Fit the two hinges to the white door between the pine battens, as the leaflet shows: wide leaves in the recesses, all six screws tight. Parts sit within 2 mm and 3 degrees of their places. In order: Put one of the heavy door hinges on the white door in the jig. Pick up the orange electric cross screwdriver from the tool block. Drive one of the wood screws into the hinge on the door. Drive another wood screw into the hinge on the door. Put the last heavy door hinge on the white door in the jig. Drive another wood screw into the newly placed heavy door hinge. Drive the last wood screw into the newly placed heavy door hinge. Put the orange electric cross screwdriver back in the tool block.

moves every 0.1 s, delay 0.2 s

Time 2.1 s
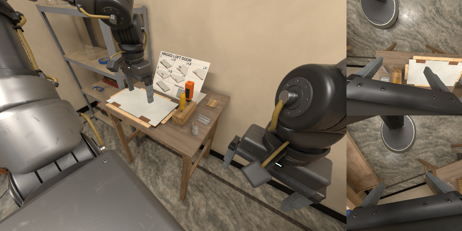C542 R545579280500600500426500567110e597495246 L471576360500600500427500568110e418491329

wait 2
L498500501500500499500
L496501502500501498500
L493503503499501497500
L490505504499502495500
L487508505499503494500e478515498
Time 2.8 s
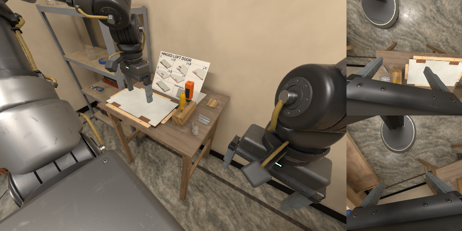C542 R545579280500600500426500567110e597495246 L470576361502600500427502569110e415492329

L486510505499504493500
L485513505498505492500
L486517504498507490500
L487521504498508489500
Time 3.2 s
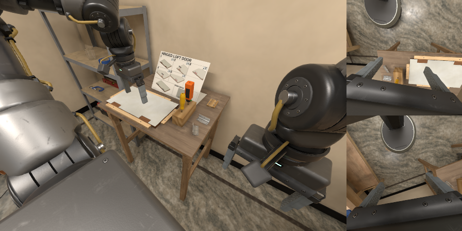C542 R545579280500600500426500567110e597495246 L465580363512599497431510572110e405500329

L490525503498510488500
L495530502498512487500
L502534500498515486500e477549508
L509537498499517486500e483553512
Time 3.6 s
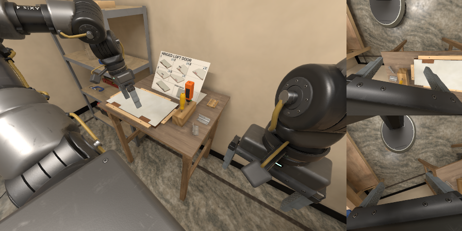C542 R545579280500600500426500567110e597495246 L461590364527596492444523580110e393516330

L516538496500520485500e490558516
L525540493500522485500e495558519
L533540491501525485500e505558524
L541539489503527485500e514557528
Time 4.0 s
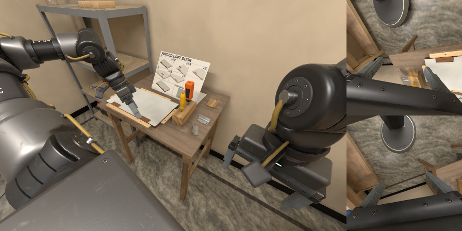C542 R545579280500600500426500567110e597495246 L465603363541590483468531589110e388532333

L548536487505529485500e523552529
L552532486507530486500e531545531
L555529484508532487500e539536532
L556524483510534487500e547528534
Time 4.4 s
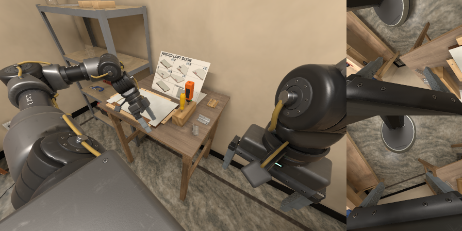C542 R545579280500600500426500567110e597495246 L481618359550581470509529595110e393554343

L557521482513537488500e554519534
L554517481514538490500e558511531
L548513484516536492500e558498528
L543510487517536493500e560491525
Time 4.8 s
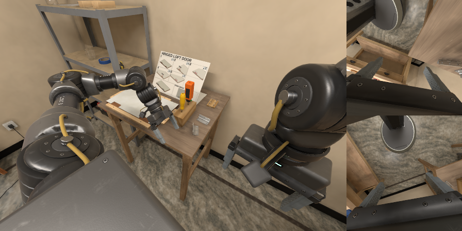C542 R545579280500600500426500567110e597495246 L505628352544579457561509579110e416567359

L536507492518535495500e557483519
L530504496518535496500e556476516
L525502501519533498500e553470513
L521500506519531500500e551466508
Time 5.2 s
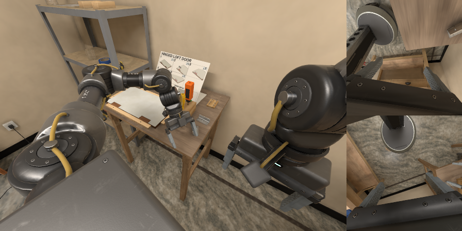C542 R545579280500600500426500567110e597495246 L520631348530586458590489541110e439561368

L516498511519529501500e547464503
L511495515519527502500e541463499
L508492518518524503500e536463496
L505490520516521504500e531465494
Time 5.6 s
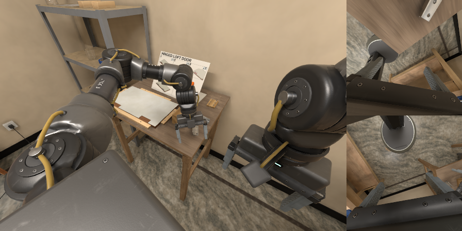C542 R545579280500600500426500567110e597496246 L527631352515595472599484498110e457548370

L504489521514519504500e528466492
L502489520513516504500e522471492
L501489518512513503500e517475492
L500490515510510503500e513480493
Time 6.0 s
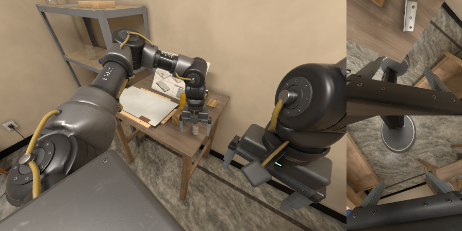C542 R545579280500600500426500567110e597495246 L528627359505599487596491472110e466537368

L500492512507508503500e511485494
L500495508504505502500e508491496
L500497504502502501500
L500499501
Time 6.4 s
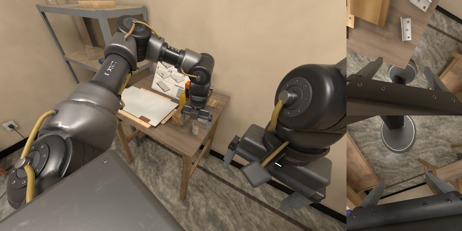C542 R545579280500600500426500567110e597495246 L529624365500600499591499459110e472529366

hold
hold
L502505509500495500460
L503511519500490500460
L504518530500484500460
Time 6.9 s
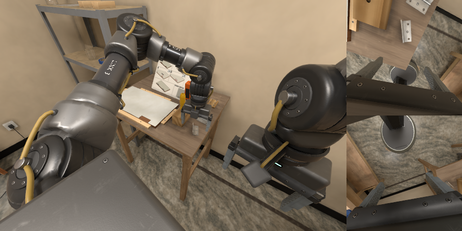C542 R545579280500600500426500567110e597495246 L529623365500600500591500458110e473528365

L505521535501482500460
L505525533501483500460e508526505
L504528527501486500460e507529505
L502528515500491500463
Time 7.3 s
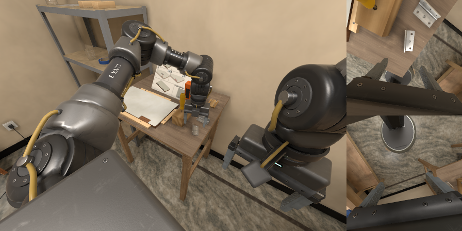C542 R545579280500600500426500567110e597495246 L530629375500600500597500475077e475533366

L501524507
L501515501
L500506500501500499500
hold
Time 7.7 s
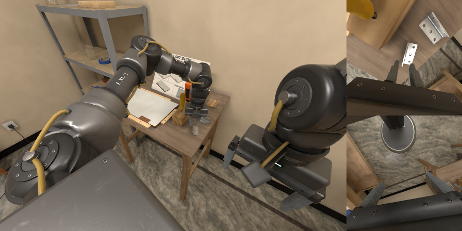C542 R545579280500600500426500567110e597495246 L531639382499600500599500489026e478543368

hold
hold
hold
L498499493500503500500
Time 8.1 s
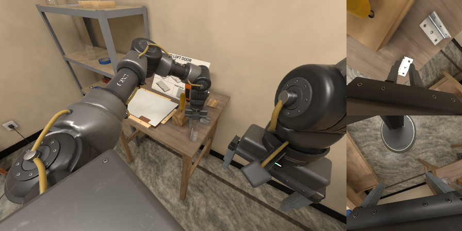C542 R545579280500600500426500567110e597495246 L531641383500600500599500489026e478544368

L495497487500507500500
L492496483500509500500
L492496483500509500500
L494501485500508500500
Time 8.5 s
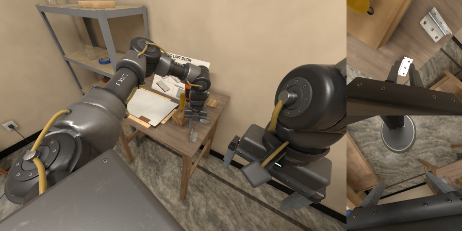C542 R545579280500600500426500567110e597495246 L530641380500600500599500484026e476543368

L496504488500506500500
L497504493
hold
hold
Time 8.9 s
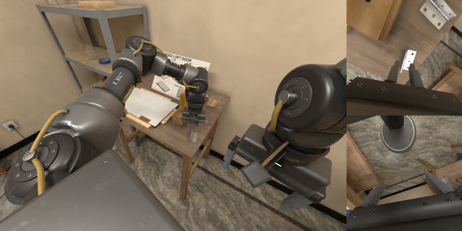C542 R545579280500600500426500567110e597495246 L528641374500600501596500474026e473543369

hold
L500509499499500501500
L501517499
L500521499
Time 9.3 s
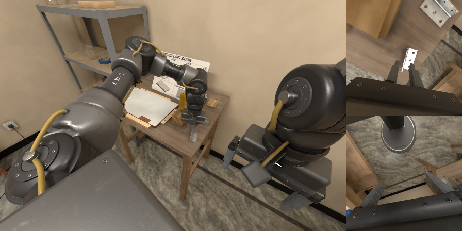C542 R545579280500600500426500567110e597495246 L527642374500600500596500473026e474543369

L500518501
L500514500
L500510500
L500506499
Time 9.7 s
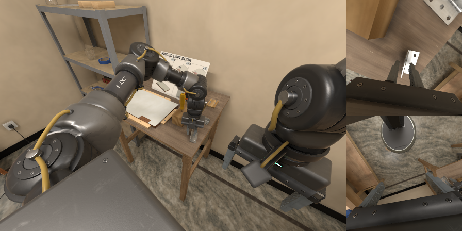C542 R545579280500600500426500567110e597495246 L527649374500600499596500473026e475548369

hold
hold
L500499500500500500474
hold
hold
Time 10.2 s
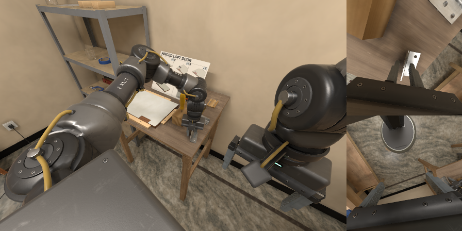C542 R545579280500600500426500567110e597495246 L527651374500600500596500473026e476549369

L500500500
hold
hold
hold
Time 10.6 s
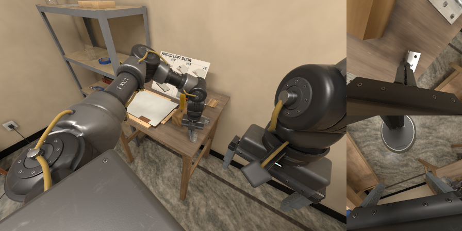C542 R545579280500600500426500567110e597495246 L527651374500600500596500473003e476549369

hold
L500487500
L500472500e497479498
L501456500
L500449499
L500444499
L500443499
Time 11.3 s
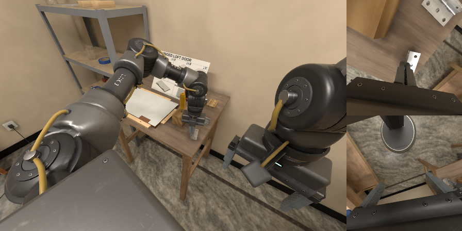C542 R545579280500600500426500567110e597495246 L527642374500600500596500473003e474542368

L500442500
L500442500
L500442500e496459486
L500442499e498455482
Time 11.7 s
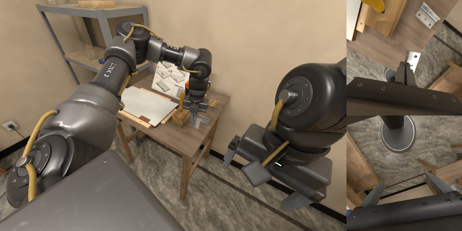C542 R545579280500600500426500567110e597495246 L527617374500600500596500473003e470527365

L501442499e499454479
L501445499e500459478
L501452500e501467481
L500461500e501473483
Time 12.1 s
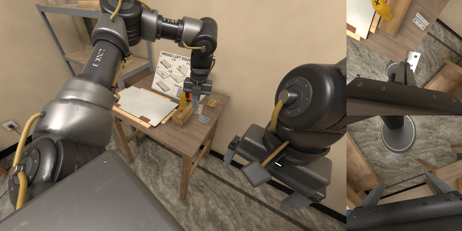C542 R545579280500600500426500567110e597495246 L527595374500600500596500473003e469510358

L500477500e501483489
L500491500e500492494
hold
L500500501
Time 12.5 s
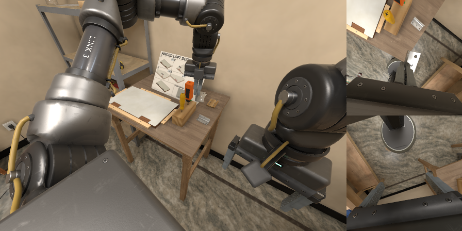C542 R545579280500600500426500567110e597495246 L528582374500600500596500473003e470503353

hold
hold
B500500502
B500500507
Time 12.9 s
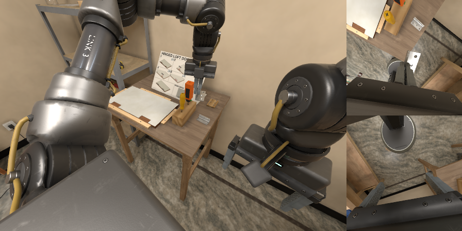C542 R545579280500600500426500567110e597495246 L528582374500600499596500473003e470503353

B500500515
B500500524
B500500533
L498499500 B500500540
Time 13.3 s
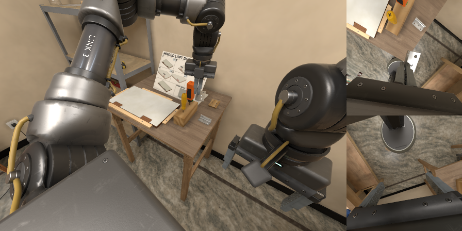C542 R545579280500600500426500567110e597495247 L527582374499600500596501473003e468503353

L498499500 B500500547
B500500554
R499500500 B500500561
L499500500 B500500567
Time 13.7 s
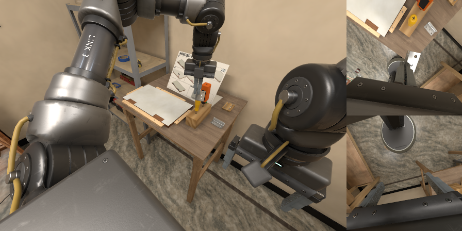C542 R545579280500600500426500567110e597495246 L527582374500600500596500473003e469503353

B500500572
B500500576
L499499499 B500500579
B500500582
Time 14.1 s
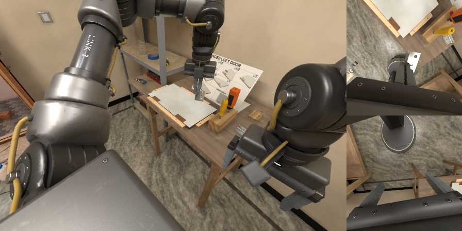C542 R545579280500600500426500567110e596495249 L527582374500600499596500473003e465503352

B500500584
L499499500 B500500586
B500500586
B500500586
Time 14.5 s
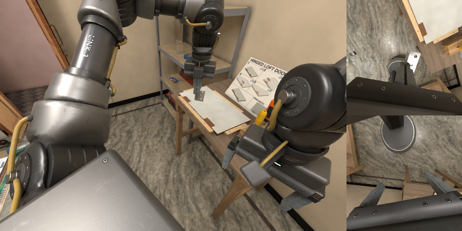C542 R545579280500600500426500567110e596495250 L527582374500600499596500473003e465503352

B500500584
B500500583
B500500581
B500500577
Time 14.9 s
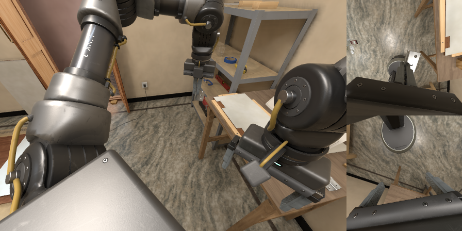C542 R545579280500600500426500567110e596495249 L527582374500600499596500473003e465503352

B500500572
L501499499 B500500566
L501499499501500500500 B500500560
B500500554
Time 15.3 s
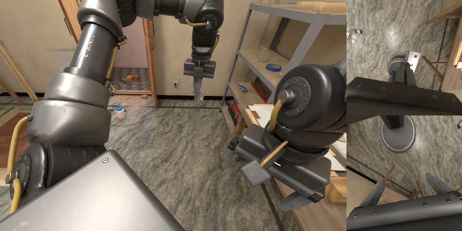C542 R545579280500600500426500567110e596495249 L527582374500600499596500473003e466503352

L501499499 B500500548
B500500540
L501500499 B500500532
B500500525
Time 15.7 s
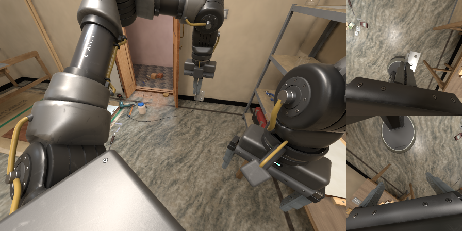C542 R545579280500600500426500567110e597495246 L527582374500600500596500473003e469503353

L502499499 B500500517
R502500498 L502499499 B500500508
hold
R501500499
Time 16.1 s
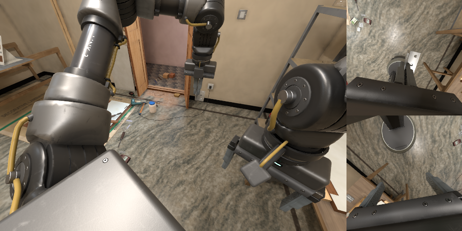C542 R545579280500600500426500567110e597495246 L527582374500600500596500473003e469503353

hold
hold
hold
R507503496500509500483
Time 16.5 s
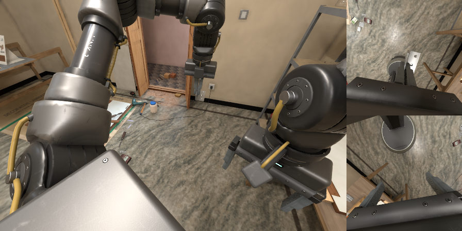C542 R545579280500600500426500567110e597495246 L528582374500600500596500473003e469503353

R516506493500518500466
R525509489500527500500
R529510487500532500460
R531511486500535500472e524503481
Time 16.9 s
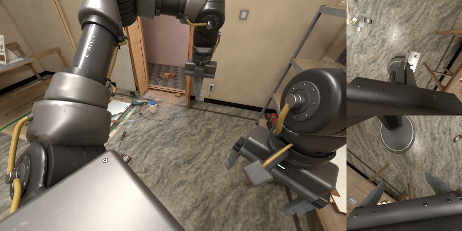C542 R548580279500600500434500575102e600496245 L528582374500600500596500473003e470503353

R531511487500536500470e521499477
R531510487500536500500e521500477
R530511486500536500480
R531511486500536500500
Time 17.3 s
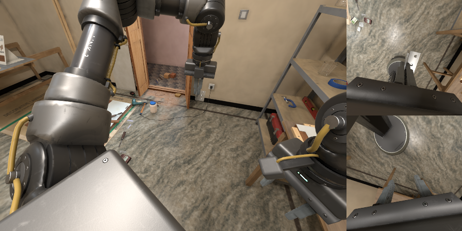C542 R561585274500600500479500598043e611498237 L528582374500600500596500473003e469503353

R532512486500536500500
R532511486500536499500
R530511486500535499500
R530511486500535500500
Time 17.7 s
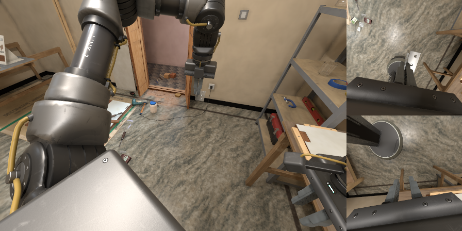C542 R573589268500600500528500596026e621503229 L528582374500600500596500473003e469503353

R531511487500536500500e519510477
R531511486500536500500e516507475
R531511486500536499500e511500475
R530511486500536500500e511502474
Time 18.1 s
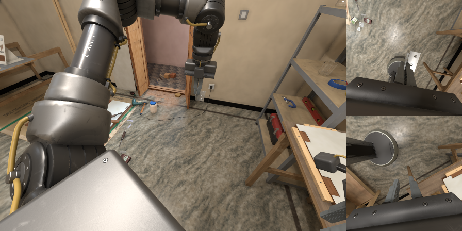C542 R585594263500600500569500572026e629507220 L528582374500600500596500473003e469503353

R530511487500536500500e512506475
R531511487500535500500e514511476
R532511486500535499500
R532511486500536499500
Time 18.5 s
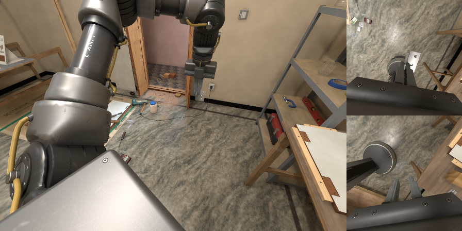C542 R596597259500600500593500537026e633508213 L528582374500600500596500473003e470503353

R530511486500536500500
R530511487500536500500e510512477
R531511486500535500500e504504478
R531511486500535499500e503502479
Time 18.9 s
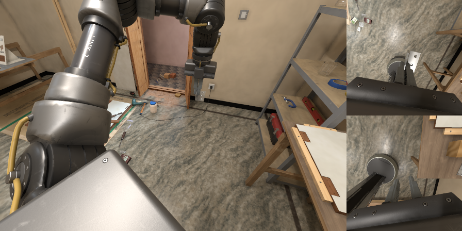C542 R609602253500600500599500483026e639515201 L528582374500600500596500473003e469503353

R531511486500535499500e505507479
R530511487500536500500e506512481
R531511487500536500500
R531511487500536500500
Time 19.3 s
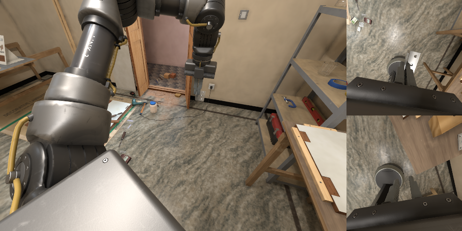C542 R620606249500600500583500444026e641516194 L528582374500600500596500473003e470503353

R531511486500535499500
R531512486500536499500
R530511486500535499500
R531511486500536500500
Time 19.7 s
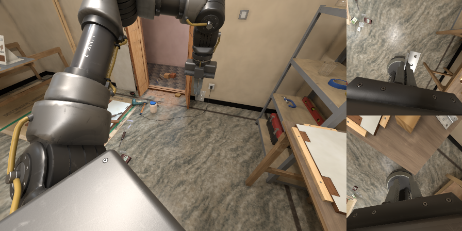C542 R634611243500600500541500409026e644524185 L528582374500600500596500473003e469503353

R530511486500535500500e502510487
R531512487500536500500
R531511487500535499500
R531511486499536499500
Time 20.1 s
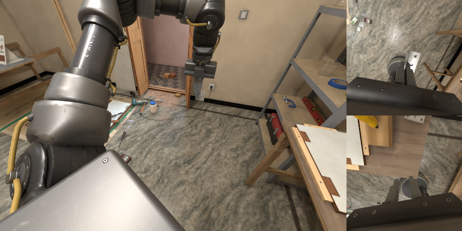C542 R644615239500600500500500400026e645527180 L528582374500600500596500473003e469503353

R530511487500535499500
R531511487500536500500
R531511486500536500500e502509495
R530511486500536500500e502508498
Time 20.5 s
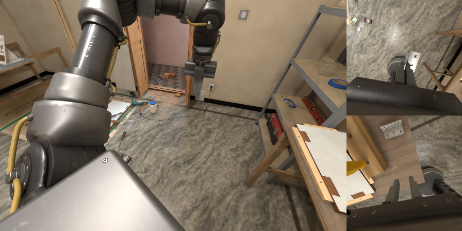C542 R658620233500600500448500414026e646533176 L528582374500600500596500473003e469503353

R530511487500535499500e502509499
R531511487500535499500e502510499
R531511487500536499500
R531511486500536499500
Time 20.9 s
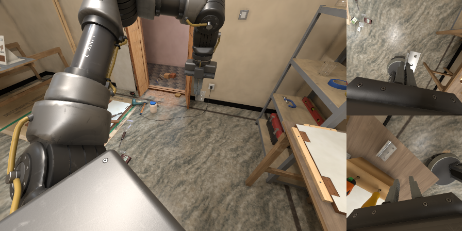C542 R669624229499600500417500444026e647536175 L528582374500600500596500473003e469503353

R531512486500536500500
R531512487500535500500
R529514488500534499500
R526517488500531499500
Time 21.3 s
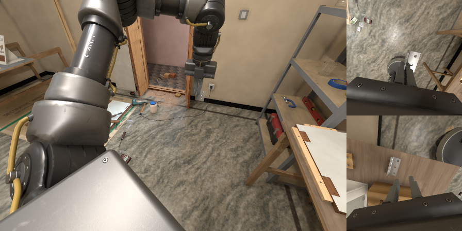C542 R683629223499600500400499495026e648542177 L528582374500600500596500473003e469503353

R522520490500526499500
R515522493500517500500
R507522497500508500500
R502514499
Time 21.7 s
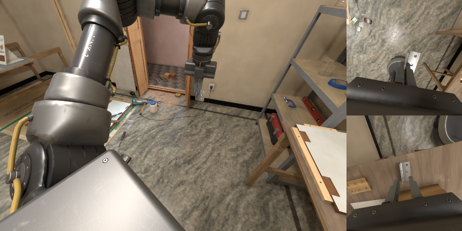C542 R691635219500600500405500531026e649546179 L528582374500600500596500473003e469503353

hold
R500500500
hold
hold
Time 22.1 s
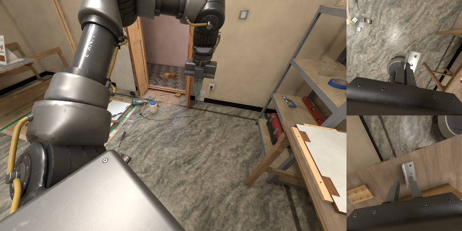C542 R693641218500600500407500538026e649550181 L527582374500600500596500473003e469503353

R500508501
R499516503499499499500
R499520503
R500517502
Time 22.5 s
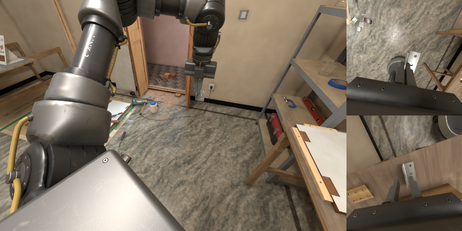C542 R693643219500600500407500538026e650552182 L528582374500600500596500473003e470503353

R500514500
R500510500
R500506500
hold
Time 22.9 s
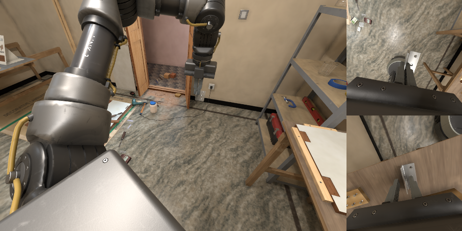C542 R693649219500600499407501537026e650555183 L528582374500600500596500473003e469503353

hold
R500499500500500500474
hold
hold
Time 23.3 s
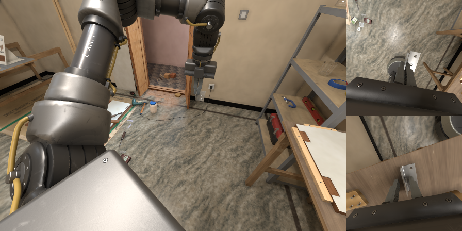C542 R693650219501600499407501537026e650555184 L528582374500600500596500473003e469503353

R499500500
hold
hold
hold
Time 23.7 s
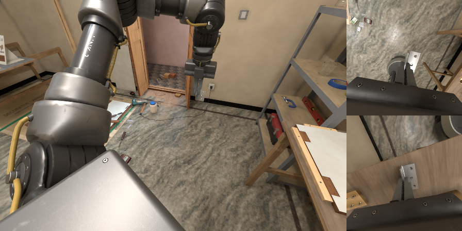C542 R693650219501600499407501537003e650555184 L528582374500600500596500473003e469503353

hold
R500489500
R500477499
R500464500
R499458500
R499455500e497474495
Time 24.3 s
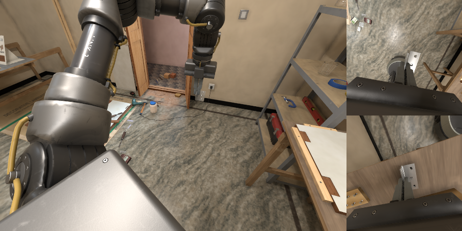C542 R693645219501600499407501537002e649551182 L527582374500600500596501473003e469503353

R499455500e497474498
R500460500500500501500e497479500
R500468501e497484500
R500481500e498490500
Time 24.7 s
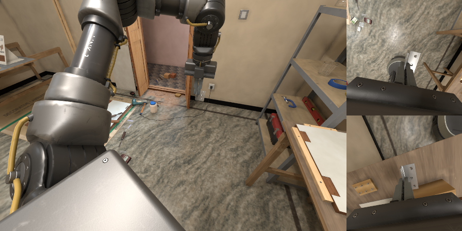C542 R693630219501600500407501537002e649544180 L528582374500600500596500473003e469503353

hold
hold
R500500500
hold
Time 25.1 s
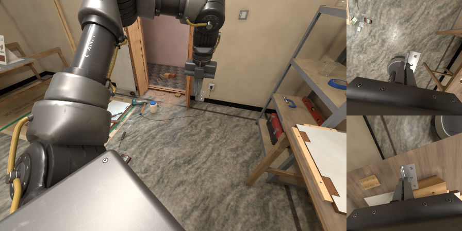C542 R693622219500600500407500537002e648540180 L528582374500600500596500473003e470503353

R499498500 L500498500
R499494500e500495499 L500494500e500495499
R500489500e500489499 L500489500e500489500
R500483499e500482499 L499483499e500483500
R500478499e500478500 L499478499e500479500
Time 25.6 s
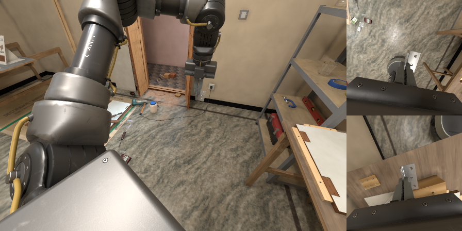C542 R693621219500600500407500537002e648540180 L528582374500600500596500473003e470503353

R499472500e499475499 L499472500e500475498
R500470500e499474500 L500470500e500474498
R500473500e500475500 L500473500e500475499
R500474500e500475500 L500474500e500475500
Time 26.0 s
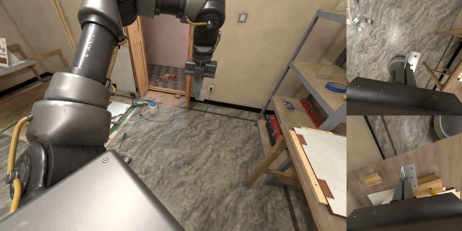C542 R693620219500600500407500537002e648538180 L528580374500600500596500473003e469501352

R499476500e500476500 L500476500e500475500
R500475500e500475500 L499476500e500476500
R499476500e500476500 L499476499e500477500
R500476500e500477500 L499476500e500477500
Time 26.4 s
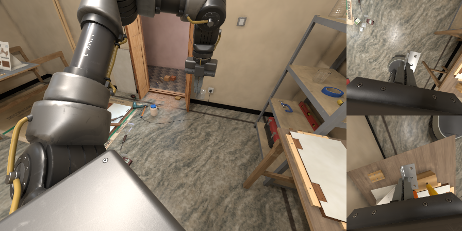C542 R693620219500600500407500537002e648538180 L528580374500600500596500473003e470501352

R499477500e500477499 L500476500e500477500
R500476499e500477499 L500476500e500476500
R500476500e500476499 L500476499e500476500
R500476500e500476500 L499476500e500476500
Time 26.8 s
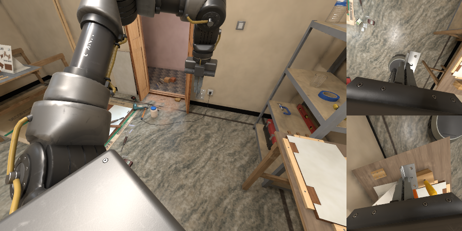C542 R693620219500600500407500537002e648538180 L528580374500600500596500473003e470501352

R499476500e500476500 L499476500e500476500
R499475500e500475500 L499476500e500476500
R500476500e500476499 L500476500e500476500
R500476500e500476500 L500476500e500477500
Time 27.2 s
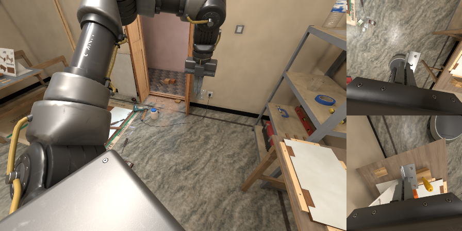C542 R693620219500600500407500537002e648537180 L527580374500600500596500473003e469501352

R500477500e500477500 L500477500e500477500
R500479500e500478499 L500479499e500478501
R500484500e501481499 L499484499e500481502
R500490500e500488499 L499490500e500488502
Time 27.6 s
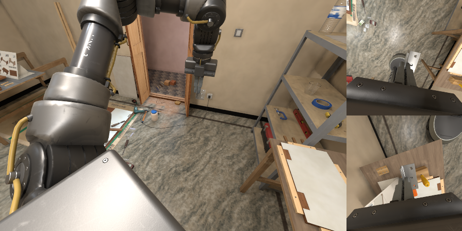C542 R693620219500600500407500537002e648539180 L528580374500600500596500473003e469502352

hold
hold
hold
hold
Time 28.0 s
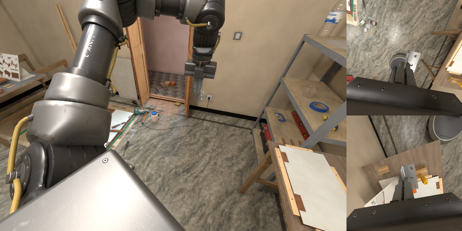C542 R693622219500600500407500537002e648540181 L527582374500600500596500473003e470503353

R499498499
hold
B504500502
B511500505
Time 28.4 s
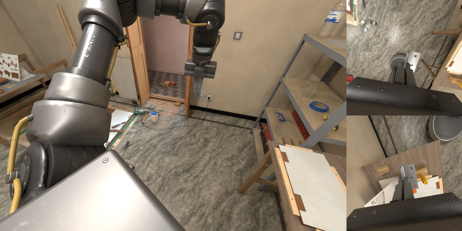C542 R693621219500600500407500537002e648540180 L527582374500600500596500473003e469503353

L501500501 B521500508
B530500511
B539501515
B546501519
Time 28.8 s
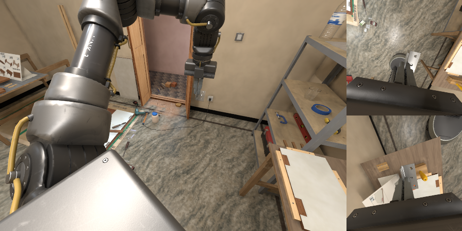C541 R693621219500600500407500537002e648540180 L528581374500600501596500473003e470503353

B553501520
B559501520
R500499501 B564501524
B566501525
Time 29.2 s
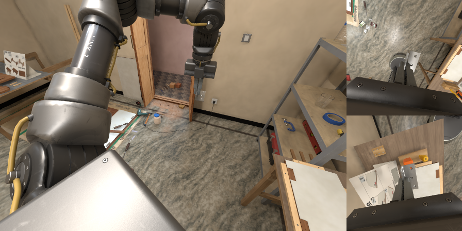C542 R693621219500600500407500537002e646540177 L528582374500600500596500473003e468503351

B567502526
R500500502 B567502526
L497499500 B566502525
B564501522
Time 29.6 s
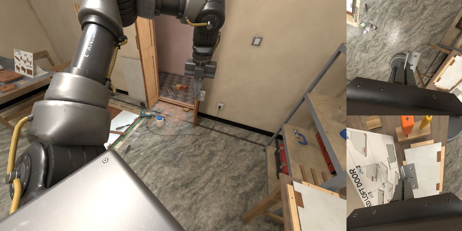C542 R693622219500600500407500537002e645540176 L527582374499600500596501473003e468503351

L498499499 B559501521
B553501520
B546501519
R497498497 L498498498 B539501515
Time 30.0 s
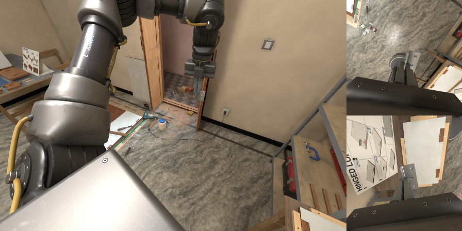C542 R693622219500600499407500537002e647540180 L527582373499600500596501473003e468503352

R497497497 B531501511
B521500507
B512500503
B503500497
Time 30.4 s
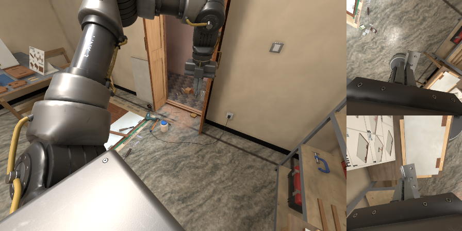C542 R693622219500600499407500537002e647540178 L527582374499600500596501473003e468503351

B500500486
B499500471
R499499497 L501498498 B500500456
R502501498 L504500499 B500500444
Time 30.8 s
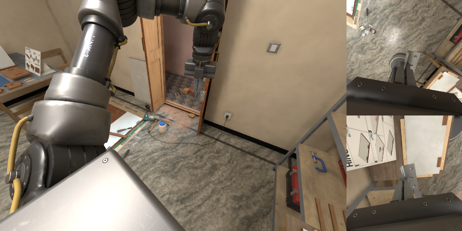C542 R693621219500600499407500537002e649540181 L528582374500600500596500473003e470503353

R502502498 B500500434
R501501498501501500500 B500500427
R499499497 L500498498 B500500426
B500500429
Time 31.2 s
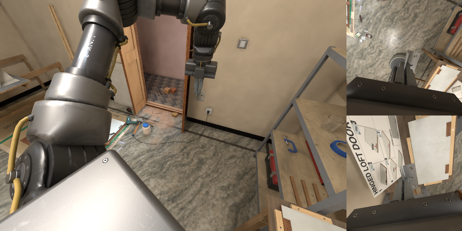C542 R693622218500600500407500537002e648540179 L528582373499600500596500473003e469503352

B500500436
B500500445
R499499503 L498501502 B500500458
B500500473
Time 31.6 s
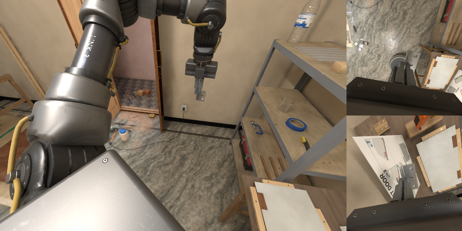C541 R693621219500600501407500538002e648540180 L528581374499600500596501473003e470503354

R499499503499499500500 L497500501
R498498503
hold
L498500501
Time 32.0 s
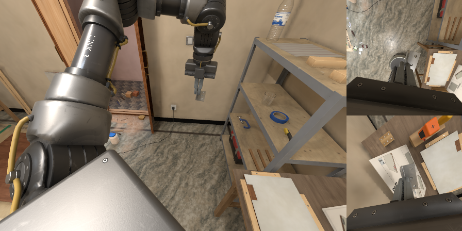C542 R693622219500600500407500537002e648540181 L528582374499600500596501473003e469503353

hold
hold
hold
R500500499
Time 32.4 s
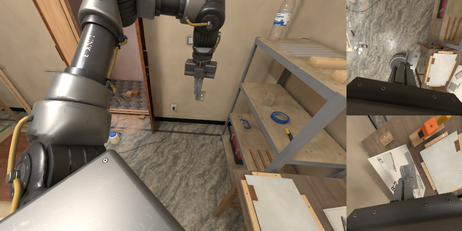C542 R693621219500600500407500537002e648540180 L528582374500600500596500473003e469503353

hold
hold
R491504509500491500500
R482511518500482500500
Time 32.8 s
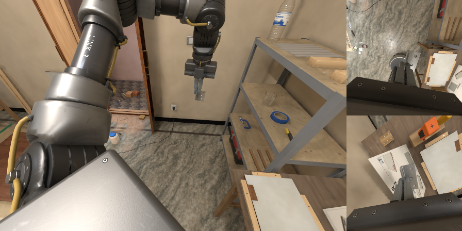C542 R693621219500600500407500537002e648540180 L528582374500600500596500473003e469503353

R473518528499473500500
R469520533499468500500
R466521536500465500500
R465522536500464501500
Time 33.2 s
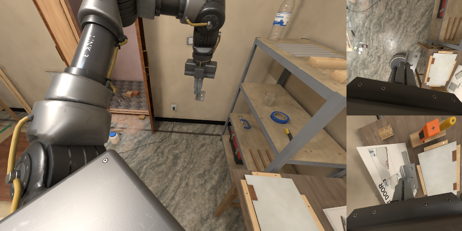C542 R686626227501600499401501512002e648541181 L528582374500600500596500473003e469503353

R464523536500464501500e501504523
R465522536500464500500e500502528
R465522536500465500500
R466522536500465500500
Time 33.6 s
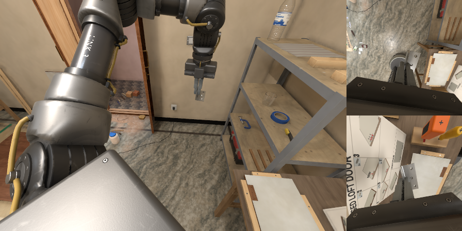C542 R672635241501600499407500464002e649543188 L528582374500600500596500473003e469503353

R465522536500465500500
R465522536500464499500
R465522536500464499500
R466522536500464500500e492509540
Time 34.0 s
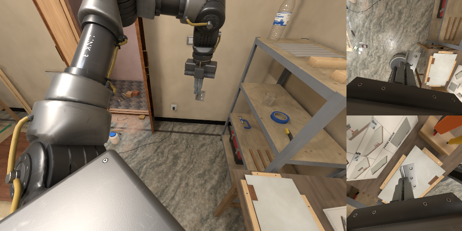C542 R659644255502600499434500425002e648545201 L528582374500600500596500473003e469503353

R466523536500464500500e489507543
R466523536500465499500
R465523536500465499500
R465522537500464500500e486521537
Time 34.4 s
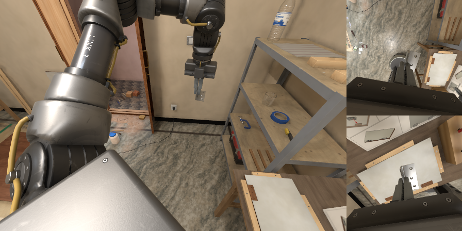C542 R644654270503600500482500402002e644549220 L528582374500600500596500473003e469503353

R465522537500464500500
R465522537501465500500
R465522537501465499500
R466522536501464499500
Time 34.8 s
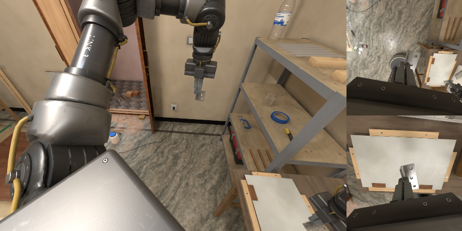C542 R630663285503600501530500405002e637557235 L528581374500600500596500473003e469503353

R465522536501464499500e474521536
R465522537501464500500e472522533
R465522536501465500500e469520533
R466522536501464500500e466522533
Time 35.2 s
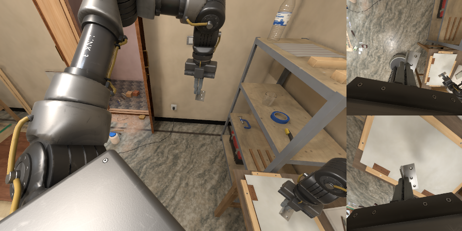C542 R618671297503600503567500425002e629562246 L528582373500600500596500473003e470503353

R465523536501465500500e464524529
R465525535501466500500e461526527
R471526529501471500500e463528522
R478528523501477500500e466531516
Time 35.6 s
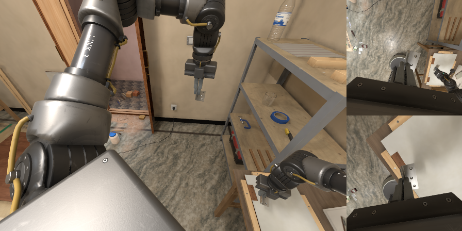C542 R604680311501600505593501465002e616571259 L528582374500600500596500473003e469503353

R488527513501486500500e476531507
R495523505
R500514500
R500506499
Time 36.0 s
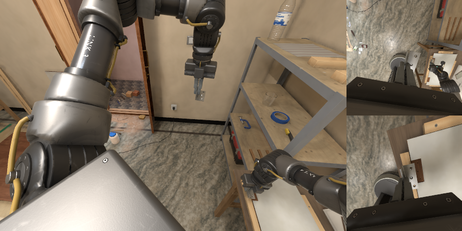C542 R597692319499600506600501492002e602585265 L528582373500600500596500473003e470503353

hold
hold
hold
R507500501501500499500
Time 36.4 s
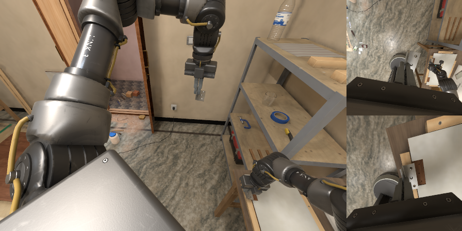C542 R596694319499600506600501492002e601586265 L528581374500600500596500473003e470503353

R512502501
R515503501501500500500e501508496
R511505500e499510497
R508505499501500500500e500508498
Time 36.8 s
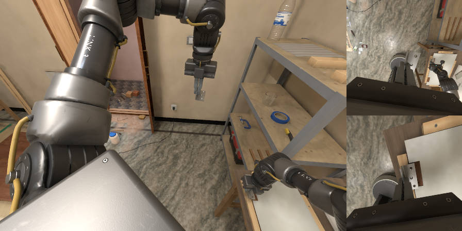C542 R600694319500600507600501492002e601587265 L528581374500600500596500473003e470503353

R504505500e499505499
R502502499
R501501498
hold
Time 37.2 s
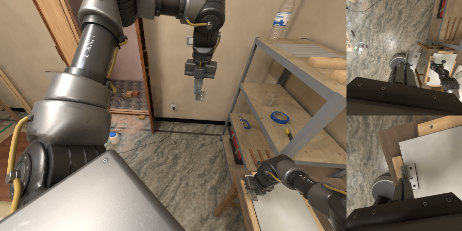C542 R602696319500600508600501492002e601590264 L528582374500600500596500473003e469503353

R501500498
R500501498498500500500
R500501499496500500500
R500502500495500500500
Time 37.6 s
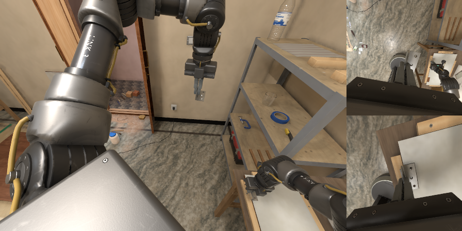C542 R603697319500600507600501492002e601590264 L528582374500600500596500473003e469503353

R500501500496500500500
hold
R501500501
hold
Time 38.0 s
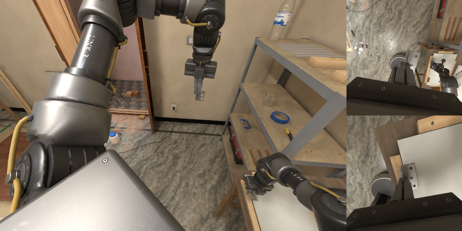C542 R603697319500600502600501492002e594592266 L528582373500600500596500473003e470503353

hold
R500500500500500500500
hold
hold
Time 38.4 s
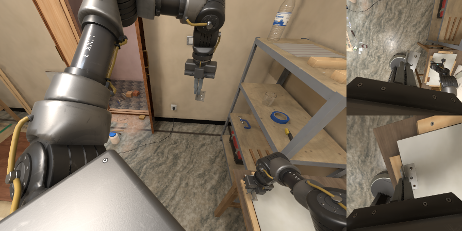C542 R603697319499600502600501492002e593592267 L528582374500600500596500473003e469503353

R500500500500500500514
R500498500
R500486499
R500472496500501500500e531478492
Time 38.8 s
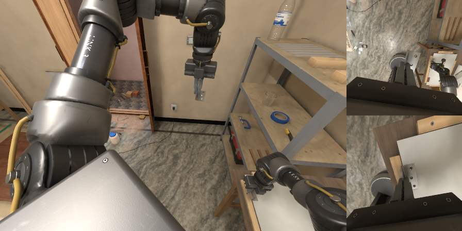C542 R603697319499600501600501492002e593593267 L528582374500600500596500473003e470503353

R504463482500506500500e552476478
R508463466500512500500e562479465
R513467453500516500500
R513473446500518500510
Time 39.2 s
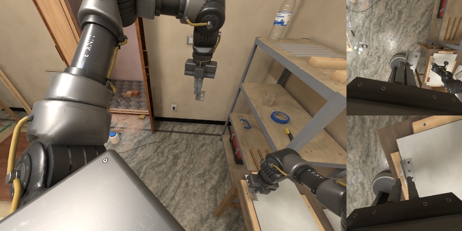C542 R604687315500600502599500487016e604586263 L528582373500600500596500473003e470503352

R513477442499520501500
R512477442499520501519
R512478442499520501500
R512479442499520500511
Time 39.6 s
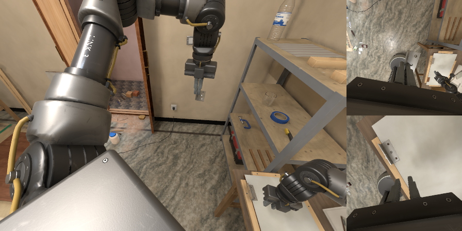C542 R609675292501600502592500460034e630579241 L528582374500600500596500473003e469503353

R513479441499520500500e528479454
R513479441499520501510e525475453
R513479441499520501500
R513479442499520501510e519480446
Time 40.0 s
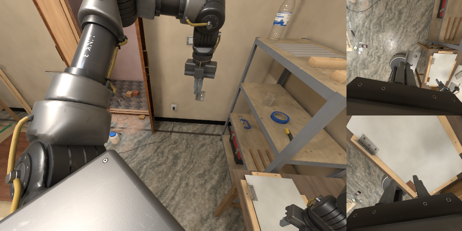C542 R614667273502600502580500441052e640575226 L528582374500600500596500473003e469503353

R515479443499520501500e515481445
R516478443498520501500e512474446
R519478443498520501500e508473444
R521477445499520501500e504474440
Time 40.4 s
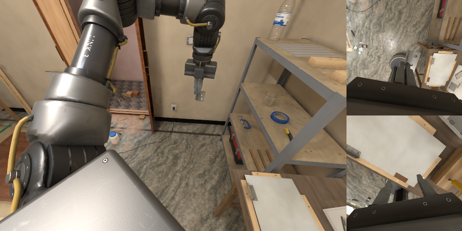C542 R621658249501600502559501419066e649564200 L528582374500600500596500473003e470503353

R524478446499520501500
R526478447499520501500
R530478450499519500500
R533479452499519500500
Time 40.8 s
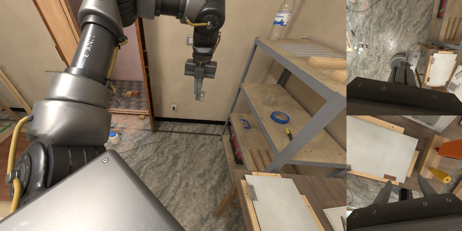C542 R630649228500600501536501407066e649556175 L528582374500600500596500473003e470503353

R536479455499519500500
R536481458500518500500
R535486463500516500500
R530493467499514500500
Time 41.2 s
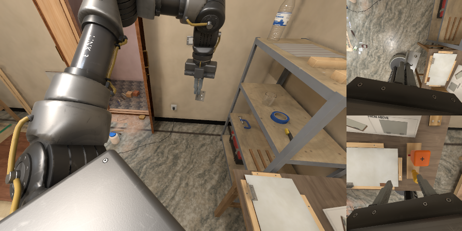C542 R644641211500600501511501401066e643554153 L528582374500600500596500473003e469503353

R520505479499509500500
R510514489499505500500
R503513497
R501506500
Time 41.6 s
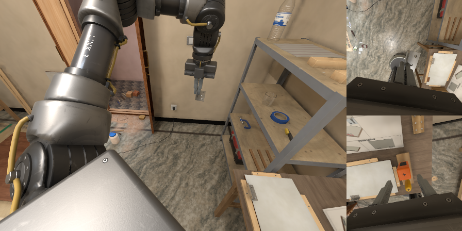C542 R652640202500600500498500400066e640555146 L528581374500600500596500473003e469503353

hold
hold
hold
hold
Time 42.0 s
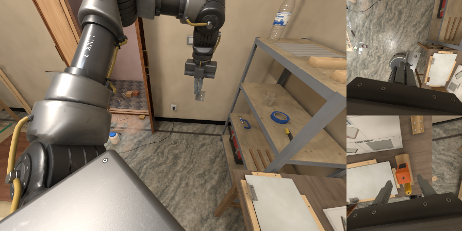C542 R653643201500600500497500400066e640556145 L528582374500600500596500473003e470503353

R500513502501501500500
R500527504501502500495e504505507
R500538502e506508511
R501541501500500500492e506509513
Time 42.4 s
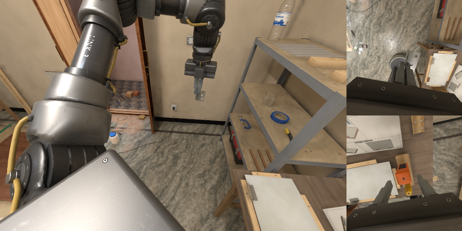C542 R653648202500600500496500400066e641557147 L528582374500600500596500473003e470503353

R500540500
R500535500
R500527499
R499520499
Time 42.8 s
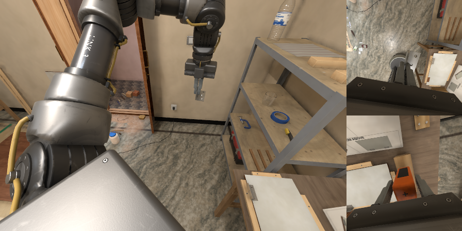C542 R653661202499600500496500400058e642560151 L528582374500600500596500473003e469503353

R499511500
R500504500500500499497
R500500500500500499497
hold
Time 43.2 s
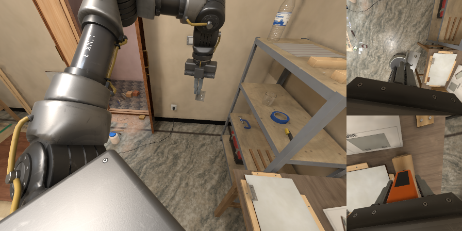C542 R653668202500600500496500400058e643563153 L528582374500600500596500473003e469503353

R500500500500500500460
R500500500500500500460
R500500500500500500460
R500500501501500500490
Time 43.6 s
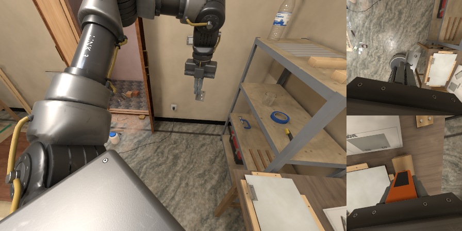C542 R653668202500600500496500400042e643563153 L528582374500600500596500473003e470503353

R500500501501500500490
R500500501501500500490
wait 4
R500486501500500500500
R499470500
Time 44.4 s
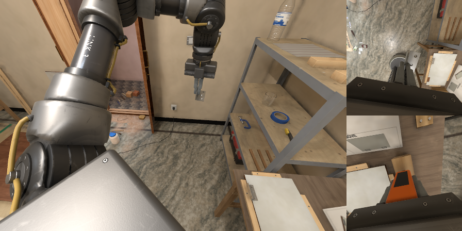C542 R653668202500600500496500400042e643563153 L528581374500600500596500473003e470503353

R499453500
R501446498
R512450493500497500500
R525463486500494500500
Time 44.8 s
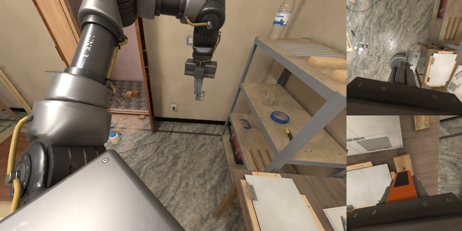C542 R653656202500600500496500400042e642560150 L528582374499600500596501473003e469503353

R539484479500491500500
R548500474500490500500
R552509471499489500500e502499504
R552511471499488500500e506498511
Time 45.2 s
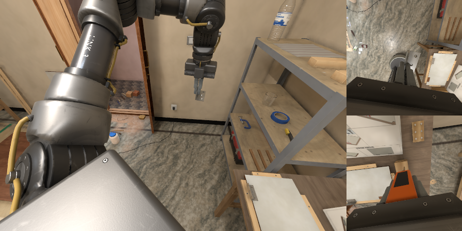C542 R664645196500600501505501400042e640556144 L528582374500600500596500473003e470503353

R552510472500488499500
R551510472500488499500
R551511472500489499500
R549513474500489499500
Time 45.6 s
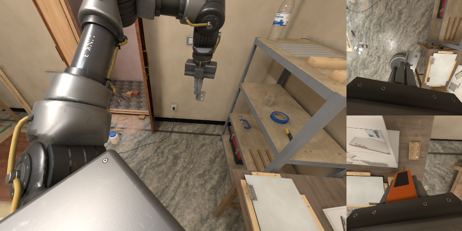C542 R686650184499600501522501402042e642557150 L528582374500600500596500473003e469503353

R542518477499491499500
R532522483499493499500
R518524490499496499500
R507521496
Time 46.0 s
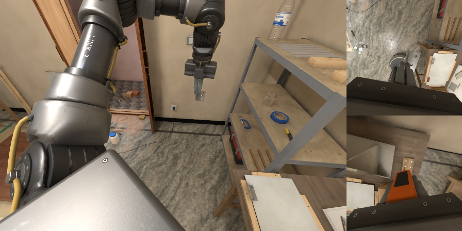C542 R703657175499600500534501406042e647563165 L528582374500600500596500473003e469503353

R501513499500499499500
hold
R499500499
hold
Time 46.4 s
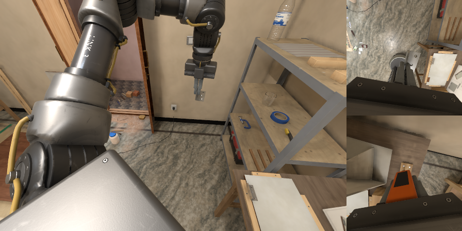C542 R705663174500600500536500407042e647568169 L528582374500600500596500473003e469503353

hold
R500500502
R500502503
R500503502
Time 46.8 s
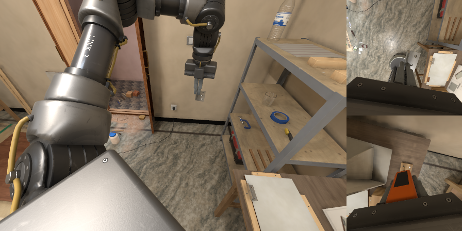C542 R705664174500600500536500407042e647568169 L528582374500600500596500473003e469503353

R499502501
R499502500
R499503500
R499504500
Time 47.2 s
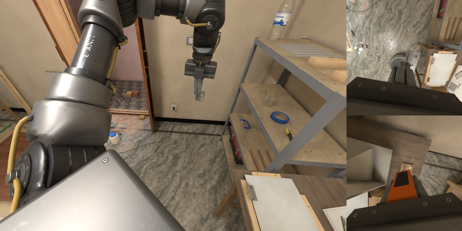C542 R705665175500600500536500407042e647569170 L528582374500600500596500473003e469503353

R499505500
hold
R501504500
R501504500
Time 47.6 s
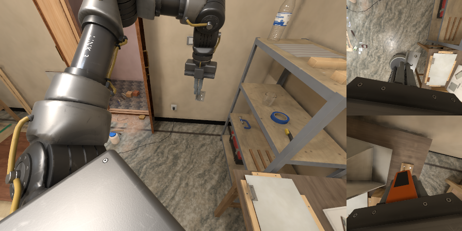C542 R705666175500600501536500407042e648570171 L528582374500600500596500473003e470503353

hold
R500500499
R500497498
R500493499
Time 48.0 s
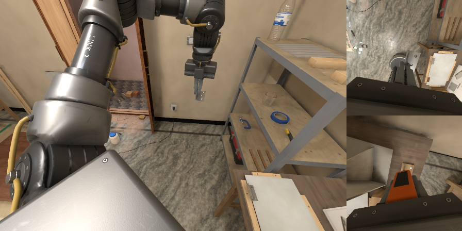C542 R705666175500600501536501407042e648570171 L528582374500600500596500473003e470503353

R500488500
R499481500
R498477500
R499482500
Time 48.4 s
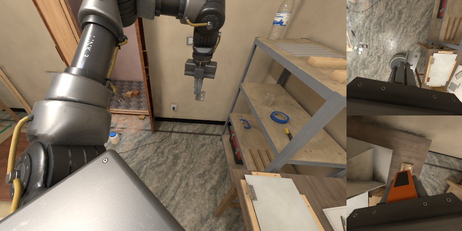C542 R705664175500600500536500407042e647568170 L527582374499600500596501473003e469503353

hold
hold
hold
hold
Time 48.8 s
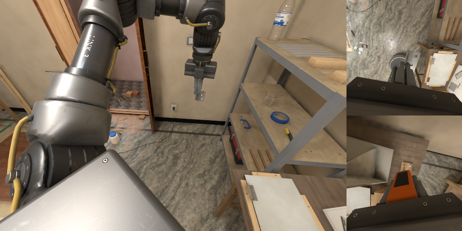C542 R705658175500600500536500407042e648564167 L528582374500600500596500473003e470503353

hold
hold
hold
R499498500
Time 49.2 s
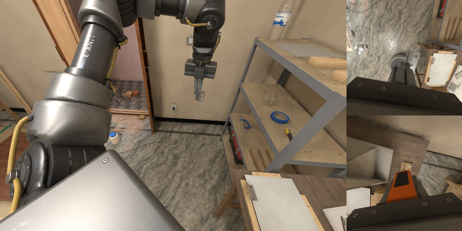C542 R705659175500600500536500407042e647565168 L528582374500600500596500473003e469503353

hold
hold
hold
R499483500
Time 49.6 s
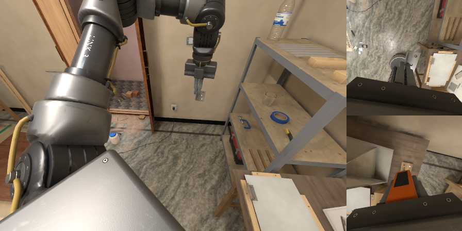C542 R705659175500600500536500407042e647564167 L528582374500600500596501473003e469503353

R499467501
R499451501
R497444501
R493440506
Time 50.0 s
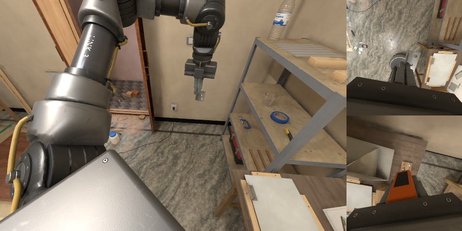C542 R705649175500600500536500407042e647558164 L528582374499600500596501473003e469503353

R487444513
R477457527
R467472538e493482485
R460484545e494486488
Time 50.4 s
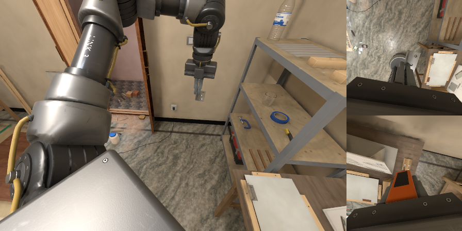C542 R702630178501600500536500407042e645550160 L528582374500600500596501473003e469503353

R457489547e496487494
R458491547e499489502
R458491548e501487509
R457491548e503488514
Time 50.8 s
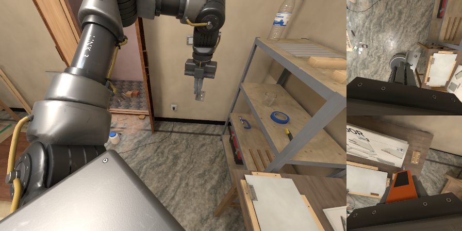C542 R685623197501600500536500407042e643543155 L528582374500600500596500473003e469503353

R457491548e504485520
R457491548e504482525
R458491548e505484531
R459492549e505485534
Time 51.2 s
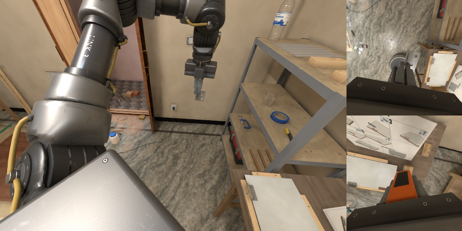C542 R671620213501600500536500407042e644539159 L528582374500600500596501473003e469503353

R460493551e505487539
R461496551e504488545
R462497553e503490549
R464498553e501491553
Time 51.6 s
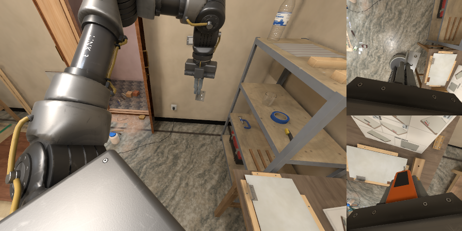C542 R653617234501600500536500407042e646532176 L528581374500600500596501473003e469503353

R466499554e499494554
R468501555e496496556
R470503556e492497559
R472504556500500500500
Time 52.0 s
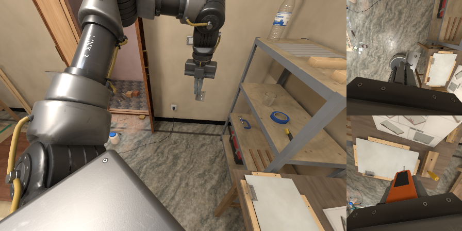C542 R640617255500600500536500407042e645529197 L528582374500600500596500473003e469503353

R474504557
R475505557
R476506557
R476507557
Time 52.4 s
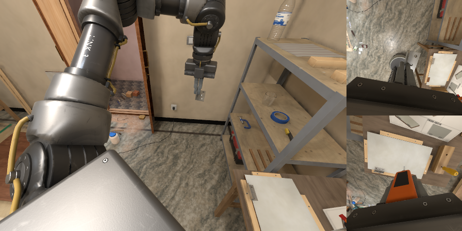C542 R630619276500600500536500407042e640530220 L528582373500600500596500473003e469503353

R476507557e472507555
R476506557e467507555
R476506557e463507553
R476508557
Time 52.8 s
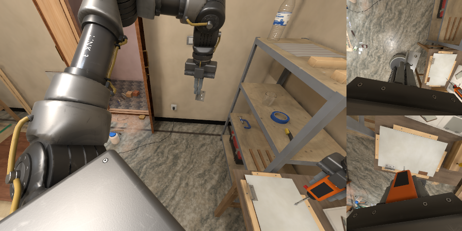C542 R621622296500600500536500407042e632532236 L528582374500600500596501473003e469503353

R477512555
R481524547
R486538536
R493551521
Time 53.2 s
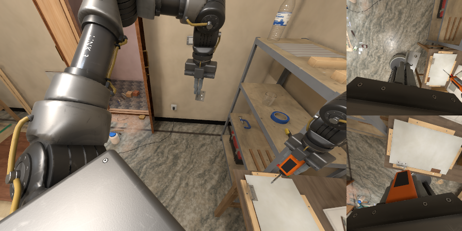C542 R611628320500600500536500407042e613540261 L528582373500600500596500473003e470503353

R498556508
R502554500
R502548498
R502538498
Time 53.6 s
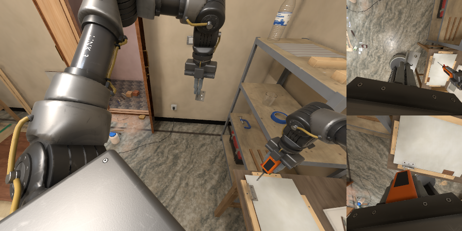C542 R609649326500600500536500407042e605556268 L528582373500600500596500473003e469503353

R500527498
R501514499
R500505499
hold
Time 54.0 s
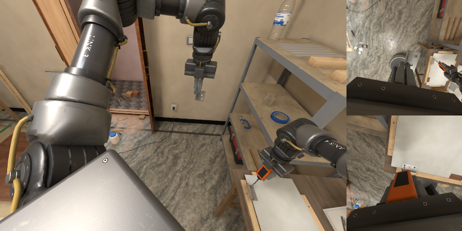C542 R609661325500600500536500407042e603565269 L528582373500600500596500473003e470503353

hold
hold
hold
R500500499
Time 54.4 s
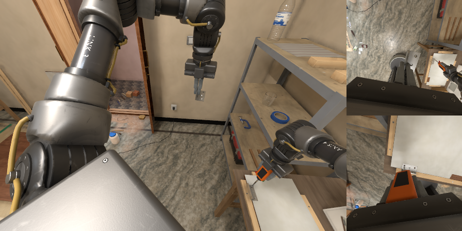C542 R609661325500600500536500407042e603565269 L528582374500600500596500473003e469503353

R501502499
R501504499
R500504499
R500504499
R500503499
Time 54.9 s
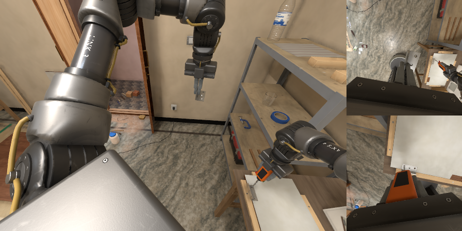C542 R609663325500600500536500407042e603566269 L528582373500600500596500473003e469503353

R500502500
hold
hold
hold
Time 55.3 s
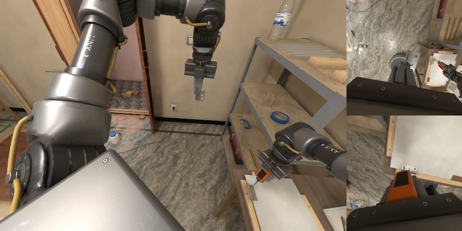C542 R610664325500600500536500407042e602567269 L528582374500600500596500473003e470503353

R499501499
hold
R499502499
R499504499
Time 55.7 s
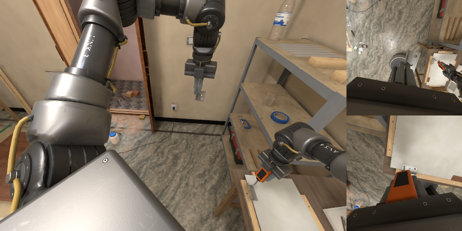C542 R609664325500600500536500407042e602567269 L528582374500600500596500473003e470503353

hold
R500505499
R500506499
hold
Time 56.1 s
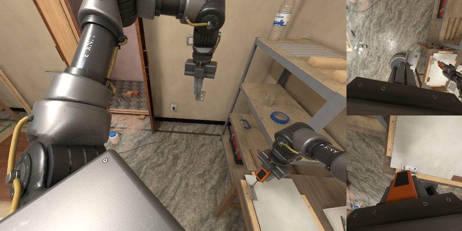C542 R609664325501600500536500407042e603567269 L528582374500600500596500473003e470503353

hold
R500506500
R500508500
R500510500
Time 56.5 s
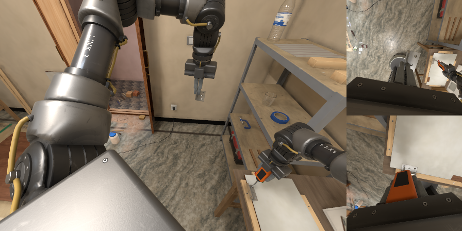C542 R609664325500600500536500407042e602567270 L528582374500600500596500473003e470503353

R500512499
R500513499
hold
R501514500
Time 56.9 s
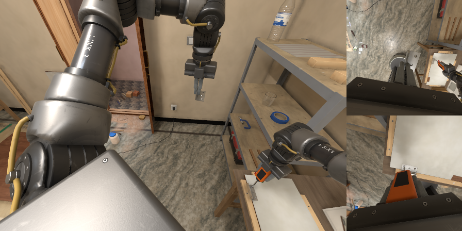C541 R610664326501600500536500407042e602568270 L528581374500600500596500473003e470503354

hold
R500514500
hold
R500514500
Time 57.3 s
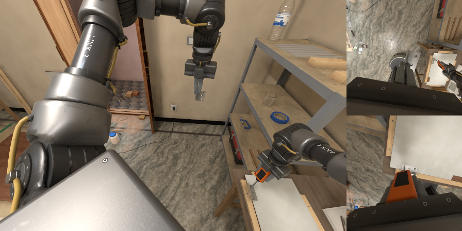C541 R610665326500600500536500407042e602568270 L528581374500600500596500473003e470503354

hold
R501514500
hold
R501514499
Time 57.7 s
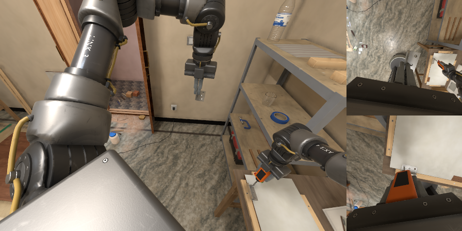C541 R610665326501600500536500407042e601569271 L528581374500600500596500473003e470503354

R500514499
hold
R501514500
R501515500
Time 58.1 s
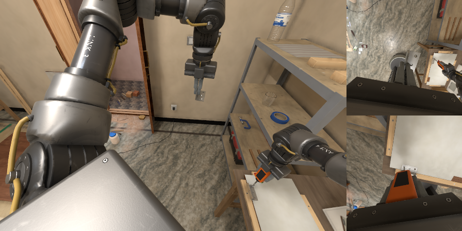C541 R610665326501600500537500407042e602569271 L528581374500600500596500473003e470503354

hold
hold
hold
hold
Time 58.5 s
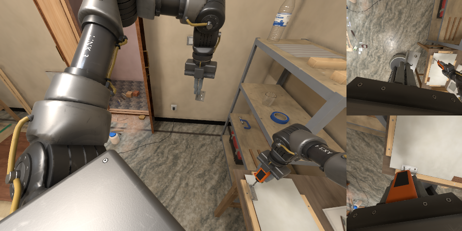C541 R610666326501600500537500407042e601569271 L528581374500600500596500473003e470503354

R501515500
hold
hold
hold
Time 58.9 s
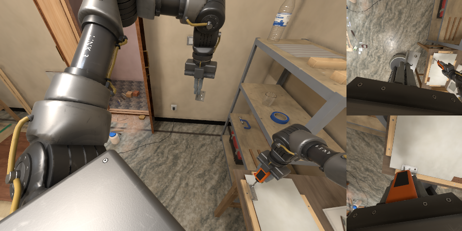C541 R610666326501600500538500407042e601569271 L528581374500600500596500473003e470503354

hold
hold
hold
R500494500500501500500
R500473500
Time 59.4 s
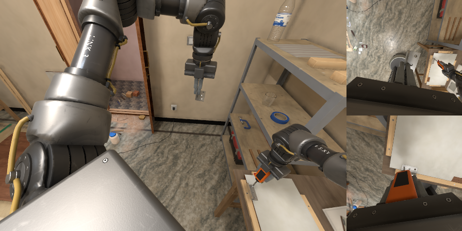C541 R610666326501600500537500407042e601570271 L528581374500600500596500473003e470503354

R502452497500500501500
R503445490
R507456470
R513472453
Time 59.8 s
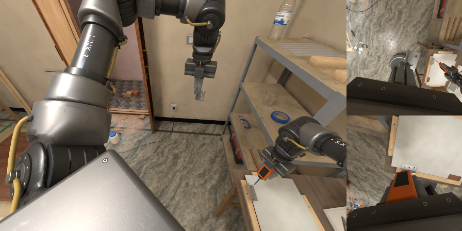C542 R609652323501600500537500407042e607558266 L527582373499600500596501473003e469503352

R518486442
R521493441e545484451
R521495440
R519494440
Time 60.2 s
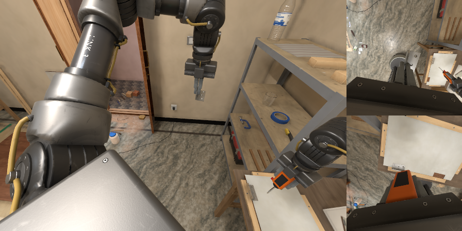C542 R616645305501600501537500407042e626549250 L528581374500600500596500473003e469503353

R517493438
R517494438
R518495438499501500500
R520495440
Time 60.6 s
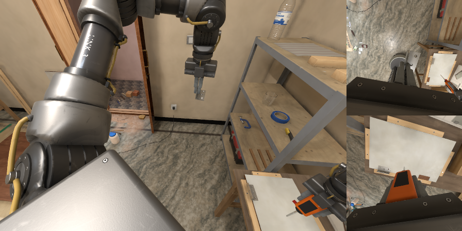C542 R623642282501600501537500407042e640545229 L528581374500600500596500473003e470502353

R520495440e517492444
R518495440
R517495441
R517495440
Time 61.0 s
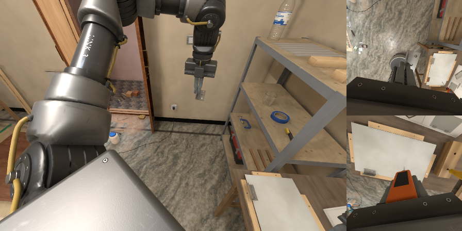C542 R630641261501600500536500407042e645544213 L528581373500600500596501473003e469503353

R518495441
R518495440e499500436
R520495441e495501435
R521495441e490504437
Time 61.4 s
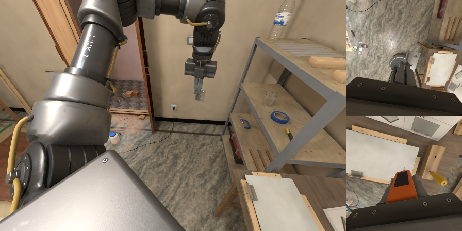C542 R638640236501600500536500407042e649544182 L528581374500600500596500473003e469503353

R523497443e487508439
R526498444e484509442
R532499447500501500500
R535501449
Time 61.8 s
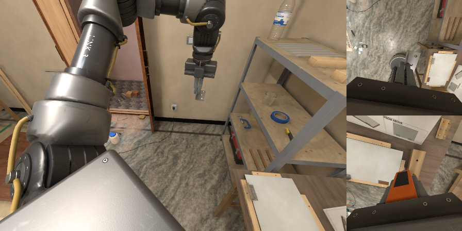C542 R648639213501600500537500407042e644546158 L528581374500600500596500473003e469503353

R539502452
R542503455
R546504459
R549505462
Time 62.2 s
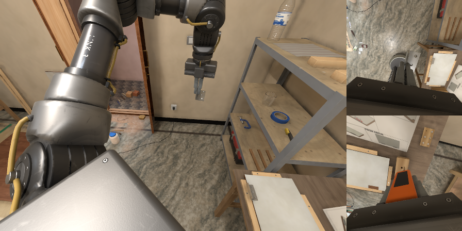C542 R662640195500600501536501407042e638551143 L528581374500600500596500473003e469503353

R551505465
R553506467
R553507469
R553508470
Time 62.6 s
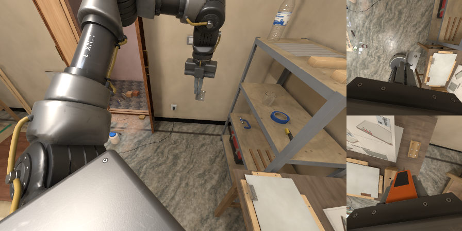C542 R682642180500600501536501407042e639553143 L528581374500600500596500473003e469503353

R550514472
R545522475e519521548
R529533485499500499500e514531541 Le500499500
R512540494e508532527
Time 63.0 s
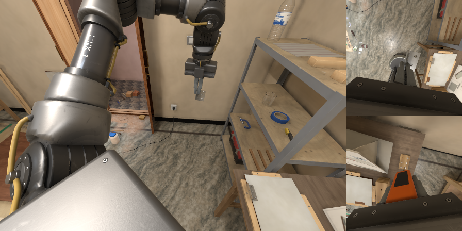C542 R701649169500600500536501407042e645557157 L528582374500600500596500473003e469503353

R503538500e503527514
R501526502e501518510
R499515501e502511506
R499505501e500504502
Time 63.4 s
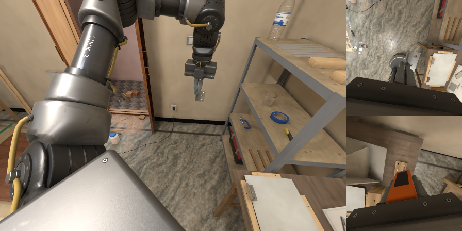C542 R704662167500600500536500407042e646567165 L527582374499600500596501473003e469503353

Re501500500
hold
hold
R499500500
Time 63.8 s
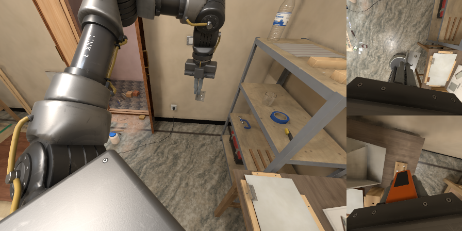C542 R704664168500600500536500407042e647568165 L528582374500600500596500473003e469503353

R500501500
R500503500
R500503500
R499504500
R499504500
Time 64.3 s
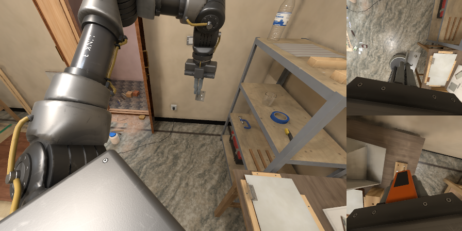C542 R704665168500600500536500407042e647569166 L528582374500600500596500473003e469503353

R499505500
hold
hold
hold
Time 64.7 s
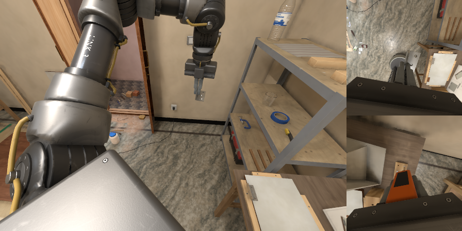C542 R705666168501600500536500407042e647570166 L528582374500600500596500473003e470503353

R500500499
R499496499
R499492499
R500487500
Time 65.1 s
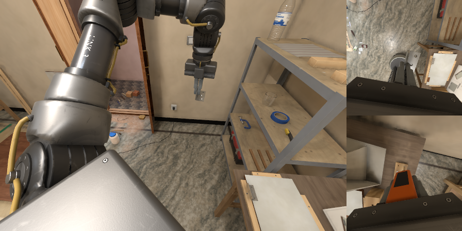C542 R705666168501600500536500407042e647569166 L528582374500600500596500473003e470503353

R500481500
R499478500
R499483501
hold
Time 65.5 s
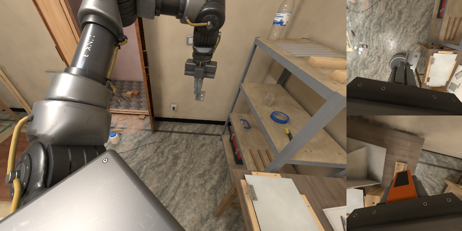C542 R704662168500600500536500407042e646567165 L528582374499600500596501473003e469503353

hold
hold
hold
R499485500
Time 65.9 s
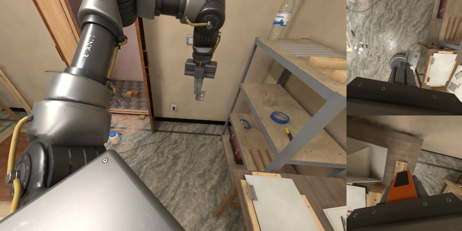C542 R704658168500600500536500407042e647564164 L528582374500600500596500473003e469503353

R497472502
R490463512
R480466523
R471475535
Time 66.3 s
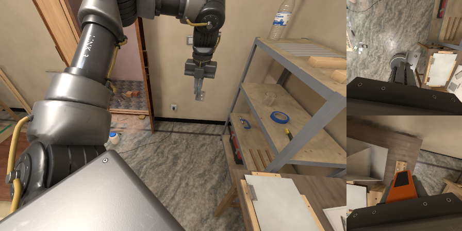C542 R704652168501600500536500407042e645559160 L528582374499600500596501473003e469503353

R464485543
R462492548
R461494549e499494499 Le500500500
R461495549
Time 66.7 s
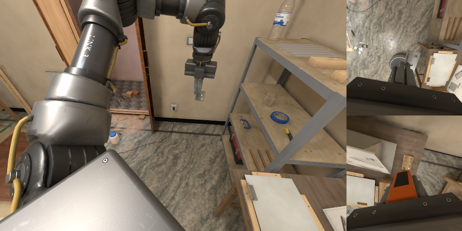C542 R695644179501600500536499407042e643555153 L528582374500600500596500473003e470503353

R460495549
R460494548
R461494548
R461495548e508495526
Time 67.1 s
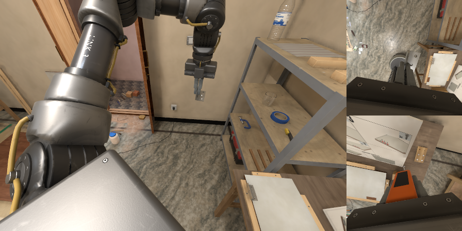C542 R678642200501600500536499407042e644553155 L528582374500600500596501473003e469503353

R461495548e509489530
R461495548e509487534
R461494548e508490539
R461495548e507494543
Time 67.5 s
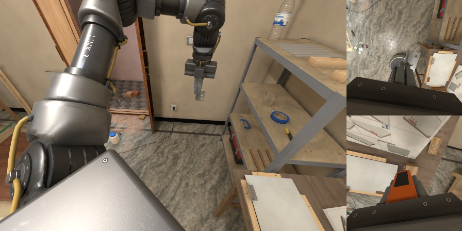C542 R663640218501600500536499407042e647550166 L528582374500600500596501473003e469503353

R461494548e505489547
R462494548e503486550
R462495548e501488552
R464496548e498492554
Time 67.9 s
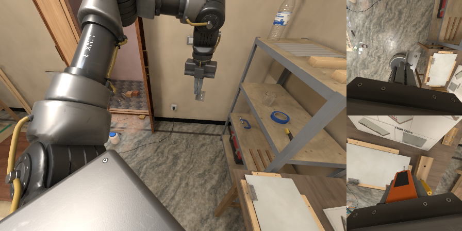C542 R648638237501600500536500407042e649546183 L528581374500600500596500473003e469503353

R465497550
R466498551
R468499553
R471500553
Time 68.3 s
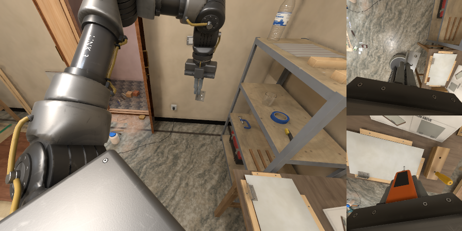C542 R636637253500600500536500407042e648544199 L528582374500600500596500473003e469503353

R473502554
R475503554e478503556
R476504556e475504555
R479505556e471505554
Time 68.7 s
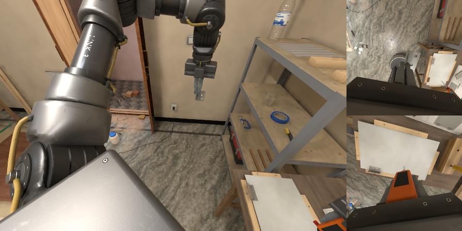C542 R624638273500600499536499407042e643545221 L528582373500600500596500473003e469503353

R480507556e468508552
R482508557e465510550
R483510556e463512547
R485516552e461517544
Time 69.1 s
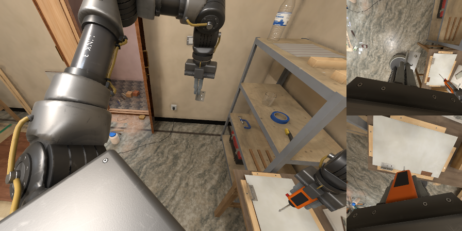C542 R614641298500600499536499407042e628549247 L528582373500600500596500473003e469503353

R487524545e460522539
R492533528e471527527
R497537512e484532512
R501533501e494527503
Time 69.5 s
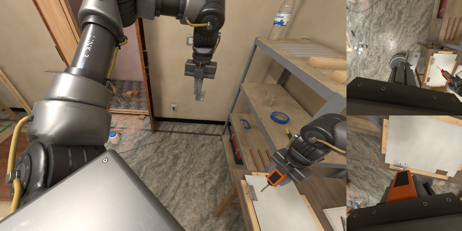C542 R609647315500600499536499407042e616554260 L528582373500600500596500473003e470503353

R502526497e497519502
R502514498
R500505499
hold
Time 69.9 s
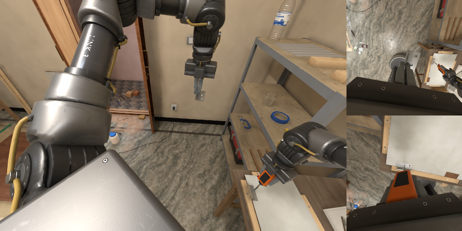C542 R608661319500600500536500407042e611565264 L528582374500600500596500473003e469503353

hold
hold
hold
R501499499
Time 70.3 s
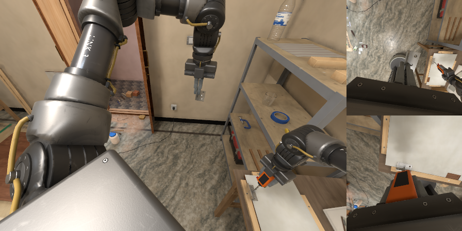C542 R608662319500600500536500407042e611565263 L528582373500600500596500473003e470503353

R501499498
R501499498
hold
hold
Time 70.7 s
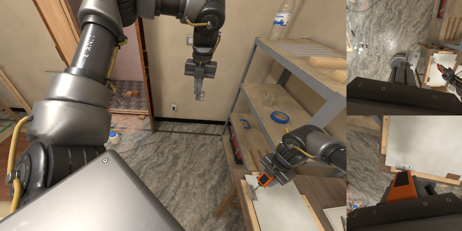C542 R608662318500600500536500407042e611565263 L528582374500600500596500473003e469503353

R499498500
R498498501
R498499501
R498500500
R499502499
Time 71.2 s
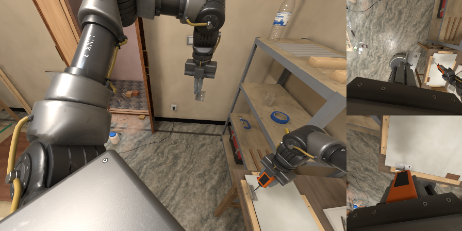C542 R608662319500600500536500407042e611565264 L528582374500600500596500473003e469503353

R500503499
R500504499
R500504500
hold
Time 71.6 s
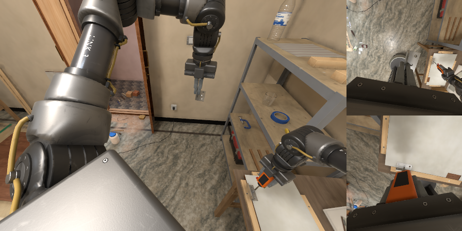C542 R608663318500600500536500407042e611566264 L528582373500600500596500473003e469503353

hold
hold
hold
R500502500
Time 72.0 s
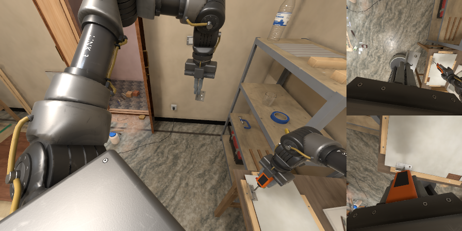C542 R608664319500600500536500407042e611567264 L528582374500600500596500473003e470503353

R500504500
R500505500
hold
R500506500
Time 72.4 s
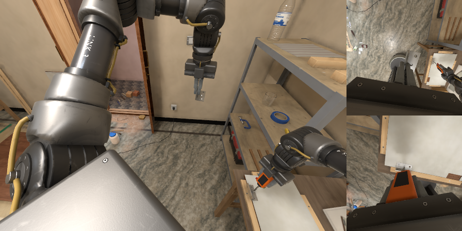C542 R608664319500600500536500407042e610567264 L528582374500600500596500473003e470503353

hold
R500506500
hold
hold
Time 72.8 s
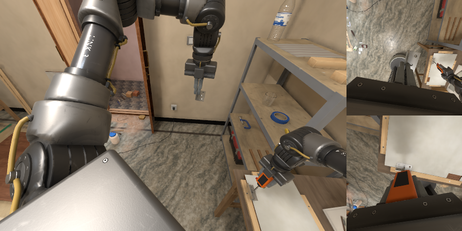C542 R608664319500600500536500407042e610567264 L528582374500600500596500473003e470503353

hold
R500507500
R500510500
R500512500
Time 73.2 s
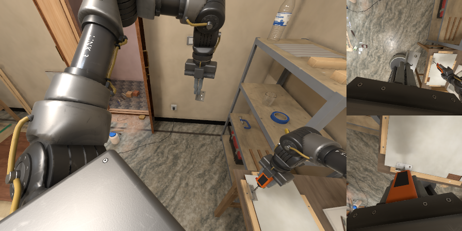C542 R608664319500600500536500407042e610567265 L528582374500600500596500473003e470503353

R500513500
hold
R501513500
R501514500
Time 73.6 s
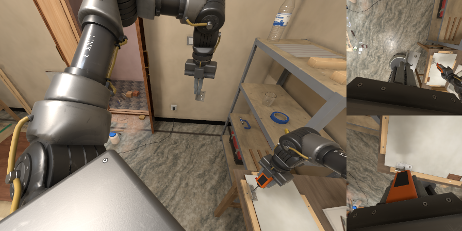C541 R608665319501600500536500407042e610568265 L528581374500600501596500473003e470503354

hold
R500514500
hold
R500514500
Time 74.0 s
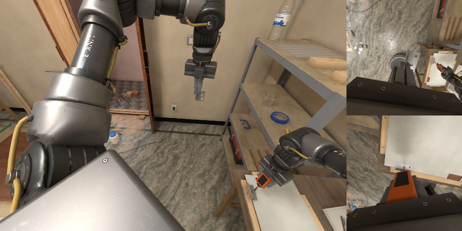C541 R608665319500600500536500407042e610568265 L528581374500600500596500473003e470503354

hold
R501514500
hold
R500514500
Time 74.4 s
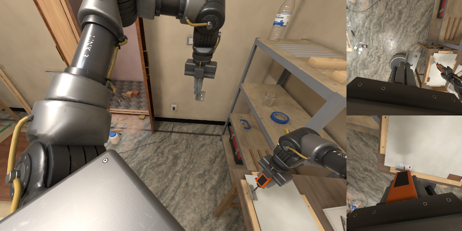C541 R608665319501600500536499407042e610568265 L528581374500600500596500473003e470503354

R500514500
R500514500
R501515500
hold
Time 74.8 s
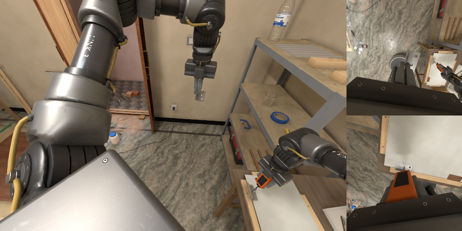C541 R608666320501600500537499407042e610569266 L528581374500600500596500473003e470503354

hold
hold
hold
R500515500
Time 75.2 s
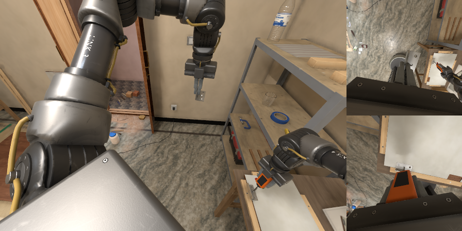C541 R608666320501600500537499407042e610569266 L528581374500600500596500473003e470503354

hold
hold
hold
hold
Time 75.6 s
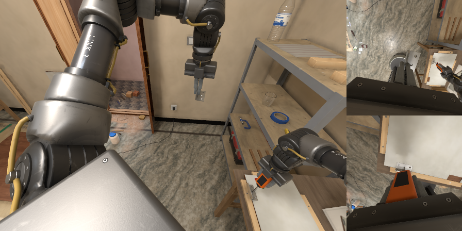C541 R608666320501600500538499407042e609569266 L528581374500600500596500473003e470503354

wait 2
R501494499
R501473500500500500500
R501451500
R500439500
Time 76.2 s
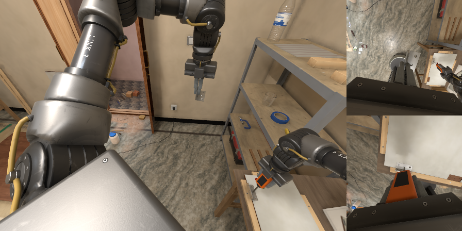C542 R608662318501600500537500407042e611566263 L528582373500600500596500473003e469503353

R499436497
R501437494e507451491
R508444484e515451481
R517453473e521453472
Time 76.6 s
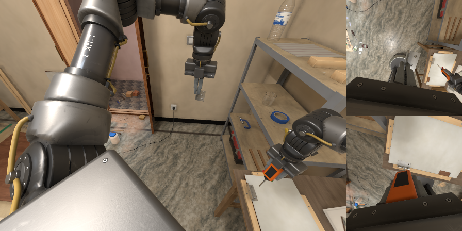C542 R608639318501600500538500407042e615550261 L528581374500600500596500473003e470503353

R526467460e530463461
R531477451e533472455
R532484446500501501500e535481450
R532486445
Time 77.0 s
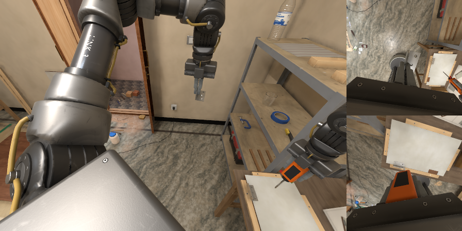C542 R615626307501600500538499407042e621537252 L528582373500600500596500473003e469503352

R531488447
R531490448
R531493448
R532495447
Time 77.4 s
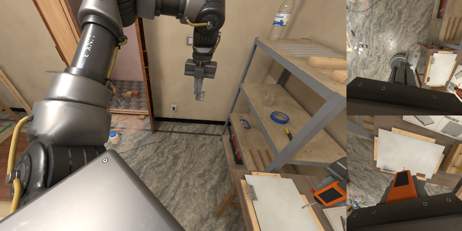C542 R629621285501600500537500407042e637531228 L528582374500600500596500473003e469503353

R532497446e515497448
R532498446e512498448
R531499447e510501449
R531501448e508503449
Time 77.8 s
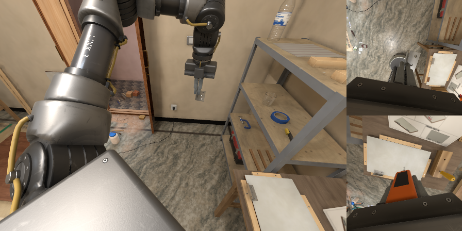C542 R642620264500600500537500407042e644529207 L528581374500600500596500473003e469503353

R531503447e506506449
R532504447500501500500e503507451
R532504447e501509453
R532505447e499509457
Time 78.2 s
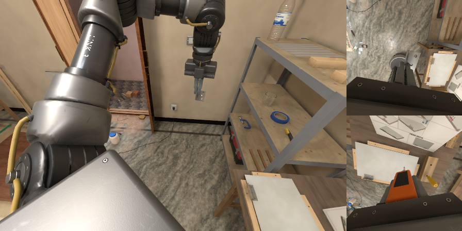C542 R654621244500600500537500407042e647532187 L528582374500600500596500473003e469503353

R531505447e497509458
R530505448
R531504448
R531504448
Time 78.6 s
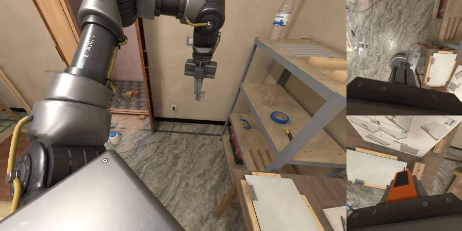C542 R665623226500600500536500407042e646535174 L528582374500600500596500473003e469503353

R531505447
R532505447
R532505447
R532505448
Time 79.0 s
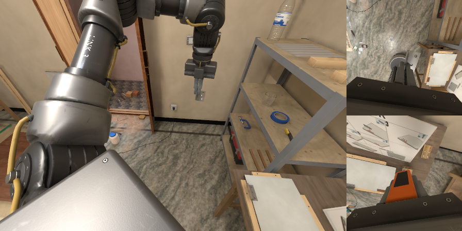C542 R680626204500600500536500407042e643540157 L528582374500600500596500473003e469503353

R531506449500501500500
R530511450
R525525459
R519539470e505524506
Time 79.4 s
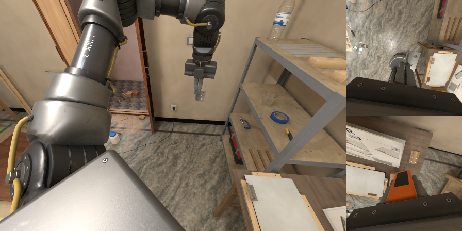C542 R692629183499600501535501406042e642544153 L528582374500600500596500473003e469503353

R511551483e506531506
R505555493e506534507
R501552500
R499545502
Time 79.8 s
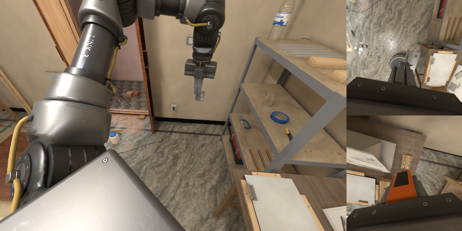C542 R698648175499600500535500406042e644555155 L528582374500600500596500473003e469503353

R498535502
R498527501
R499515502
hold
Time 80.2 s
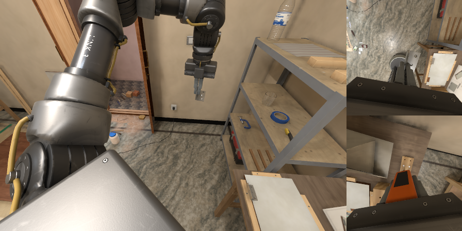C542 R697662175500600500535500406042e645563159 L528582374500600500596500473003e469503353

R500499501
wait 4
R498499502
hold
R499498501
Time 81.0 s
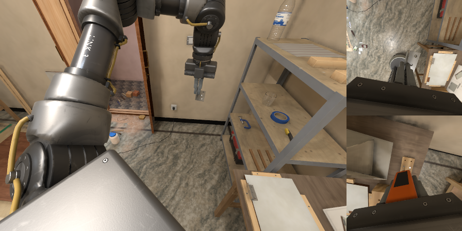C542 R698664175500600500535500406042e645564160 L528582374500600500596500473003e469503353

hold
hold
hold
R500499500
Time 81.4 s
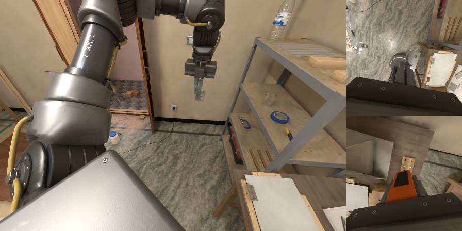C542 R697664176500600500535500406042e645563160 L528582374500600500596500473003e469503353

hold
R500500500
R500501500
R500502500
R500503500
R500503500
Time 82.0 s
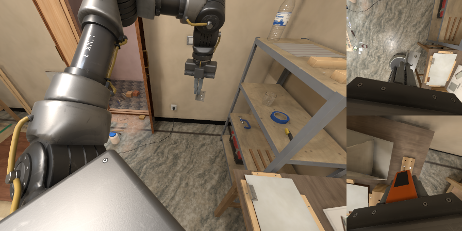C542 R698665176500600500535500406042e646564160 L528582374500600500596500473003e469503353

R499504500
R499504499
hold
hold
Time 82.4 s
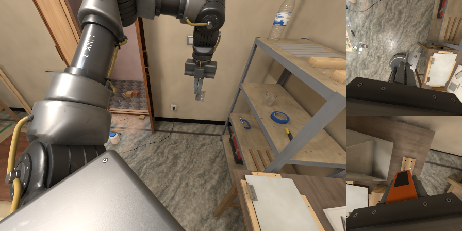C542 R698666176500600500535500406042e646565161 L528582374500600500596500473003e470503353

hold
R500500499499500500500
R500496499
R500492498
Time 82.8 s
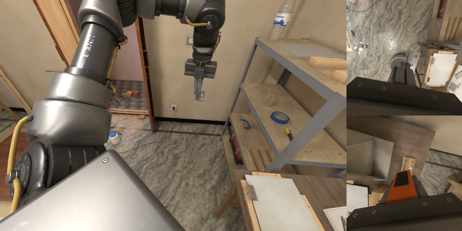C542 R698666176500600501536500407042e646565161 L528582374500600500596500473003e470503353

R500488499
R499482500
R498478501
R499483501
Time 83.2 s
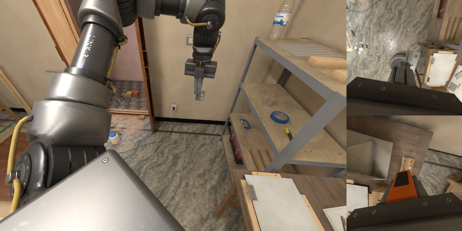C542 R697662175500600500535500406042e645563159 L528581374499600500596501473003e469503353

R499492500
hold
hold
hold
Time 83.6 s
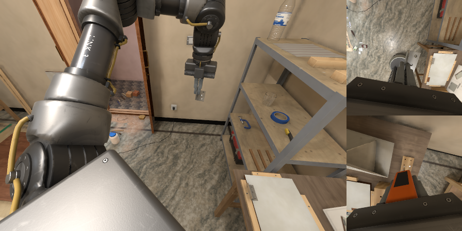C542 R698658175500600500535500407042e645561158 L528582374500600500596500473003e470503353

R499485500
R496472502
R486463507
R472464513
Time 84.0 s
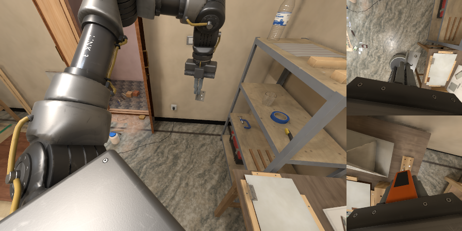C542 R697654176500600500535500406042e644558156 L527582374499600500596501473003e469503353

R458471520
R450480524
R446487527
R446489529
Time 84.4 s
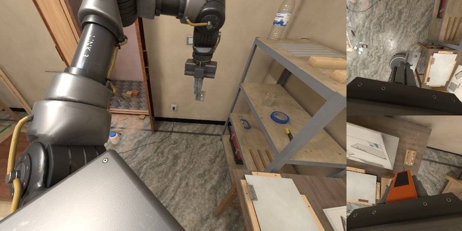C542 R683643182501600500535499406042e640555145 L528581374500600500596500473003e469503353

R446490531e497496495 Le499500500
R448491533
R450492538
R453494541
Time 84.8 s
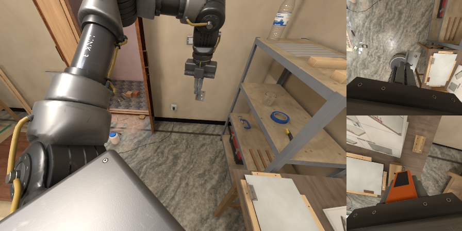C542 R665639192501600500535499406042e638554141 L528582374500600500596500473003e469503353

R457496546
R461497549
R465499552e519488551
R468500555e517484562
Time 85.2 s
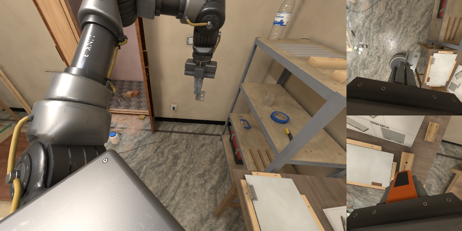C542 R647637210501600500535500406042e643551153 L528581374500600500596500473003e469503353

R473502556e514483566
R476502557e510488567
R479502558e506493566
R480503558e502498565
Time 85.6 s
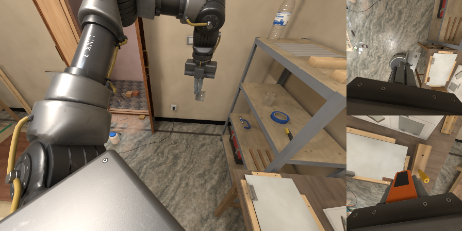C542 R635638231500600500535500406042e649546177 L528582374500600500596500473003e469503353

R480504558e497500565
R480503559
R481503558
R481503559
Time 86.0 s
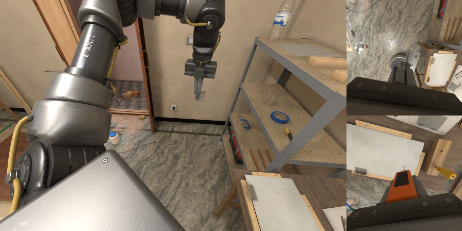C542 R629640251500600499535500406042e649545197 L528581374500600500596500473003e469503353

R481504558
R480503559
R481503558e475503556
R481503558e471503555
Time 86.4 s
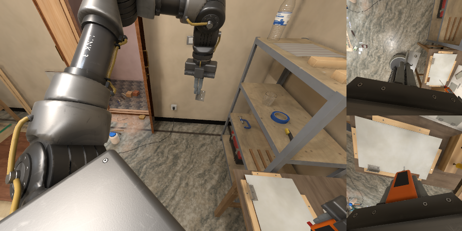C542 R621641274499600500535500406042e644547220 L528581373500600500596500473003e469503353

R481503557e469503551
R481505557
R483511554
R485520547
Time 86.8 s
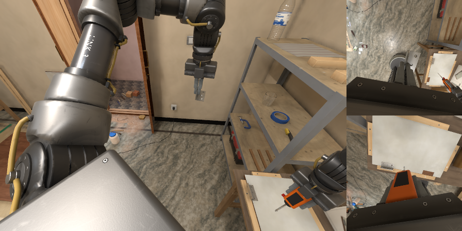C542 R613643296499600499535500406042e633548241 L528581373500600500596500473003e469502353

R490531529
R496537512
R501534501
R502527498
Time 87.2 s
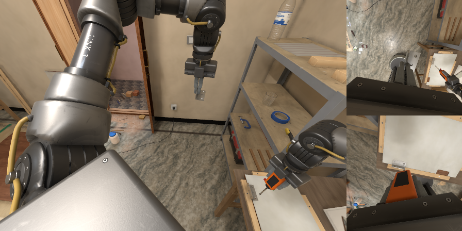C542 R608654312500600499535500406042e619558257 L528581373500600500596500473003e470502352

R501514498
hold
hold
hold
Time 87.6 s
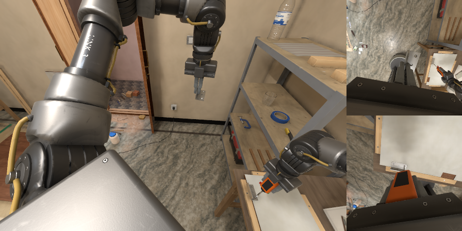C542 R608661312500600500535500407042e617563259 L528581374500600500596501473003e469502353

R500499499
hold
hold
R501499498
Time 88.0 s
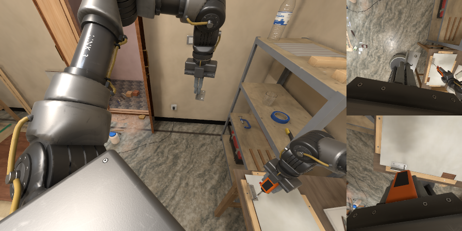C542 R608661312500600500535500406042e618563258 L528581373500600500596500473003e469502353

hold
R500499499
hold
hold
hold
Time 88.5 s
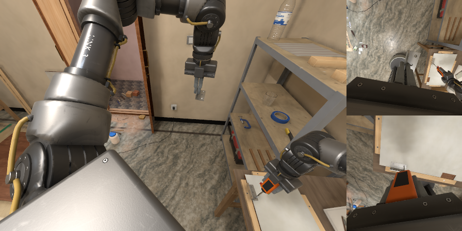C542 R608662312500600500535500406042e618563258 L528581373500600500596500473003e469502353

R499500500
R499501500
R499503499
R500503499
R500503499
R500502500
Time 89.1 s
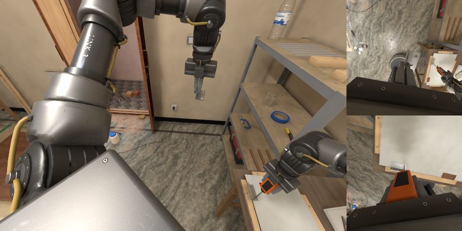C542 R608663312500600500535500407042e618564258 L528581373500600500596500473003e470502353

hold
hold
hold
hold
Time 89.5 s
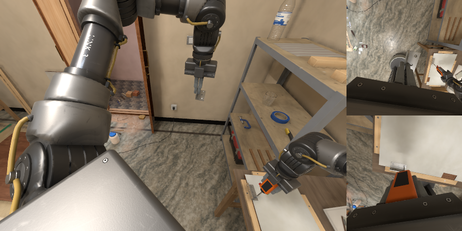C542 R608663312500600500535500406042e618565259 L528581374500600500596500473003e470502353

hold
hold
hold
hold
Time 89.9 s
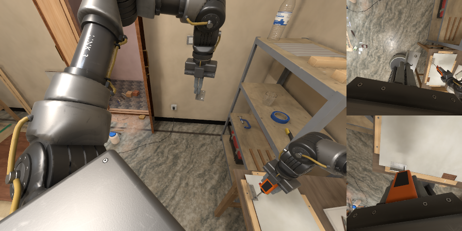C542 R608663312500600500536500407042e617564259 L528581374500600500596500473003e470502353

hold
hold
hold
hold
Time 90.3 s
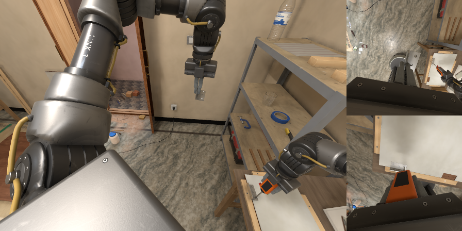C542 R608663312500600500536500407042e617564259 L528581374500600500596500473003e470502353

R500503499
R500504499
hold
R500505499
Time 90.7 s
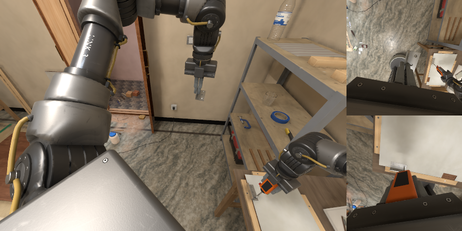C542 R608663312500600500536500407042e617565259 L528581374500600500596500473003e470502353

hold
R500506499
hold
hold
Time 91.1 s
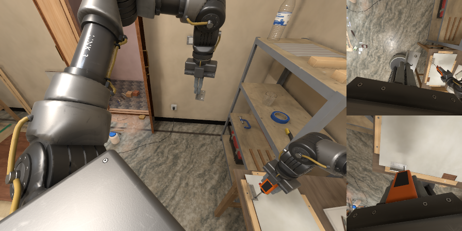C542 R609663312500600500536500407042e618565259 L528581374500600500596500473003e470502353

hold
R500508499
R500510499
R500512499
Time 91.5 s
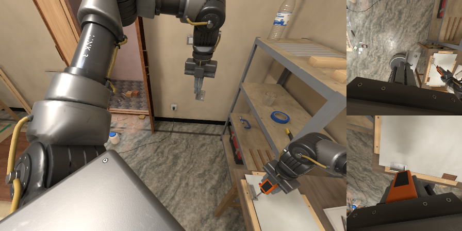C542 R609663312500600500536500407042e618565259 L528581374500600500596500473003e470502353

R500513499
hold
R500514500
hold
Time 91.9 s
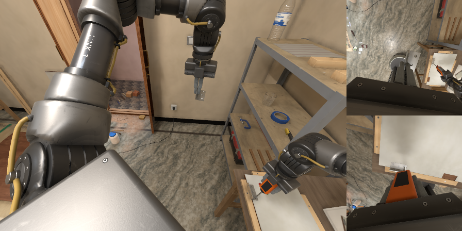C541 R609664312500600500536500407042e618565260 L528581374500600500596500473003e470502353

R500514499
R500514499
hold
R501514499
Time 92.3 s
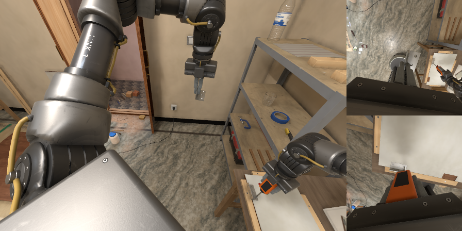C541 R609664313500600500536500407042e617566260 L528581374500600500596500473003e470502353

R501514499
R500514499
R500514499
R500514499
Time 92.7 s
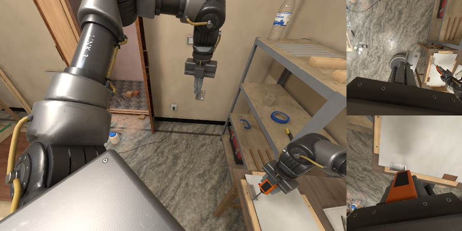C541 R609664312500600500536500407042e618566260 L528581374500600500596500473003e470502353

R500515499
hold
hold
hold
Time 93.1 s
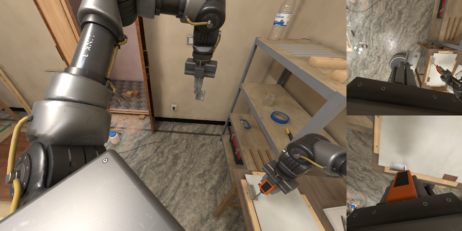C541 R609665313500600500537500407042e617566260 L528581374500600500596500473003e470502353

hold
R501515499
hold
hold
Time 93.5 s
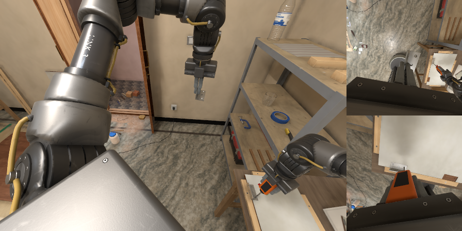C541 R609665312500600500537500407042e617566260 L528581374500600500596500473003e470502353

hold
hold
R500515499
hold
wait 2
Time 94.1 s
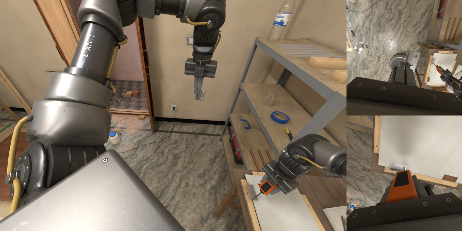C541 R609665313500600500538500407042e617566260 L528581374500600500596500473003e470502353

R500498499500501500500
R500482499500500500500
R500470500499500501500
R499468499
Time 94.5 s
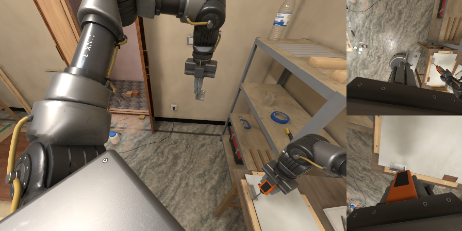C542 R608664312501600501537500407042e618565258 L528581374500600500596500473003e470502353

R497479498
hold
hold
hold
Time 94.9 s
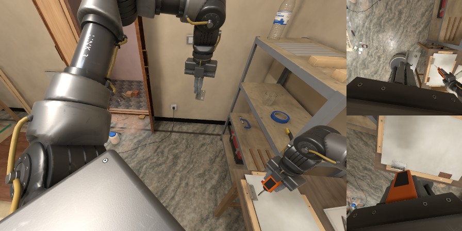C542 R608655311500600500537500407042e619559258 L528581374500600500596501473003e469502353

hold
hold
hold
R498498499
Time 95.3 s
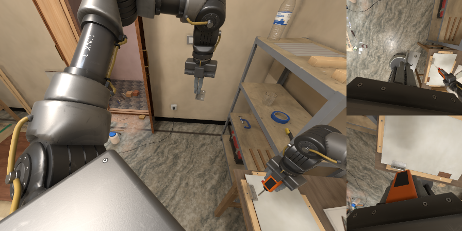C542 R608655311500600500537500407042e619559257 L528581373500600500596500473003e469502352

hold
hold
hold
hold
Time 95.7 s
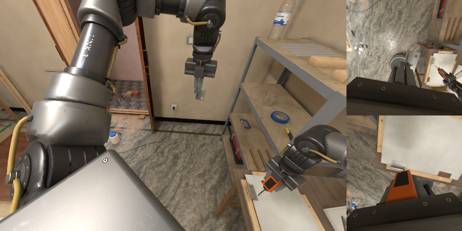C542 R608655311500600500537500407042e619559258 L528581374500600500596500473003e470502353

hold
B501500496
B504500486
B509500471
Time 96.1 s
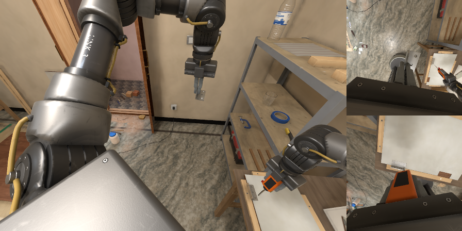C542 R608655311500600500537500407042e619559257 L528581373500600500596500473003e470502353

L504500500 B514499456
R504501499 B518499443
L506500499 B521499434
R503500498 L504500498 B523499429
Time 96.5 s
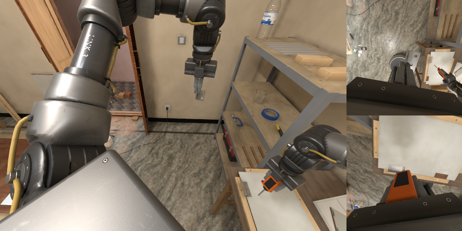C542 R608655311501600500537499407042e622559255 L528581374500600500596500473003e475502354

B524498426
B523498427
B521499434
B519499441
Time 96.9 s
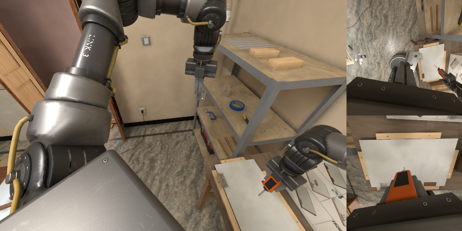C542 R608655311500600500537500407042e619559257 L528581373500600500596500473003e470502352

B516499451
B511499465
R497498500 L496498499 B506500482
hold
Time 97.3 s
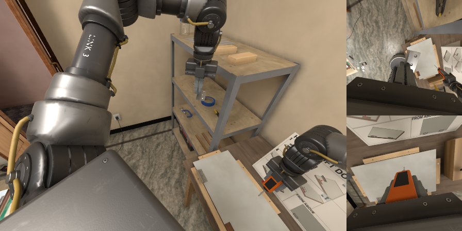C542 R608655311500600500537500407042e619559256 L528581373499600500596501473003e471502353

R495497501 L493498499
hold
L499500500
hold
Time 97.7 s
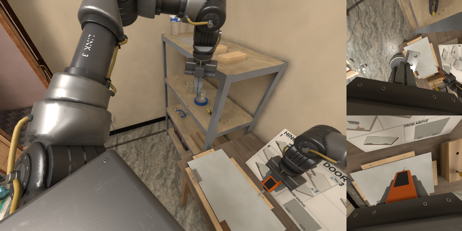C542 R608655312500600500537500407042e619559258 L528581373500600500596500473003e470502353

hold
hold
hold
hold
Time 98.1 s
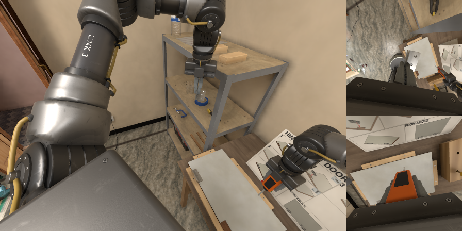C542 R607655312500600500537500407042e618559258 L527581373499600500596501473003e469502353

hold
hold
L503510489500498500500
L506521478500496500500
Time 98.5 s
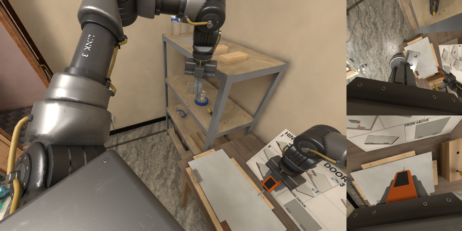C542 R608655312500600500537500407042e619559258 L528581373500600500596500473003e470502353

L508533466501494500500
L509538461501493500500
L510542457500492500500
L510543457500492499500e519519507
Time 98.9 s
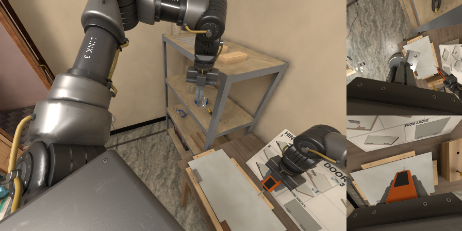C542 R608655312500600500537500407042e619559258 L530590365499600501598501479003e471508356

L511543457500492499500
L511543456500492499500
L510543456500492500500
L510543456500492500500
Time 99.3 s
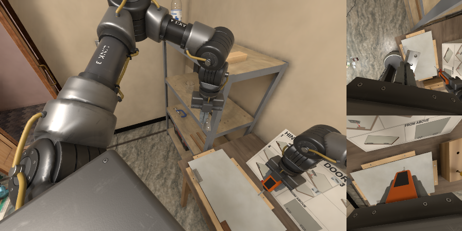C542 R608655312500600500537500407042e619559258 L534605350500600502599501489003e477513358

L510543456500492500500
L511543457501492500500e544526493
L510544456501491500500e547530489
L510543457501491500500e547532485
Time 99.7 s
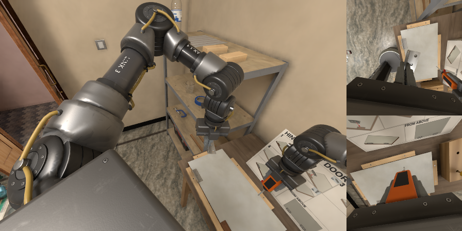C542 R608655312500600500537500407042e619559258 L539624331499600502600501501003e496526357

L511543456500492499500e546536482
L511543456500492499500
L510542457501492499500
L510543457501492500500
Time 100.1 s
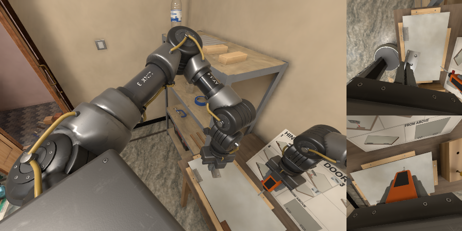C542 R608655312500600500537500407042e619559258 L543642315499600503599501512003e515540351

L510543457501492500500
L510543456500492500500
L510543456500492500500e531542463
L510542457500492500500e526544462
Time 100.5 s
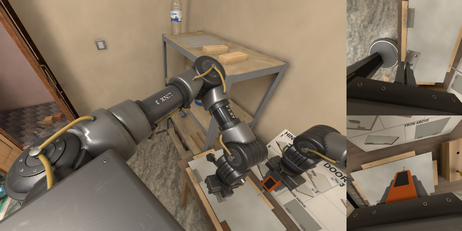C542 R608655312500600500537500407042e619559258 L547659298498600504597501524003e530557339

L510543457501492499500e519551464
L509543459501492499500e511555467
L508541467501494499500e503556471
L506538475501495500500e499547476
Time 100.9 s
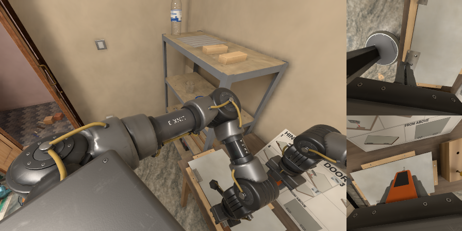C542 R608655312500600500537500407042e618559258 L552676281498600504594501534003e538576325

L503533486
L501526494e494526491
L500515499
L499506501
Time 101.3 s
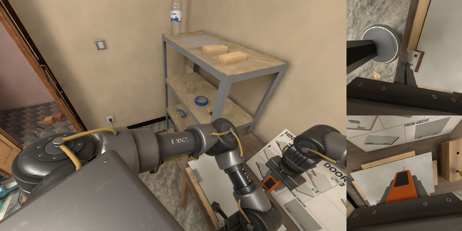C542 R608655312500600500537500407042e619559258 L554690273497600505592500540003e537591318

hold
hold
hold
L505500502500500499500
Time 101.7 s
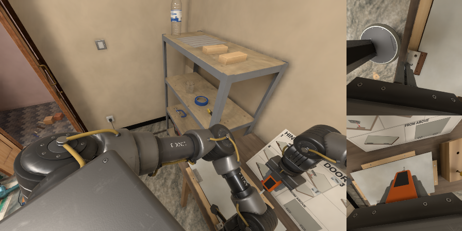C542 R608655312500600500537500407042e619559258 L554693273498600505592500539003e536593318

L509502505
L511504506500500498500
L510505505e496507502
L507505503e495510501
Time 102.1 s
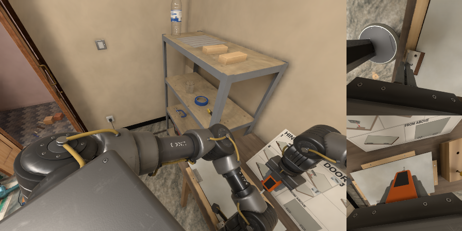C542 R608655312500600500537500407042e619559258 L556694274498600505592500539003e536593318

L504504501e495510500
L503502500e497506499
L501501499e499503499
L501500499
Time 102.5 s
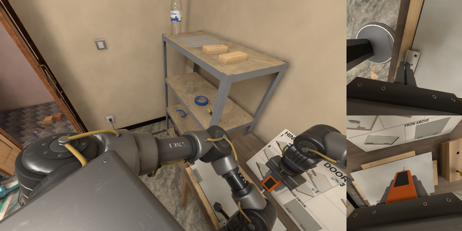C542 R608655312500600500537500407042e619559258 L559696275499600505592499539003e534597318

L501500498
L501500499498500500500
L500501499497500499500
L500501499496500498500
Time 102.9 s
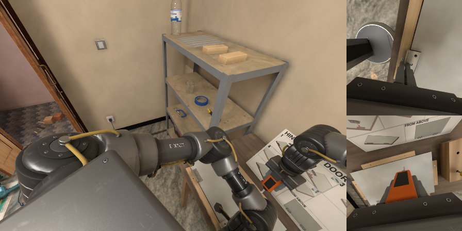C542 R608655312500600500537500407042e619559258 L559696275499600505592499539003e534597318

L500501499496500498500
L500501500
L501501500
hold
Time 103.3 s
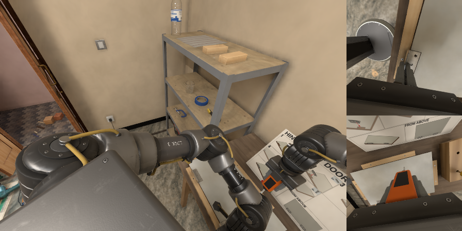C542 R608655312500600500537500407042e619559258 L559696275501600500592499539003e532597321

hold
hold
L500500500500500500514
L500497499
L500486500
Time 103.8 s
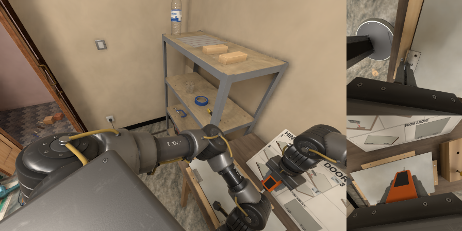C542 R608655312500600500537500407042e619559258 L560697275501600500592499539003e532597321

L499473502
L495464513
L490461525
L485464537
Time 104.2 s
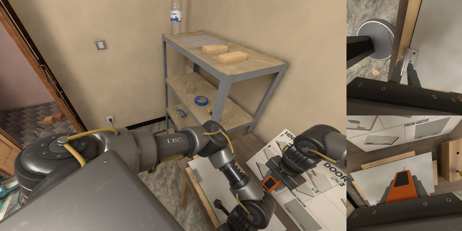C542 R608655312500600500537500407042e618559258 L559690276501600500592499539017e532595323

L482468543e479471540
L481472546500500501500e475471540
L481472547e472470539
L481472547
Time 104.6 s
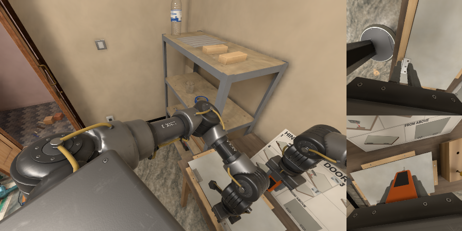C542 R608655312500600500537500407042e619559258 L553675292502600500592499539017e525581340

L481472546
L481472547
L481472547
L481471547500500501500
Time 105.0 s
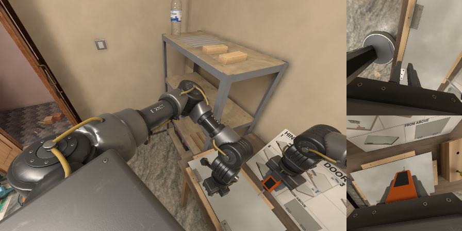C542 R608655312500600500537500407042e619559258 L545664310501600500592499539017e511570354

L482472546
L481471547e461464520
L481471547e462459516
L481471547
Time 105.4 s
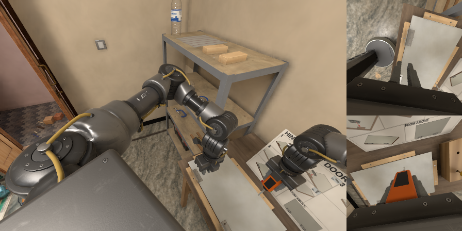C542 R608655312500600500537500407042e619559258 L538653329500600500592500539017e495559363

L482474545
L484476540
L487480532
L492488519
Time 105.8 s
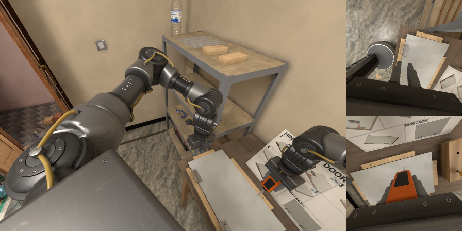C542 R608656312500600500537500407042e619560258 L531644346501600500592500539017e480549368

hold
L500499500
hold
hold
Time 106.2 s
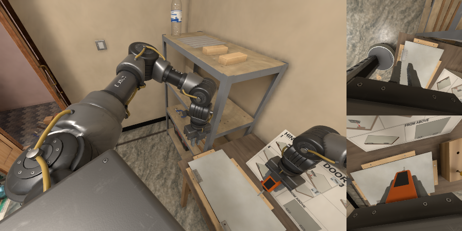C542 R608656312500600500537500407042e619560258 L529640351500600499592500539017e476547368

R500485498
R503471494
R513466481
R524473465
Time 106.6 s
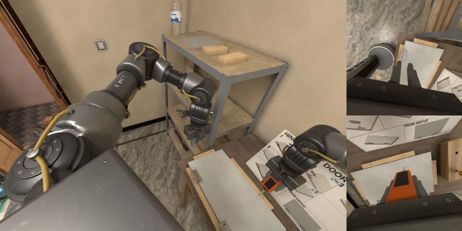C542 R608651311500600500537500407042e620556256 L529641351500600500592500539017e476547368

R532480454
R535485451
R537489450
R537491452
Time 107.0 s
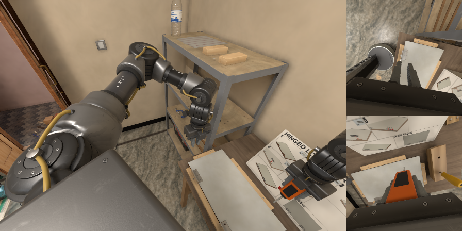C542 R619643296500600500537500407042e632550242 L529640351500600500592500539017e476547369

R539492454500501500500
R541493456e519491453
R545496458
R547498460
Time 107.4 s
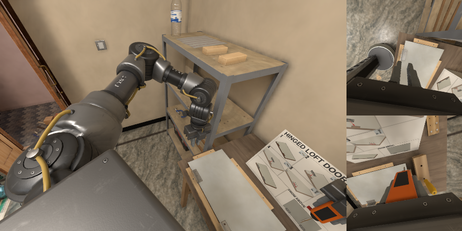C542 R634640278500600500537500407042e643547222 L529640351500600500592500539017e476547368

R550500463
R550502467500501500500
R553504470
R553506472
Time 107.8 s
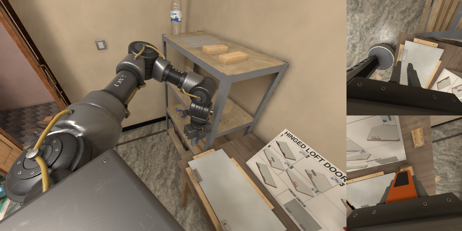C542 R651639266500600500537500407042e646546211 L529639351500600500592500539017e476546369

R554507475e502505493
R554510477e500505502
R551516480e499514509
R544525483e499526512
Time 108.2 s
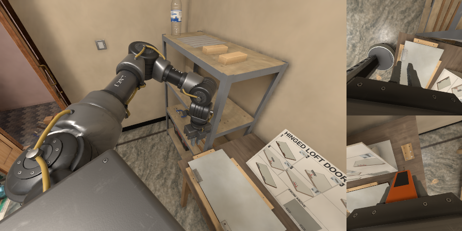C542 R672643255499600500536501407042e648548204 L529640351500600500592500539017e476547369

R527533489e499532511
R511539495e499531511
R501535500
R498527501
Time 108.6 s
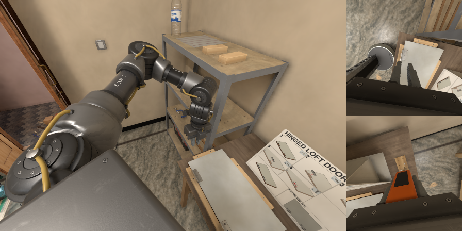C542 R687653249499600500536500407042e647556208 L529640351500600500592500539017e476546369

R498514501
hold
R500499500
hold
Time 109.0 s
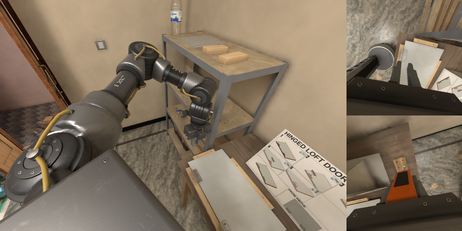C542 R687663249500600500536500407042e647565211 L529640351500600500592500539017e476547369

hold
hold
hold
R499498501
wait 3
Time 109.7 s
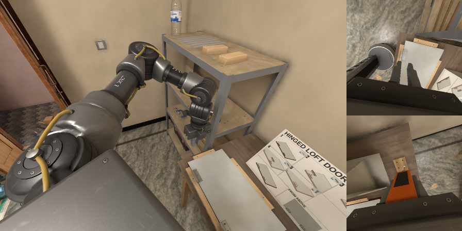C542 R687663249500600500536500407042e647565211 L529640351500600500592500539017e476547369

R500501500
R499502499
R499503499
R499502499
R500502499
R500503500
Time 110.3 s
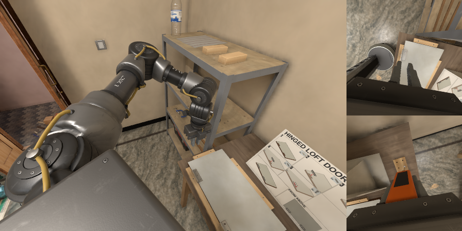C542 R687664249500600500536500407042e646566211 L529640351500600500592500539017e476547369

R500504500
R499504500
R499505500
hold
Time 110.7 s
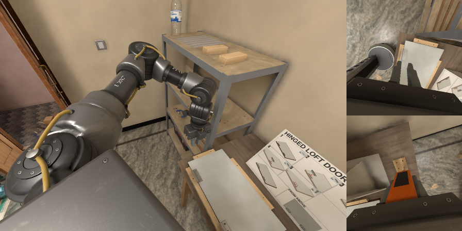C542 R687665249500600500536500407042e647566212 L529640351500600500592500539017e476547369

hold
R500504499
R500500499
R500496499
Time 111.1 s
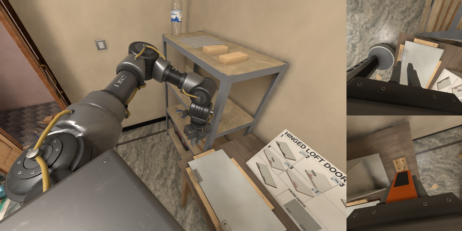C542 R687665249500600501536500407042e647567212 L529640351500600500592500539017e477547369

R500492499
R500488500
R499482500
R499478499
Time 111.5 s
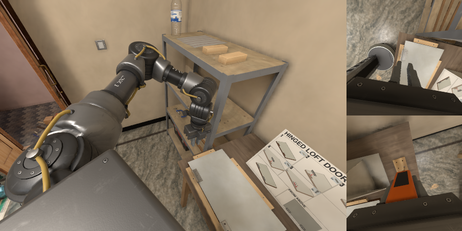C542 R687665249500600500536500407042e646566211 L529640351500600500592500539017e476546369

R499482500
hold
hold
hold
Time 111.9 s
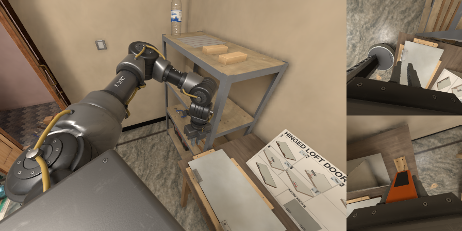C542 R687658249500600500536500407042e647561209 L529640351500600500592500539017e476546369

hold
R499485500
R497470501
R487460505
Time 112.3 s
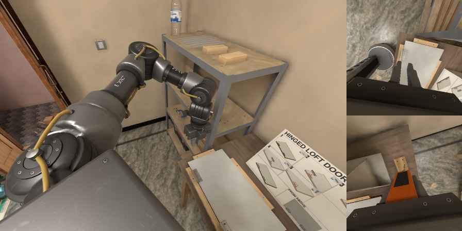C542 R687658249500600500536500407042e647561209 L529640351500600500592500539017e476546368

R473463508
R459472512
R449482514
R444488516e500490494
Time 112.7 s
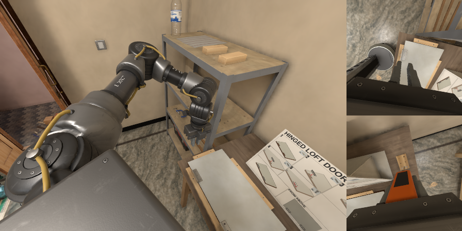C542 R682646251500600500536500407042e648553205 L529640351500600500592500539017e476547369

R443490517e499491501
R443491518e498493508
R443492518e497490513
R443493517e495486519
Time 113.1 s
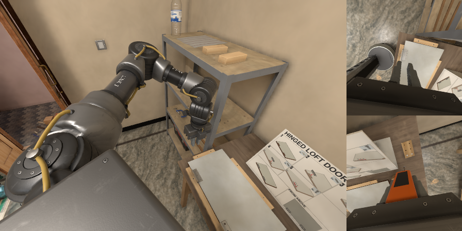C542 R662640256501600500536500407042e648548201 L529640351500600500592500539017e476546369

R443493517
R442495516
R442496517
R443498517
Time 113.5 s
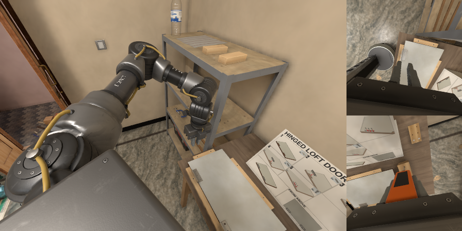C542 R637637263501600500536500407042e646544209 L529640351500600500592500539017e476546369

R443500517
R442501517e484499542
R442502517e479492546
R443503517e475492548
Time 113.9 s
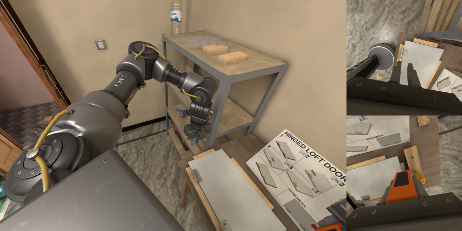C542 R615637270500600500536500407042e642545223 L529640351500600500592500539017e476546369

R443505517e472498548
R443506517e470503547
R444507516
R444507516
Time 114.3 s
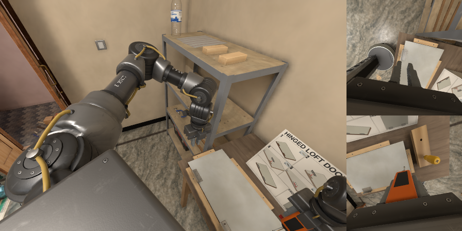C542 R593639276500600500536500407042e632543242 L529640351500600500592500539017e476547368

R445509516
R449516515500501500500
R457524513
R473533507
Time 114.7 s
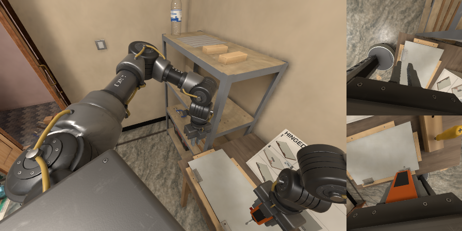C542 R574642282500600500536500407042e621546254 L529639351500600500592500539017e476546368

R490536503
R500532499
R502525498e498517501
R501513499
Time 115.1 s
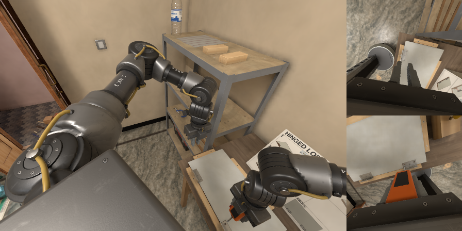C542 R563655285500600500535500406042e612560263 L529639351500600500592500539017e477546368

hold
R499499500
hold
hold
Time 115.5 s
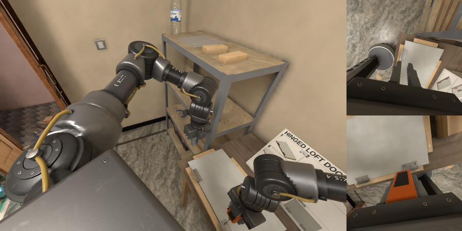C542 R562660285500600500535500406042e611562264 L529639351500600500592500539017e476546368

hold
hold
R501499499
hold
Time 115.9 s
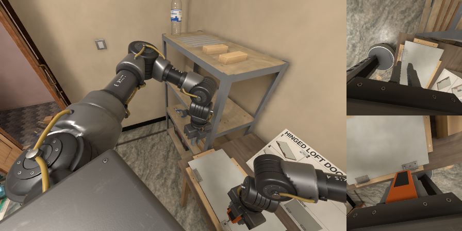C542 R562660285500600500535500406042e611562264 L529639351500600500592500539017e476546369

hold
hold
R499499499
R497499499
R497500499
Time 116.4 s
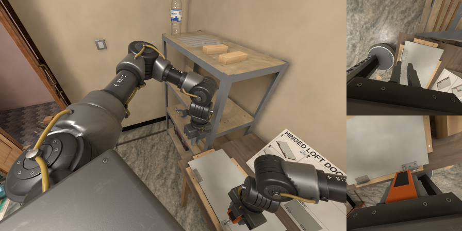C542 R563660285500600500535500406042e611562264 L529639351500600500592500539017e476546368

R498501500
R500503500
R500504500
R500504499
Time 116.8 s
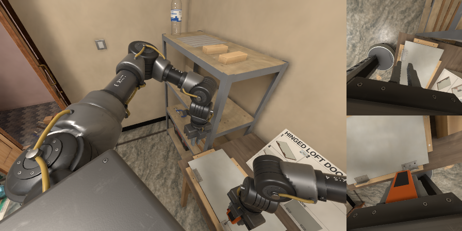C542 R562661285500600500535500406042e611562264 L529639351500600500592500539017e476546368

R500504500
R500502500
hold
hold
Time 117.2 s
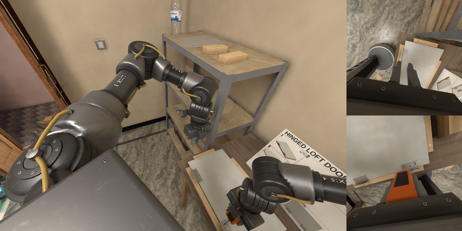C542 R562663285500600500535500406042e611564264 L529639351500600500592500539017e476546369

hold
hold
hold
R500502499
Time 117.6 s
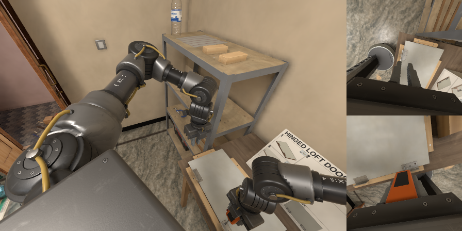C542 R562663285500600500535500406042e611564264 L529639351500600500592500539017e476546369

R500504499
R500505499
hold
R500506500
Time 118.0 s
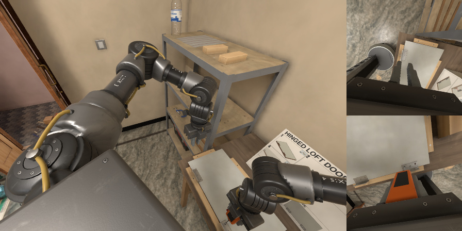C542 R562663285500600500535500406042e611564264 L529639351500600500592500539017e476546369

hold
R500506499
R500506499
hold
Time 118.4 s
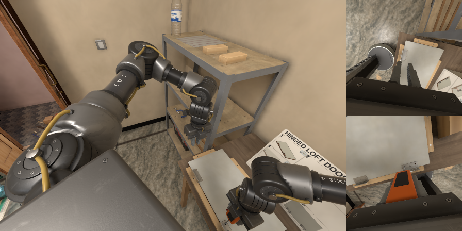C542 R562663285501600500535500406042e611564264 L529639351500600500592500539017e476546369

hold
hold
hold
R500507499
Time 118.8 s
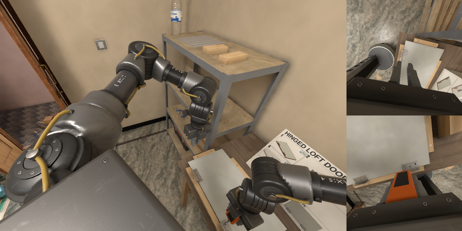C542 R562663285501600500535500407042e611564264 L529639351500600500592500539017e476546369

R500509499
R500510499
hold
R501511500
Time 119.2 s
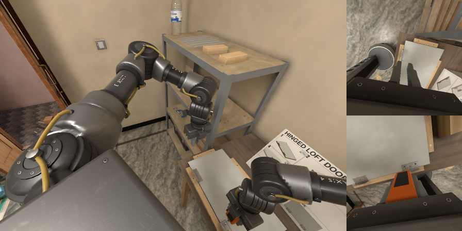C542 R562664285501600501536500407042e611565265 L529639351500600500592500539017e477546369

hold
R501511499
hold
R500511499
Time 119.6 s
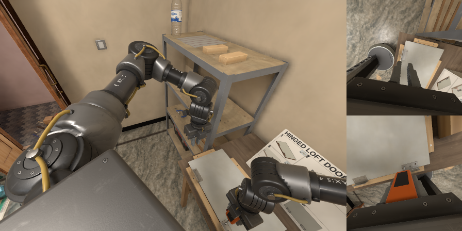C541 R562664285501600500536500407042e611565265 L529639351500600500592500539017e477546369

hold
hold
R501511499
R501511499
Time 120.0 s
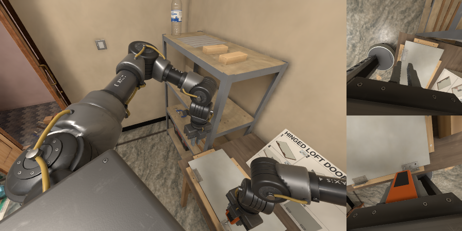C541 R562664285501600500536500407042e611565265 L529639351500600500592500539017e477546369

R501511499
hold
R501511499
R501512499
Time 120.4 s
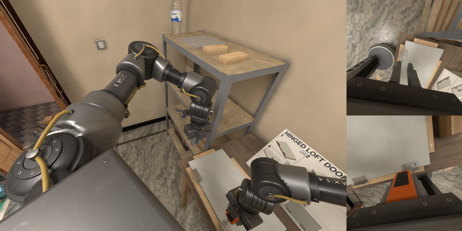C541 R562665285501600500536500407042e611565265 L529639351500600500592500539017e477546369

hold
hold
hold
hold
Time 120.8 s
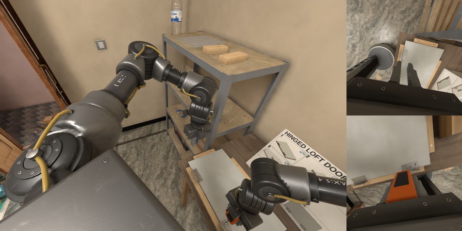C541 R562665285501600501537500407042e611566265 L529639351500600500592500539017e477546369

R501512500
hold
hold
hold
R501491500500501501500
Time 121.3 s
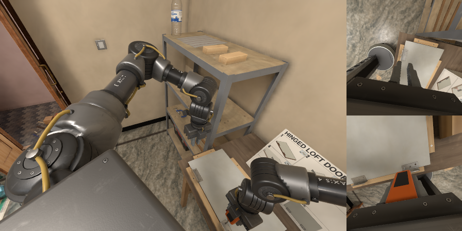C541 R562665285501600500537500407042e611566265 L529639351500600500592500539017e477546369

R502470500500500500500
R504450500
R509444497
R526456491e524461479
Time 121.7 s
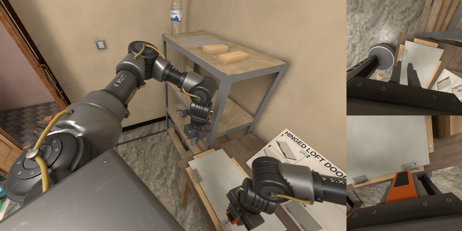C542 R562658284501600500537500407042e611558263 L529639351500600500592500539017e476546368

R545472486e536472466
R558485483e542483457
R562492482e540489454
R561493482e537491452
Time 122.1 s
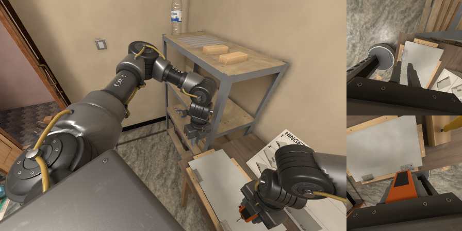C542 R575644282501600500537500407042e625547252 L530639351501600500592500539017e477546369

R559493483500501500500e532492452
R557492483e528491452
R558492482
R560492482
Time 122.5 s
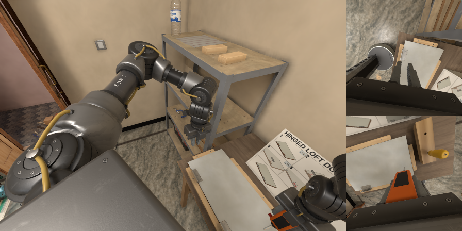C542 R598641275500600500537500407042e636544234 L529639351500600500592500539017e476546368

R560494482
R560496483
R560496483e510497466
R559498482500501500500e508497469
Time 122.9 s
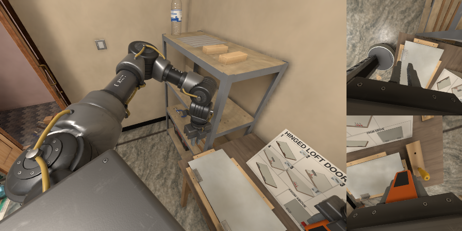C542 R621638269500600500537500407042e644542217 L529639351500600500592500539017e476546369

R559499482e506498474
R559503483
R559505483
R559509483
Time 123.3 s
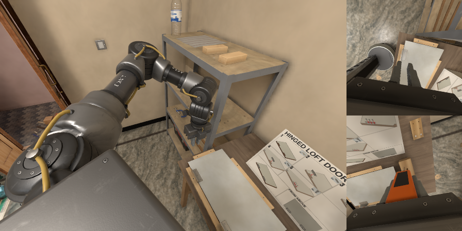C542 R645638262500600500536500407042e647542206 L529639351500600500592500539017e476546369

R558512483
R553520485e502522502
R545528487
R528536492
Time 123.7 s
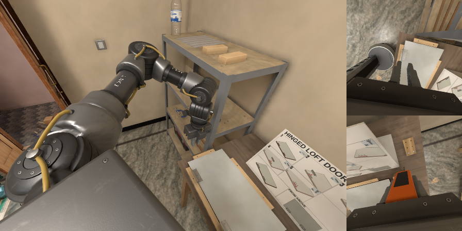C542 R665642256499600500536501407042e648545204 L529640351500600500592500539017e476546369

R512540496
R501536500
R498527501
R498515501
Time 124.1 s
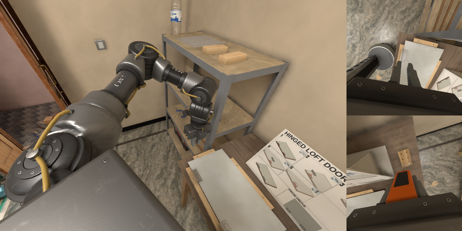C542 R677655253500600500536500407042e648556207 L529639351500600500592500539017e476546369

hold
hold
hold
hold
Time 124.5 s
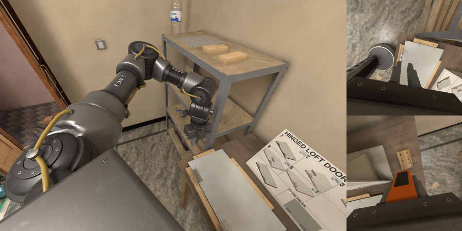C542 R677663253500600500536500407042e647561208 L529640351500600500592500539017e476546369

hold
R499498501
R498498501
hold
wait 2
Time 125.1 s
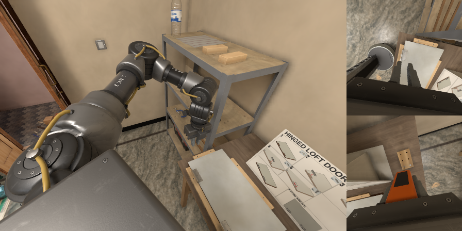C542 R677662253500600500536500407042e647561208 L529640351500600500592500539017e476546369

R499501499
R499503498
R499504498
R500503499
R500502500
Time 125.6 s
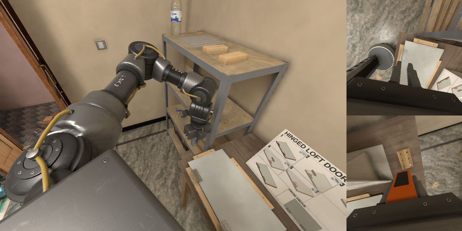C542 R677664253500600500536500407042e647562208 L529640351500600500592500539017e476546369

R500503501
R500504501
R499505500
R499505499
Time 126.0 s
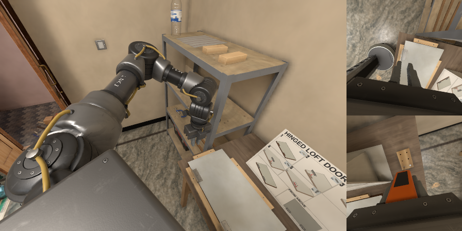C542 R677665253500600501536500407042e647563209 L529640351500600500592500539017e476546369

R500506499
hold
R500503498
R499500498
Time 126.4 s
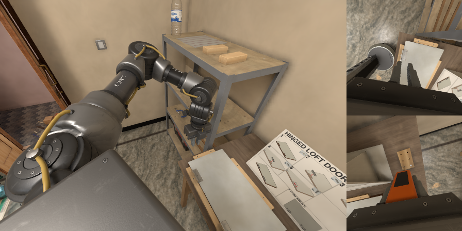C542 R677665253500600501536501407042e648563209 L529640351500600500592500539017e477546369

R499497499
R500493499
R500488500
R500481500
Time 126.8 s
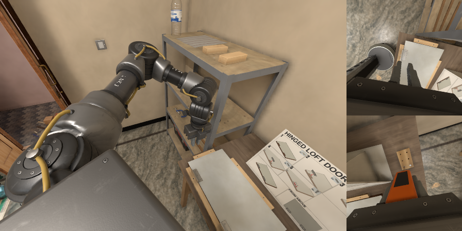C542 R677665253500600500536500407042e647562208 L529640351500600500592500539017e476546369

R499478500
R499483500
hold
hold
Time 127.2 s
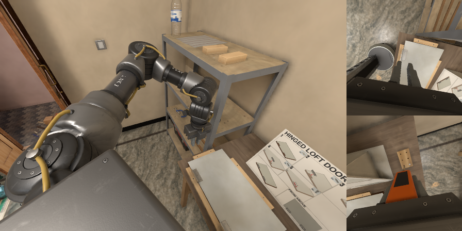C542 R677658253500600501536500407042e648558207 L529639351500600500592500539017e476546369

hold
hold
R499483500
R497468501
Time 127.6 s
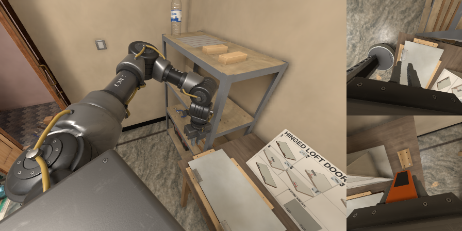C542 R677658253500600500536500407042e648558207 L529640351500600500592500539017e476546368

R485459505
R468463507
R453471511e500480491
R444480513e499485497
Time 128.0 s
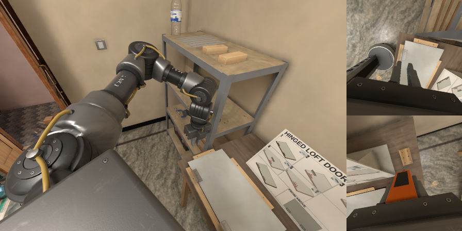C542 R672645254501600501536500407042e648550203 L529640351500600500592500539017e476546369

R439487514e498489504
R438490514e497491510
R438491515
R438492515
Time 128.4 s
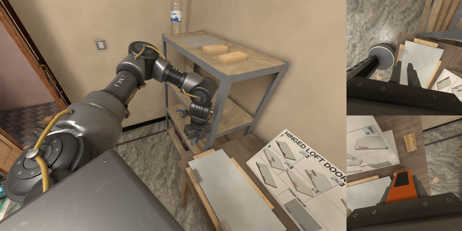C542 R650639259501600500536500407042e648545203 L529639351500600500592500539017e476546369

R438493514
R437496514
R437498515
R438500515
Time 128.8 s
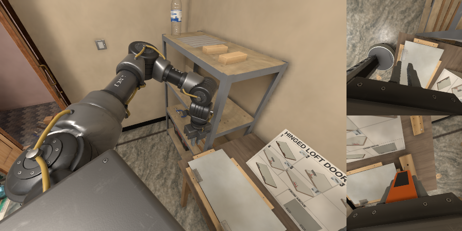C542 R626637264501600501536500407042e646544212 L529639351500600500592500539017e476546369

R437501515e483500545
R438503514e479501548
R438504514e472496552
R439506514e467495554 Le501497499
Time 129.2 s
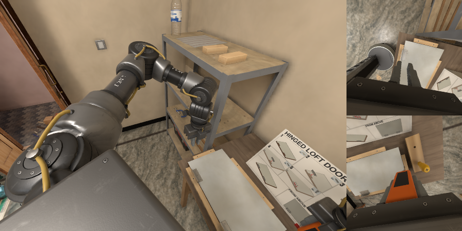C542 R605637269500600500536500407042e641544224 L529639351500600500592500539017e476546368

R439508514e464498553
R439509514e461506551
R442515513e460515547
R449523512
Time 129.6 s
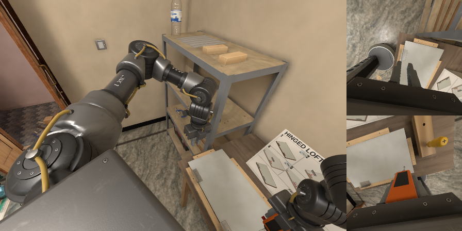C542 R581641274500600500536500407042e630543245 L529640351500600500592500539017e477546368

R467533507
R485538502
R498535499
R502528498500500500500
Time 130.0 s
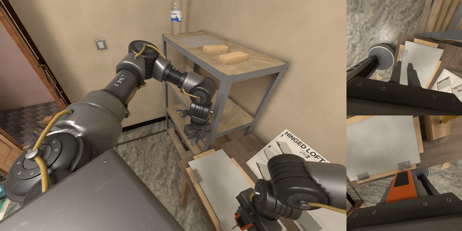C542 R564651278500600500536500407042e616552260 L529640351500600500592500539017e477546368

R502515499
R500505500
hold
hold
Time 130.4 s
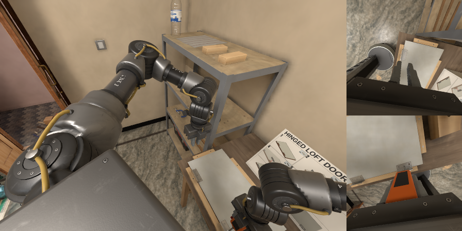C542 R564661278500600500536500407042e614562262 L529640351500600500592500539017e476546368

hold
hold
hold
R501499499
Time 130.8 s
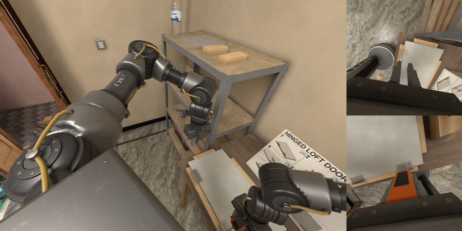C542 R564661278500600500536500407042e614562261 L529640351500600500592500539017e476546368

hold
hold
hold
R499501500
R499503500
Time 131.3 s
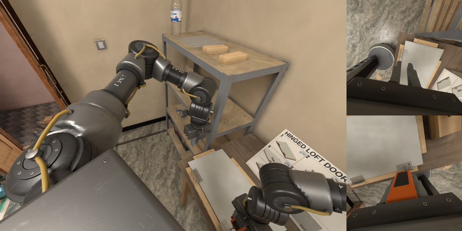C542 R564661278500600500536500407042e615562261 L529640351500600500592500539017e477546368

R499504500
R499504500
R499504499
R500504499
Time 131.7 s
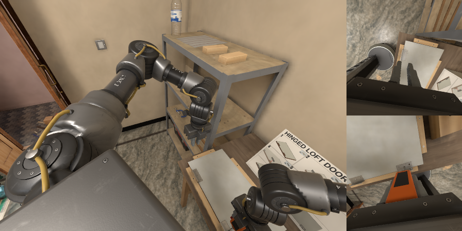C542 R564662278500600500536500407042e614564261 L529640351500600500592500539017e476546368

hold
hold
R500501500
R500501501
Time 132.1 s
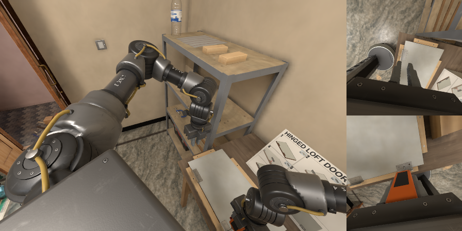C542 R564663278500600500536500407042e614565261 L529640351500600500592500539017e477546368

R500502501
R500504500
R500505500
hold
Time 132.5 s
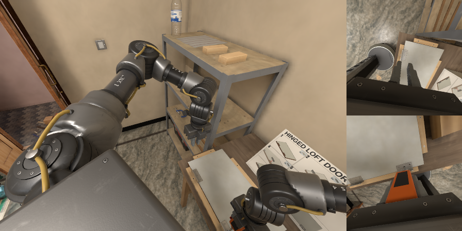C542 R564663278500600500536500407042e614565262 L529640351500600500592500539017e477546368

R500506500
hold
R500506500
hold
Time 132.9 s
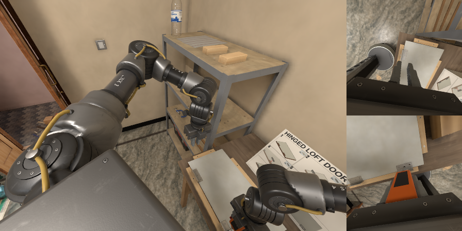C542 R564663279501600500536500407042e614565262 L529640351500600500592500539017e477546369

hold
hold
R500507500
R500509500
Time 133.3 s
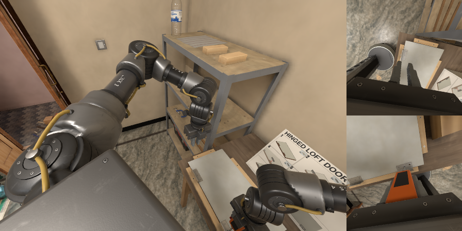C542 R564664279501600500536499407042e614565262 L529640351500600500592500539017e477546369

R500510500
hold
R501511500
hold
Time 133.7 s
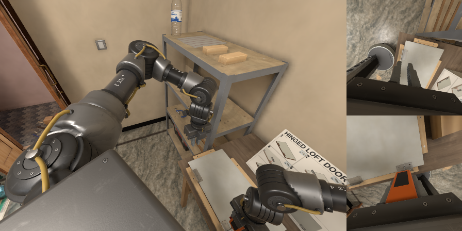C541 R564664279501600500536499407042e614565262 L529639351500600500592500539017e477546369

hold
R500511500
hold
R500511500
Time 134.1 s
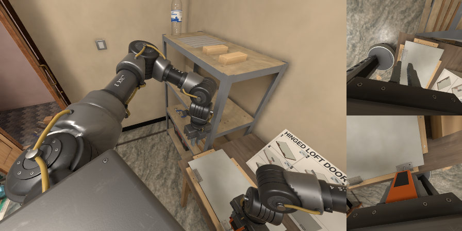C541 R564664279501600500536499407042e614566262 L529640351500600500592500539017e477546369

hold
R501511500
hold
R501511500
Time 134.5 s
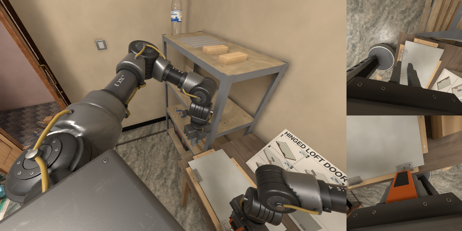C541 R564665279501600500537499407042e614566262 L529639351500600500592500539017e477546369

hold
R501511500
hold
R501511500
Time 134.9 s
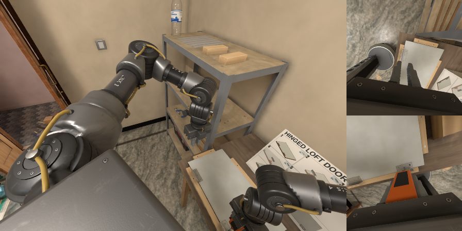C541 R564665279501600500537499407042e614566262 L529639351500600500592500539017e477546369

R500511500
R500511500
hold
R501512500
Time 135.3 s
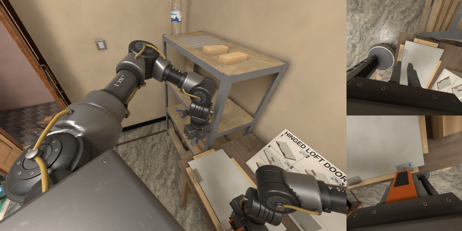C541 R564665279501600500538499407042e614566262 L529639351500600500592500539017e477546369

hold
hold
hold
R501511500
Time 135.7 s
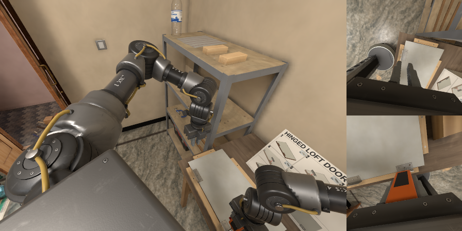C541 R564665279501600500538499408042e614566262 L529639351500600500592500539017e477546369

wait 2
R501491500500502501500
R501471500500500500500
R503451500
R507445500
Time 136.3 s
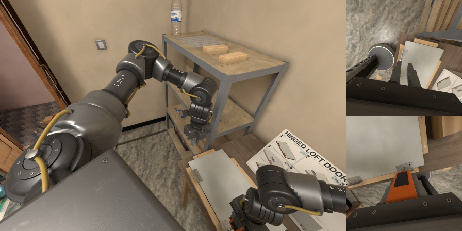C542 R564661278500600500537500407042e614563261 L529639351500600500592500539017e476545368

R523456497
R542472494e530472469
R556485493e538481459
R561491494500501501500e535487457
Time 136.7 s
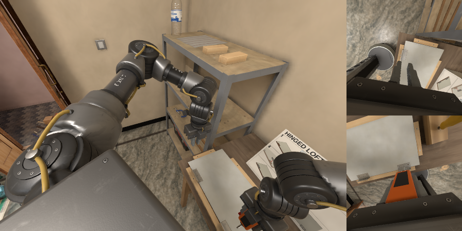C542 R570645278501600500538499408042e618551259 L529639351500600500592500539017e477546368

R561493493
R559492494
R557493493
R557493493
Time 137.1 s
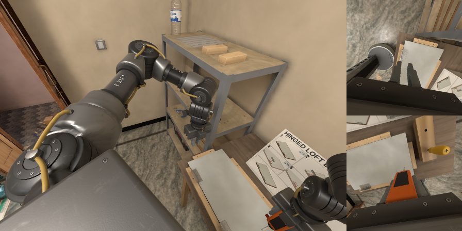C542 R592642276500600500537500407042e631546242 L529640351500600500592500539017e476546368

R558493493
R559493493
R560495491500501500500e511494470
R558496490e509495473
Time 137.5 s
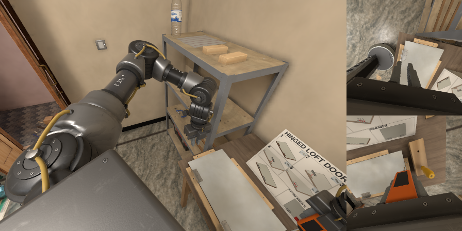C542 R615639273500600500537500407042e640544227 L529640351500600500592500539017e477546368

R557496488e507496477
R557497485e507499477
R556500481500501499500e506500479
R555502479e505502481
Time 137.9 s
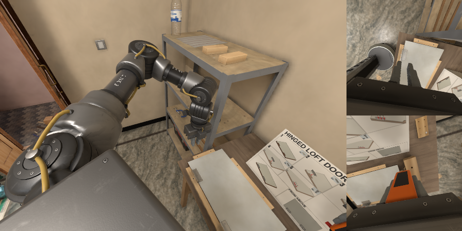C542 R638638270499600499537500407042e644542216 L529639351500600500592500539017e476546368

R553505475e505504481
R550506472e505506480
R548509468e506512478
R546512465e505516481
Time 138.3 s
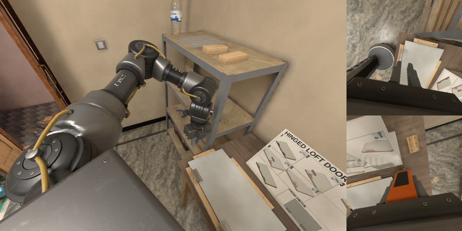C542 R659639261500600499536500407042e646543209 L529639351500600500592500539017e476546368

R541520467500501500500
R534529472
R520535484e503530498
R507537494e501531502 Le502499500
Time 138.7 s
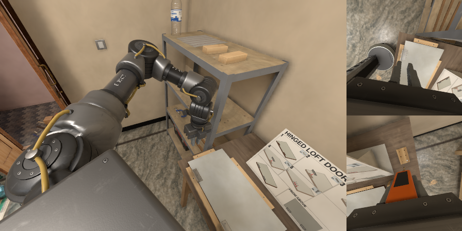C542 R679647248499600500535500406042e649550202 L529639351500600500592500539017e476545369

R499533500e500526505
R498526501e499518506
R499514501e498509503
Re500503502
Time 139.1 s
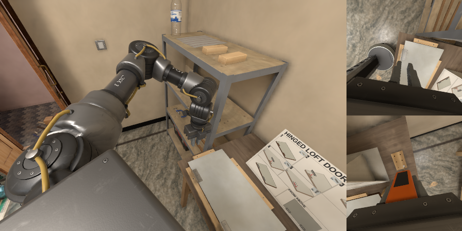C542 R680661246500600499535500406042e648561203 L529640351500600500592500539017e476546368

R499499500
hold
hold
R499500501
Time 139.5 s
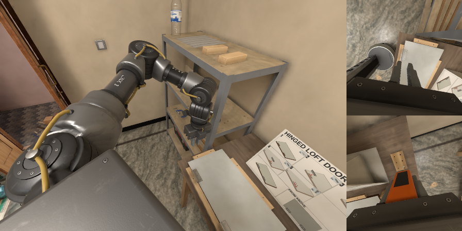C542 R680663246500600500535500406042e648562203 L529640351500600500592500539017e476546369

R498502501
R498503501
R498503500
R499502500
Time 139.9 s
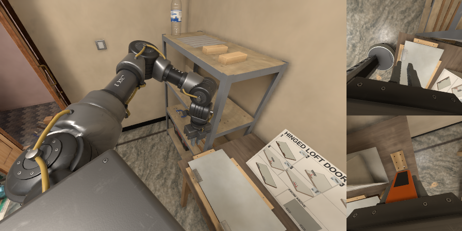C542 R680664246500600500535500406042e648563203 L529640351500600500592500539017e476546368

R499503500
R500504500
R500505500
hold
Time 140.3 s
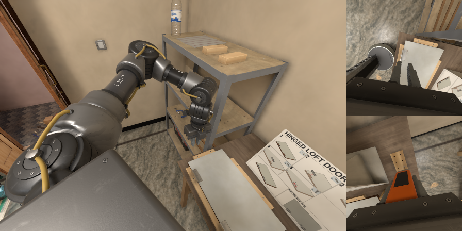C542 R680665246500600500535500406042e648564204 L529640351500600500592500539017e477546368

R500505499
R501505499
hold
R501500499
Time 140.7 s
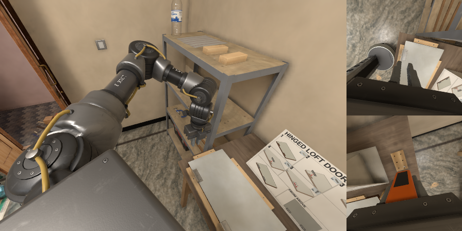C542 R680665246500600500535500406042e649564204 L529640351500600500592500539017e477546368

R501496499
R501492499
R500488500
R499482500
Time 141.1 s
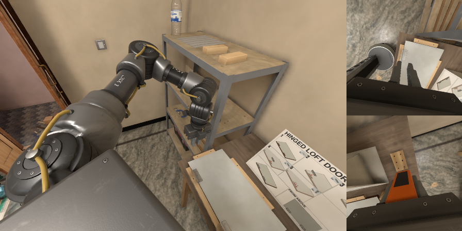C542 R680664246500600500535500406042e648563204 L529640351500600500592500539017e476546368

R499478499
R499483500
hold
R500498500
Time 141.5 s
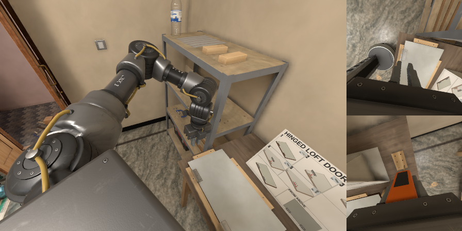C542 R680658246500600500535500406042e649560202 L529640351500600500592500539017e476546368

hold
hold
R499485500
R497471501
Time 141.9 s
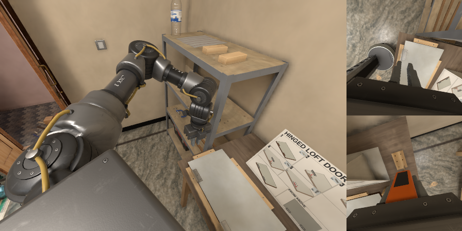C542 R680658246500600500535500406042e648559202 L529640351500600500592500539017e476546368

R488461506
R476463512
R463471520e499479499
R453480525
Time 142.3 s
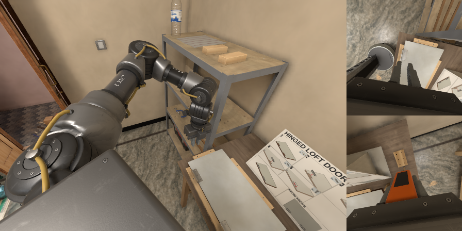C542 R676646248500600500535500406042e649552199 L529640351500600500592500539017e476546369

R448487527
R447489528
R447491527
R446492525e494490525
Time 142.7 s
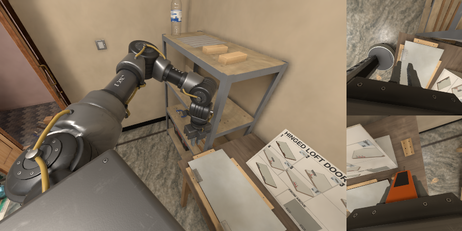C542 R657640258500600500535500406042e648548202 L529640351500600500592500539017e476546368

R445493523e493486526
R444494521e492487527
R443496518e492494527
R442497516e491499529
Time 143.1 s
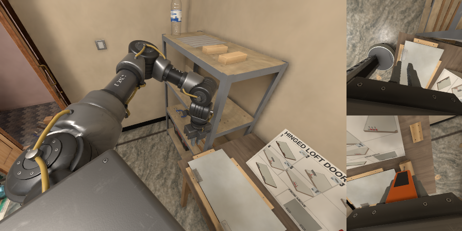C542 R639637266500600500535500406042e646545210 L529640351500600500592500539017e476546368

R442499512e490501530
R442501510e489502531
R442503506e485503535
R441504505e484504536
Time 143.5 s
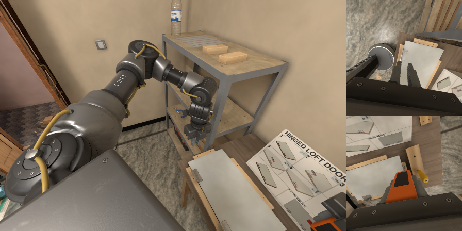C542 R614637272500600500535500406042e642544224 L529639351500600500592500539017e476546368

R440506502e481506538
R441507501e475501541
R441507500e471496543
R443508499e468499543
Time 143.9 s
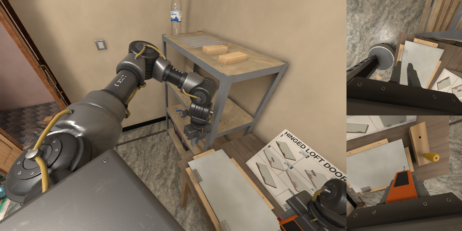C542 R594640273500600500535500406042e637546235 L529640351500600500592500539017e477546368

R447516498e466512542
R455525499
R472533499
R489537499
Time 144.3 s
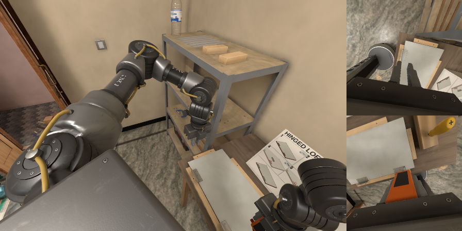C542 R571646272500600499535499406042e622549255 L529640351500600500592500539017e477546368

R499533499501500500500
R502525499
R501513500
R499504500
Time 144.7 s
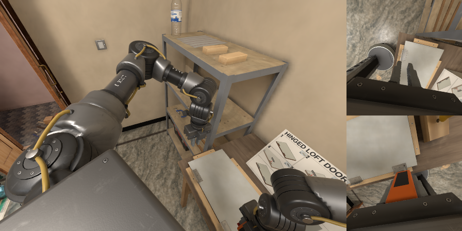C542 R567659272500600500535500406042e619562257 L529640351500600500592500539017e476546368

R499499500
hold
hold
R500501499
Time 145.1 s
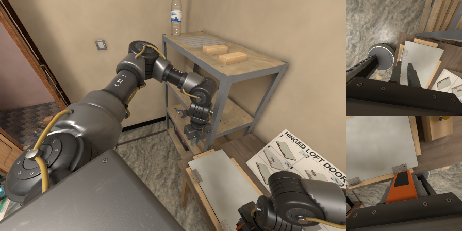C542 R568661272500600500535500406042e619563257 L529640351500600500592500539017e477546368

R500503499
R499505500
R499504500
R500504500
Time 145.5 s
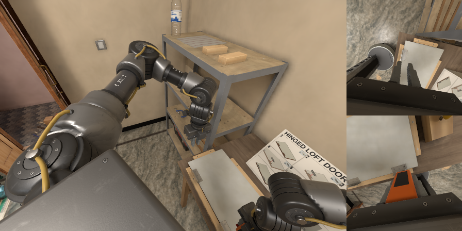C542 R568662272500600500535500406042e619564257 L529640351500600500592500539017e476546368

R500503500
R500502500
hold
hold
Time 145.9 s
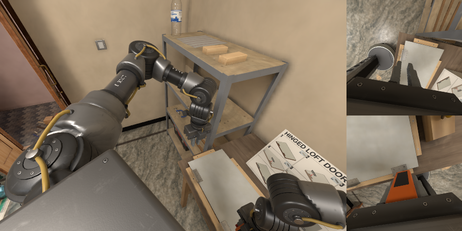C542 R568663272500600500535500406042e619565257 L529640351500600500592500539017e477546368

R500503500
R500504500
R500505499
hold
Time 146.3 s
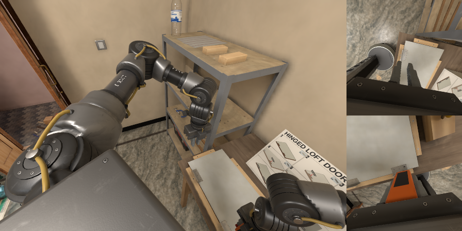C542 R568664272500600500535500406042e619565257 L529640351500600500592500539017e477546368

R500506500
R500506500
hold
hold
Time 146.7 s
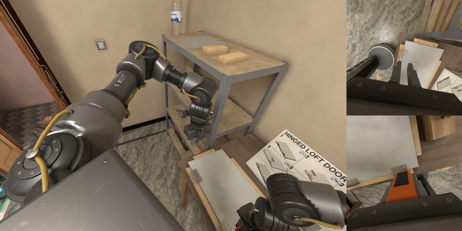C542 R568664273500600500535500406042e619566258 L529640351500600500592500539017e477546369

hold
R500507500
R500509500
R500510499
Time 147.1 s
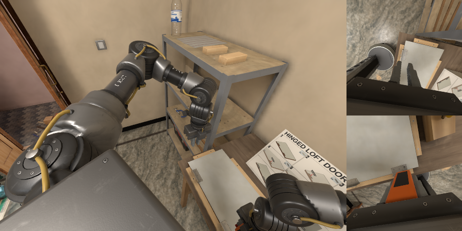C542 R568664273500600500536500407042e619566258 L529640351500600500592500539017e477546369

hold
R501510500
R501511500
hold
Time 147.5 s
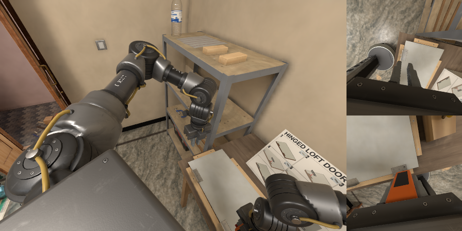C542 R568664273501600500536500407042e619566258 L529640351500600500592500539017e477546369

hold
hold
R500511500
hold
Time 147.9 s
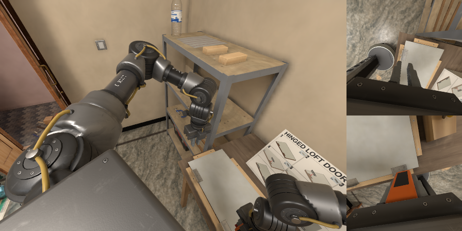C541 R568665273500600500536500407042e619566258 L529640351500600500592500539017e477546369

hold
R501511499
hold
hold
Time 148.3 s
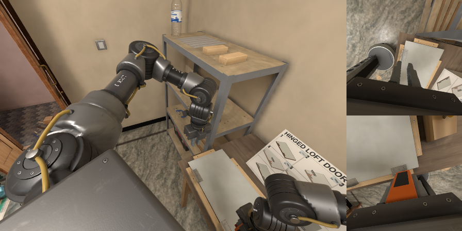C542 R568665273501600500536500407042e619567258 L529640351500600500592500539017e477546369

R500511500
hold
hold
R501511499
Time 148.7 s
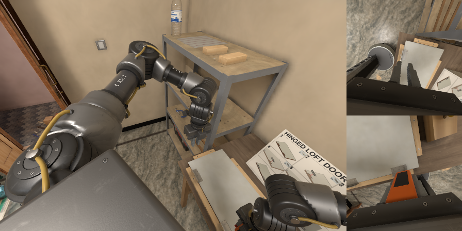C541 R568665273501600500536500407042e619567258 L529640351500600500592500539017e477546369

hold
R501511499
hold
hold
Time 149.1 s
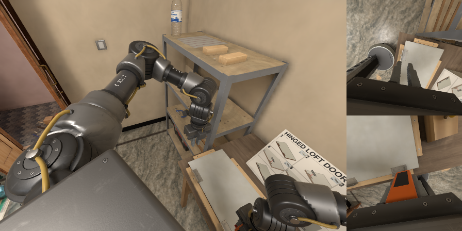C541 R568666273500600500537500407042e619567258 L529640351500600500592500539017e477546369

hold
hold
R501512500
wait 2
R501493500500501500500
R503475501500500500500
R516464504
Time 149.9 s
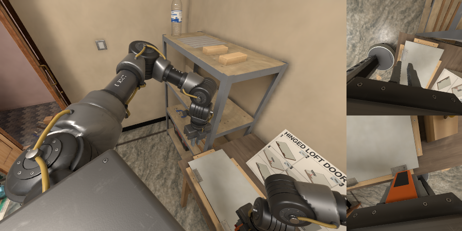C542 R568665273500600500537500407042e619567258 L529640351500600500592500539017e477546369

R530465506500499500500
R544476507500499500500
R552484507500498500500
R556489506
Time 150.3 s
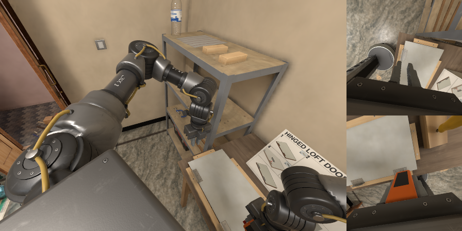C542 R578653274500600500538500407042e626556251 L529640351500600500592500539017e477546368

R556490503500499500500e523486466
R554490497500499500500e522485465
R552489490e522486461
R551488482500498500500e521488458
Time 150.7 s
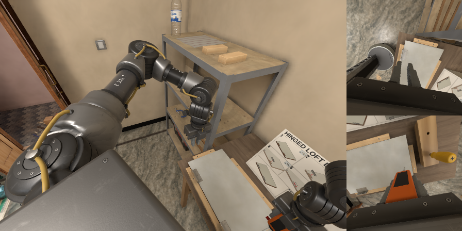C542 R596649276500600500540500408042e633551241 L529639351500600500592500539017e476545368

R550490476e519490457
R547489473e517489456
R544491472500499499500e514491458
R537495473e511497463
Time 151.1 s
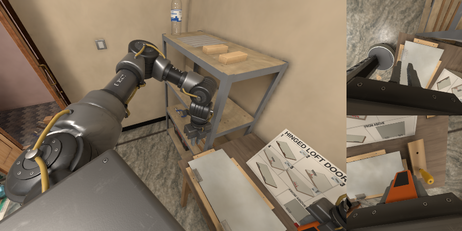C542 R616645270500600500541500409042e642547225 L529639351500600500592500539017e476546368

R531498476500499500500e508499469
R520506484e505503481
R511511491
R504510497
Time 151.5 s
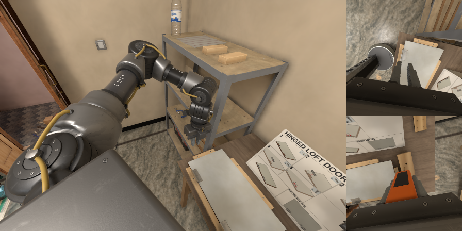C542 R630644260500600500543500409042e646545210 L529640351500600500592500539017e476546368

hold
hold
hold
hold
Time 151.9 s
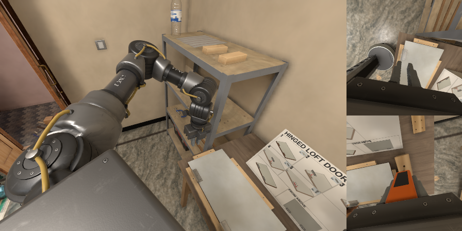C542 R632647258500600500543500410042e647547208 L529640351500600500592500539017e476546368

hold
R499499500
hold
hold
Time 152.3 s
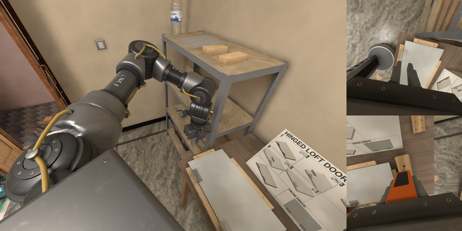C542 R632647258500600500543500410042e647547208 L529640351500600500592500539017e476546368

R499499500
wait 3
R500504500
R500508500
R500510500
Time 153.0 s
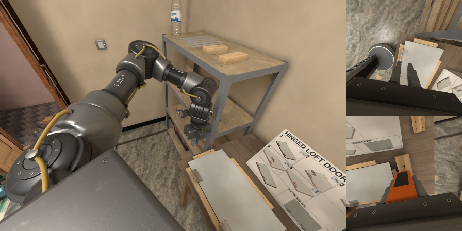C542 R632648258500600500543500410042e647547208 L529640351500600500592500539017e476546368

R500510500
R500512500
R500514500
R499519499
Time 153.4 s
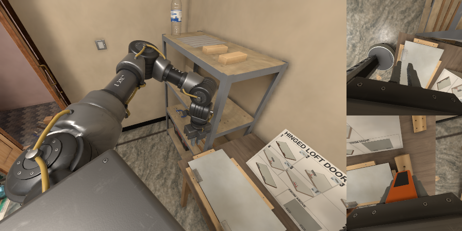C542 R632651259500600500543500410042e647550209 L529640351500600500592500539017e476546368

R499523499
R500525499
R500522500
R500518500
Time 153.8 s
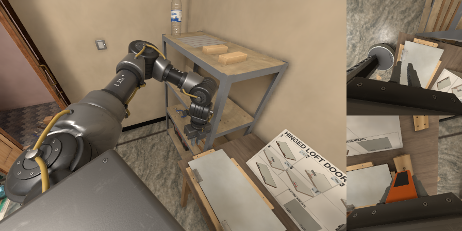C542 R632659258500600500543500410042e647555210 L529640351500600500592500539017e476546368

R500512500
R500507500
R499504500500500499520
hold
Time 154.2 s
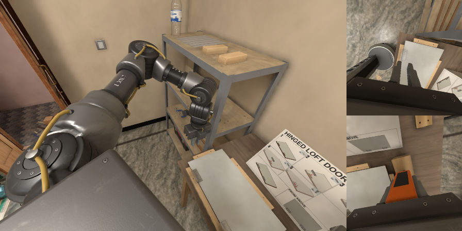C542 R632667258499600500543500409042e647561212 L529640351500600500592500539017e476546368

R500500500
hold
hold
hold
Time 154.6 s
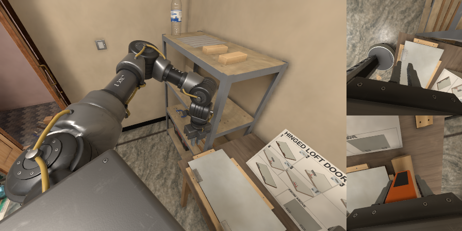C542 R632668259500600500543500410062e647561212 L529640351500600500592500539017e476546368

R500488500 L500500500500500500540
R499475500e502480497 L500500500500500500540
R499462501 L500500500500500500540
R499456500 L499500500500500500540
R500451500 L499500500500500500540
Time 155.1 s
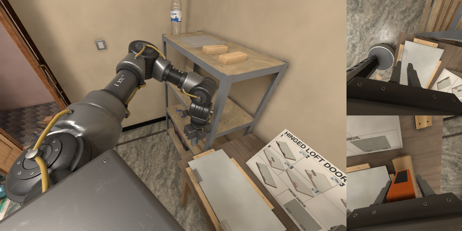C542 R632662259500600500543500410062e647555211 L529640351500600500592500539017e476546368

R500451500 L500499499500500500540
R500454500 L500499499500500500540
R500459500499500500540e497471494 L500500500500500500540
R500466500500500500540e496475495 L500500500500500500540
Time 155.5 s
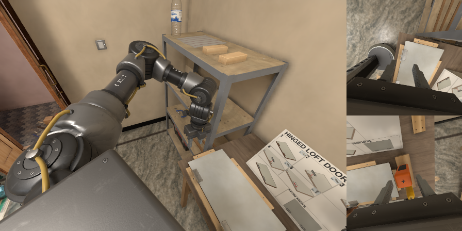C542 R632646259501600500543500410062e647546208 L529640351500600500592500539052e477546368

R500473500500500500540 L500500500500500500530
R500485500500500501537
R500494500
hold
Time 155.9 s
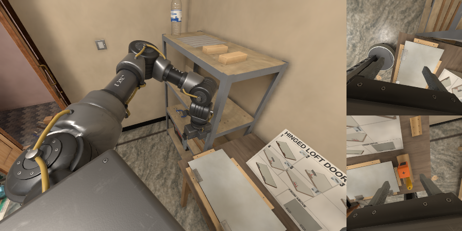C542 R632630259501600500543500410094e646536205 L529639351500600500592500539110e477546368

hold
hold
hold
hold
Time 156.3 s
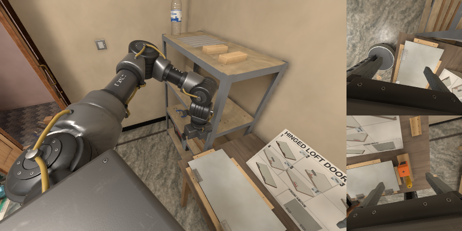C542 R632630259500600500543500409110e646536205 L529639351500600500592500539110e476546368

hold
hold
hold
hold
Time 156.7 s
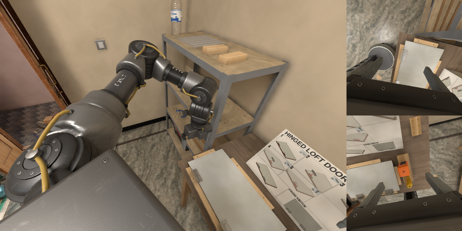C542 R632630259500600500543500409110e646536205 L529639351500600500592500539110e477546368

hold
hold
hold
hold
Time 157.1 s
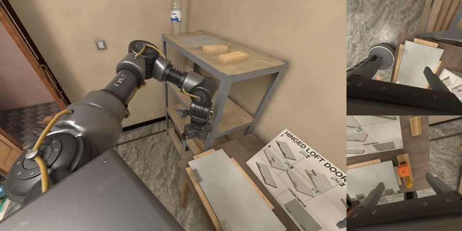C542 R632630259500600500543500410110e646536205 L529639351500600500592500539110e477546368

done
